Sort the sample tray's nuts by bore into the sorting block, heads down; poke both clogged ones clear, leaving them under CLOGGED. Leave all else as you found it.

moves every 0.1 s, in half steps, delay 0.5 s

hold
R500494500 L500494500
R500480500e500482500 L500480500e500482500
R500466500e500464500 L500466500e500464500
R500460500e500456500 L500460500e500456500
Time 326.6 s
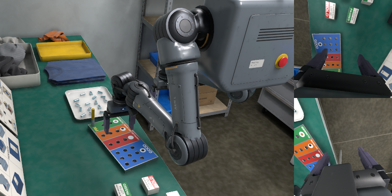C531 R538708583500600500592500540094e611651530 L489694500500600500408500460094e542648428

R500466500e500460500 L500466500e502460501
R500478500e500474500 L500478500e502474501
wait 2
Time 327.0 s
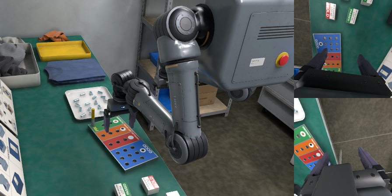C531 R538703583500600500592500540094e611647530 L489690500500600500408500460094e542644428

hold
R500500500
hold
hold
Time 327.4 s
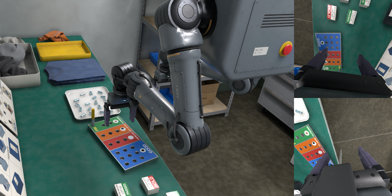C531 R538698583500600500592500540094e611641530 L489685500500600500408500460094e543638428

hold
B501500500
B506500500
B514499500
B522499500
B529499500
B536499500
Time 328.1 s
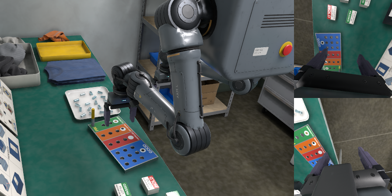C531 R538698583500600500592500540094e611641530 L489685500500600500408500460094e542638428

B542498500
B548498500
B553498500
B558498500
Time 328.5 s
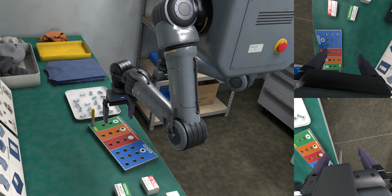C531 R535698591500600500592500540094e608641538 L486685509500600500408500460094e539638436

B562498500
B565498500
B567497500
B568497500
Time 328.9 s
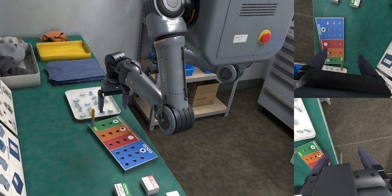C531 R528699608500600500592500540094e603641552 L480685525500600500408500460094e534638450

B569497500
B569498500
B568498500
B566497500
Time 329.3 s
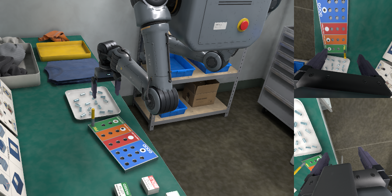C531 R516698638500600500592500540094e590641585 L468685555500600500408500460094e521638483

B564497500
B561498500
B556498500
B551498500
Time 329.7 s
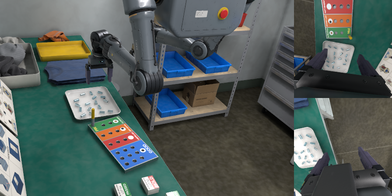C531 R505698667500600500592500540094e579641614 L457685584500600500408500460094e510638512

B545498500
B539498500
B533499500
B526499500
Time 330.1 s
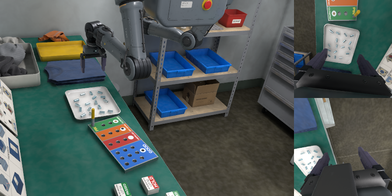C531 R495698693500600500592500540094e569641639 L447685610500600500408500460094e500638537

B519499500
B511500500
hold
hold
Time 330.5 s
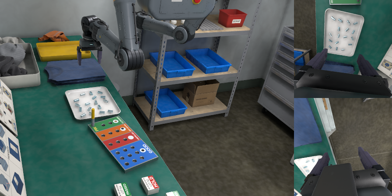C531 R489698708500600500592500540094e563641653 L441685625500600500408500460094e495638551

hold
hold
hold
hold
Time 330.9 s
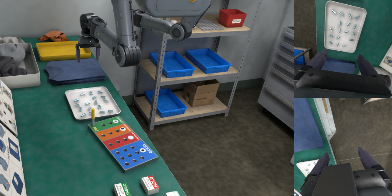C531 R487698715500600500592500540094e560641662 L438685632500600500408500460094e491638560

hold
hold
L496502501499498502500
L490504503501496504500
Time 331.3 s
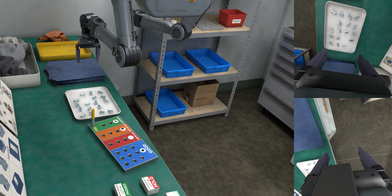C531 R487698714500600500592500540094e560641661 L438685632500600500408500460094e491638559

L485504506502494507500e489500494
L483504507501490509500e486500493
L480506508501490511500e482500490
L478506509502488513500e477498488
L475508512506486515500e474498485
L474508514508486513500e471498486
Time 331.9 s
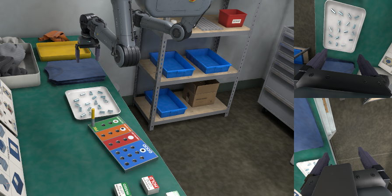C531 R487698714500600500592500540094e560641661 L437685632498600500409498458094e489638559

L473508516508484513500e468496487
L474510521510482514500e465494486
L476512521514482513500e463494483
L480512523518482510500e462492483
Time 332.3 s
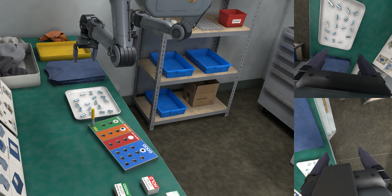C531 R487698715500600500592500540094e560641661 L432687634488599501414490450094e484638556

L483514524518482508500e459492484
L488516523519482506500e456488485
L493516521518482502500e453486484
L497518516520482496500e452486486
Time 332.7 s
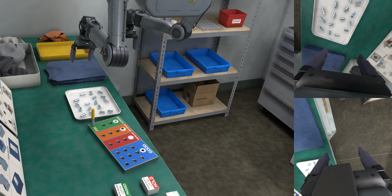C531 R487698714500600500592500540094e560641661 L427688638479598505421486440094e478637554

L505520516522482493500e456486487
L511524510519482488500e458484488
L513526505516482484500e457482490
L516528497515480482500e455480491
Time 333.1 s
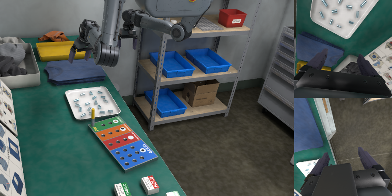C531 R487698715500600500592500540094e560641661 L423692643471595514431490428094e468635550

L520528490512480479500e453478490
L521528482507478475500e454478493
L521526476503478473500e453476495
L522524467501478473500e453474495
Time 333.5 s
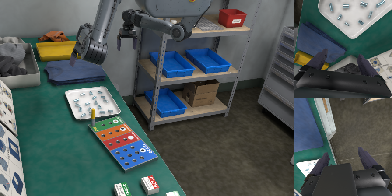C531 R487698714500600500592500540094e560641661 L424697647473593525444506417094e453630546

L520524460496476473500e457474496
L519522458492476474500e458474500
L515518456489476475500e460474501
L514514454489476477500e464476500
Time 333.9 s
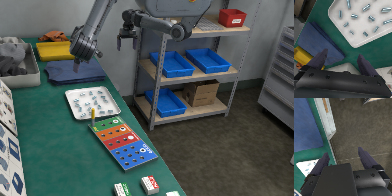C531 R487698714500600500592500540094e560641661 L428703644485595529461521410094e443625544

L512512451486476478500e468478502
L508508452485478482500e469480504
L504506457484480484500e471480505
L505504460486482487500e475482504
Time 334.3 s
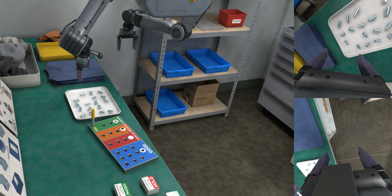C531 R487698715500600500592500540094e560641661 L433708635499597524482523404094e434619544

L504502463487484489500e480484504
L503502467488486492500e484488503
L502500475490488492500e488492504
L502500482491492495500e490494503
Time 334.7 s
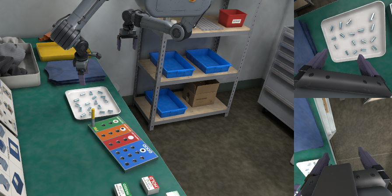C531 R487698715500600500592500540094e560641661 L435710625510598514503514401094e427614544

L499500489494496498500
L499500496498498499500
hold
hold
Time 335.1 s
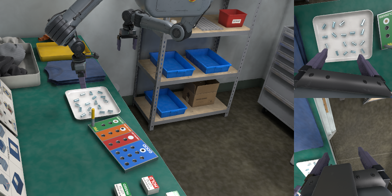C531 R487698714500600500592500540094e560641661 L436711617517598506515504401094e423611544

L504498508499496504460
L506494513497490508460
L511494518497484514460e529528502
L513494524496480518500e585568499
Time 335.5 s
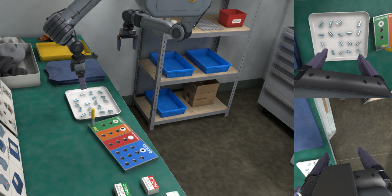C531 R487698714500600500592500540094e560641661 L436711615518598503519500402094e423611545

L514496526494478519460e638600509
L515496524491476520460e658600531
L515498524491476520461e653584548
L515500524488474521500e627560554
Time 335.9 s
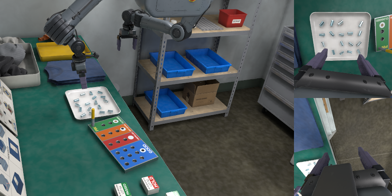C531 R487698715500600500592500540094e560641661 L436710617514599503524500403094e426614545

L513504524486472523500e586536544
L512506525486472523500e536516525
L513510524484472522500e498510518
L511514523485472520500e475508523
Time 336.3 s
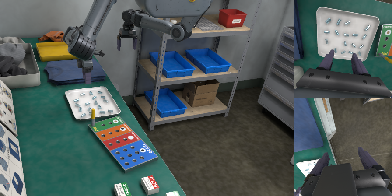C531 R487698715500600500592500540094e560641661 L440709622500600500541500409054e457634550

L511520523485472518500e461508527
L512526521483472518500e459508534
L511534518482472517500e461512546
L511544518480472516500e466514556
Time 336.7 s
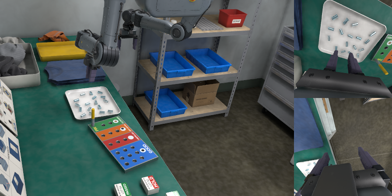C531 R487698715500600500592500540094e560641661 L443710627485598488559499420022e468640558

L509554516480474514500e473514567
L508568513481474512500e483512574
L505572510484478509500
L502562505489486507500
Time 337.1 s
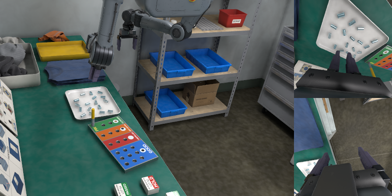C531 R487698714500600500592500540094e560641661 L445714632476593473574499433022e462641563

L502542501494492504500
L500518500
hold
hold
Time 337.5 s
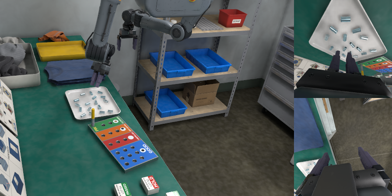C531 R487698715500600500592500540094e560641661 L447729635474583451588499452022e456645583

hold
L502502501
L502506501
L502510501
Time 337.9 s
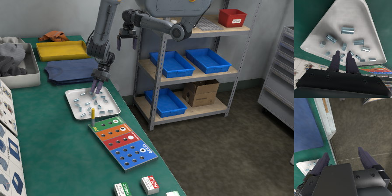C531 R487698715500600500592500540094e560641661 L447736636474581447590500457022e456646588

L500510500
L500510500
L500510500
L500510500
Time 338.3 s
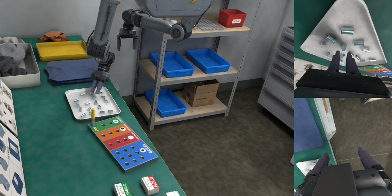C531 R487698714500600500592500540094e560641661 L448737636474581447590500456022e456646588

L500510500
L500510500
L500510500
L500510500
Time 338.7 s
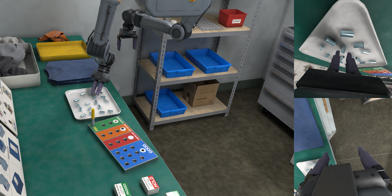C531 R487698714500600500592500540094e560641661 L448739636474581447590500456022e456646590

L500510500e507502498
L500510500
L503510499
L499510502
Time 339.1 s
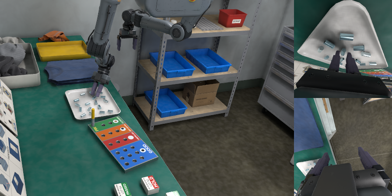C531 R487698714500600500592500540094e560641661 L448742636474581447590500456022e456646591

L500500500
hold
hold
hold
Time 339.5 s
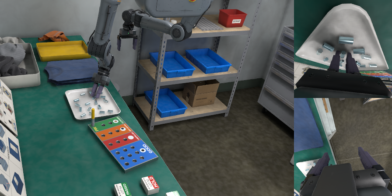C531 R487698714500600500592500540094e560641661 L448744636475581447590499456022e457646592

hold
hold
L500500500500500500487
hold
hold
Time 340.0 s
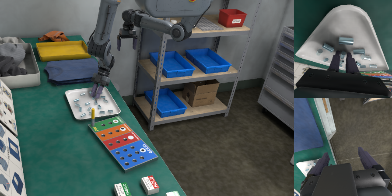C531 R487698715500600500592500540094e560641661 L448744636474581447590500456022e457646592

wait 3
L500500500500500500496
L500490500503500499500
L500476500503502499500
L503468492508510496500
L507468486515518493500
L514472471516524491500
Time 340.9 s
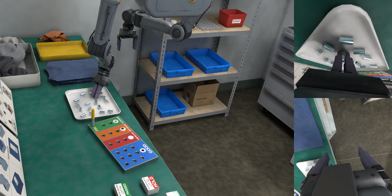C531 R487698714500600500592500540094e560641661 L448744636474581447590500456012e457646592

L519474462517528489500
L524476455520528486500
L526480450518526485500
L527486446516528484500e491462415
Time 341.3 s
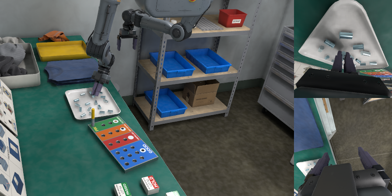C531 R487698715500600500592500540094e560641661 L448738635474584453587500451012e455645581

L531488445517528482500e497456416
L535488440517528482500
L532488439515528482500
L532492439513526481500
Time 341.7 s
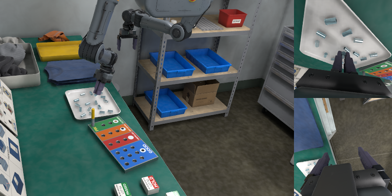C531 R487698714500600500592500540094e560641661 L453733626474592471576500434012e450638562

L535494436513526479500
L535494436512528479500e479442450
L535496434512528479500e459446467
L535498434510526478500e453450477
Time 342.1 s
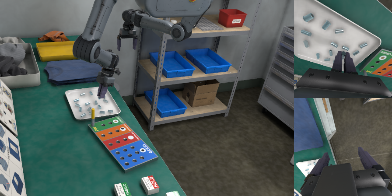C531 R487698714500600500592500540094e560641661 L460730613483598487559500420012e448627544

L538496433508526477500e459454484
L535498434506528477500e465460490
L535500434506528477500e470466494
L535500434504528476500e473472499
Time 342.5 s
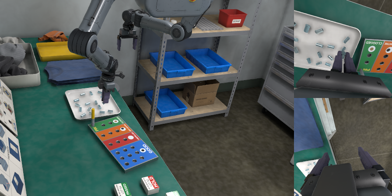C531 R487698714500600500592500540094e560641661 L468728599497600499541500409012e444615533

L535502434501528477500e476480502
L535502436501528477500e479488506
L535502436500528477500
L533504440498526476500
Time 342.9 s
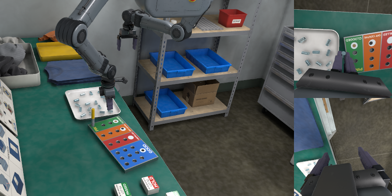C531 R487698714500600500592500540094e560641661 L475728586512599503523500403012e437607530

L533506441498526476500
L531506441498528476500
L530506445495528477500
L528508450493528477500
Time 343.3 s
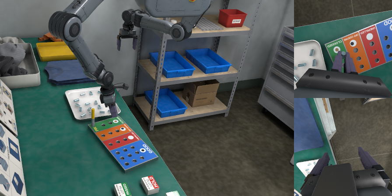C531 R487698714500600500592500540094e560641661 L484728569532595500499500400012e431602531

L526508454493528477500
L522510459491528478500
L518512466490526480500
L511512480491522484500
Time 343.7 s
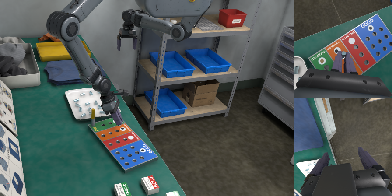C531 R487698714500600500592500540094e560641661 L491729556548587490478501402012e430605534

L506510489493516489500
L501506496496510494500
hold
hold
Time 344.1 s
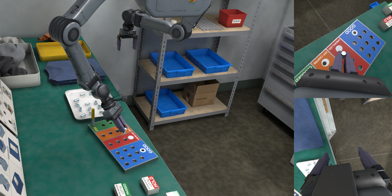C531 R487698714500600500592500540094e560641661 L496732546558577474458501409012e432613539

hold
L502510501
L501518503
L501522503
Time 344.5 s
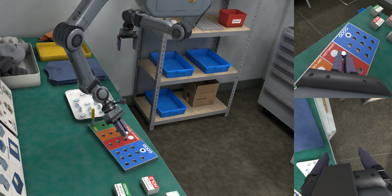C531 R487698715500600500592500540094e560641661 L497733544561571464449500414012e433618543

L499522502
L500516500
L500510500
hold
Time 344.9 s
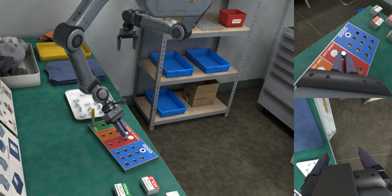C531 R487698714500600500592500540094e560641661 L497734544560571464449500414012e433618543

hold
hold
L500500500501500498510
hold
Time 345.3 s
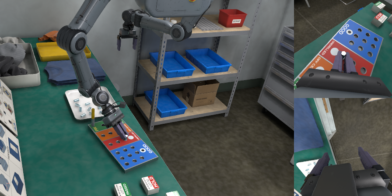C531 R487698715500600500592500540094e560641661 L497739544561571464449500414012e436621545

L500500500
hold
hold
hold
L500492500499500502500
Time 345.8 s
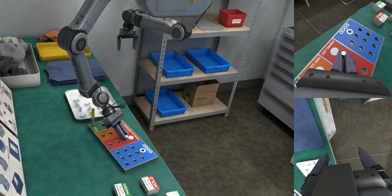C531 R487698714500600500592500540094e560641661 L497739544561571464449501414012e436622545

L500478500
L495472502502494505500
L491474508508484513500
L485480518510478520500
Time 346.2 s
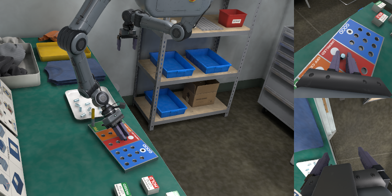C531 R487698714500600500592500540094e560641661 L497739544561571464449501414022e436622545

L480482529509476522500
L472484539511476525500
L466488543510476527500
L464490545508476526500e488468485
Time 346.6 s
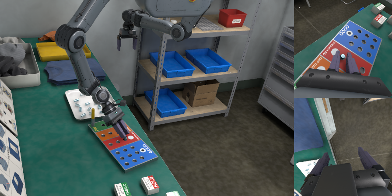C531 R487698715500600500592500540094e560641661 L497735545559574468452500412022e433615540

L462492548506476525500
L461494552506474525500
L460494554505474527500
L458494553503476528500
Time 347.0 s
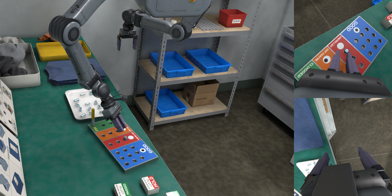C531 R487698715500600500592500540094e560641661 L492731551551584482466500406022e430608535

L458496555502476526500
L457498557500476525500
L457500557499476527500
L457500557497476527500
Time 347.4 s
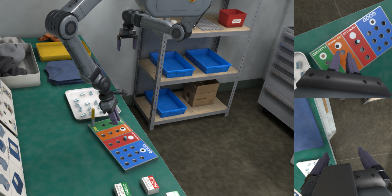C531 R487698714500600500592500540094e560641661 L483729563534594496487500401022e429601531

L457500557497476527500
L455502558495476528500e523538512
L457502557493476527500
L456504559493476527500
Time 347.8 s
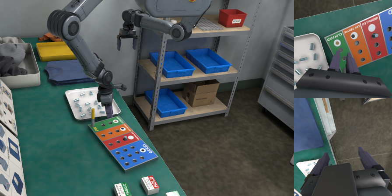C531 R487698714500600500592500540094e560641661 L473728576514599501506500400022e433603530

L458504555492476525500
L458506553490476524500
L458506553489476526500
L458508553487476525500
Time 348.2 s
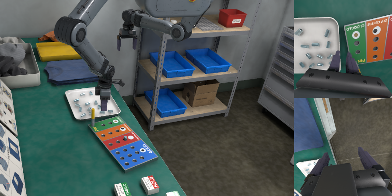C531 R487698714500600500592500540094e560641661 L463728588493600498525500403022e439611532

L460510550486476523500
L463512546486476523500
L466514543484476522500
L470516538485476520500
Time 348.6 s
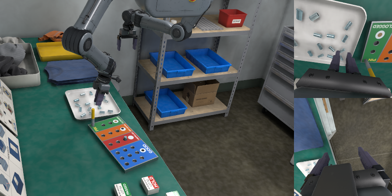C531 R487698714500600500592500540094e560641661 L454729601476596488543500410022e442623543

L477518530483478519500
L485518520484482516500
L491516514490486511500
L496510505493490508500
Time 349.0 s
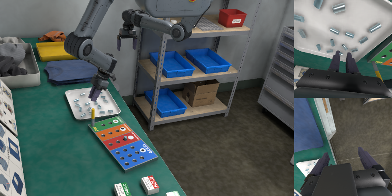C531 R487698714500600500592500540094e560641661 L446731610464590474557500418022e440632556

hold
L500502500
hold
hold
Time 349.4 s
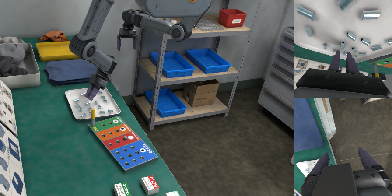C531 R487698715500600500592500540094e560641661 L441736618457579456571500430022e443640575

L501510498
L501522498
L501526498
L500524500
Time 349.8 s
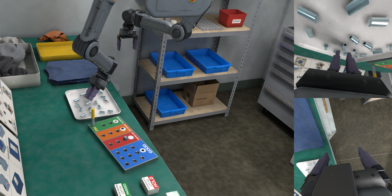C531 R487698714500600500592500540094e560641661 L441737618456577453573500432022e444641577

L500518500
L500512500
hold
hold
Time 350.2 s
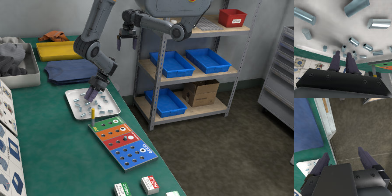C531 R487698714500600500592500540094e560641661 L441740618456577453573500432022e447642578

hold
L500500500500502500487
hold
hold
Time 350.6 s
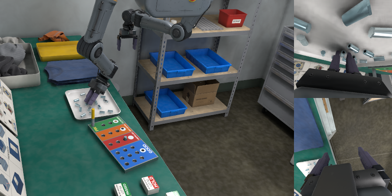C531 R487698714500600500592500540094e560641661 L441744618456577453573500432022e449643579

hold
hold
hold
hold
L500500500500500500496
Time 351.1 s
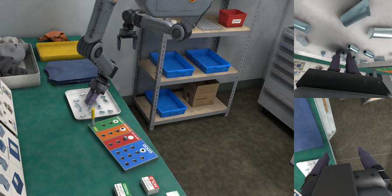C531 R487698714500600500592500540094e560641661 L441744618456577453573500431022e449643579

L500492500
L500480500501502498500
L503470492506506494500
L511464480512514489500
L523466464514520484500
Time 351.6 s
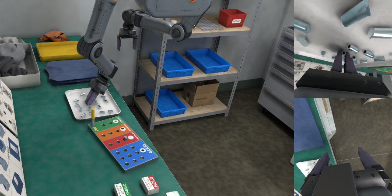C531 R487698714500600500592500540094e560641661 L441743618456577453573500431012e449643579

L536472451515522480500
L544476441518522479500e478450410
L548478434516524478500e479442414
L552482429514524477500
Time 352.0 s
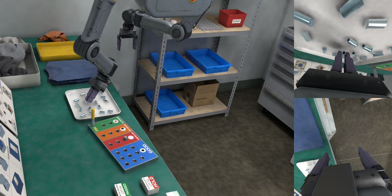C531 R487698715500600500592500540094e560641661 L442737616457581460569500427012e443639571

L557486426514522477500
L561488421514522477500
L560490419513524475500
L560492417511524474500e476440460
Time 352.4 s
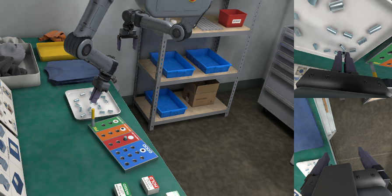C531 R487698714500600500592500540094e560641661 L451731603466591477555500416012e438628552

L563494416509522474500e472448476
L565496416507522473500e477456481
L563496414507524475500e482464485
L565496415507524473500
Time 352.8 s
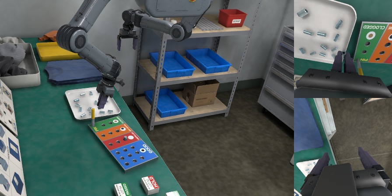C531 R487698714500600500592500540094e560641661 L464729586481598492538500408012e435615537

L563498414505524472500
L563500414503524473500
L563502416501524473500
L562504418499522472500
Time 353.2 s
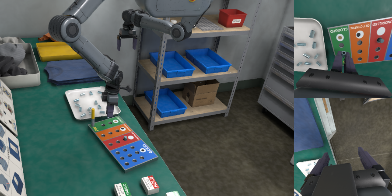C531 R487698715500600500592500540094e560641661 L478727567500600500521500402012e430605533

L560504419499522472500
L559504421499524472500
L558506425496524473500e508520507
L553508432495524473500
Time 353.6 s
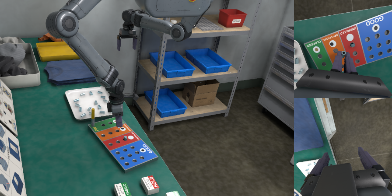C531 R487698714500600500592500540094e560641661 L491727550518598501505500400012e430601531

L547510436495524473500
L541512442492522474500
L538514452491522476500
L526516469493520478500
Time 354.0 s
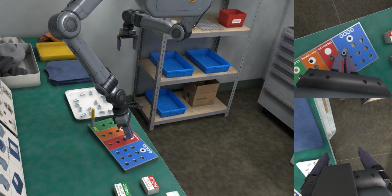C531 R487698714500600500592500540094e560641661 L506728530540591494485500401012e432604531

L512514483493516483500
L504508495495510490500
L500504500
hold
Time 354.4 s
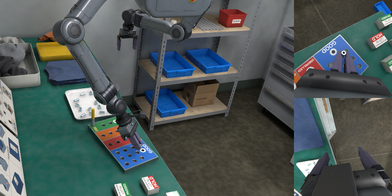C531 R487698714500600500592500540094e560641661 L515731517556581482468500405012e436611534

hold
hold
hold
L500510500
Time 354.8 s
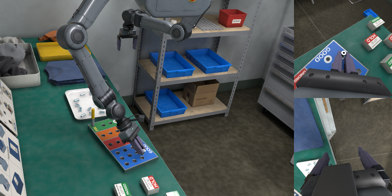C531 R487698715500600500592500540094e560641661 L517733514561575474461500408012e437615537

L499520502
L501522503
L500522500
L500516500
L502510501
hold
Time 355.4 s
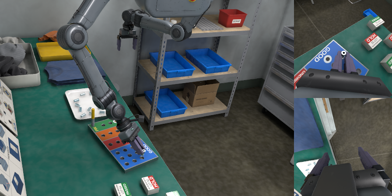C531 R487698714500600500592500540094e560641661 L517735514560575474461500408012e438617537

hold
L500500500
hold
L500500500500500500510
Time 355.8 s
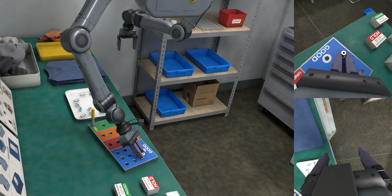C531 R487698714500600500592500540094e560641661 L517739515561575474461500408012e441619538

hold
hold
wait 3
L500498500
L500484500
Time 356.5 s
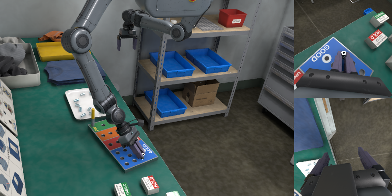C531 R487698714500600500592500540094e560641661 L517739515560575474461500408019e441619538

L497472501501496503500
L491474508505486510500
L486478516507478517500
L478482526506474521500e486462478
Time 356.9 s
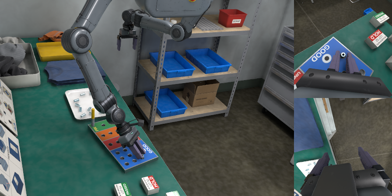C531 R487698714500600500592500540094e560641661 L517739515560575474461500408022e441619538

L470484538505472523500e486464480
L463488546505470523500e489466482
L460490548504470525500e491470484
L458490553502470524500
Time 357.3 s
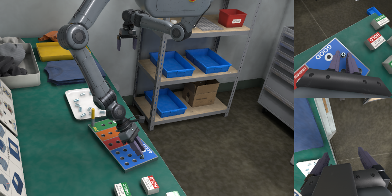C531 R487698714500600500592500540094e560641661 L516733516557580482470500405022e438612534

L455492557500470523500
L452494560500472525500
L451494562498472525500
L451496563498470525500
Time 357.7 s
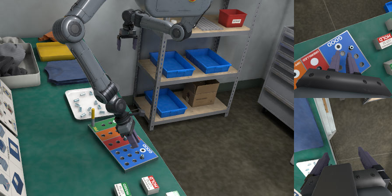C531 R487698714500600500592500540094e560641661 L508730526544590496491500400022e435605530

L448498565496470524500
L451498563495472521500
L448498565492472523500e503508503
L448498565492472523500e506514506
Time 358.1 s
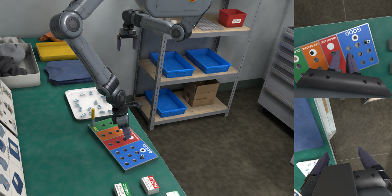C531 R487698714500600500592500540094e560641661 L498729539527596503514499401022e434601528

L447500568490470522500e511520506
L448502567488470521500
L448502567488472521500
L450502565487472519500
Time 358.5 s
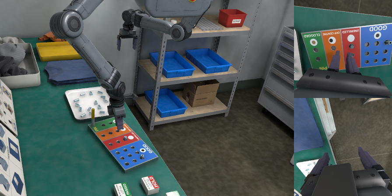C531 R487698714500600500592500540094e560641661 L486728554509600503536499407022e434601528

L451504563485472518500
L448504565483472518500e528548522
L451506563483472518500
L450506561483470518500
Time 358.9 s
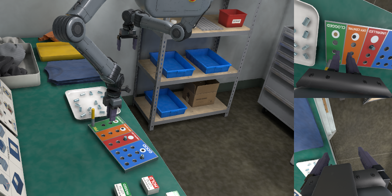C531 R487698714500600500592500540094e560641661 L474728569492600495556500417022e438606529

L452508560482470515500
L453510556480472514500
L456510555479472512500
L459512552479472512500
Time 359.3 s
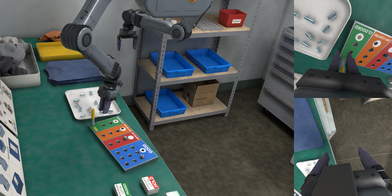C531 R487698714500600500592500540094e560641661 L463729583481596480573500432022e444616534

L463514546479472512500
L467516540480472510500
L476516532480474508500
L487516519484478505500
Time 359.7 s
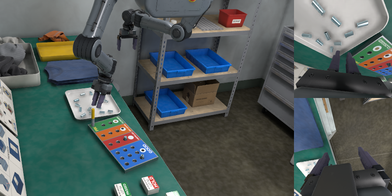C531 R487698715500600500592500540094e560641661 L453731596478590461587500450022e453630545

L493514508489484502500
L497508501
L500502500497498501500
hold
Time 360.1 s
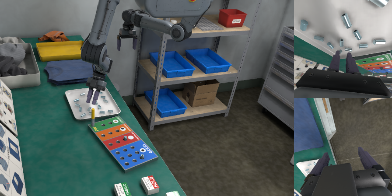C531 R487698715500600500592500540094e560641661 L446735605482580443595500470022e456640562

hold
L498510499
L499522497
L500526500
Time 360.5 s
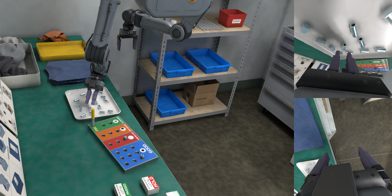C531 R487698714500600500592500540094e560641661 L445736606485577437597500477022e458642567

L502526501
L500518500
L500512500
hold
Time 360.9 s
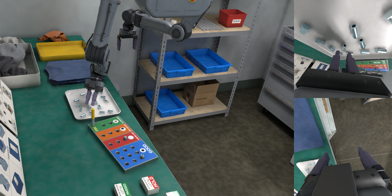C531 R487698714500600500592500540094e560641661 L445739605485576437597500477022e458643569

hold
hold
hold
L498500499500500500487
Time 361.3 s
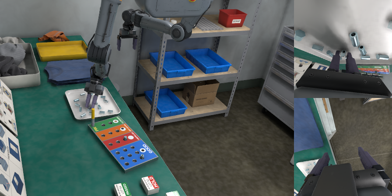C531 R487698714500600500592500540094e560641661 L445743605485576437597500477022e460644571

hold
L500500500
hold
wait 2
L500492500503500499496
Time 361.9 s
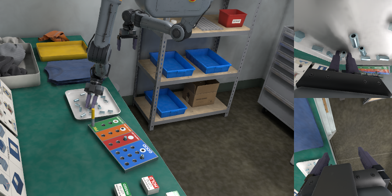C531 R487698715500600500592500540094e560641661 L445743606485577437597500477021e460644571

L500478500503502499500
L502470494505508498500
L508468488514516496500
L517470476518522496500
L524474466519526494500
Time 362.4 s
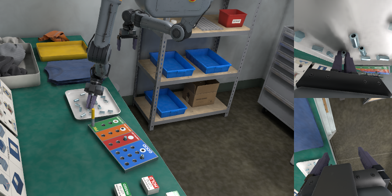C531 R487698715500600500592500540094e560641661 L445743606485577438597500477012e460644570

L530478462520528490500
L536480457521528488500
L540482452521528488500e478440427
L540486450521528488500e470436435
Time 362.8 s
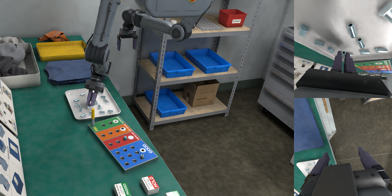C531 R487698715500600500592500540094e560641661 L446736604482582446595500469012e457639558

L541488448520526486500e471438443
L546490446518526485500e472440452
L547490442518528485500e467440461
L545492442518528483500e466444469
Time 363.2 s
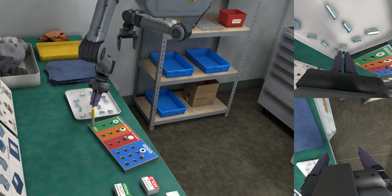C531 R487698714500600500592500540094e560641661 L453732595479591463586500449012e453627541

L545494442517528482500e468448476
L547496442515526482500e470454483
L548496440513526481500e472460488
L548498440513528479500
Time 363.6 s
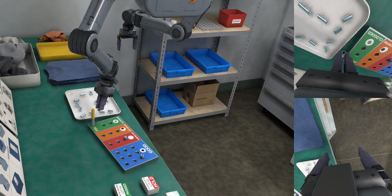C531 R487698714500600500592500540094e560641661 L463729583483597482573500432012e446613531

L548498440512528479500e470476500
L548498440510526478500e464486511
L547500442510528478500e471490511
L548502440510528478500e476498515
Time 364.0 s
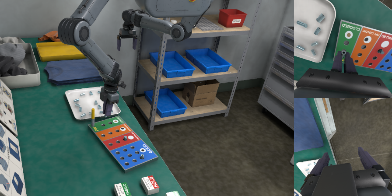C531 R487698714500600500592500540094e560641661 L472728572493600495559500419012e440605527

L548502440508528477500e477504518
L545502443506528477500e487506513
L544504445504526476500
L547504444502526475500
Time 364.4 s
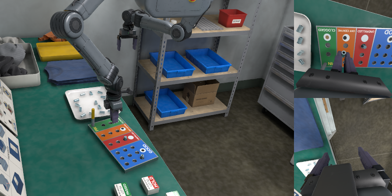C531 R487698714500600500592500540094e560642661 L483727558509600504541500409012e434600527

L543506447501528477500
L540508450501528477500
L540508452498528476500
L536508457498528476500
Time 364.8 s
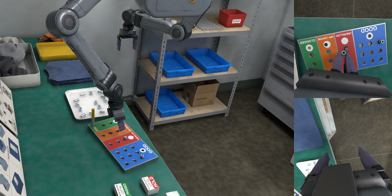C531 R487698715500600500592500540094e560641661 L495728543529596506517501402012e430600530

L529510464497528478500
L524514468495526477500
L518514479494524479500
L510510491496518486500
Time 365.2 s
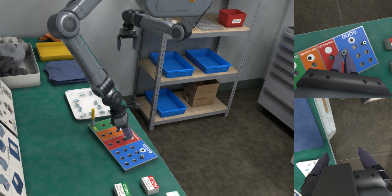C531 R487698715500600500592500540094e560641661 L503729533544590500499501400012e431603531

L503508497496510492500
L501504498497504497500
hold
hold
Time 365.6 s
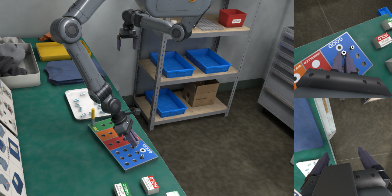C531 R487698714500600500592500540094e560641661 L511732524559579486476501403012e433611537

L500510500
L502518501
L502522501
L500522500
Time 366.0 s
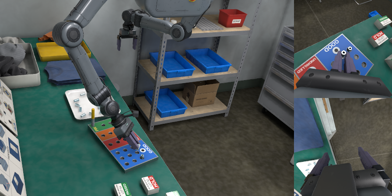C531 R487698715500600500592500540094e560641661 L511733523562576480469500405012e433614538

L500518500
L500510500
L500504500
hold
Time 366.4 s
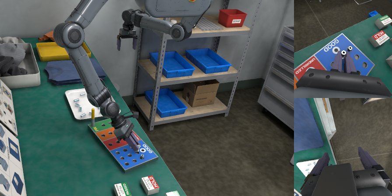C531 R487698714500600500592500540094e560641661 L512736523562575480470500405012e435616539

hold
L500500500500500500510
hold
hold
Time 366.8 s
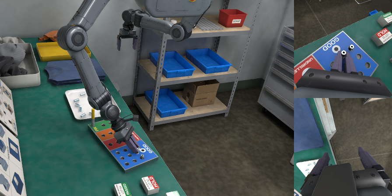C531 R487698715500600500592500540094e560641661 L512739523562576480470500405012e437618540

hold
L499498502
L499484502502500501500
L497472501502500505500
L489468513504496514500
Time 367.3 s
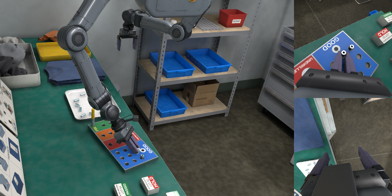C531 R487698714500600500592500540094e560641661 L512739523562576480469500405022e437618540

L481470531507492523500
L468476550509490530500
L459480564509488535500
L453486577509488535500
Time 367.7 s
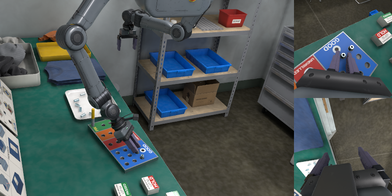C531 R487698715500600500592500540094e560641661 L512736523561577481469500405022e435615538

L449488582507488534500
L445492587507488534500
L444494589507490536500
L444498591505490535500e509514503
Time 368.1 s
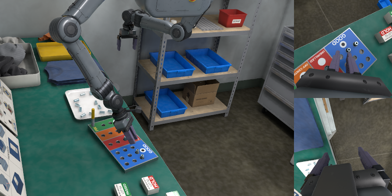C531 R487698714500600500592500540094e560641661 L505730534544589489476500403022e430606534

L443500592505488535500e514524507
L442502594505488535500
L445506593503490535500
L445508593502490537500
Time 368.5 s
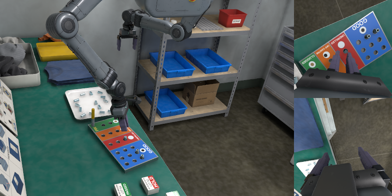C531 R487698714500600500592500540094e560641661 L493728553519598497485500401022e429604533

L444510589502490537500
L448514584500490536500e547574548
L452518579500490536500e552582564
L459524570500490536500
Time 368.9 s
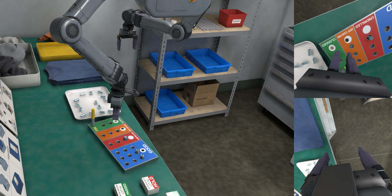C531 R487698714500600500592500540094e560641661 L482728570497600500493500400022e432608534

L467528554499490534500
L479526535497492527500
L489520520497496520500
L497512509
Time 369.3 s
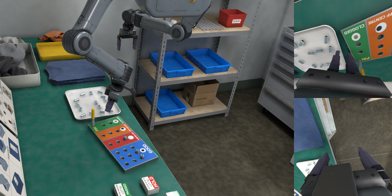C531 R487698714500600500592500540094e560641661 L470730590470595500501500400022e442622541

L499504504501500504500
hold
L500500500
L500502500
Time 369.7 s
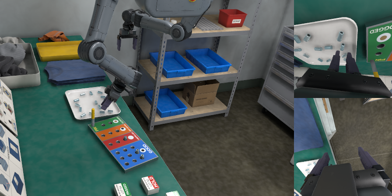C531 R487698715500600500592500540094e560641661 L463736600449586496508500400022e456637556

L498512499
L497522501500502500500
L497526501
L500526500
L500518500e500502506
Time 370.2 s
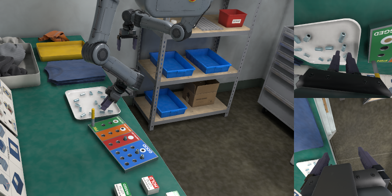C531 R487698715500600500592500540094e560641661 L463737600447585496508500400022e458638557

L500510500
L498506499
L503502499
hold
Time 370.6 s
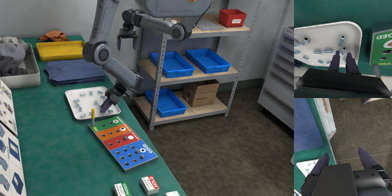C531 R487698714500600500592500540094e560641661 L463741601447585496507500400022e459638557

hold
L500500500500500500487
hold
hold
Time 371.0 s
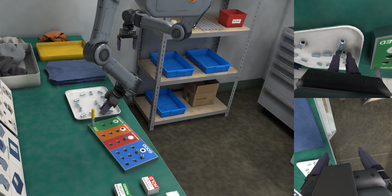C531 R487698714500600500592500540094e560641661 L463744600447585497507500400022e459639558

hold
hold
hold
L500498500500500500496
L500484500499500497500
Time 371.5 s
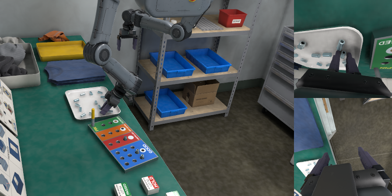C531 R487698714500600500592500540094e560641661 L463744600447585497507500400022e459639558

L501470496500502494504
L505462480501500484500
L513460462502500475500
L520462441502500469500
L530468426503500465500e434414422
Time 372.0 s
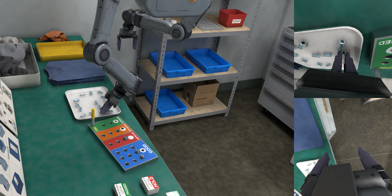C531 R487698715500600500592500540094e560641661 L463743601447585496507500400012e459639558

L534476414504500463500e437408430
L536480407502500463500e444408443
L540484402502500463500e448416459
L541488400504500463500e452428475
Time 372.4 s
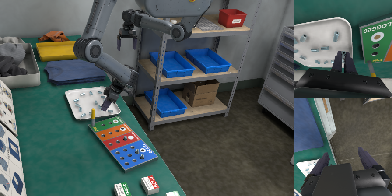C531 R487698715500600500592500540094e560641661 L465735595460592497507500400012e451632550

L543492400502500463500
L541494400502500465500
L541496400503500465500e463470509
L539500397503500467500e470482513
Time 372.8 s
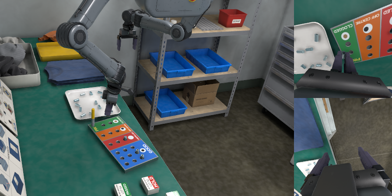C531 R487698714500600500592500540094e560641661 L473729575486599499507500400012e438613535

L536502400501500466500
L539502397502500465500
L539504399502500465500
L540506402502500465500
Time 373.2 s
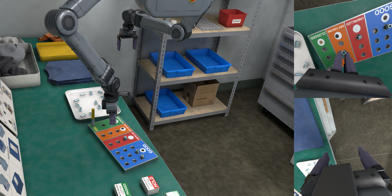C531 R487698714500600500592500540094e560641661 L483727550517599502507501400012e427598531

L538508407502500465500
L536510413502500465500
L529514428503500465500
L525516441503500467500
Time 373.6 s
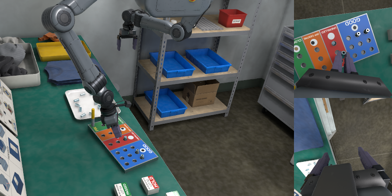C531 R487698714500600500592500540094e560641661 L491728528542591503507500400012e427598531

L515514463501502473500
L506512483500502481500
L499508496501500492500
hold
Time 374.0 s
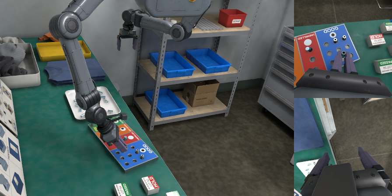C531 R487698714500600500592500540094e560641661 L498730510562578504507500400012e432603530

hold
hold
L500510500
L500520500
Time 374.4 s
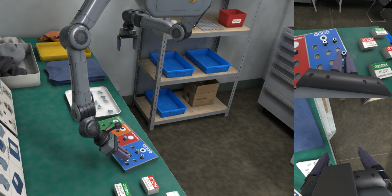C531 R487698715500600500592500540094e560641661 L501733503575566505507500400012e441615535

L501524503
L502522501
L500516500
L501510498
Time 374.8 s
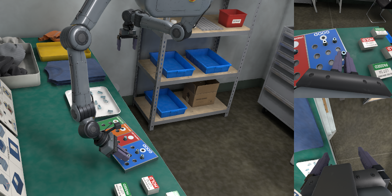C531 R487698714500600500592500540094e560641661 L501734503575566505507500400012e442616535

hold
hold
hold
L500500500500500500510
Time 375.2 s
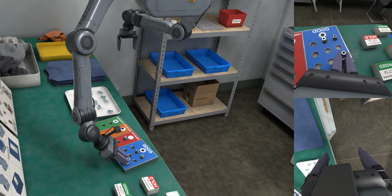C531 R487698715500600500592500540094e560641661 L501738503575566506507500400012e446621538

hold
hold
hold
L500498500
L500484500
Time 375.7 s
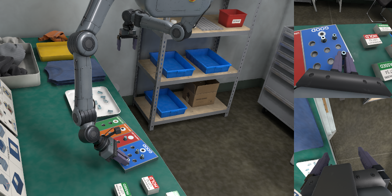C531 R487698714500600500592500540094e560641661 L501739503575566505507500400012e447622538

L499472502499500504500
L493468514499502515500
L490472535499504527500
L484476560497504533500
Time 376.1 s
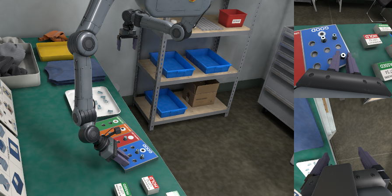C531 R487698715500600500592500540094e560641661 L501739503575566505507500400022e447622538

L477480581498502535500
L474484595500502536500e461456495
L475488597498502535500e470472502
L474492601498502535500e482484502
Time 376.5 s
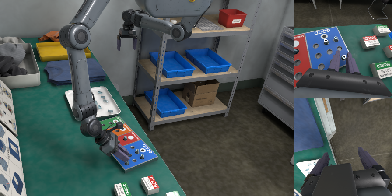C531 R487698714500600500592500540094e560641661 L500732507567574503505500400022e437609532

L474494601501504534500e495496502
L473496603501504534500e503508503
L473498603499502534500
L473500603499502534500
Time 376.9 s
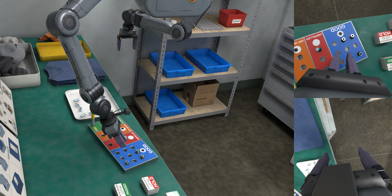C531 R487698714500600500592500540094e560641661 L494729527544590501503499400022e429599530

L474502601501504534500
L473504605501504534500
L473506605501504534500e549562517
L471510604500504536500e555576531
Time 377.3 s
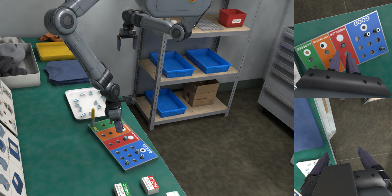C531 R487698714500600500592500540094e560641661 L488728550520598500501500400022e429600531

L471512602500504536500e563586545
L475516597502504537500e568590561
L475520591502504537500
L478522581502504537500
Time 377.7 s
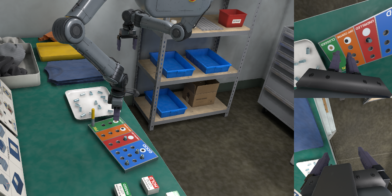C531 R487698714500600500592500540094e560641661 L482728573494600500498500400022e438610532

L482524566503504535500
L490524543500504530500e577542547
L493520521501502522500e564524528
L498512506501500511500
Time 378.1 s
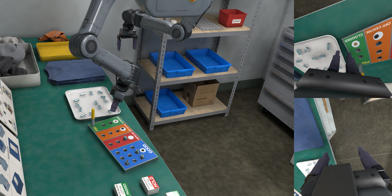C531 R487698714500600500592500540094e560641661 L477731594468595502496500400022e452629545

L497504501
hold
hold
hold
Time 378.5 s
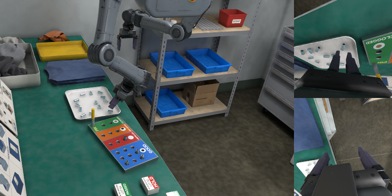C531 R487698715500600500592500540094e560641661 L474736604449586503494500400022e467639556

hold
L501512498500502500500
L503522499500504500500
L502526501
L500526500
L500520500
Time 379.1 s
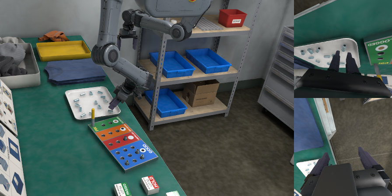C531 R487698714500600500592500540094e560641661 L474737605448585503494500400022e468639556

L500512500
hold
hold
hold
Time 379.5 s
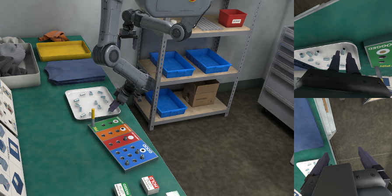C531 R487698714500600500592500540094e560641661 L474742604447585504492500400022e470640558

hold
L500500500500500500487
hold
hold
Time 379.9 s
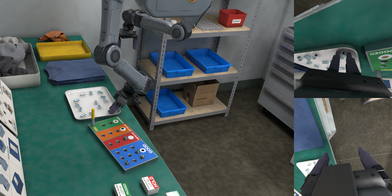C531 R487698715500600500592500540094e560641661 L474744604448585504492500400022e470640558

hold
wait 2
L500492500500500500496
L500478500
L503466491499500491500
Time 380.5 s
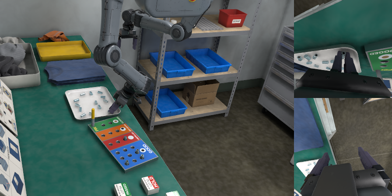C531 R487698714500600500592500540094e560641661 L474744604448585504492500400013e470640558

L508460475499500478500
L510460457497500472500e432456441
L518466443496500467500e425444436
L523472432497500465500e428432431
L527478422499500466500e432422432
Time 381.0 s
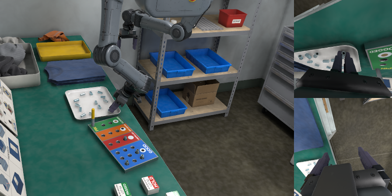C531 R487698715500600500592500540094e560641661 L474742605448585504492500400012e469639557

L529482415500500464500
L532486412498500463500
L534490408498500463500
L535492404498500463500
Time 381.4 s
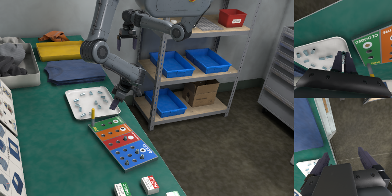C531 R487698715500600500592500540094e560641661 L478732594469595502492500400012e452626541

L533496404496500463500e449450495
L531498403496500463500
L532500405496500463500e458476511
L533502404496500463500e465488516
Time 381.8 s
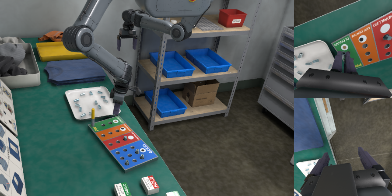C531 R487698714500600500592500540094e560641661 L484728575495600501492500400012e440609530

L530504407498500463500e479496512
L532506407498500463500e496504507
L530510413497500465500
L527512421497500465500
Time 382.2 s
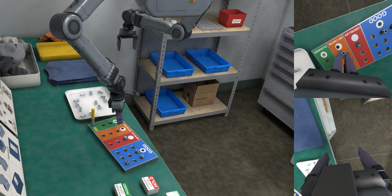C531 R487698715500600500592500540094e560641661 L491727554522597498492500400012e430601530

L525512428497500465500
L520514441497500465500
L514516458497500472500
L507514479497500478500
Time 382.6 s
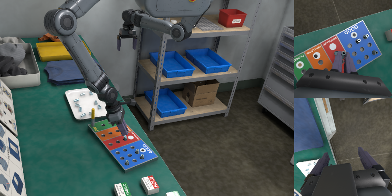C531 R487698714500600500592500540094e560641661 L497728536545589497492500400012e428600532

L503510492498500487500
hold
hold
L499500497
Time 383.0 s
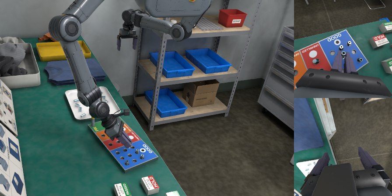C531 R487698714500600500592500540094e560641661 L503731519569572495492501400012e433610535

hold
L500506500
L500514500
L502520501
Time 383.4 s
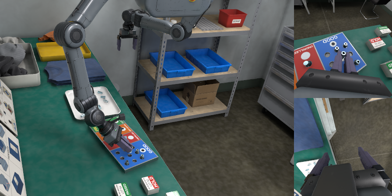C531 R487698715500600500592500540094e560641661 L504733517575566494492500400012e435613537

L501524498
L500520500
L500512500498502499500
L498506499
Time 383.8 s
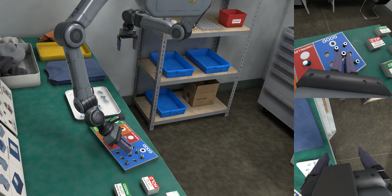C531 R487698714500600500592500540094e560641661 L504734517575566494492500400012e436614537

L500504500
hold
hold
hold
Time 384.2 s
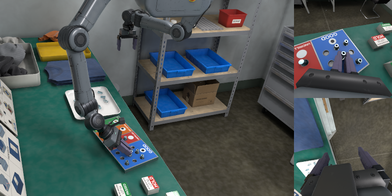C531 R487698714500600500592500540094e560641661 L504738517575566494492500400012e439618539

L498500499500500500510
hold
hold
hold
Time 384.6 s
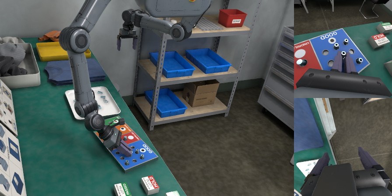C531 R487698714500600500592500540094e560641661 L504739517575566493492500400012e439619539

hold
hold
L500490500
L500476500501500503500
L495470513502502511500
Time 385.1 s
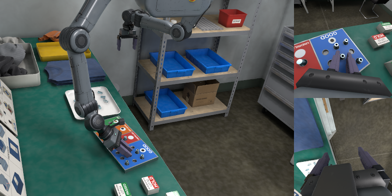C531 R487698714500600500592500540094e560641661 L504739517575566493492500400022e439619540

L486470535503504522500
L475474566503504528500
L468478588504506533500e454456497
L464484600504506531500
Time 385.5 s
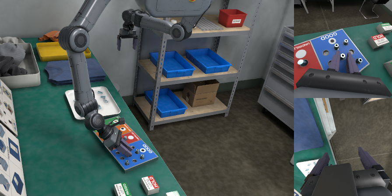C531 R487698715500600500592500540094e560641661 L504737517575566493491500400022e438618539

L463488602505504529500
L461492603505504529500
L462494603504506527500
L462496605504506525500
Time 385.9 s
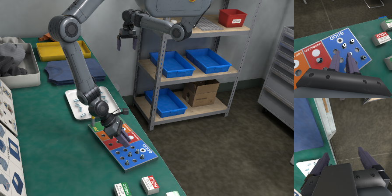C531 R487698714500600500592500540094e560641661 L499731530559581492487500401022e428605534

L462496603506504525500
L462498603506504525500
L462498603504506525500e501528522
L460500605504506525500e504534525
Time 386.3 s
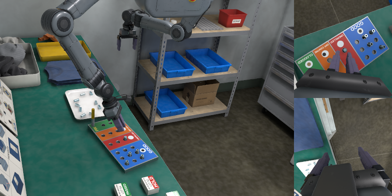C531 R487698714500600500592500540094e560641661 L490728553539592493483500401022e423602537

L460500605506504525500e513538524
L462502603506504525500e516542527
L462502603506504525500e519546532
L462504605506506525500e516548539
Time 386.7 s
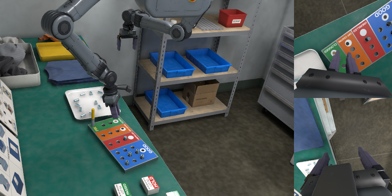C531 R487698714500600500592500540094e560641661 L482728576521598496480500402022e423607541

L460506605506506525500e513548549
L459506607508504526500e506546561
L460508605507504528500e497544575
L460510605507506528500e492540590
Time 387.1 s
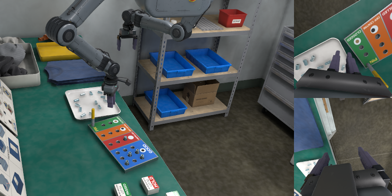C531 R487698714500600500592500540094e560641661 L474728597504600499477500403022e425614545

L462512605509506529500e490534602
L464518600510506531500e491530613
L467524590510506531500e497524620
L474524569509506529500
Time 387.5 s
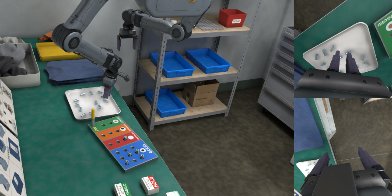C531 R487698714500600500592500540094e560641661 L464729623481598505472500404022e428627560

L484520541507504522500
L493516514506502515500
L497508503
hold
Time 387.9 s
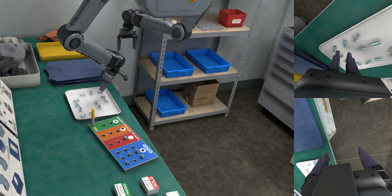C531 R487698715500600500592500540094e560641661 L457733643463592512468500405022e427632578

hold
hold
L503510499
L503522499
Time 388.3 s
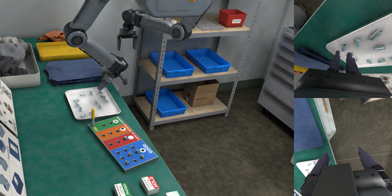C531 R487698714500600500592500540094e560641661 L454737651450585518466500406022e429635596

L504528499
L503526499
L501518498
L500510500
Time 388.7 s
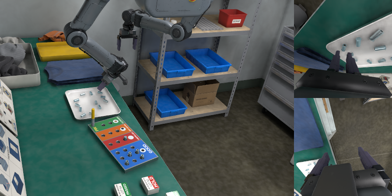C531 R487698715500600500592500540094e560641661 L454738651450585518466500406022e430636596

hold
L500502500
hold
L500500500
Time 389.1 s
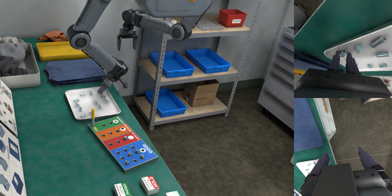C531 R487698714500600500592500540094e560641661 L455743651450585518466500406022e433637596

L500500500500500500487
hold
hold
hold
hold
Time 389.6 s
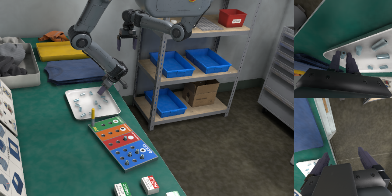C531 R487698714500600500592500540094e560641661 L454744651450585518466500406022e434638596

hold
L500496500
L500484500499500497496
L501470498498500495500
L503464484494504485504
L510462472489508475500
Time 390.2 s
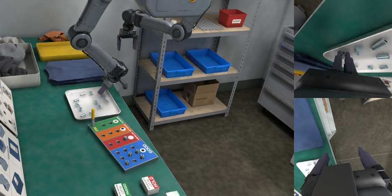C531 R487698714500600500592500540094e560641661 L455744651450585518466500406013e434638596

L511464455487508470500
L514468446488508468500e494474394
L520474437488510468500
L520480431486510468500
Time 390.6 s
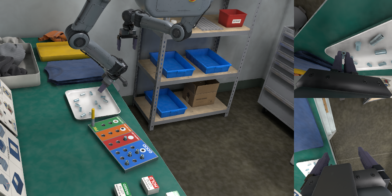C531 R487698715500600500592500540094e560641661 L455739651453587517466500406012e431637594

L522486425486508468500e528482419
L523488421485508470500e523484438
L521490420483510469500e519486456
L523494419481510468500e512488472
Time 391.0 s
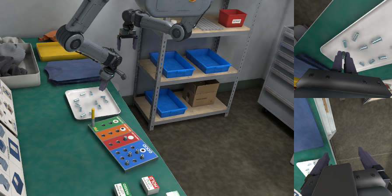C531 R487698714500600500592500540094e560641661 L458731638478597510458500409012e428630568

L524498417481510468500
L524500417481510470500
L523502419481508470500
L525504422479508469500
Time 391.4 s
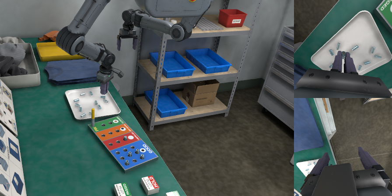C531 R487698714500600500592500540094e560641661 L463728621503600499452501412012e433626553

L524504424479510469500
L522506425480510472500
L520510429480510472500
L520512435478510471500e493518532
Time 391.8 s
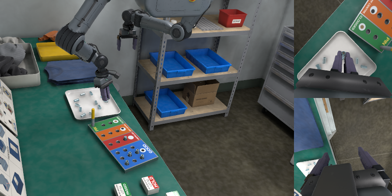C531 R487698714500600500592500540094e560641661 L468727604522596486446500416012e433624550

L518514447477510473500e486522546
L513514456479510476500e488524553
L508514471484508480500e496522549
L502512488488504485500e500518542
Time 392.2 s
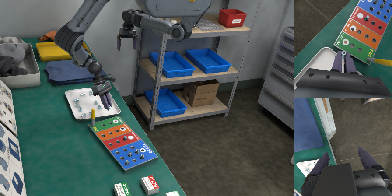C531 R487698714500600500592500540094e560641661 L473729585543584467440500420012e432624552

L501506496494502494500
L500502500
hold
hold
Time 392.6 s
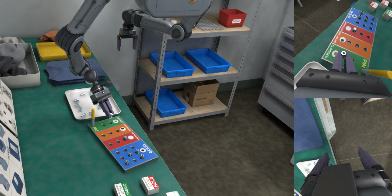C531 R487698714500600500592500540094e560641661 L477732575555568452434500425012e430629562

L497510501
L497520501e499506516
L499522502e497506520
L497522501e500506519
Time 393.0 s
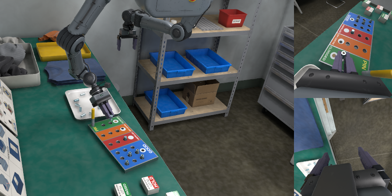C531 R487698714500600500592500540094e560641661 L477733574557565450434500425012e430630565

L498516499
L500510500
hold
L500502500
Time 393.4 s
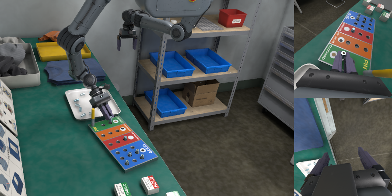C531 R487698715500600500592500540094e560641661 L476736575557565450434500425012e430632568

hold
hold
L500500500500500500510
hold
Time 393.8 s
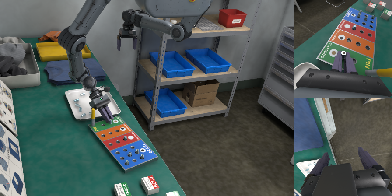C531 R487698714500600500592500540094e560641661 L476739575557565450434500425012e431632570

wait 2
L500496500
L500484500e484488492
L497474501503500503500e471476486
L496470507509498511500e469464468
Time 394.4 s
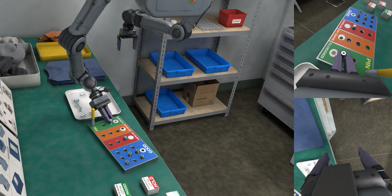C531 R487698714500600500592500540094e560641661 L476739575557566450434500425022e431633570

L497472516516498520500
L497476528521496524500
L493480540523496525500e487468458
L490484547523496527500
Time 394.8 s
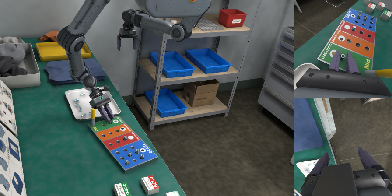C531 R487698715500600500592500540094e560641661 L476736575556567451434500425022e427630568

L491488552523496527500
L488492555523496527500
L487494557523496527500
L489496557522496529500
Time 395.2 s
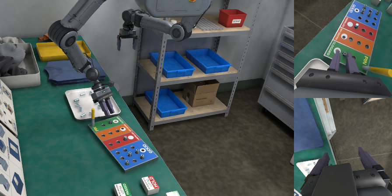C531 R487698714500600500592500540094e560641661 L475731580546580461435500424022e423623561

L488498559522496529500
L490500560523496527500
L488502559522496529500
L488504559522496529500
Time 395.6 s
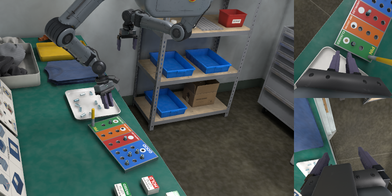C531 R487698714500600500592500540094e560641661 L472728593526594479438500422022e421618555

L490506560522496529500
L489508557522496529500
L488510555521496531500
L489514551521496531500
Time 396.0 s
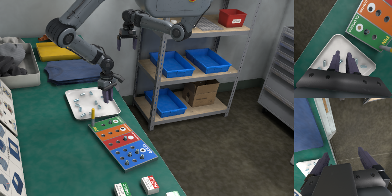C531 R487698714500600500592500540094e560641661 L470728605508600494440500420022e423618553

L488520547519498530500
L488524540519498530500
L490524535519498530500e542548574
L494524523515498524500
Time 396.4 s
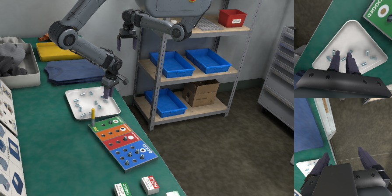C531 R487698714500600500592500540094e560641661 L467729619483598511443500418022e425624560

L497520516511500517500
L498512506508500509500
L499504502
L499500502499500502500
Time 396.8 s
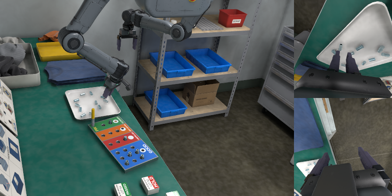C531 R487698714500600500592500540094e560641661 L465734627463590524446500416022e431634576

hold
hold
L500512500500504500500
L502522501500508500500
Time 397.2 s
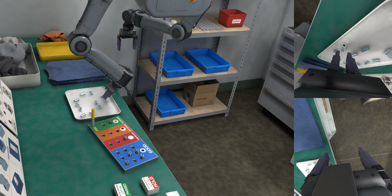C531 R487698714500600500592500540094e560641661 L465737629456585529446501416022e437638579

L502526501
L500526500
L500520500
L500512500
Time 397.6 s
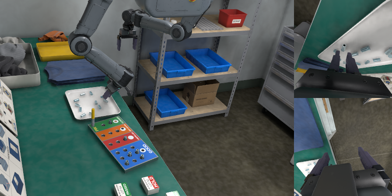C531 R487698715500600500592500540094e560641661 L465738630455585529445500416022e437638580

hold
hold
hold
L502500501500500500487
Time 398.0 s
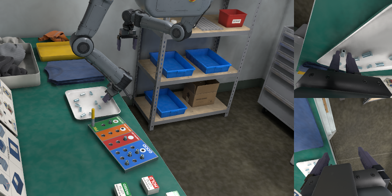C531 R487698714500600500592500540094e560641661 L465743630456585530443500418022e439639579

hold
L500500500
hold
hold
hold
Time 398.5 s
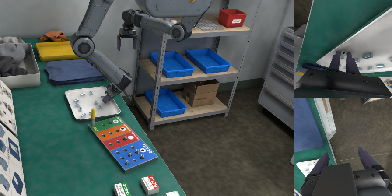C531 R487698714500600500592500540094e560641661 L465744630456585530443500418022e440639579

L500498500500500500496
L501484498499500497500
L502470494496502494500e469486498
L506462477490504486500
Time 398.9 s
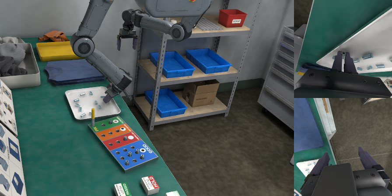C531 R487698714500600500592500540094e560641661 L465744630456585530443500418012e440639579

L515458456486506478500
L524462430481508475500
L533470410479510474500
L538476401479510474500e459448446
L539482397479510474500e465450454
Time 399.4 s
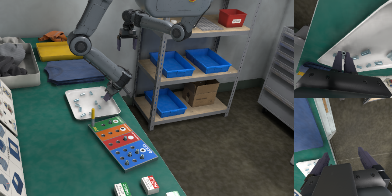C531 R487698715500600500592500540094e560641661 L466738627462588527442500419012e433636577

L538486397481508475500e474454457
L540488395481508476500e481460464
L541492393480508478500e485466470
L539494393480508478500e489472475
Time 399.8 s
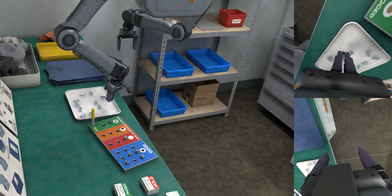C531 R487698714500600500592500540094e560641661 L473731609481597515436500423012e423625565

L539496393478508478500e492478480
L539498393478508478500e497484484
L539500393479508480500e501490485
L539500393479508480500e506496489
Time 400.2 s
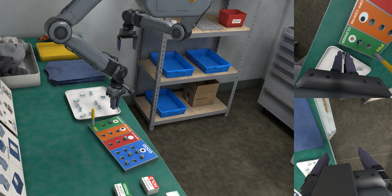C531 R487698714500600500592500540094e560641661 L481728585499600501432500427012e418616556

L541500393477508480500e510502491
L540502395477508480500e513508492
L540504395477508481500
L538504395475508481500
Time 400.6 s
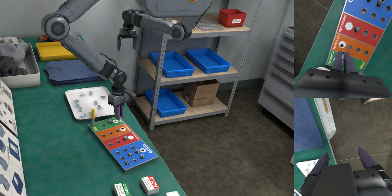C531 R487698715500600500592500540094e560641661 L489727564513598486428500431012e417613553

L539508397474508478500
L539510399474508478500
L533512410473510480500
L527516427473510480500
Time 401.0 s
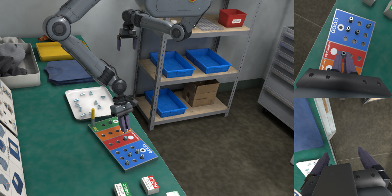C531 R487698714500600500592500540094e560641661 L499728537527590467423500436012e421614550

L517518457478508484500e535542522
L508514482484506490500e524532523
L501508496e514516513
L500502500498500499500
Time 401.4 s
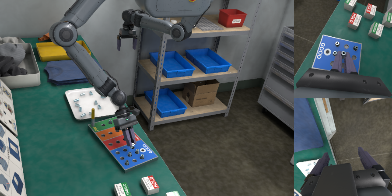C531 R487698714500600500592500540094e560641661 L507730515538576448419500441012e428620549

hold
hold
hold
hold
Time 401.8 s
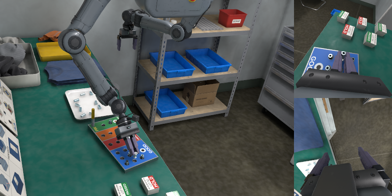C531 R487698715500600500592500540094e560641661 L509733509541566437417500445012e434627553

L500512500
L502522501
L501524503
L499522502
L497518501
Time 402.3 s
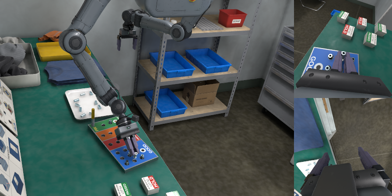C531 R487698714500600500592500540094e560641661 L509733508542566437417500445012e434626553

L499512502
hold
L500500500
hold
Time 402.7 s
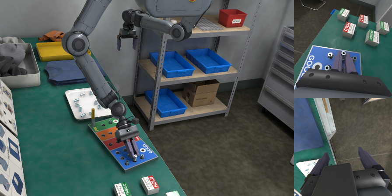C531 R487698715500600500592500540094e560641661 L509737509542566437417500445012e438629554

hold
L500500500500500500510
hold
hold
hold
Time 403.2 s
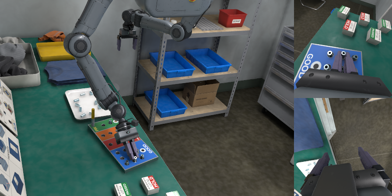C531 R487698715500600500592500540094e560641661 L509739509542566437417500445012e439630555

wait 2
L500492500
L500476500502502501500
L485466501509504505500
L465464505518506510500
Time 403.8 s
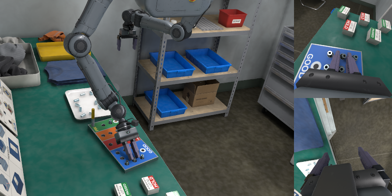C531 R487698714500600500592500540094e560641661 L509739509542566437417500445022e439630555

L439464513525508515500
L416468522530510519500
L402476532531510519500
L399482542532510517500
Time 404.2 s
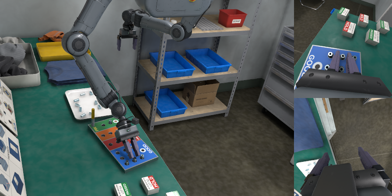C531 R487698715500600500592500540094e560641661 L508734509540569439416500446022e434626553

L400486550533510515500e445440506
L400490557531510515500
L403492566531510515500
L408494572533510515500
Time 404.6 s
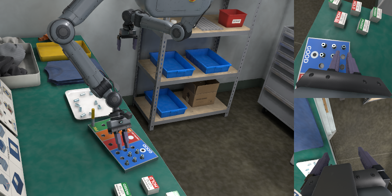C531 R487698714500600500592500540094e560641661 L494728513528582450413500451022e424616549

L414498578533510514500
L418500584534510512500
L425502590534510512500
L432504595533510514500
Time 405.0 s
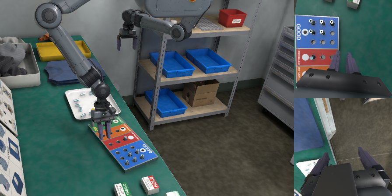C531 R487698715500600500592500540094e560641661 L469725527512595472409500459022e409599550

L438506601534510512500
L447508605535510510500
L453512606534510512500
L461514607535510510500
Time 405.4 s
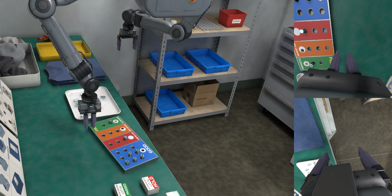C531 R487698714500600500592500540094e560641661 L451724545502600497406501466022e405592552

L471516610535510508500e509534511
L475520610535510508500e514544513
L483524604535510508500e524552510
L493530588533510507500
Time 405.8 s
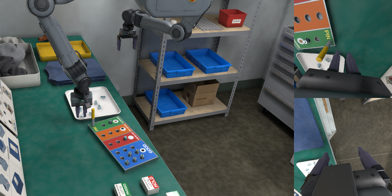C531 R487698714500600500592500540094e560641661 L439726568494597522404500474022e404593553

L499530565530508506500
L500528538522506503500
L501520515514504503500
hold
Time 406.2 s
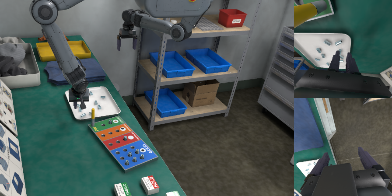C531 R487698715500600500592500540094e560641661 L433730593491587548402500482022e408602555

hold
hold
hold
L499512502500496500500
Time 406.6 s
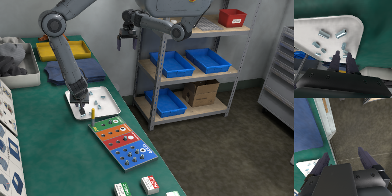C531 R487698715500600500592500540094e560641661 L433736602492578562401500486022e414611556

L499524504500494500500
L501528503500496500500
L500524500
L498518499
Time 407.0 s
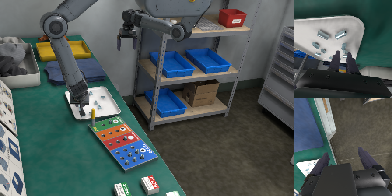C531 R487698715500600500592500540094e560641661 L433736603492577564401500487022e415612556

L500512500
L500506500
hold
hold
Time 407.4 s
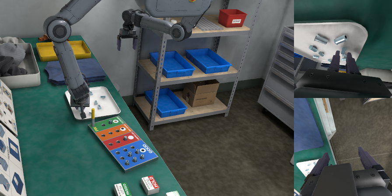C531 R487698715500600500592500540094e560641661 L433741603490577563401500484022e418616557

L500500500500500500487
hold
hold
hold
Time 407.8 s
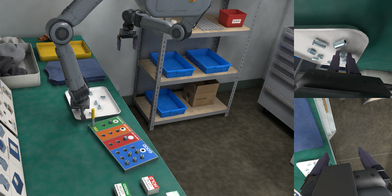C531 R487698714500600500592500540094e560641661 L433743603490577563401500484022e420618557

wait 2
L500498500500500500496
L500484500498500499500
L503466499494502498500
L513452492484504497500
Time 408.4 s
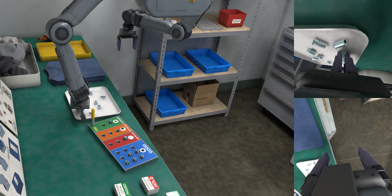C531 R487698714500600500592500540094e560641661 L433743603490577563401500484012e420618557

L529444484476506496500
L546448476470508496500
L560456466465510497500
L566464457465510497500
L566470451465510497500e483478507
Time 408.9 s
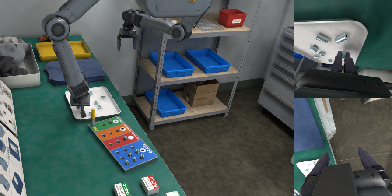C531 R487698714500600500592500540094e560641661 L434737602491581559401500485012e414611556

L566478444465510497500
L564484442465510497500
L561490434465510498500
L558492431464510500500
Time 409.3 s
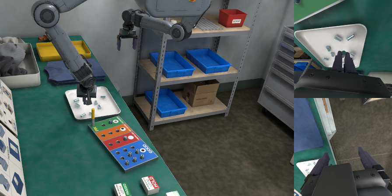C531 R487698715500600500592500540094e560641661 L445727596496592540400500491012e407602556

L554496428464508500500
L551500425466508501500
L546502421466510501500
L540506421464510500500
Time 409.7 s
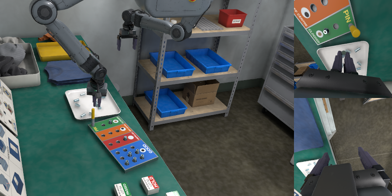C531 R487698714500600500592500540094e560641661 L461722581500599511400500500012e406600557

L534510421463510502500
L530514419465508505500
L525518420465508505500e549550492
L518522422465510505500
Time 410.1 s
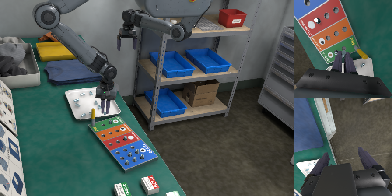C531 R487698714500600500592500540094e560641661 L472722564499599484400500507012e409605556

L511528432464508507500
L509532442466508507500
L507530462473506505500
L502526482482504504500
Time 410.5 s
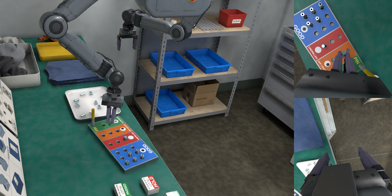C531 R487698714500600500592500540094e560641661 L478724549495592462401500514012e415612555

L500516494
L501504498
hold
L498500499498500499500
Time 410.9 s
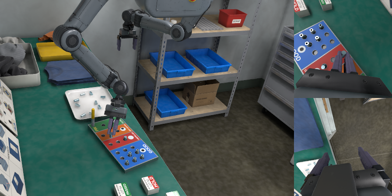C531 R487698714500600500592500540094e560641661 L481731534487578439402500521012e432625553

hold
hold
L503510499
L503520499
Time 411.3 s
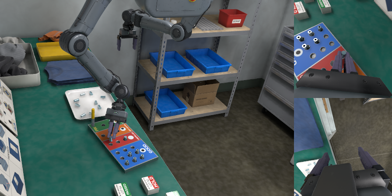C531 R487698714500600500592500540094e560641661 L481733533486576437402500522012e436628553

L502524501
L500522500502500501500
L500516500
L500510500
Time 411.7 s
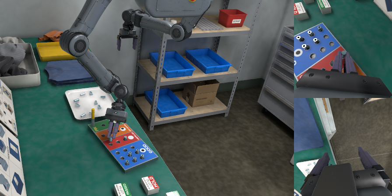C531 R487698714500600500592500540094e560641661 L480733533486575436402500522012e436628553

L500504500
hold
hold
L500500500500500500510
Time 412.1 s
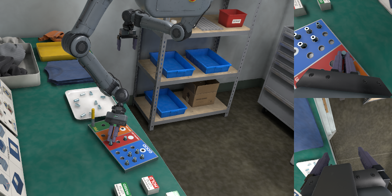C531 R487698714500600500592500540094e560641661 L481739533486576436402500522012e438630555

hold
hold
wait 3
L500490500
L500474500
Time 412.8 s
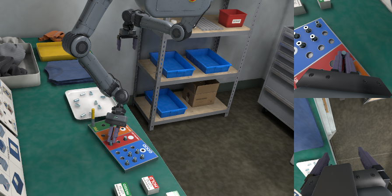C531 R487698715500600500592500540094e560641661 L481739533486576436402500522017e438630556

L499464508509502499500
L498458525521506494500
L493456544528510493500
L490462560532512492500
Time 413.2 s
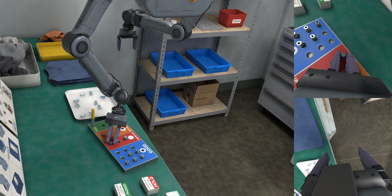C531 R487698715500600500592500540094e560641661 L481739533486576436402500522022e437630555

L489470570533510490500
L481476574534510488500
L472484575534512488500
L464490574534512488500e446462545
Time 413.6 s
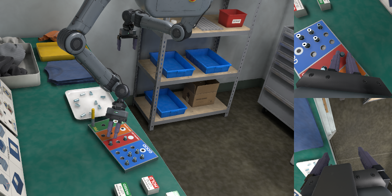C531 R487698714500600500592500540094e560641661 L481732536486581443403500524022e431625554

L460494575534510486500e455458531
L454498573534510486500e464456513
L449502569534512486500
L444506565532512486500
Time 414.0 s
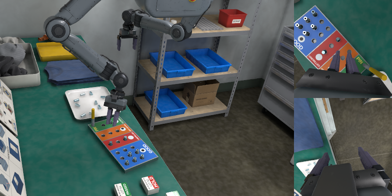C531 R487698715500600500592500540094e560641661 L477724553489594469406500533022e412614564

L437510561533512484500
L434514556533512484500
L433518549533512484500
L433524542532512481500
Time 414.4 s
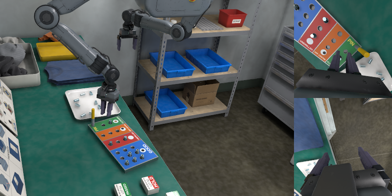C531 R487698715500600500592500540094e560641661 L469722567496599491408500540022e405607568

L435532535530510481500
L442538527527510482500
L458538517524510485500
L476536509519506488500
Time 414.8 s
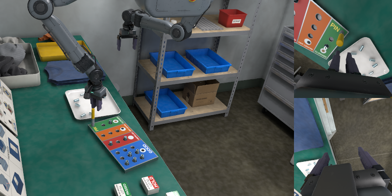C531 R487698714500600500592500540094e560641661 L454725582510598518413500549022e400596566

L490528503511504491500
hold
hold
hold
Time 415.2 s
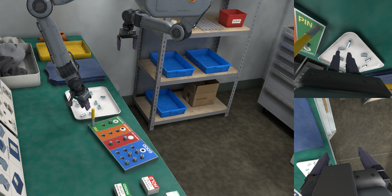C531 R487698715500600500592500540094e560641661 L441732589525589537417500556022e401599568

hold
hold
L501512498500502500500e503512510
L501522498
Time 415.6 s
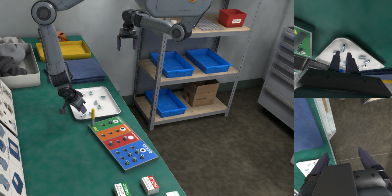C531 R487698715500600500592500540094e560641661 L439737590531585543419500558022e403604568

L503526503
L502526501
L501520498
L499512497
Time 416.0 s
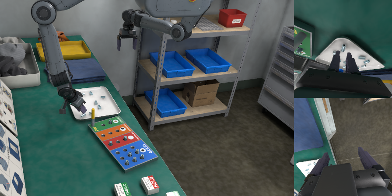C531 R487698714500600500592500540094e560641661 L438738589531585543419500559022e403605569

hold
hold
L500500500
hold
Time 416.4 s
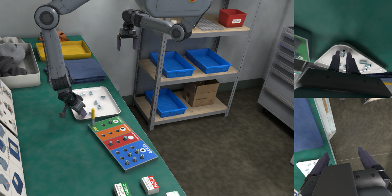C531 R487698715500600500592500540094e560641661 L439743589532585543419500559022e406610570

L500500500500502500487
hold
hold
L500500500
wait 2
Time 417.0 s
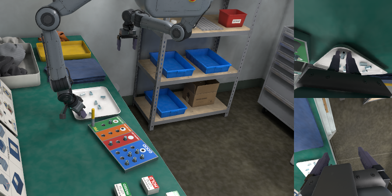C531 R487698714500600500592500540094e560641661 L439744589532585543419500559022e406610570

L500498500500500500496
L500484500499500502500
L502470501496500505500
L511462498489504509500
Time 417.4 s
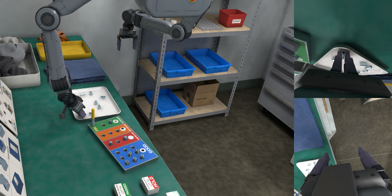C531 R487698714500600500592500540094e560641661 L439744589532585542420500560012e406610570

L523460493480508514500
L536464489475510519500
L545468486472510520500
L549474481473510523500
L548480476473510523500
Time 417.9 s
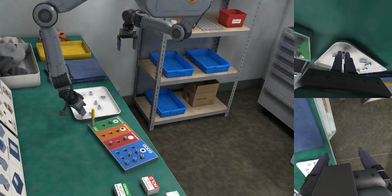C531 R487698714500600500592500540094e560641661 L440738589529588538420499561012e402604570

L548486470473508523500e506524519
L543488468474508525500
L541492466474510525500
L540494459474510525500
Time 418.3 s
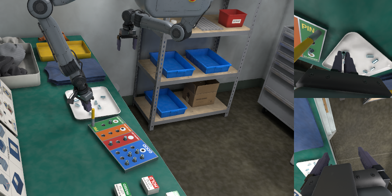C531 R487698715500600500592500540094e560641661 L449731586516597518425500566012e399598570

L536496457476510526500
L531498453476510526500
L527502452476508528500
L523504451478508528500
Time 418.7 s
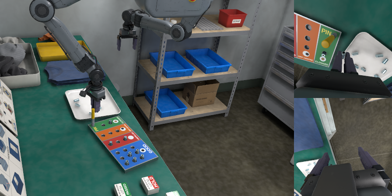C531 R487698715500600500592500540094e560641661 L458728580500600500429500571012e400602573

L521504450478510528500
L516506446478510528500
L511508444480508529500
L507510449480510529500
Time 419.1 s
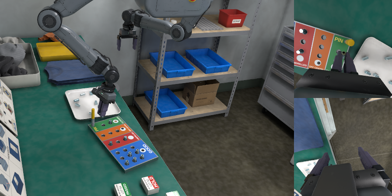C531 R487698715500600500592500540094e560641661 L466728569477596481436500577012e410616575

L504514457480510527500
L502516463483508526500
L500514475487506521500
L500510487490504516500
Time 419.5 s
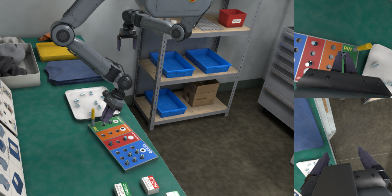C531 R487698714500600500592500540094e560641661 L469729557456584468441500581012e424627566

L499506496495502509500
hold
hold
L498510499
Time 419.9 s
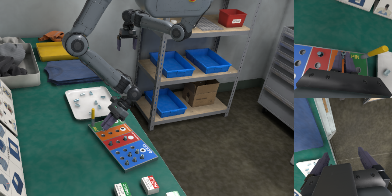C531 R487698714500600500592500540094e560641661 L470732549439569462447500585012e438634562

L498520499
L500522500
L500520500
L500516500
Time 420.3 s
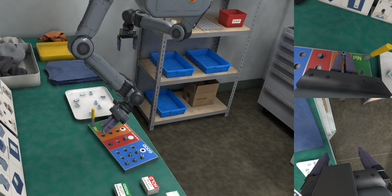C531 R487698714500600500592500540094e560641661 L470733548436566461448500585012e441635562

L500510500
L500506500
L500502500
hold
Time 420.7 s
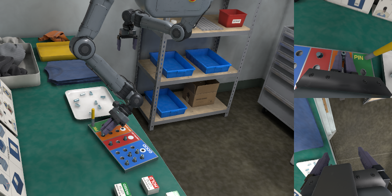C531 R487698714500600500592500540094e560641661 L470737548436566461448500585012e443637564

hold
L500500500500500500510
hold
hold
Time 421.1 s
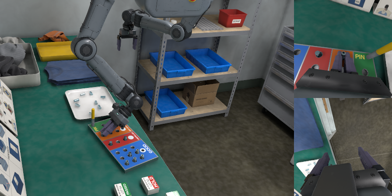C531 R487698715500600500592500540094e560641661 L470739548436566461448500585012e444637564

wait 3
L500492500
L500476500501500498500
L499470510505500491500
L497472528512500483500
L495474551517498476500
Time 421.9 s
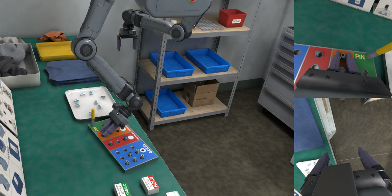C531 R487698714500600500592500540094e560641661 L470739548436566461448500585022e444637564

L494478572516498472500
L490482585519498470500
L484486596519498469500
L478490600519498469500
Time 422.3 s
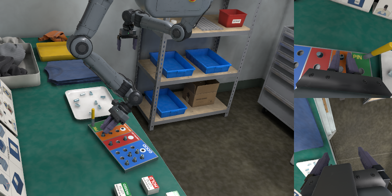C531 R487698714500600500592500540094e560641661 L470734550439570463448500585022e439635563

L474494601519498470500
L470496600518498472500
L466496600520498471500e452454522
L462498599520498471500e455452520
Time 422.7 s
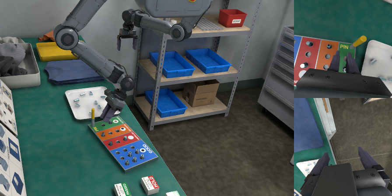C531 R487698714500600500592500540094e560641661 L468729566457586473446500584022e424628567

L456500597518498472500e464456513
L454504592518498472500e471462509
L452504591520498471500
L448506590520498471500
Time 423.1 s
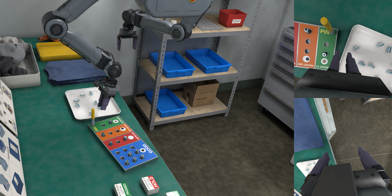C531 R487698714500600500592500540094e560641661 L462728589478597485445500583022e412618572

L442508588520496471500
L442512584520496471500
L438516576520498471500
L443518567520498471500
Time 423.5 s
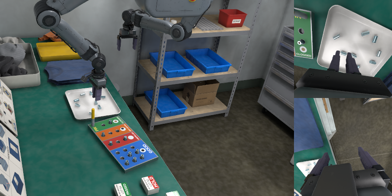C531 R487698715500600500592500540094e560641661 L451728613503600502444500583022e402607576

L449522556520498471500
L463524540519498475500
L480522523515498482500
L492516506508500490500
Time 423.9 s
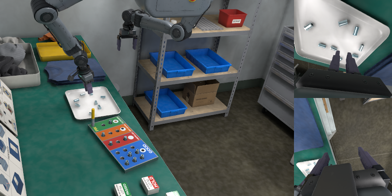C531 R487698714500600500592500540094e560641661 L440730630522596515442500581022e400604578

L497508501503500497500
hold
hold
L502510501
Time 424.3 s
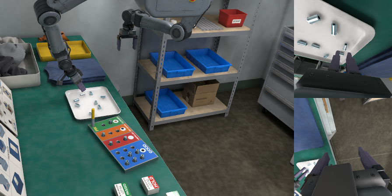C531 R487698715500600500592500540094e560641661 L429736641541586530441500581022e403610583

L504522501500502500500
L504526501
L500524500
L498520499
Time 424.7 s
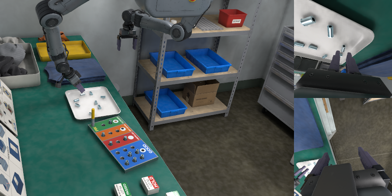C531 R487698715500600500592500540094e560641661 L429737641543585531441500581022e404611583

L500512500
L502506501
hold
hold
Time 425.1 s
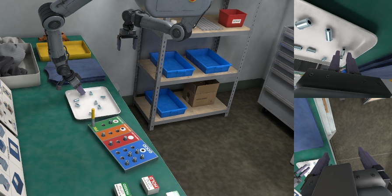C531 R487698715500600500592500540094e560641661 L429742642543585531442500581022e406615586

hold
L498498499500500500487
hold
L500500500
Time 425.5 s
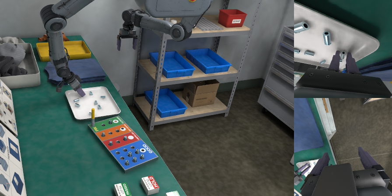C531 R487698714500600500592500540094e560641661 L430744642543585531442500581022e407616587

hold
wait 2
L500492500500500500496
L500478500499498502500
L504466489493496508504
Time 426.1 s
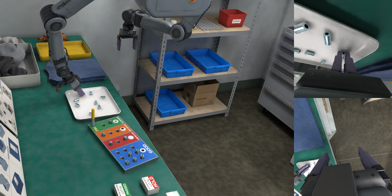C531 R487698714500600500592500540094e560641661 L429744641543585531442500581013e407616586

L515460467486494516500e472454469
L530460445482492521500
L539466424481492523500
L546474410481492525500
L546480408481492523500
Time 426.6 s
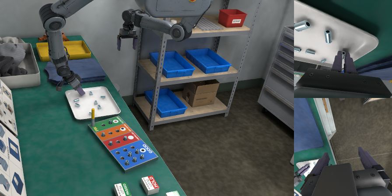C531 R487698715500600500592500540094e560641661 L429741642542585531441500581012e406614585

L546486408480492521500
L547488406481494519500
L550490405483494519500
L548494404483492519500
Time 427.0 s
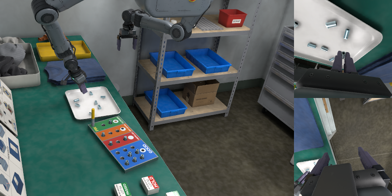C531 R487698715500600500592500540094e560641661 L435733630527594521437500577012e401604577

L548496404481492519500e515520488
L548496404481494519500e518524491
L549496407482494517500
L550498403480494516500
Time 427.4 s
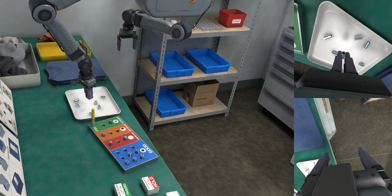C531 R487698715500600500592500540094e560641661 L445729609509599508432500574012e401601570

L550500403481494519500
L548500404481492519500
L548500404480492516500
L548502404480494516500
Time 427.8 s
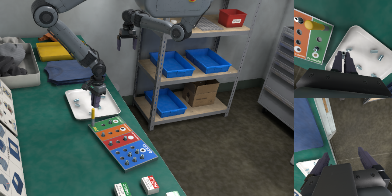C531 R487698715500600500592500540094e560641661 L457728585493599493428500569012e406606565

L548504404479494518500
L550504403477492518500
L550506403475492517500
L548508404475492517500
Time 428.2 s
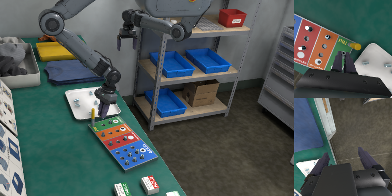C531 R487698714500600500592500540094e560641661 L468727563481595477424500565012e414615561

L545512412475492519500
L540514421473492518500
L530514443476492515500
L517512468483494513500
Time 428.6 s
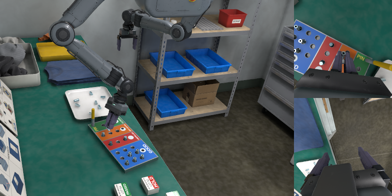C531 R487698715500600500592500540094e560641661 L477728544471588463421500561012e424622556

L506508487489496507500
L503504497495498502500
hold
hold
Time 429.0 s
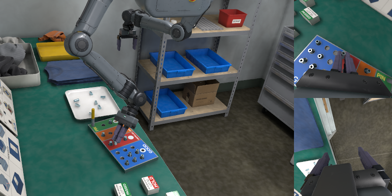C531 R487698714500600500592500540094e560641661 L488731522462572442417501555012e448628545

hold
L498510499
L496518499
L497522501
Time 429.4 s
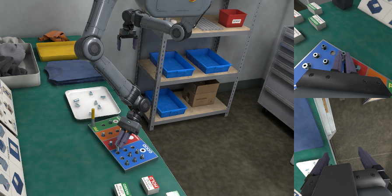C531 R487698715500600500592500540094e560641661 L490733519460566436415500553012e452629544

L500522500
L502516501
L500510500
hold
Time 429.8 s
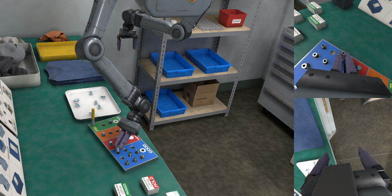C531 R487698714500600500592500540094e560641661 L489735519460566436415500553012e453630545

hold
hold
L500500500500500500510
hold
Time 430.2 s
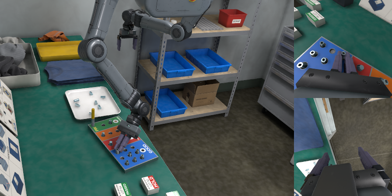C531 R487698715500600500592500540094e560641661 L489739519460566436415500553012e456631546

hold
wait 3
L500492500
L499476502503500499500
L495470513508502494500
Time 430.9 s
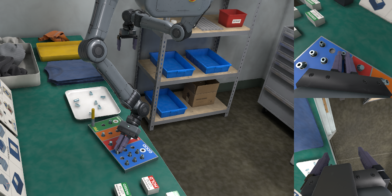C531 R487698714500600500592500540094e560641661 L489739519460566436415500553022e456631547

L490470535518506489500
L484476560525508483500
L474480582528510480500
L467482596528510480500
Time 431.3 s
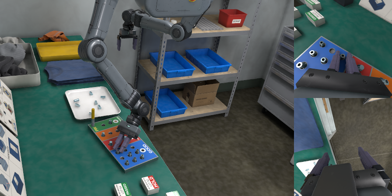C531 R487698715500600500592500540094e560641661 L489738519460566436415500553022e455631546

L461486601525508481500
L457492600525508481500e422476556
L455494601525508481500e426470557
L451494600524508481500
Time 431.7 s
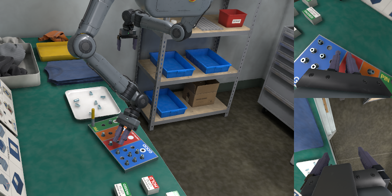C531 R487698714500600500592500540094e560641661 L487731529465579449418500557022e437627551

L450496597522508480500
L446500596522508480500
L442500594522508480500
L440502594521508482500
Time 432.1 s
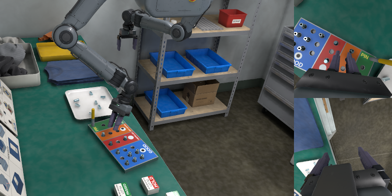C531 R487698714500600500592500540094e560641661 L478728552475592469422500563022e419621563

L437502591521508482500
L436504588522508480500e468454514
L433504585522508478500
L431506584520508477500
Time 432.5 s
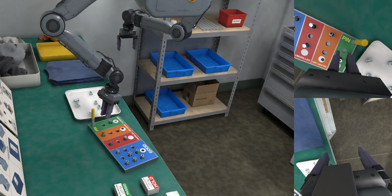C531 R487698714500600500592500540094e560641661 L468728571487598484426501567022e410613566

L431508578520508477500
L429512577520508477500
L426514574521508476500
L430518569522508474500
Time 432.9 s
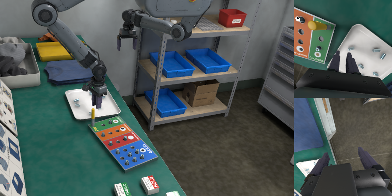C531 R487698714500600500592500540094e560641661 L455728592501600501430500572022e402602569

L436522558520508473500
L451524544519508477500
L473522524515506482500
L489516509510504489500
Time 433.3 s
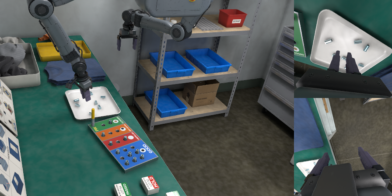C531 R487698714500600500592500540094e560641661 L437730612521596518435500576022e398597572

hold
hold
hold
L500512500
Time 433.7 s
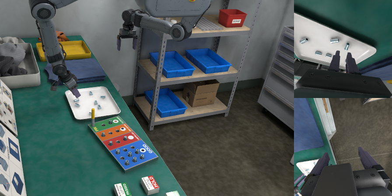C531 R487698715500600500592500540094e560641661 L424735624540587529440500580022e400603578

L500524500500502500500
L502526501
L500524500
L501520498
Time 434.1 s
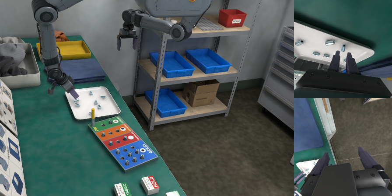C531 R487698714500600500592500540094e560641661 L423737624543585531441500581022e401605578

L500512500
L500506500
hold
hold
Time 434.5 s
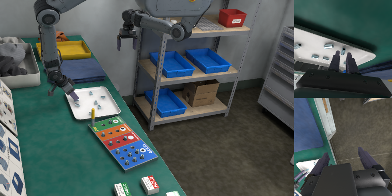C531 R487698715500600500592500540094e560641661 L423741624543585531442500582022e403608580

hold
L500500500500500500487
hold
hold
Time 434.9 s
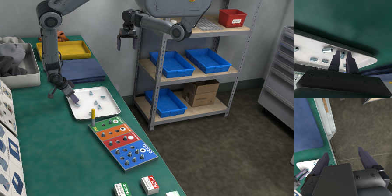C531 R487698715500600500592500540094e560641661 L423744624543585531442500582022e404611581

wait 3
L500490500497500501500
L501476498497500503496
L506464489492500510500
L520458471487500519500
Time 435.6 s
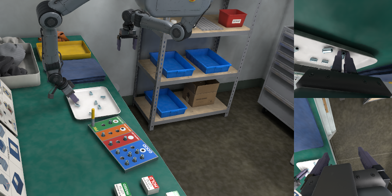C531 R487698714500600500592500540094e560641661 L423744624543585531442500582013e404611581

L538460450483500524500e476446471
L553466432480500527500
L560472423480500527500
L565480416481500525500
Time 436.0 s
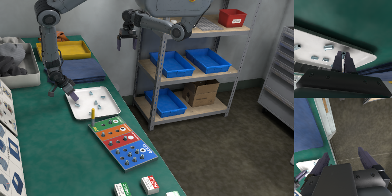C531 R487698715500600500592500540094e560641661 L424739623540587528442500581012e401606579

L565486415481500523500
L565488416483502524500
L565490416483502524500
L565494416483500524500
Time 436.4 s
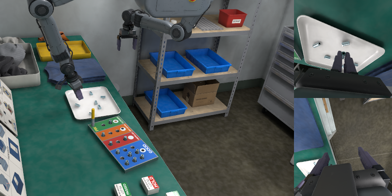C531 R487698715500600500592500540094e560641661 L435731609521597515442500581012e398596572

L565496415483500524500e527546495
L565496415483500524500e534554499
L563498416483500524500
L565500416483500524500
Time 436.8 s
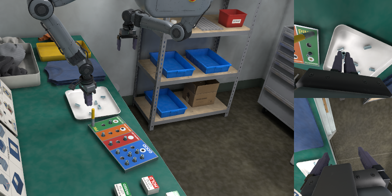C531 R487698714500600500592500540094e560641661 L449728590503600502442500582012e400599568

L565500415483500524500
L565500415483500524500
L565504416483500524500
L565506416483500526500
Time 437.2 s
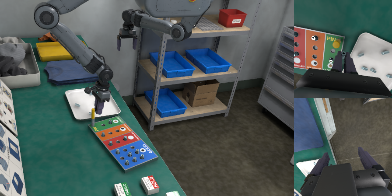C531 R487698715500600500592500540094e560641661 L463727571485598489442500582012e408610567

L565506416481500525500
L565508416480500527500
L561512421480500527500
L556516430480500527500
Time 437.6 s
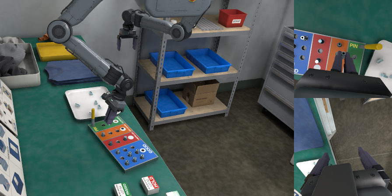C531 R487698715500600500592500540094e560641661 L478728552467592477442500582012e423627568

L541516448481500523500
L523512470485500518500
L508508488492500512500
hold
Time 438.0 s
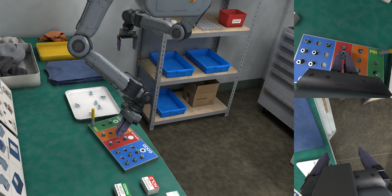C531 R487698714500600500592500540094e560641661 L492730533449579465442500582012e447637562

hold
hold
hold
hold
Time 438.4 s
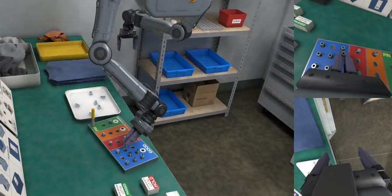C531 R487698715500600500592500540094e560641661 L498733525439566457443500582012e464639557

L498510499
L499520497499498502500
L501524498
L502522501
L500516500
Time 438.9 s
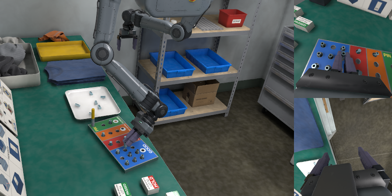C531 R487698715500600500592500540094e560641661 L498733525439566457442500582012e464639557

L500508500
L500504500
hold
hold
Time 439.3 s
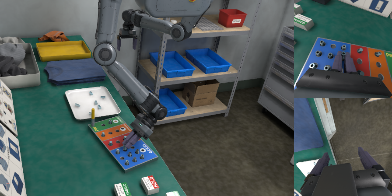C531 R487698714500600500592500540094e560641661 L498737525438565456442500581012e468639557

hold
L498500499500500500510
hold
hold
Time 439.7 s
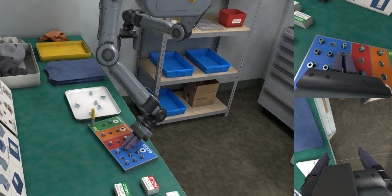C531 R487698714500600500592500540094e560641661 L498739525438565456442500581012e469639557

hold
hold
hold
L500492500
L500476500501502498500
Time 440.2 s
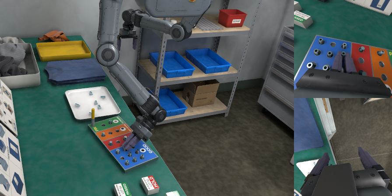C531 R487698714500600500592500540094e560641661 L497739525438565456442500581012e469639557

L497470509504504493500
L492474523512508483500
L486480542517512476500
L478482558517512474500
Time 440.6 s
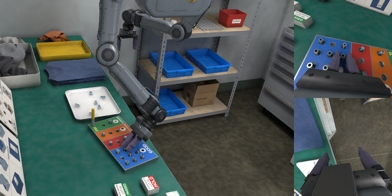C531 R487698714500600500592500540094e560641661 L497739525438565456442500581022e469639557

L475484574516512472500
L469486584516512472500
L467490590516512472500
L468492595514514471500
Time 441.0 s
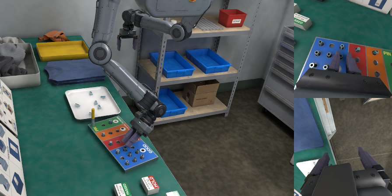C531 R487698714500600500592500540094e560641661 L497733528443574463446500584022e455639561

L466494598514514471500
L466496598512512470500
L466498598512512470500
L467498596512512470500
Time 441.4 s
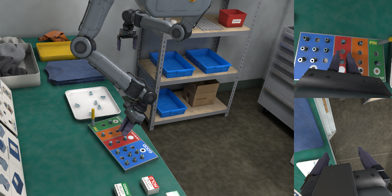C531 R487698714500600500592500540094e560641661 L491729546458588478454500589022e436637575

L466500598510512472500
L466500598510512472500
L466502598510512470500e453446507
L466504598508512469500e461454521
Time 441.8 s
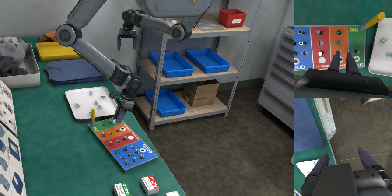C531 R487698715500600500592500540094e560641661 L483728568478597491463500593022e418627584

L466506598507510468500e469462523
L467506596507510468500e478470526
L468508595507512468500
L468510595507512468500
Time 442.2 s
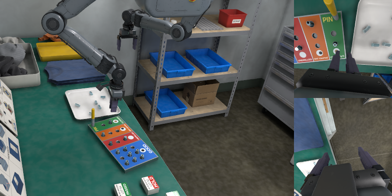C531 R487698714500600500592500540094e560641661 L476728589500600500472500596022e406614583

L469512591505512468500
L471514585503514467500
L476518576503514467500
L480520565503512467500
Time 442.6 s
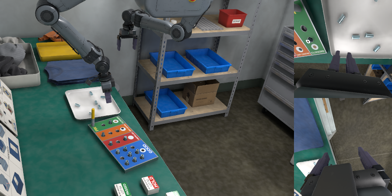C531 R487698714500600500592500540094e560641661 L469729611524597505481500598022e401607589

L487520544502510471500
L492518525501508479500
L497514509502504488500
L499506502
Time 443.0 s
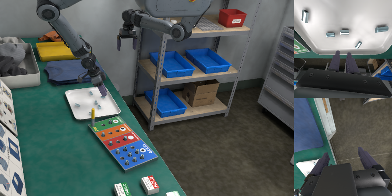C531 R487698714500600500592500540094e560641661 L463731629544590504490500599022e401607596

hold
L500500500500500500500
hold
hold
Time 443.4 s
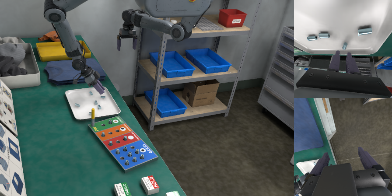C531 R487698715500600500592500540094e560641661 L459736639563578501498500600022e406613606

L502512501
L506522502
L506526500
L503526499
L498520499
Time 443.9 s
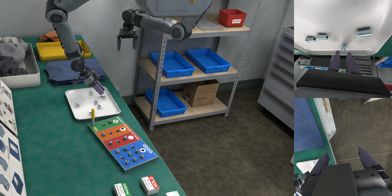C531 R487698715500600500592500540094e560641661 L459736640564577501498500600022e406614606

L499512502
hold
hold
hold
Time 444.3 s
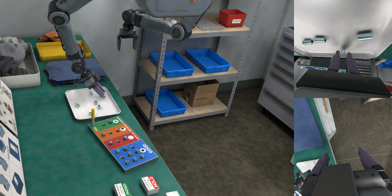C531 R487698715500600500592500540094e560641661 L460741640564577501498500600022e410618608

L500500500500500500487
hold
hold
hold
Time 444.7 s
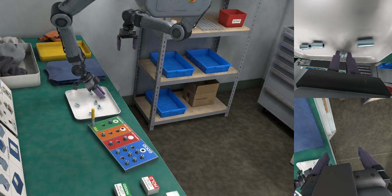C531 R487698714500600500592500540094e560641661 L460743640564577501498500600022e411619609

hold
L500500500500500500496
L501492498
L501476498499498504500
L501464490498496512500e465464479
L505460472499494521500
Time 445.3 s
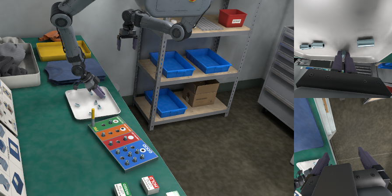C531 R487698715500600500592500540094e560641661 L460743640564577501498500600012e411619609

L516460448498492529500
L522464429499490534500
L527472416497490535500
L528478406497492535500
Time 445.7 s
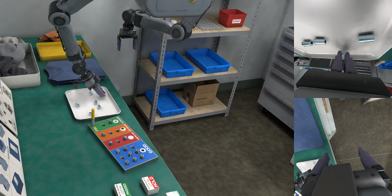C531 R487698715500600500592500540094e560641661 L460739639561579502497501600012e407614606

L529482404497492535500e501498460
L528488400495490534500e508510469
L530492400495490534500
L531494398495492532500
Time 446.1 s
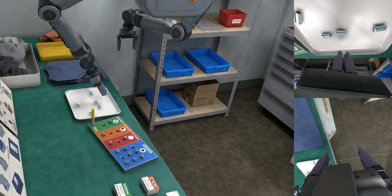C531 R487698714500600500592500540094e560641661 L464731624539592504490500599012e400607593

L531496398493492532500
L531498398493492533500e542552493
L531500398493492533500e554564510
L529502398493490533500e567574521
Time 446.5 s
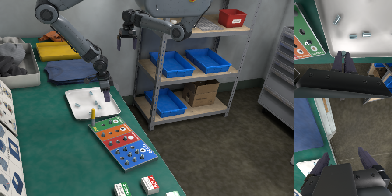C531 R487698715500600500592500540094e560641661 L471728602514599502483500598012e402609585

L529504398490490535500e581578522
L531506398490492535500e590574508
L529510402490492535500
L528512406488490534500
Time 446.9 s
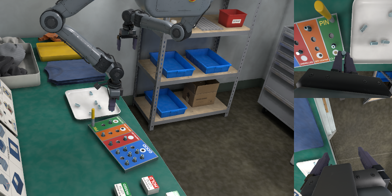C531 R487698714500600500592500540094e560641661 L477727582492600498477500597012e408616582

L526514418488490534500
L521518431488492534500
L517518451488492528500
L510514472491494520500
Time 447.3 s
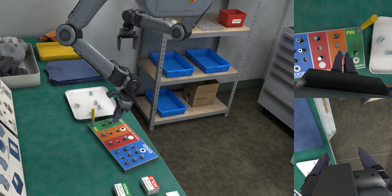C531 R487698715500600500592500540094e560641661 L484728556464593488469500595012e430635583

L502510488494496513500
hold
hold
hold
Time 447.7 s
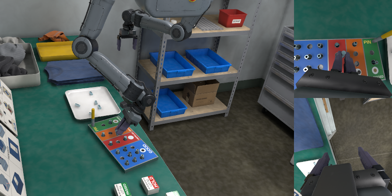C531 R487698714500600500592500540094e560641661 L488731541445581478463500593012e444640573

L502510501
L502520501
L502524501
L500522500
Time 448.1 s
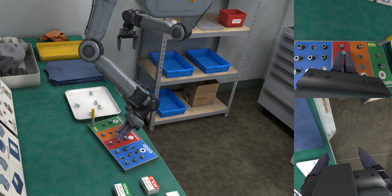C531 R487698714500600500592500540094e560641661 L489733538440575474460501592012e451641568

L500516500
L500510500
hold
hold
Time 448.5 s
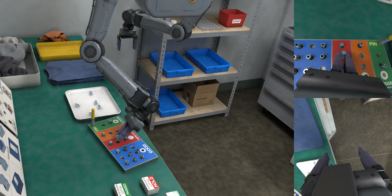C531 R487698715500600500592500540094e560641661 L489736539440575474460500592012e453641567

L500500500
hold
L500500500502500501510
hold
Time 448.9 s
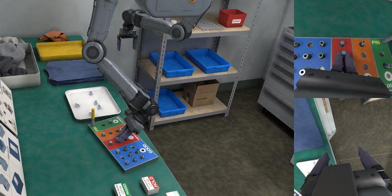C531 R487698714500600500592500540094e560641661 L489739539440576474460501592012e455641565

hold
hold
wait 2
L500498500
L500486500
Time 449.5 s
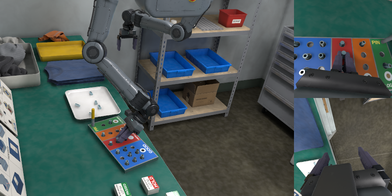C531 R487698714500600500592500540094e560641661 L489739539440576474460500592012e455641566

L499472502501502496500
L499470515505508487500
L497474528509514480500
L493478544511516474500
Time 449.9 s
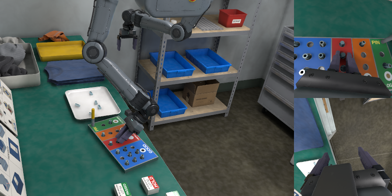C531 R487698714500600500592500540094e560641661 L489739539440576474460500592022e455641566

L489480556508518471500
L483484562508518471500
L480488565508518469500
L475492566507518468500
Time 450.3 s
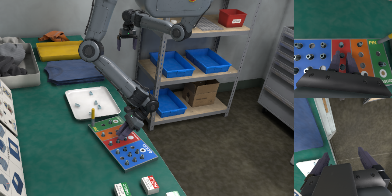C531 R487698714500600500592500540094e560641661 L489733541444580479465500593022e447641572

L471494566504518470500e424454525
L467496565502516469500e416438486
L463498564505516468500e412424461
L457500564505518468500e416414448
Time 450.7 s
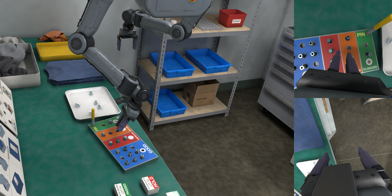C531 R487698715500600500592500540094e560641661 L487729553462592492477500597022e433638588

L454502560503518467500e428412450
L450504559500518468500e442418459
L447506556498518468500e455428478
L443508548498518468500
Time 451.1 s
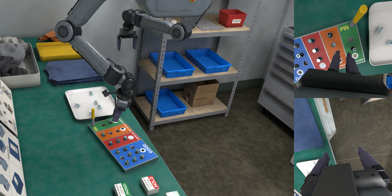C531 R487698714500600500592500540094e560641661 L480728568484599498491501600022e415624588

L440512545496518467500
L440516539494518468500
L442518535494516468500
L448520529493516470500
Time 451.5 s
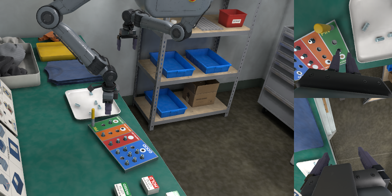C531 R487698714500600500592500540094e560641661 L471728580506600500503500600022e404610581

L457522521493516472500
L472524514493512477500
L485520507495508484500
L496510501
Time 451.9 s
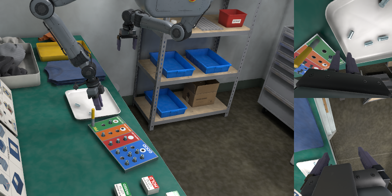C531 R487698715500600500592500540094e560641661 L457731591532594494519500598022e397600584

hold
L499502497500502500500
L500502500
hold
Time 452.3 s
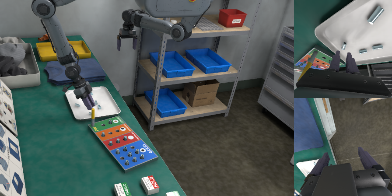C531 R487698715500600500592500540094e560641661 L450735595548587486528500596022e398603590

hold
hold
L502510501
L503522499
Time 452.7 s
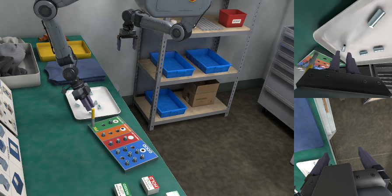C531 R487698714500600500592500540094e560641661 L449737595551585484530500595022e399604592

L504526499
L502524501
L500520500
L498512499
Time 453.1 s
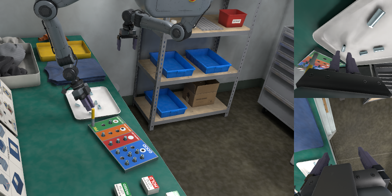C531 R487698714500600500592500540094e560641661 L449737595551585484530500595022e399604592

hold
L499502502
hold
hold
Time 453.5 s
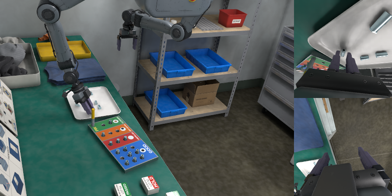C531 R487698715500600500592500540094e560641661 L450743595551585484530500595022e402610594

L501500498500500500487
hold
hold
hold
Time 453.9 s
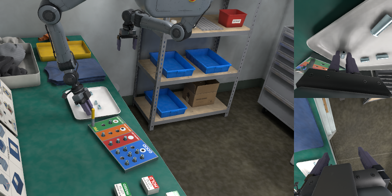C531 R487698715500600500592500540094e560641661 L449744595551585484530500595022e403610594

hold
hold
L500498500
L500484500499500502496
L500472500501496504500
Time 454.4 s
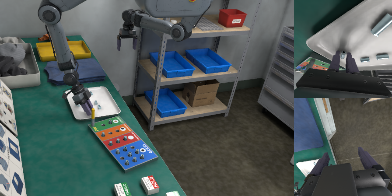C531 R487698714500600500592500540094e560641661 L450744595551585484530500595014e403610594

L501466496502490511500
L506466489504484518500
L512468483507478523500e485466457
L516472478506476525500
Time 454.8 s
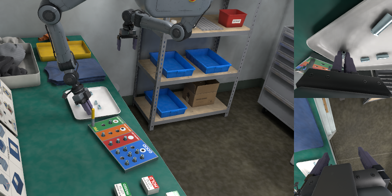C531 R487698715500600500592500540094e560641661 L450742595550585484530500595012e402609593

L519476475504476527500
L520480473503478528500
L520484471501478528500
L521488469502476526500
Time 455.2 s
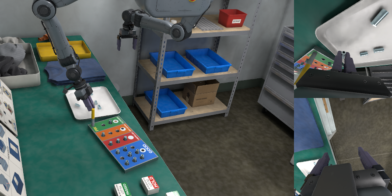C531 R487698714500600500592500540094e560641661 L451735593540591492519500598012e398601585

L524490468499476527500
L524490466497476527500
L524492466497478527500
L524494466495478528500
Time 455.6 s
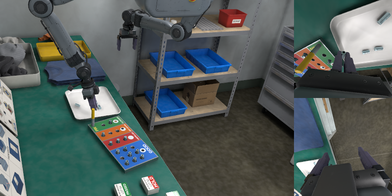C531 R487698714500600500592500540094e560641661 L454731588523597499503500600012e397599579

L524496466493476527500
L524498466493476527500
L524500466491478526500
L524500466490478524500
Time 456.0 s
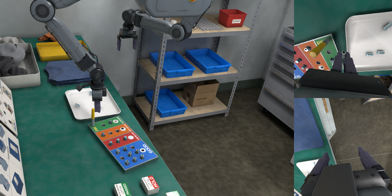C531 R487698715500600500592500540094e560641661 L459728581502600500484500599012e400603575

L524500466490476524500
L524502466489476526500
L524504468487478525500
L523504470485478525500
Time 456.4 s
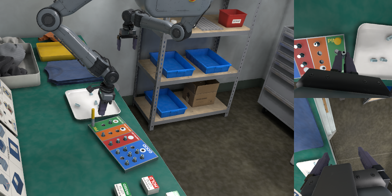C531 R487698714500600500592500540094e560641661 L466727572480598492465500594012e409615574

L521506469484476522500
L521508469484476522500
L518508472482478521500
L519510477483478519500
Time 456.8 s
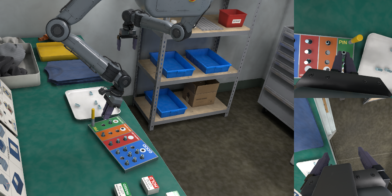C531 R487698715500600500592500540094e560641661 L471728564464591479448500586012e419624570

L515512480483478518500
L512512483483480518500
L508512490485484514500
L503510497489488509500
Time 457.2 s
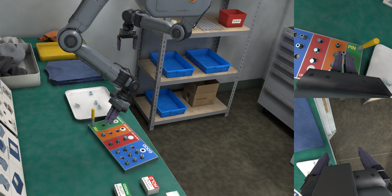C531 R487698714500600500592500540094e560641661 L475729558455580460434500575012e433629559

L501504498
L500500500500498500500
hold
hold
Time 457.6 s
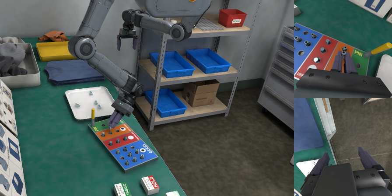C531 R487698714500600500592500540094e560641661 L478732554453568444423500564012e446633555

L500510500
L500520500
L501524503
L501522503
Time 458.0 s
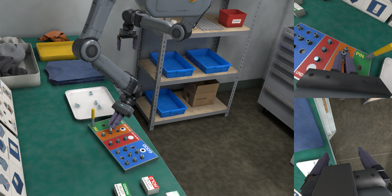C531 R487698714500600500592500540094e560641661 L478733553454566441421500561012e448634554

L500516500500500500500
L498510499
hold
hold
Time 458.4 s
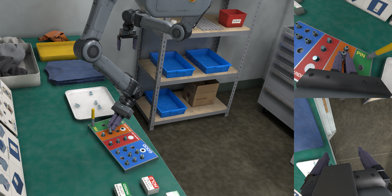C531 R487698714500600500592500540094e560641661 L478736554454566441421500561012e450635555

hold
L502500501500500500510
hold
L500500500
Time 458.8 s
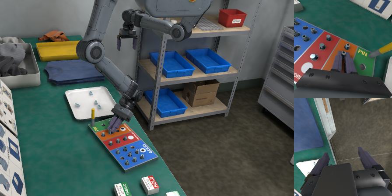C531 R487698715500600500592500540094e560641661 L478739554454566441421500561012e452636555

hold
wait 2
L500492500
L500478500
L499472504504506495500
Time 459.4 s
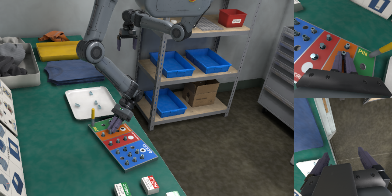C531 R487698715500600500592500540094e560641661 L478739554454566441421500561022e452636555

L497476514512516489500
L494480523517522487500
L490482535518524485500
L488484542517524482500
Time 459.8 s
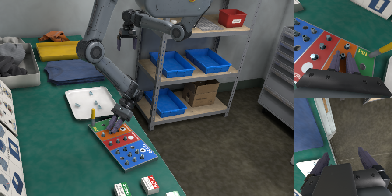C531 R487698715500600500592500540094e560641661 L478737554454566441421500561022e451635555

L484488545515524480500
L479490548513526479500
L479492550513526479500
L476492551513524479500
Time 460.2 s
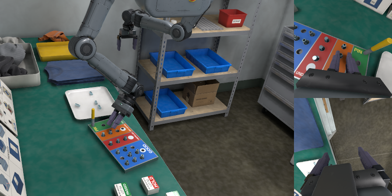C531 R487698714500600500592500540094e560641661 L477732558453575454430500571022e438632559

L474494550512524479500
L470496551512524477500
L468496550510526476500
L466496550508526475500
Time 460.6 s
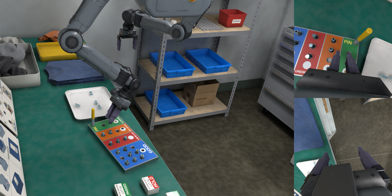C531 R487698714500600500592500540094e560641661 L474729568458586472445500584022e425628568

L465498547508524475500
L461500546507524475500
L458502547507526475500
L459502545505526474500
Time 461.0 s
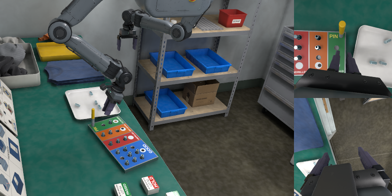C531 R487698715500600500592500540094e560641661 L468728580470594488462500592022e413619573

L458502543502524475500
L454502541502524475500
L453504539500526475500
L452506536498526474500
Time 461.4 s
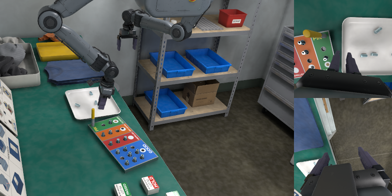C531 R487698714500600500592500540094e560641661 L459728590487599497481500598022e404608573

L455508533498524474500
L454508531496524473500
L452510528494524475500
L452512528493524477500
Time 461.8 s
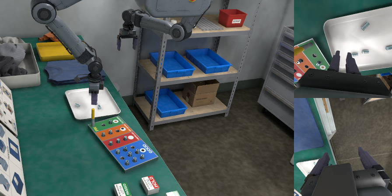C531 R487698714500600500592500540094e560641661 L450728600506600500501500600022e399600575

L456516523493526477500
L460518518491526476500
L468520514491524476500
L477520511492520480500
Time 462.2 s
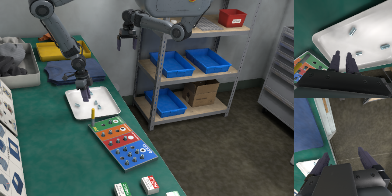C531 R487698714500600500592500540094e560641661 L439730607525597495520500598022e397599580

L488516504492516487500
L494512500494510492500
L497506501
hold
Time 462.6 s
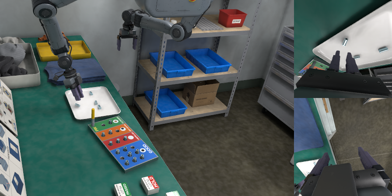C531 R487698714500600500592500540094e560641661 L430734612540590483539500592022e400605592

hold
L500512500
L499522497
L501526498
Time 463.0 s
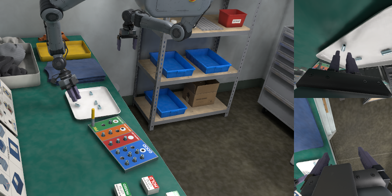C531 R487698715500600500592500540094e560641661 L427737613547585474548500588022e403610599

L500526500
L499520502
L500512500
hold
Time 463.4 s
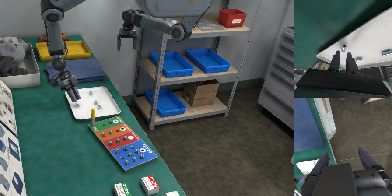C531 R487698714500600500592500540094e560641661 L427739613547585474548500588022e404612601

hold
hold
L500500500500500500487
hold
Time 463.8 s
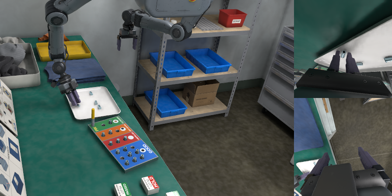C531 R487698715500600500592500540094e560641661 L427743613547585474548500588022e407616603

hold
hold
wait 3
L500500500500500500496
L500492500501498503504
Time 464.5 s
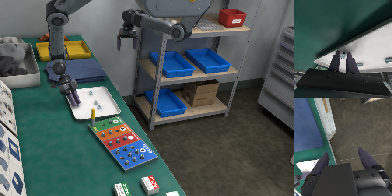C531 R487698714500600500592500540094e560641661 L427744613547585474548500588017e407616603

L500478500
L506470494504494508500e470462464
L517466487508486513500
L532466473510480520500
L546470463509478524500
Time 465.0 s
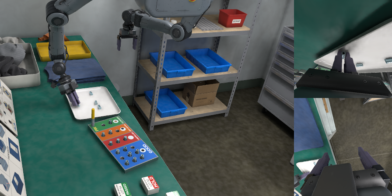C531 R487698715500600500592500540094e560641661 L427744613547585475548500588012e407615602

L557474456511476525500
L562478449511476525500
L565482440508476526500
L568486437506476525500
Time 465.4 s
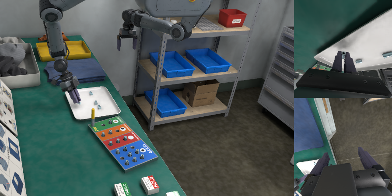C531 R487698715500600500592500540094e560641661 L430737611541589481541500591012e400605589

L568488432504476525500
L564490429504476527500
L564492425503478528500e527536476
L565494423501478528500e537550479
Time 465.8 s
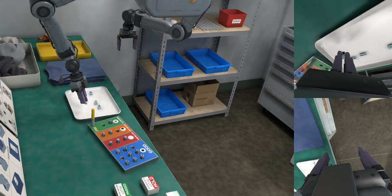C531 R487698714500600500592500540094e560641661 L442731600524597494524500597012e398599575

L563496422499478527500e550562479
L560498417499478527500e563574482
L557500414497478527500
L555502413497478528500
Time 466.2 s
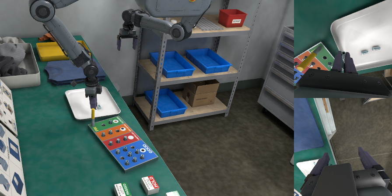C531 R487698715500600500592500540094e560641661 L455729587507600499507500600012e401601569

L553502414494478530500
L553504414493478527500
L549506413493478527500
L544506414491478526500
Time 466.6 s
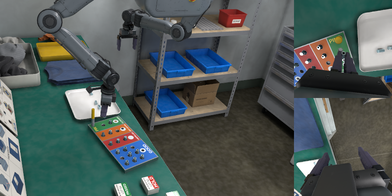C531 R487698715500600500592500540094e560641661 L470727566485599498487500599012e415618563

L541508417489478526500e596530484
L536510419489478526500e580520489
L534512427489478526500e570504475
L528512429485478525500e567490458
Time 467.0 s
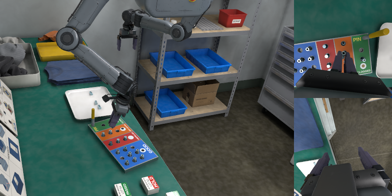C531 R487698715500600500592500540094e560641661 L482728546466593488469501595012e438632559

L522514436484478522500
L517516444485478520500
L512514460488480517500
L505512479490486511500
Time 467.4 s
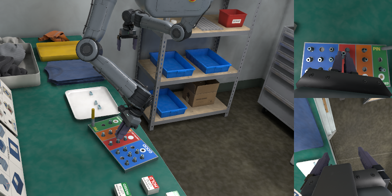C531 R487698715500600500592500540094e560641661 L490729527451583474452500588012e457636554

L501508492494492506500
L499504497497496503500
hold
hold
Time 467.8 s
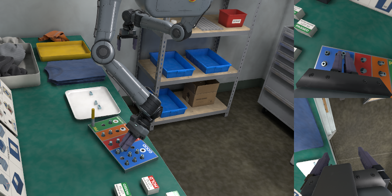C531 R487698714500600500592500540094e560641661 L495732513444570456438500578012e471633546

hold
L499510502
L497520501
L500522500
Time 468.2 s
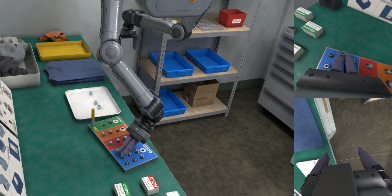C531 R487698714500600500592500540094e560641661 L495733511444565450434500575012e473633545

L500520500
L500516500
L500510500
hold
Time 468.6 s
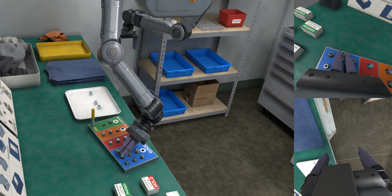C531 R487698715500600500592500540094e560641661 L495735511443565450434500575012e475633545

hold
L500500500
hold
L500500500500500500510
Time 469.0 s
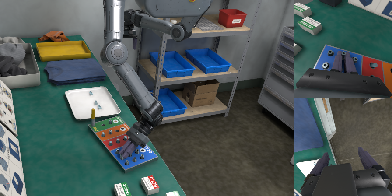C531 R487698715500600500592500540094e560641661 L495739511443565450434500575012e478633546

hold
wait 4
L500498500
L500486500
L499474504503504499500
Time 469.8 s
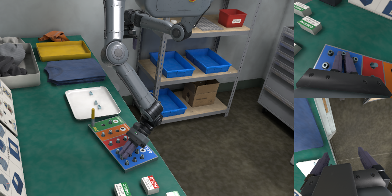C531 R487698714500600500592500540094e560641661 L495739511444566450434500575019e478633546

L494474511506512494500
L490480522511522487500
L485482537512526483500
L479484550512528483500
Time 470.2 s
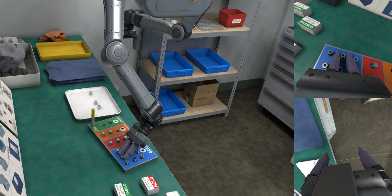C531 R487698715500600500592500540094e560641661 L495739511444566450434500575022e478633546

L475488561510528482500
L472490569509528480500e437522565
L470492574509530480500e431524584
L465492579509530480500e431518597
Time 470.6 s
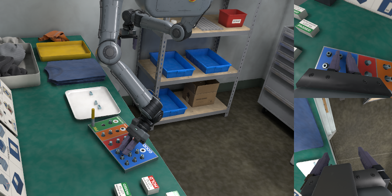C531 R487698714500600500592500540094e560641661 L494733515443573461443500582022e467634548

L463494583507528479500e431506590
L464494585505528480500e432496574
L466496588505528480500e429482552
L465496590503528478500e416464522
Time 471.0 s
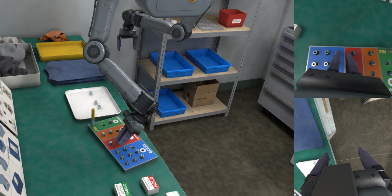C531 R487698714500600500592500540094e560641661 L488730529449583479462500592022e453639562

L463496589501528477500e406444491
L463498591501530477500e405428468
L464500593501530477500e412418461
L463502595500528477500e419418477
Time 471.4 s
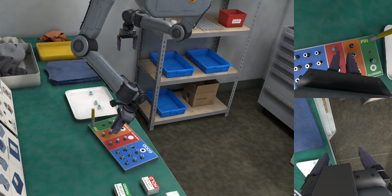C531 R487698715500600500592500540094e560641661 L482728545458590492481500598022e441640576

L462502597498528476500
L461502596497528478500
L462502593495530477500
L462502593493530477500
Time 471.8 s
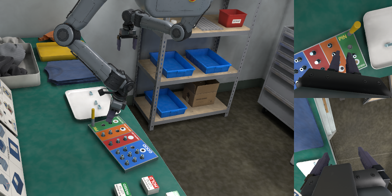C531 R487698714500600500592500540094e560641661 L473728567475597501506501600022e417623574

L460502592491528478500
L461504590488528479500
L461506588488528481500e491498564
L463506589486528480500
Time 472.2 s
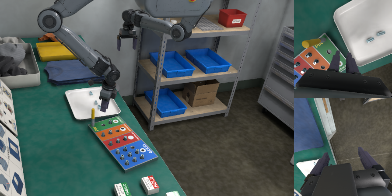C531 R487698715500600500592500540094e560642661 L465728588492600503528500596022e404609575

L464508587486528480500
L465508583485528482500
L468510580484528484500
L470512576484528484500
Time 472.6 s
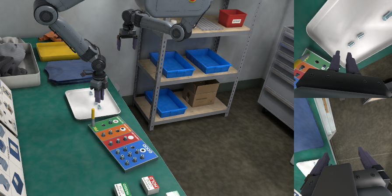C531 R487698714500600500592500540094e560641661 L458728606507600497546499589022e401606582

L472514571484528486500
L474516563482528485500
L480518552481528487500e562518610
L484518541484526490500e569516602
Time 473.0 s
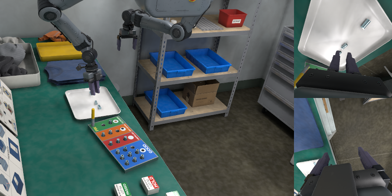C531 R487698714500600500592500540094e560641661 L449730627520596482567500575022e403609603

L489516526487520494500
L494512511489514496500
L497508503494508498500
hold
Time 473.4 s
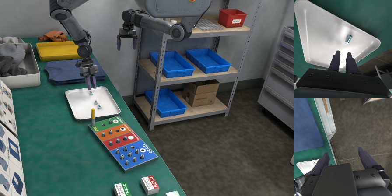C531 R487698715500600500592500540094e560641661 L443733642526590465581500558022e414614625

hold
hold
L501512498
L499524497
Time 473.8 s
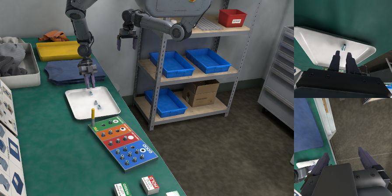C531 R487698714500600500592500540094e560641661 L441736647525585453588500547022e426618637

L500528500
L499524502
L500518500
L500512500
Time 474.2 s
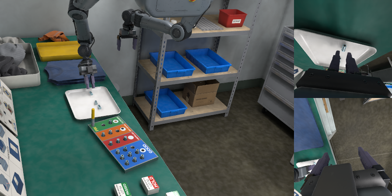C531 R487698715500600500592500540094e560641661 L441737647524585453589500546022e427618638

hold
L499502502
hold
hold
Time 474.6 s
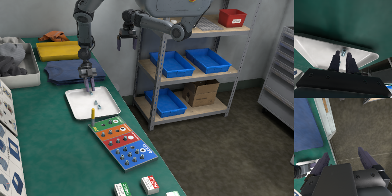C531 R487698715500600500592500540094e560641661 L441743647525585453589500546022e434622640

L500500500500500500487
L500500500
hold
hold
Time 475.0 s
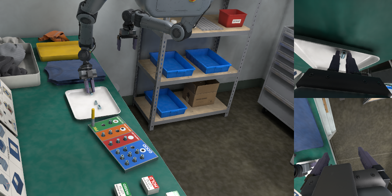C531 R487698715500600500592500540094e560641661 L441744647524585453589500546022e436623640

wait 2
L500498500
L500486500
L498474499500498500496
L498462499
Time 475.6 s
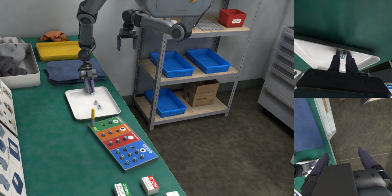C531 R487698714500600500592500540094e560641661 L441744647524585453589500546014e436623640

L500458500
L500468500
L500482500
hold
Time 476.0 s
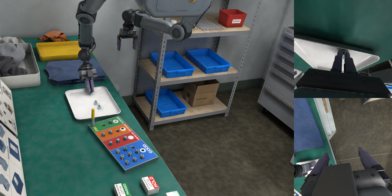C531 R487698715500600500592500540094e560641661 L441742647524585453589500546012e431620639

L502498501
hold
hold
L501498498502496501500
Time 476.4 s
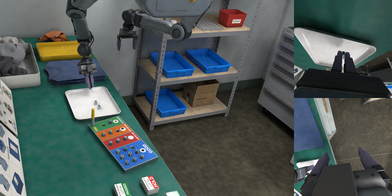C531 R487698715500600500592500540094e560641661 L441734647525585453588500547012e422616636

L501494496505488504500
L504492489509480505500
L508490482513474506500
L514488473512468508500
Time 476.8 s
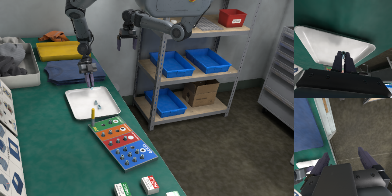C531 R487698714500600500592500540094e560641661 L441734647525585453588500547012e422616636

L519488469511466510500
L524492462513468511500
L525492458513468513500
L524492453511466512500
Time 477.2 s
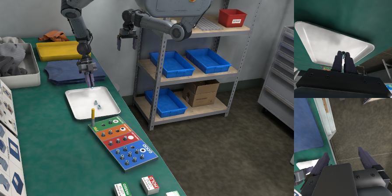C531 R487698715500600500592500540094e560641661 L441733646526587459584500554012e416614630

L526494454511466512500
L528494450508468513500
L530494449507468515500
L531496447507466515500
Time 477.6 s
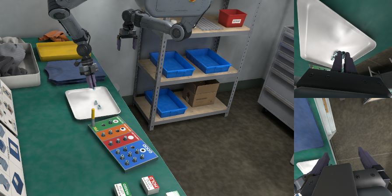C531 R487698715500600500592500540094e560641661 L446730638527593476566500575012e404610608

L531496445506466515500
L532496443505468516500
L532498443505468516500
L533498441503468516500
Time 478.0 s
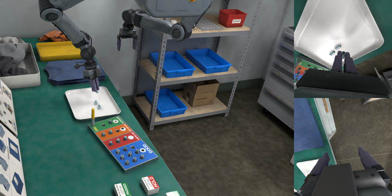C531 R487698714500600500592500540094e560641661 L452728627521597489544500590012e401608593

L533498441501468515500
L535498442500468517500e515518480
L535500442500468517500
L535500442499468516500
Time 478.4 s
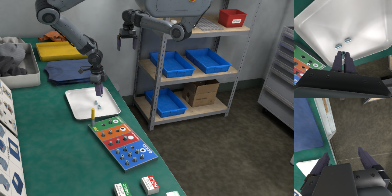C531 R487698715500600500592500540094e560641661 L459727615510599498520500598012e402608583

L533498440497468516500
L535498442497468516500
L533500440496466518500
L533502440494466517500
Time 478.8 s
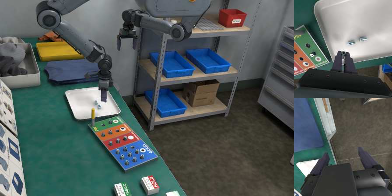C531 R487698714500600500592500540094e560641661 L466727602498600500494500600012e406612578

L535502440493468514500
L535500442493468514500
L533500441491468514500
L533502441489468513500
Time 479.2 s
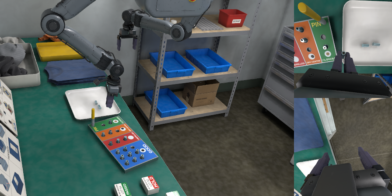C531 R487698714500600500592500540094e560641661 L474727589486599495469500595012e412619574

L533502441489468513500
L534502444489468513500
L533502446487468513500
L532502443486466510500
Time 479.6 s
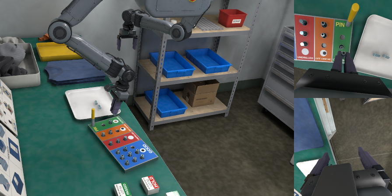C531 R487698715500600500592500540094e560641661 L481727575477596485446500584012e421626570

L531504445487466508500
L531504447487468508500
L530504449487468508500
L530504451487468508500
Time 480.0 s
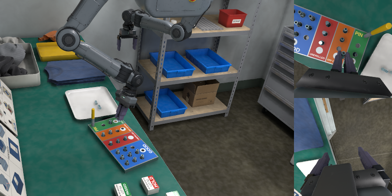C531 R487698715500600500592500540094e560641661 L489728562473592471426500568012e432629559

L527506452485468507500
L526506456484468505500
L525506458484468503500
L522508461484468503500
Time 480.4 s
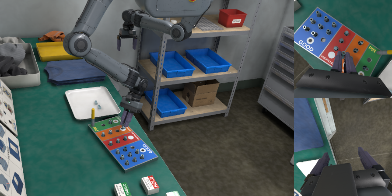C531 R487698714500600500592500540094e560641661 L495728551476586456413501549012e441627548

L519508464484468503500
L516510472485468501500
L513510479485470499500
L508508488487476500500
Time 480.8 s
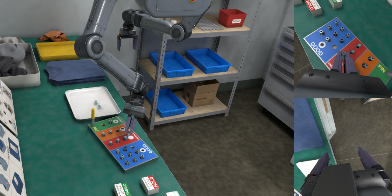C531 R487698715500600500592500540094e560641661 L501730541485579441403500525012e456624536

L502506494491484501500
L499504497496492501500
hold
hold
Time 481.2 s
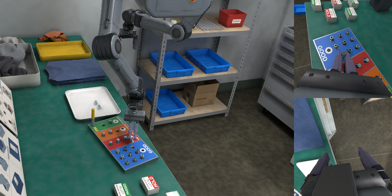C531 R487698714500600500592500540094e560641661 L506732532502570428400500497012e478618529

hold
L489494513
L474488525
L455488544
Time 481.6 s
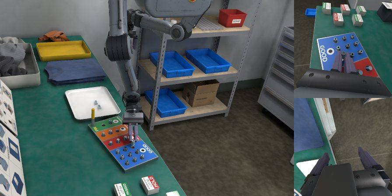C531 R487698715500600500592500540094e560641661 L506733530510566425401500487012e483618530

L440490558
L430494569
L427496572
L426500574
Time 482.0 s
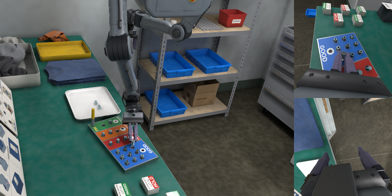C531 R487698714500600500592500540094e560641661 L505732532510566425401500487012e483618530

L426502574
L427504572
L430508567500500500500
L446512551
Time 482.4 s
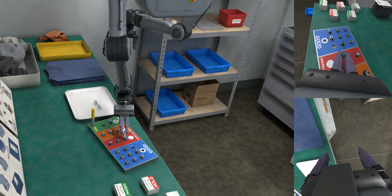C531 R487698714500600500592500540094e560641661 L491730546510566425401500487012e482622533

L464512536
L483508518
hold
hold
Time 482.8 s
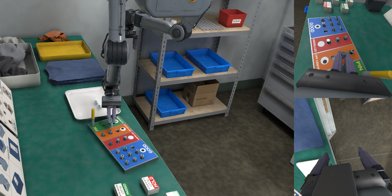C531 R487698715500600500592500540094e560641661 L475731562510566425401500487012e479630542

hold
hold
L499510497
L499520497
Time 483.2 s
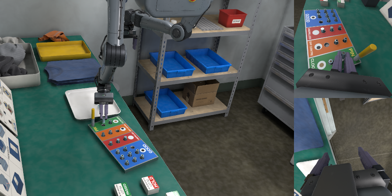C531 R487698715500600500592500540094e560641661 L468733569510566425401500487012e478634547

L500524500
L502522501
L500516500
L500510500
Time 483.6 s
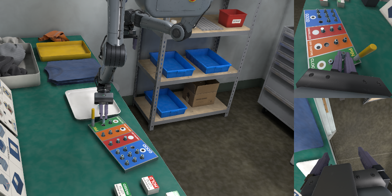C531 R487698715500600500592500540094e560641661 L468733569510566425401500487012e477634547

hold
hold
hold
L500500500500500500510
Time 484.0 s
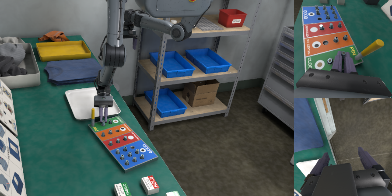C531 R487698715500600500592500540094e560641661 L468738568510566425401500487012e477636550

hold
hold
hold
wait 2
L500492500
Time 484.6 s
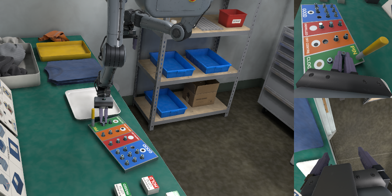C531 R487698715500600500592500540094e560641661 L468739568510566425401500487012e477636550

L500478500502502501500
L498474499504508499500
L497480501510520501500
L498486506515528501500
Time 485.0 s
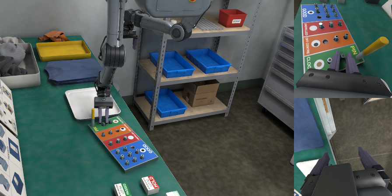C531 R487698714500600500592500540094e560641661 L468739568510566425401500487022e477636550

L499486508517530500500
L498488512518532498500
L495490513518532498500
L497490516518532498500
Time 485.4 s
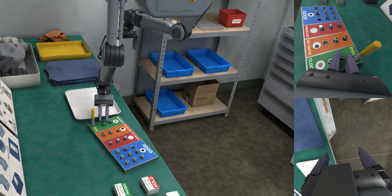C531 R487698714500600500592500540094e560641661 L468735569506568427400500492022e475632545

L497492516516532495500
L496494518517532493500
L495494520517532493500
L494494519515532493500
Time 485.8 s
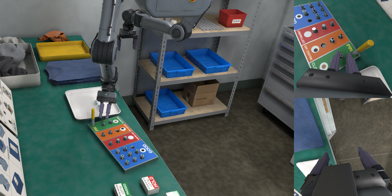C531 R487698714500600500592500540094e560641661 L467732571490577437401500516022e463627539

L495494520516532491500
L497494520515532488500
L495496520515532488500
L495498520515532488500
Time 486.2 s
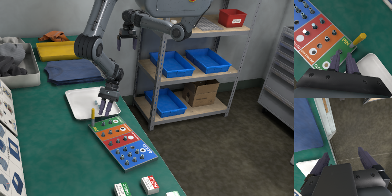C531 R487698714500600500592500540094e560641661 L467730574479585452409500540022e446623540

L493496521513534487500
L495496521511534487500
L495498520511532487500
L495498521510532484500
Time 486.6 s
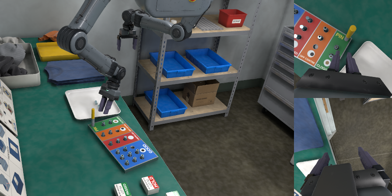C531 R487698714500600500592500540094e560641661 L466728579475592468422500562022e430619547

L495498521510532484500
L497500522508532484500
L496500524508532484500
L494500523506532483500
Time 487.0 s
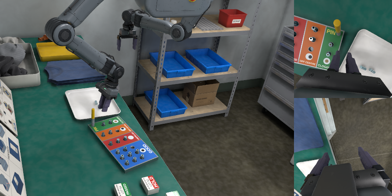C531 R487698715500600500592500540094e560641661 L464728583477596482438500578022e421617553

L495500521504532482500
L495500521504532482500
L495500521504532482500
L493502521502532482500
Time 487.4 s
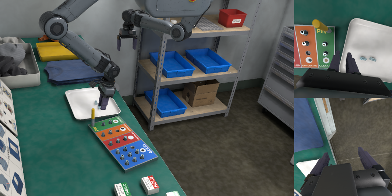C531 R487698714500600500592500540094e560641661 L464728588486599494459500591022e414612557

L494502523500532481500
L494502523500534481500
L495502521498534482500
L495502520496532482500
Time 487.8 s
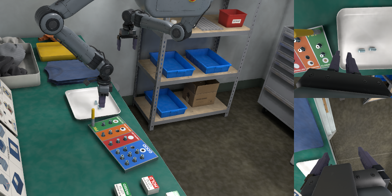C531 R487698714500600500592500540094e560641661 L462728594500600500487500599022e409607560

L495504521496532482500
L495504521495532484500
L495504521493532483500
L495506521493532485500
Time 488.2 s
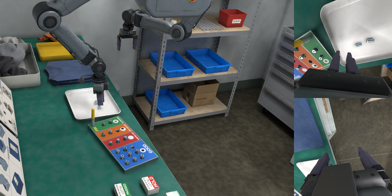C531 R487698715500600500592500540094e560641661 L461728598514599498513500599022e406606564

L495506520493532485500
L498508518491532484500
L496508518488532485500
L496508518487534487500
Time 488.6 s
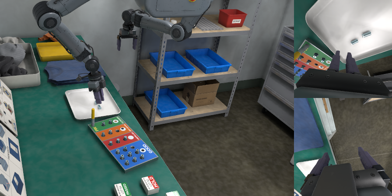C531 R487698714500600500592500540094e560641661 L460729603526596490537500593022e405609571

L496508518487534487500
L497510516487532487500
L497512516487532489500
L498514512484532490500
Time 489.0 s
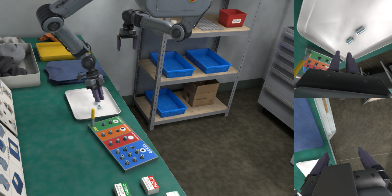C531 R487698714500600500592500540094e560641661 L459730607533591477559500581022e407615581

L499516510484532490500
L498514506488528492500
L499512504491520495500e525510555
L497508501494512498500
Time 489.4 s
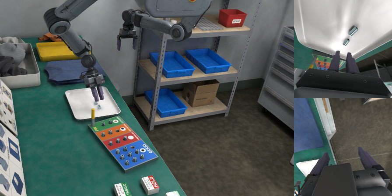C531 R487698715500600500592500540094e560641661 L458732611534586462575500566022e411621591

L499502502497506501500
L501500498
L500500500500500500500
hold
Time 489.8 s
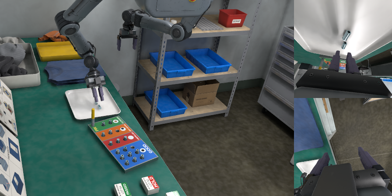C531 R487698715500600500592500540094e560641661 L458736613529578444589499545022e420627609

hold
L500512500
L500522500
L502526501
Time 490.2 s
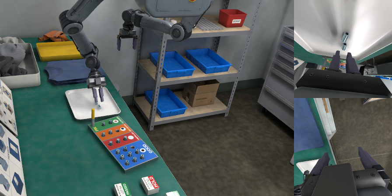C531 R487698714500600500592500540094e560641661 L458736613526577441591500541022e421627612

L502526501
L501520498
L501512498
L498506499
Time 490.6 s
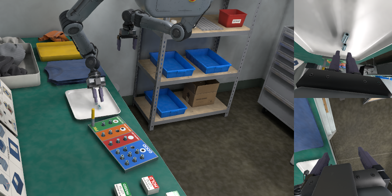C531 R487698714500600500592500540094e560641661 L457738613526577442591500541022e423628613

hold
hold
L500500500500500500487
hold
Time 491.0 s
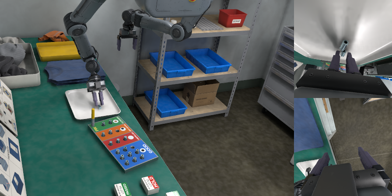C531 R487698714500600500592500540094e560641661 L458743613526577441591500541022e426630614

hold
hold
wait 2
L500498500500500500496
L500484500
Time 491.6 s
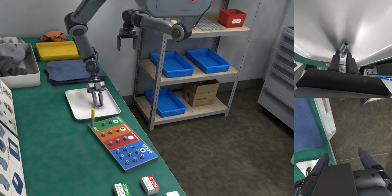C531 R487698714500600500592500540094e560641661 L458743613526577442591500541018e426630615

L500472500504502501504
L502466494511510504500
L507466486518518508500
L512470477523522508500
L516472472525524507500
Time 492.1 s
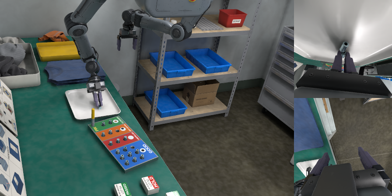C531 R487698715500600500592500540094e560641661 L458743613526577442591500541012e425630614

L517476468525522507500
L519480464526522505500
L522484461527524503500
L522488459527524503500
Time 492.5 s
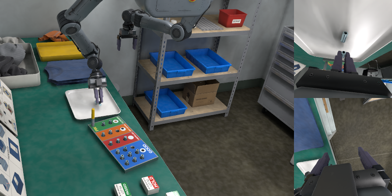C531 R487698715500600500592500540094e560641661 L459735611517584448595500532012e416624605

L524490460529522502500
L525490458527522501500
L523492457525522500500
L522494459526522498500
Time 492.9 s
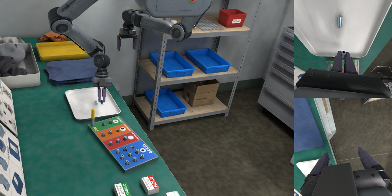C531 R487698715500600500592500540094e560641661 L462731605507592462599500517012e411621596

L522496459527522496500
L520498460527522495500
L520500460527522495500
L521502458527522495500e519514470
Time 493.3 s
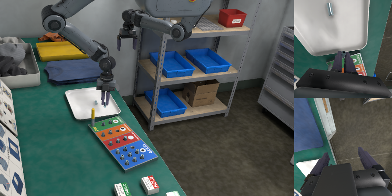C531 R487698714500600500592500540094e560641661 L468728594499599483600500496012e406614582

L523502457528524493500e523514457
L523504457529524491500e526514456
L522504459529524491500e526514462
L524506460527524490500
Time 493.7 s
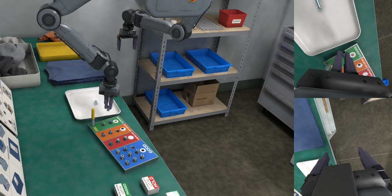C531 R487698714500600500592500540094e560641661 L473727585501600502598499480012e406612577

L522506459525524488500
L522508461526524486500
L521510463524524485500e524510474
L520510467522524484500e524510474
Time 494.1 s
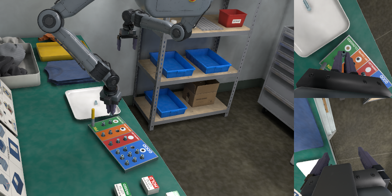C531 R487698714500600500592500540094e560641661 L478727575509597521593499463012e411615568

L515512469520524484500
L512514477520522484500
L510514484517518487500
L506512489510514489500
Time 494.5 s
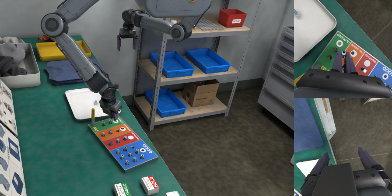C531 R487698714500600500592500540094e560641661 L483729566524590537584500446012e416618563

L501508496504508493500
hold
hold
L500500500500500500500
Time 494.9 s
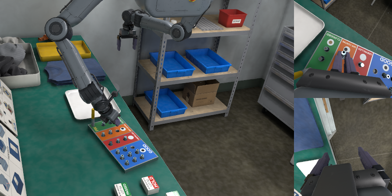C531 R487698715500600500592500540094e560641661 L486732560541579545574500432012e421622561

hold
L500506500
L499516502502500501500
L501522503
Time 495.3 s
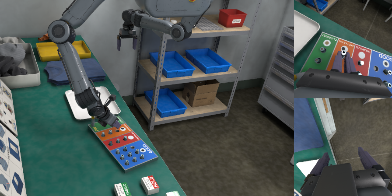C531 R487698715500600500592500540094e560641661 L487733559547576545570499429012e422622562

L502524501
L501518498
L498512499
L499508502
hold
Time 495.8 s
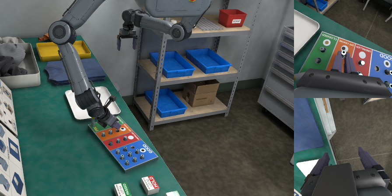C531 R487698714500600500592500540094e560641661 L486735560547575546570500429012e424624561

hold
L500500500500500500510
hold
hold
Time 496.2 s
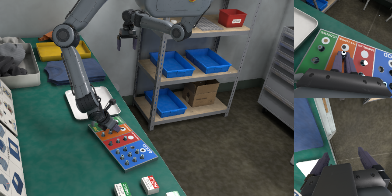C531 R487698714500600500592500540094e560641661 L486739560547575546570500429012e427626561

hold
hold
L500490500
L500476500497498501500
L494470504494492506500
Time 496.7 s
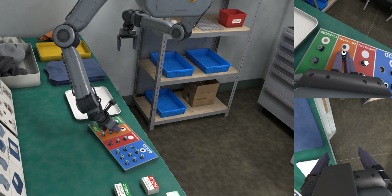C531 R487698714500600500592500540094e560641661 L487739560547576546570500429020e427626561

L492474512487486513500
L488478523482482517500
L484480535479478518500
L478482541477478518500
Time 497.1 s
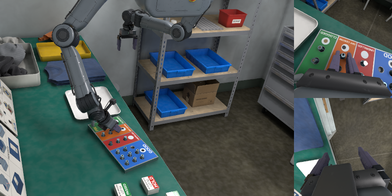C531 R487698714500600500592500540094e560641661 L487738560546576546570500429022e426626561

L474486546476478515500
L472490550474476514500
L472492552474476514500
L471494554475478512500
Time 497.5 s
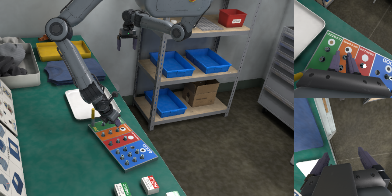C531 R487698715500600500592500540094e560641661 L484731565530586540579500439022e417619562

L470496555473478512500
L470496557473478510500e478488535
L470498557471478509500
L470500555472478507500
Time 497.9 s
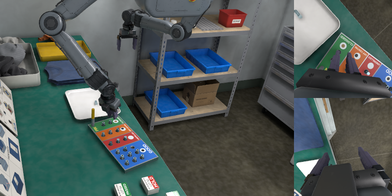C531 R487698714500600500592500540094e560641661 L478729575514596526589500455022e411614566

L471500554475480506500
L472502550475480506500
L472504550473480505500
L470504551472478503500
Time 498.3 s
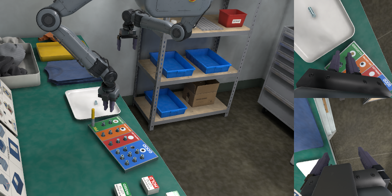C531 R487698714500600500592500540094e560641661 L471728588503600507596500471022e406611573

L470506551470478502500
L470508551468478500500
L474510550466476499500
L473512548466476499500
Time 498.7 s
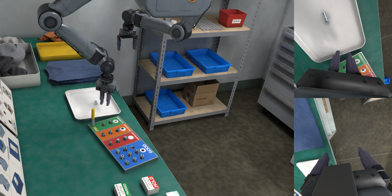C531 R487698714500600500592500540094e560641661 L465728600498599488599500486022e406614580

L478514545467476497500e531522582
L480516540470476496500e528512590
L481518536472478495500e533508589
L486520529473480493500e540510581
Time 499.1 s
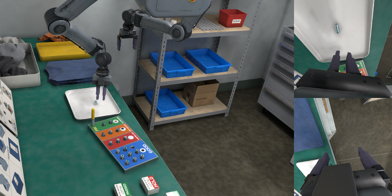C531 R487698715500600500592500540094e560641661 L459729610500595469600500501022e410620590

L492518518479484495500e541510565
L497514509486488497500e532508543
L497508501e516504520
hold
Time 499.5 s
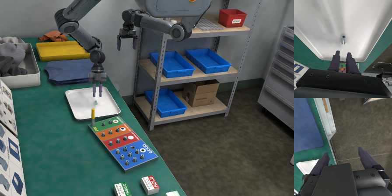C531 R487698715500600500592500540094e560641661 L453733620510585449598500519022e417625608

hold
hold
L501512503500502500500
L499524502
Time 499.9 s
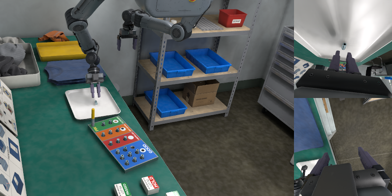C531 R487698715500600500592500540094e560641661 L452736623519577439595500530022e426627623

L502528501500502500500
L500526500
L500518500
L500512500
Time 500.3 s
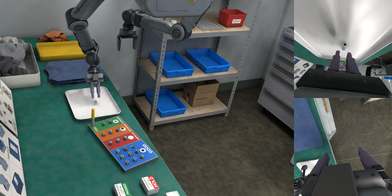C531 R487698714500600500592500540094e560641661 L452737623519577439596500529022e426627622

hold
hold
hold
L498500499500500500487
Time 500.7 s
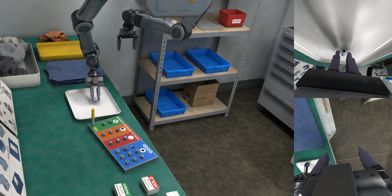C531 R487698715500600500592500540094e560641661 L452743624518577438596500528022e433630626

L500500500
hold
hold
hold
hold
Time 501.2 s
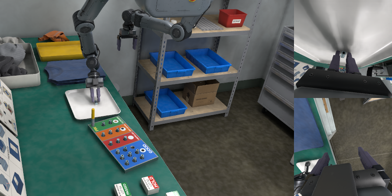C531 R487698715500600500592500540094e560641661 L452743623518577438596500528022e433630627

L500498500
L500484500502502501496
L499472497504504501500
L503468491512510502500e441476463
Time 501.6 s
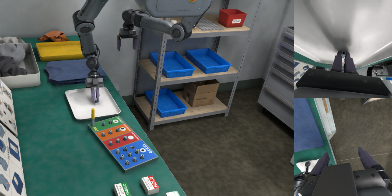C531 R487698714500600500592500540094e560641661 L452743623518577438596500528012e433630627

L512466479520516505500e431468453
L522468461524522504500e437470443
L530472451525524502500
L537476443527522503500
L540480440527522501500
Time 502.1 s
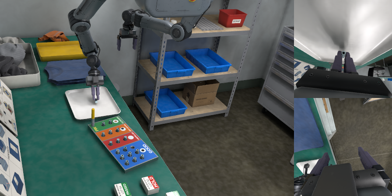C531 R487698715500600500592500540094e560641661 L452738623514580441597500524012e425627621

L542484434528524499500e477488426
L543486430528524499500
L544490426527524496500
L544492428527522496500
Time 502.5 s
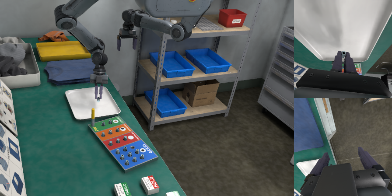C531 R487698714500600500592500540094e560641661 L457733614504589454600500509012e415622612

L539492435525520496500
L535494440523518495500
L534498444521518494500
L534498444521518494500
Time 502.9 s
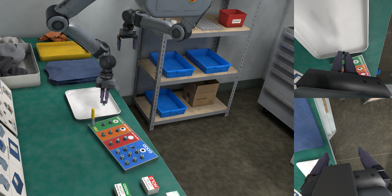C531 R487698714500600500592500540094e560641661 L467729597498597476599500488012e408618592

L534500444522518493500e522522478
L533502440522520493500e532526450
L541502430524524491500e542528432
L544502426529524489500e548524421
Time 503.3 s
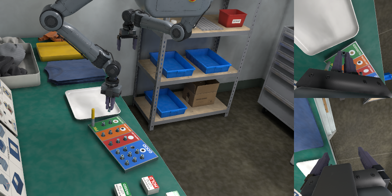C531 R487698714500600500592500540094e560641661 L476727583498600493597500475012e406615585

L544504426529524489500e548514417
L544504426527526488500e547512431
L546506429526526486500e545514450
L544508433525524483500e544510452
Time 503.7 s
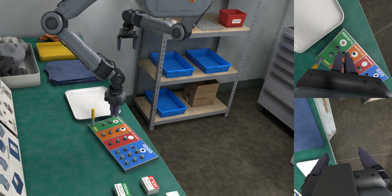C531 R487698715500600500592500540094e560641661 L484727569505600508592499460012e413620576

L542508432523524482500
L537508435520524484500
L535510442519524481500
L530514449517522481500
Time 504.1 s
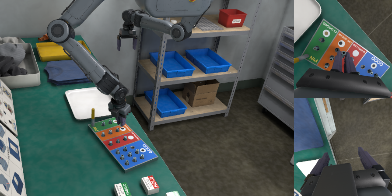C531 R487698714500600500592500540094e560641661 L492727554515596524584500446012e421622563

L525516458517522482500
L518514472514518484500e536506481
L509510486509514486500e520500486
L501506492504510493500
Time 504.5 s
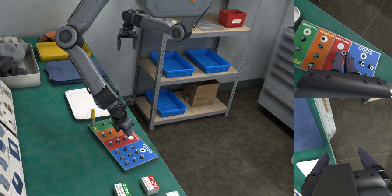C531 R487698714500600500592500540094e560641661 L502730538536586536571500430012e434626553

L499504497
hold
hold
L500502500
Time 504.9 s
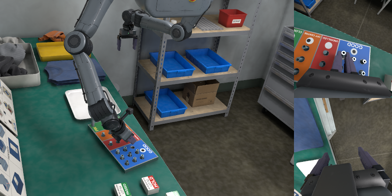C531 R487698714500600500592500540094e560641661 L506732531550577539561500421012e441628549

L500510500
L502518501
L501522503
L499522502
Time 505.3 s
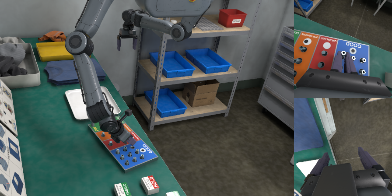C531 R487698714500600500592500540094e560641661 L506733531553576538559500419012e442628549

L500518500
L501510498
L500506500
hold
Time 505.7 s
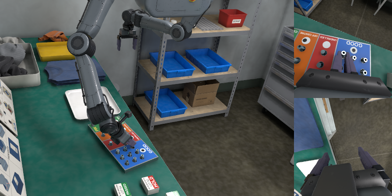C531 R487698714500600500592500540094e560641661 L506736531553576538559500419012e445629548

L500500500
hold
L500500500500498500519
hold
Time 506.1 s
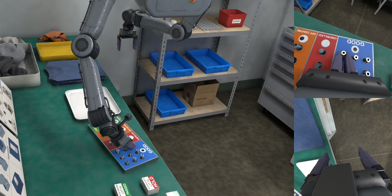C531 R487698715500600500592500540094e560641661 L506739531553576538559500419012e449630547

hold
hold
hold
hold
L500496500
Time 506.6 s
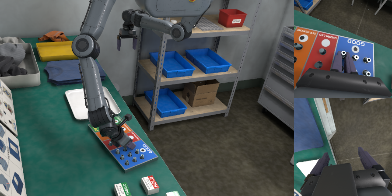C531 R487698714500600500592500540094e560641661 L506739531553576539560500420012e449630547

L500484500
L497468501
L490446503498496506500
L484426509492492510500
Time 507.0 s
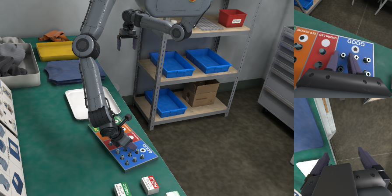C531 R487698714500600500592500540094e560641661 L506739531553576539560500420031e449630547

L469422521489488513500
L453426532487484514500
L440438541484482516500
L429450547483480518500e425434508
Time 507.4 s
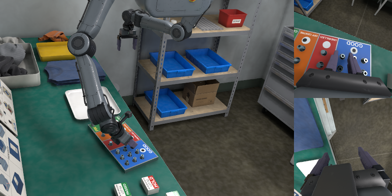C531 R487698715500600500592500540094e560641661 L506732531551577539561500421031e441627549

L422464554483480519500e432432508
L417476556482480517500
L417486558480480516500
L417492556480480516500
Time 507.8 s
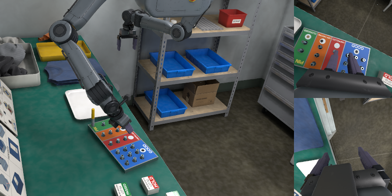C531 R487698714500600500592500540094e560641661 L496716538537586535569499428031e422616552

L420498555478480516500
L420504553476480513500
L429510547477480511500
L443514537479482512500
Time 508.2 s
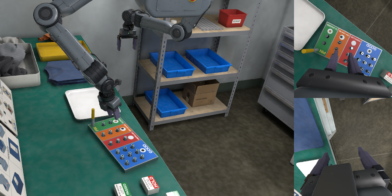C531 R487698715500600500592500540094e560641661 L477710550519595525580500439031e407602556

L464514524482486509500
L481512512487490506500
L492508506492494504500
hold
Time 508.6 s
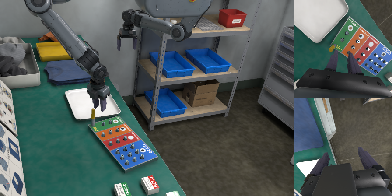C531 R487698715500600500592500540094e560641661 L460710562506599510588499453031e400590559

hold
hold
L503512499
L502526501
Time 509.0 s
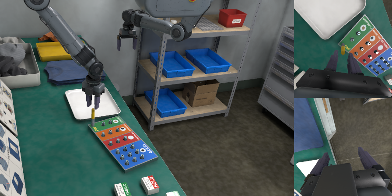C531 R487698715500600500592500540094e560641661 L455713565500600500592500460031e398589562

L502534501
L502536501
L500530500
L499522502
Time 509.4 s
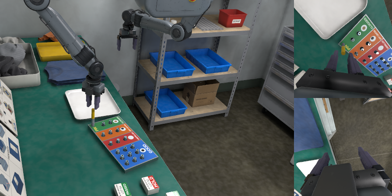C531 R487698714500600500592500540094e560641661 L455714565500600500592500460031e399590562

L500516500
L500510500
hold
hold
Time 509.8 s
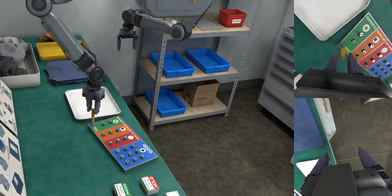C531 R487698714500600500592500540094e560641661 L455721565500600500592500460031e400594563

hold
L500500500500500500468
hold
hold
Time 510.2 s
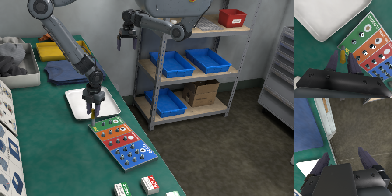C531 R487698715500600500592500540094e560641661 L455724566500600500592500460031e401597564

hold
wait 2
L500494500
L500484500
L498470499
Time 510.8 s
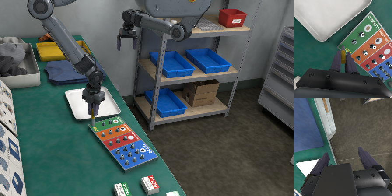C531 R487698714500600500592500540094e560641661 L455724566500600500592500460014e401597564

L500460500
L500456500
L501454498
L512460502
L531474508
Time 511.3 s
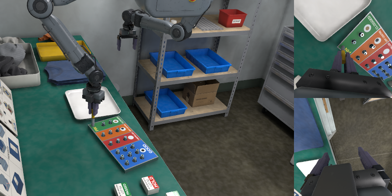C531 R487698715500600500592500540094e560641661 L455722566500600500592500460014e401596564

L548496514
L556524515e521566518
L547540512e522568522
L527542507
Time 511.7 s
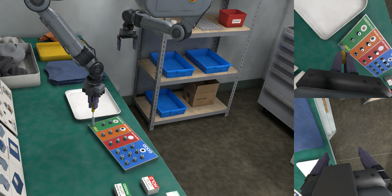C531 R487698714500600500592500540094e560641661 L455711565500600500592500460014e398588561

L508530501500502500500
hold
L500502500500500500500
hold
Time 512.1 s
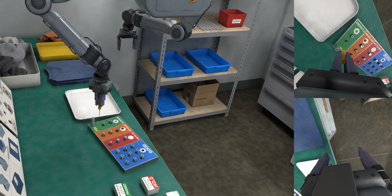C531 R487698714500600500592500540094e560641661 L464712568500600500592500460014e401595563

hold
L499502502
L499506504
L499510504
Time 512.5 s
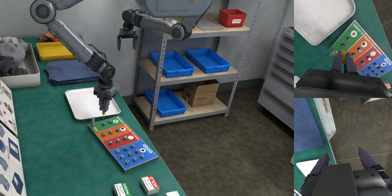C531 R487698714500600500592500540094e560641661 L468718569500600500591500460014e403602565

L500510500
L500510500
L500510500
L500510500
L498512499
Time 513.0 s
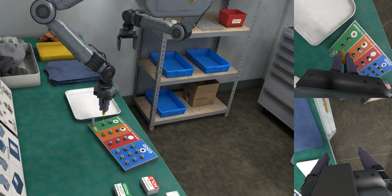C531 R487698714500600500592500540094e560641661 L468719569500600500591500460014e404603565

L500514500
L500510500
L500510500
L500510500
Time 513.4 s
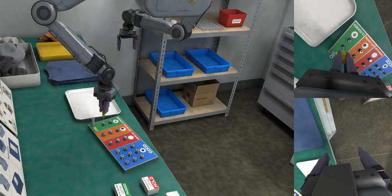C531 R487698714500600500592500540094e560641661 L468721569500600500591500460014e404604566

L500510500
L500510500
L500508500
hold
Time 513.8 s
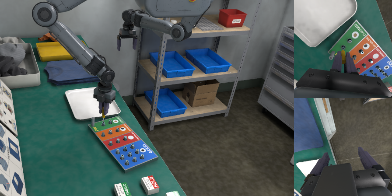C531 R487698714500600500592500540094e560641661 L468724569500600500591500460014e405606566

hold
L500490500
L500478500
L500470500
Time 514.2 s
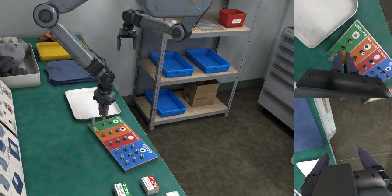C531 R487698714500600500592500540094e560641661 L468726569500600500591500460014e406607567

L502466501
L518468510
L533478520
L540494524
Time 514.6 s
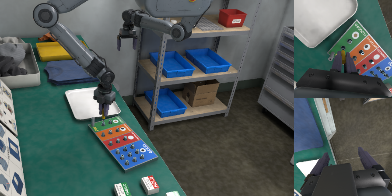C531 R487698715500600500592500540094e560641661 L468725569500600500591500460014e405606566

L533506522
L519506513
hold
hold
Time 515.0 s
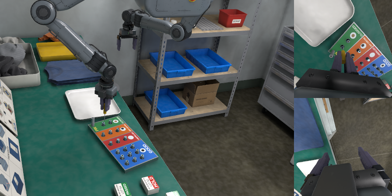C531 R487698714500600500592500540094e560641661 L471717572500600500591500460014e404604566

hold
L500502500
L499506502
L497508501
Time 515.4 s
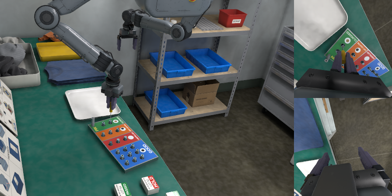C531 R487698715500600500592500540094e560641661 L476718575500600500591500460014e407609567

L497510501
L499510502
L502510501
L500510500
L500510500
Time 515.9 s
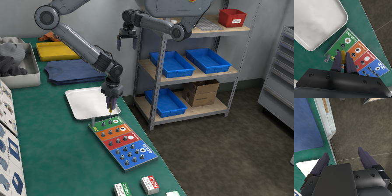C531 R487698714500600500592500540094e560641661 L476719575500600500592500460014e407609567

L500514500
L503512499
L499510497
L498510499
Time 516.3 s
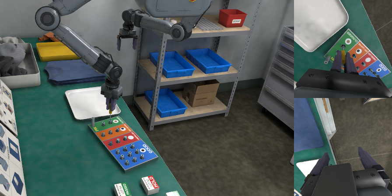C531 R487698715500600500592500540094e560641661 L476721575500600500591500460014e407610568

L501510503
L501510503
L500510500
hold
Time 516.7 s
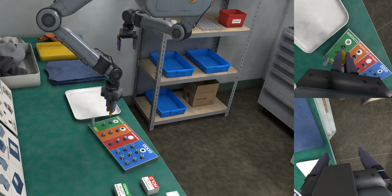C531 R487698715500600500592500540094e560641661 L476724575500600500591500460014e408611568

hold
L500492500
L500480500
L498468499
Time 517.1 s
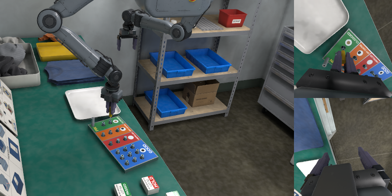C531 R487698715500600500592500540094e560641661 L476726575500600500591500460014e409612568

L498462499
L493458496
L484454492
L462456483
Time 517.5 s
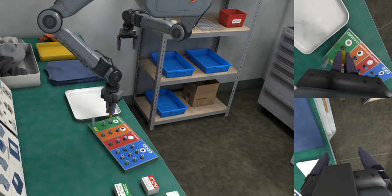C531 R487698715500600500592500540094e560641661 L476725575500600500592500460014e408611568

L441462474
L433478468
L434494469
L447504476
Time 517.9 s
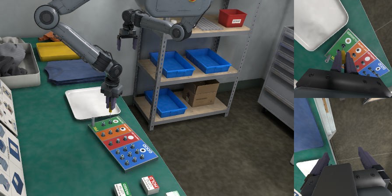C531 R487698715500600500592500540094e560641661 L475717575500600500591500460014e406607567

L463508483
L482506492
hold
hold
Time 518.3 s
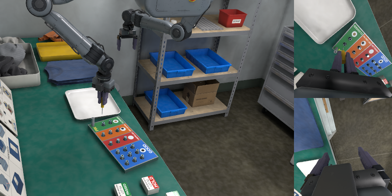C531 R487698714500600500592500540094e560641661 L462709568500600500591500460014e399590562

hold
L499504502
L499508502
L502510501
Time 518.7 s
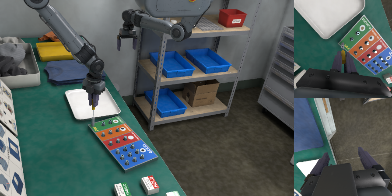C531 R487698714500600500592500540094e560641661 L455710565500600500591500460014e398587561

L502510501
L500510500
L500512500
L500512500
L500510500
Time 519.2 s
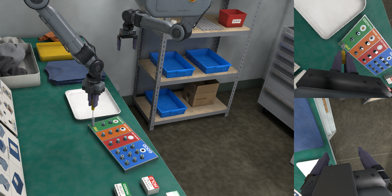C531 R487698715500600500592500540094e560641661 L455712566500600500592500460014e398588561

L500510500
L500512500
L500510500
L500510500
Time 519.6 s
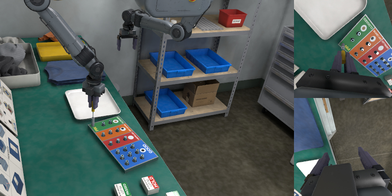C531 R487698714500600500592500540094e560641661 L455714566500600500591500460014e399590562

L500510500
L500510500
L500510500
L500512500
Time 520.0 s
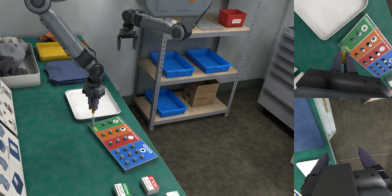C531 R487698714500600500592500540094e560641661 L455716566500600500591500460014e399592562

L500512500
L500510500
L500510500e501510511
L500512500
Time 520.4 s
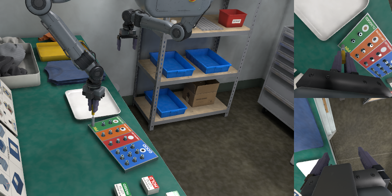C531 R487698714500600500592500540094e560641661 L455719566500600500591500460014e400594563

L500512500
L501510498
L500506500
hold
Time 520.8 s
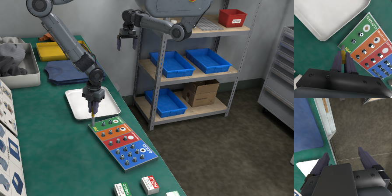C531 R487698714500600500592500540094e560641661 L455721566500600500591500460014e400595563

hold
L500500500500500500540
L500500500500500500540
L500500500500500500540
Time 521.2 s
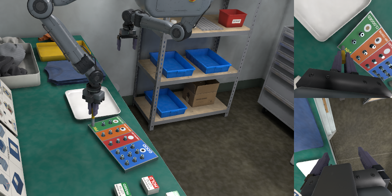C531 R487698714500600500592500540094e560641661 L455724565500600500591500460014e401598565

L500500500500500500540
L500500500500500500540
L500500500500500500540
L500500500500500500540
L500500500500500500540
hold
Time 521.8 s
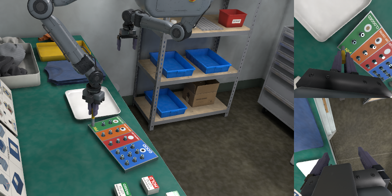C531 R487698714500600500592500540094e560641661 L455724566500600500591500460025e401598565

hold
hold
hold
hold
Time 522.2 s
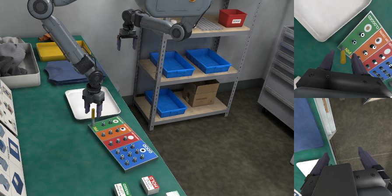C531 R487698714500600500592500540094e560641661 L455724566500600500591500460062e401598565

L500490500
L500476500
L500460500
L500446500
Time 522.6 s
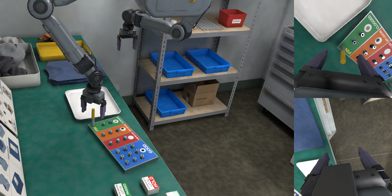C531 R487698714500600500592500540094e560641661 L455724566500600500591500460093e401598565

L505436498
L513430494
L536436483
L559450470
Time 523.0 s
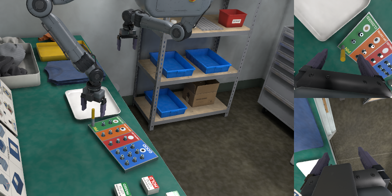C531 R487698715500600500592500540094e560641661 L455720566500600500591500460093e400596564

L576470465
L579490461
L567500466
L549504474
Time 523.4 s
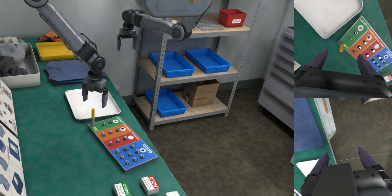C531 R487698715500600500592500540094e560641661 L459704564500600500591500460093e398585560

L528504486
hold
hold
hold
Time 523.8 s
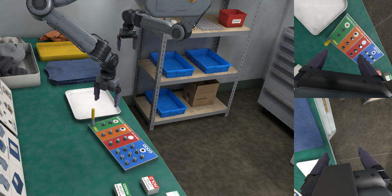C531 R487698714500600500592500540094e560641661 L475700556500600500591500460093e405599557

hold
hold
hold
hold
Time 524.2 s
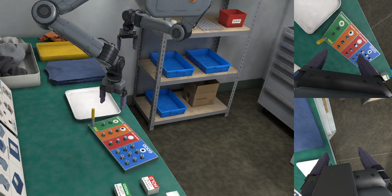C531 R487698715500600500592500540094e560641661 L478701554500600500591500460093e408603556

hold
hold
hold
hold
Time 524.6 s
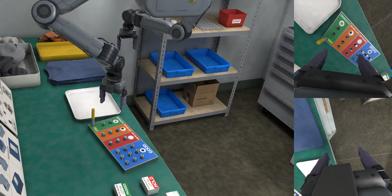C531 R487698714500600500592500540094e560641661 L478701554500600500591500460093e408603556

hold
hold
hold
hold
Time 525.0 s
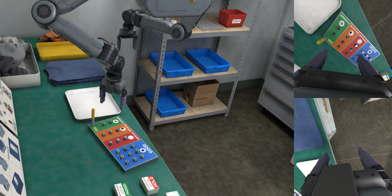C531 R487698714500600500592500540094e560641661 L478701554500600500591500460093e408603556

done
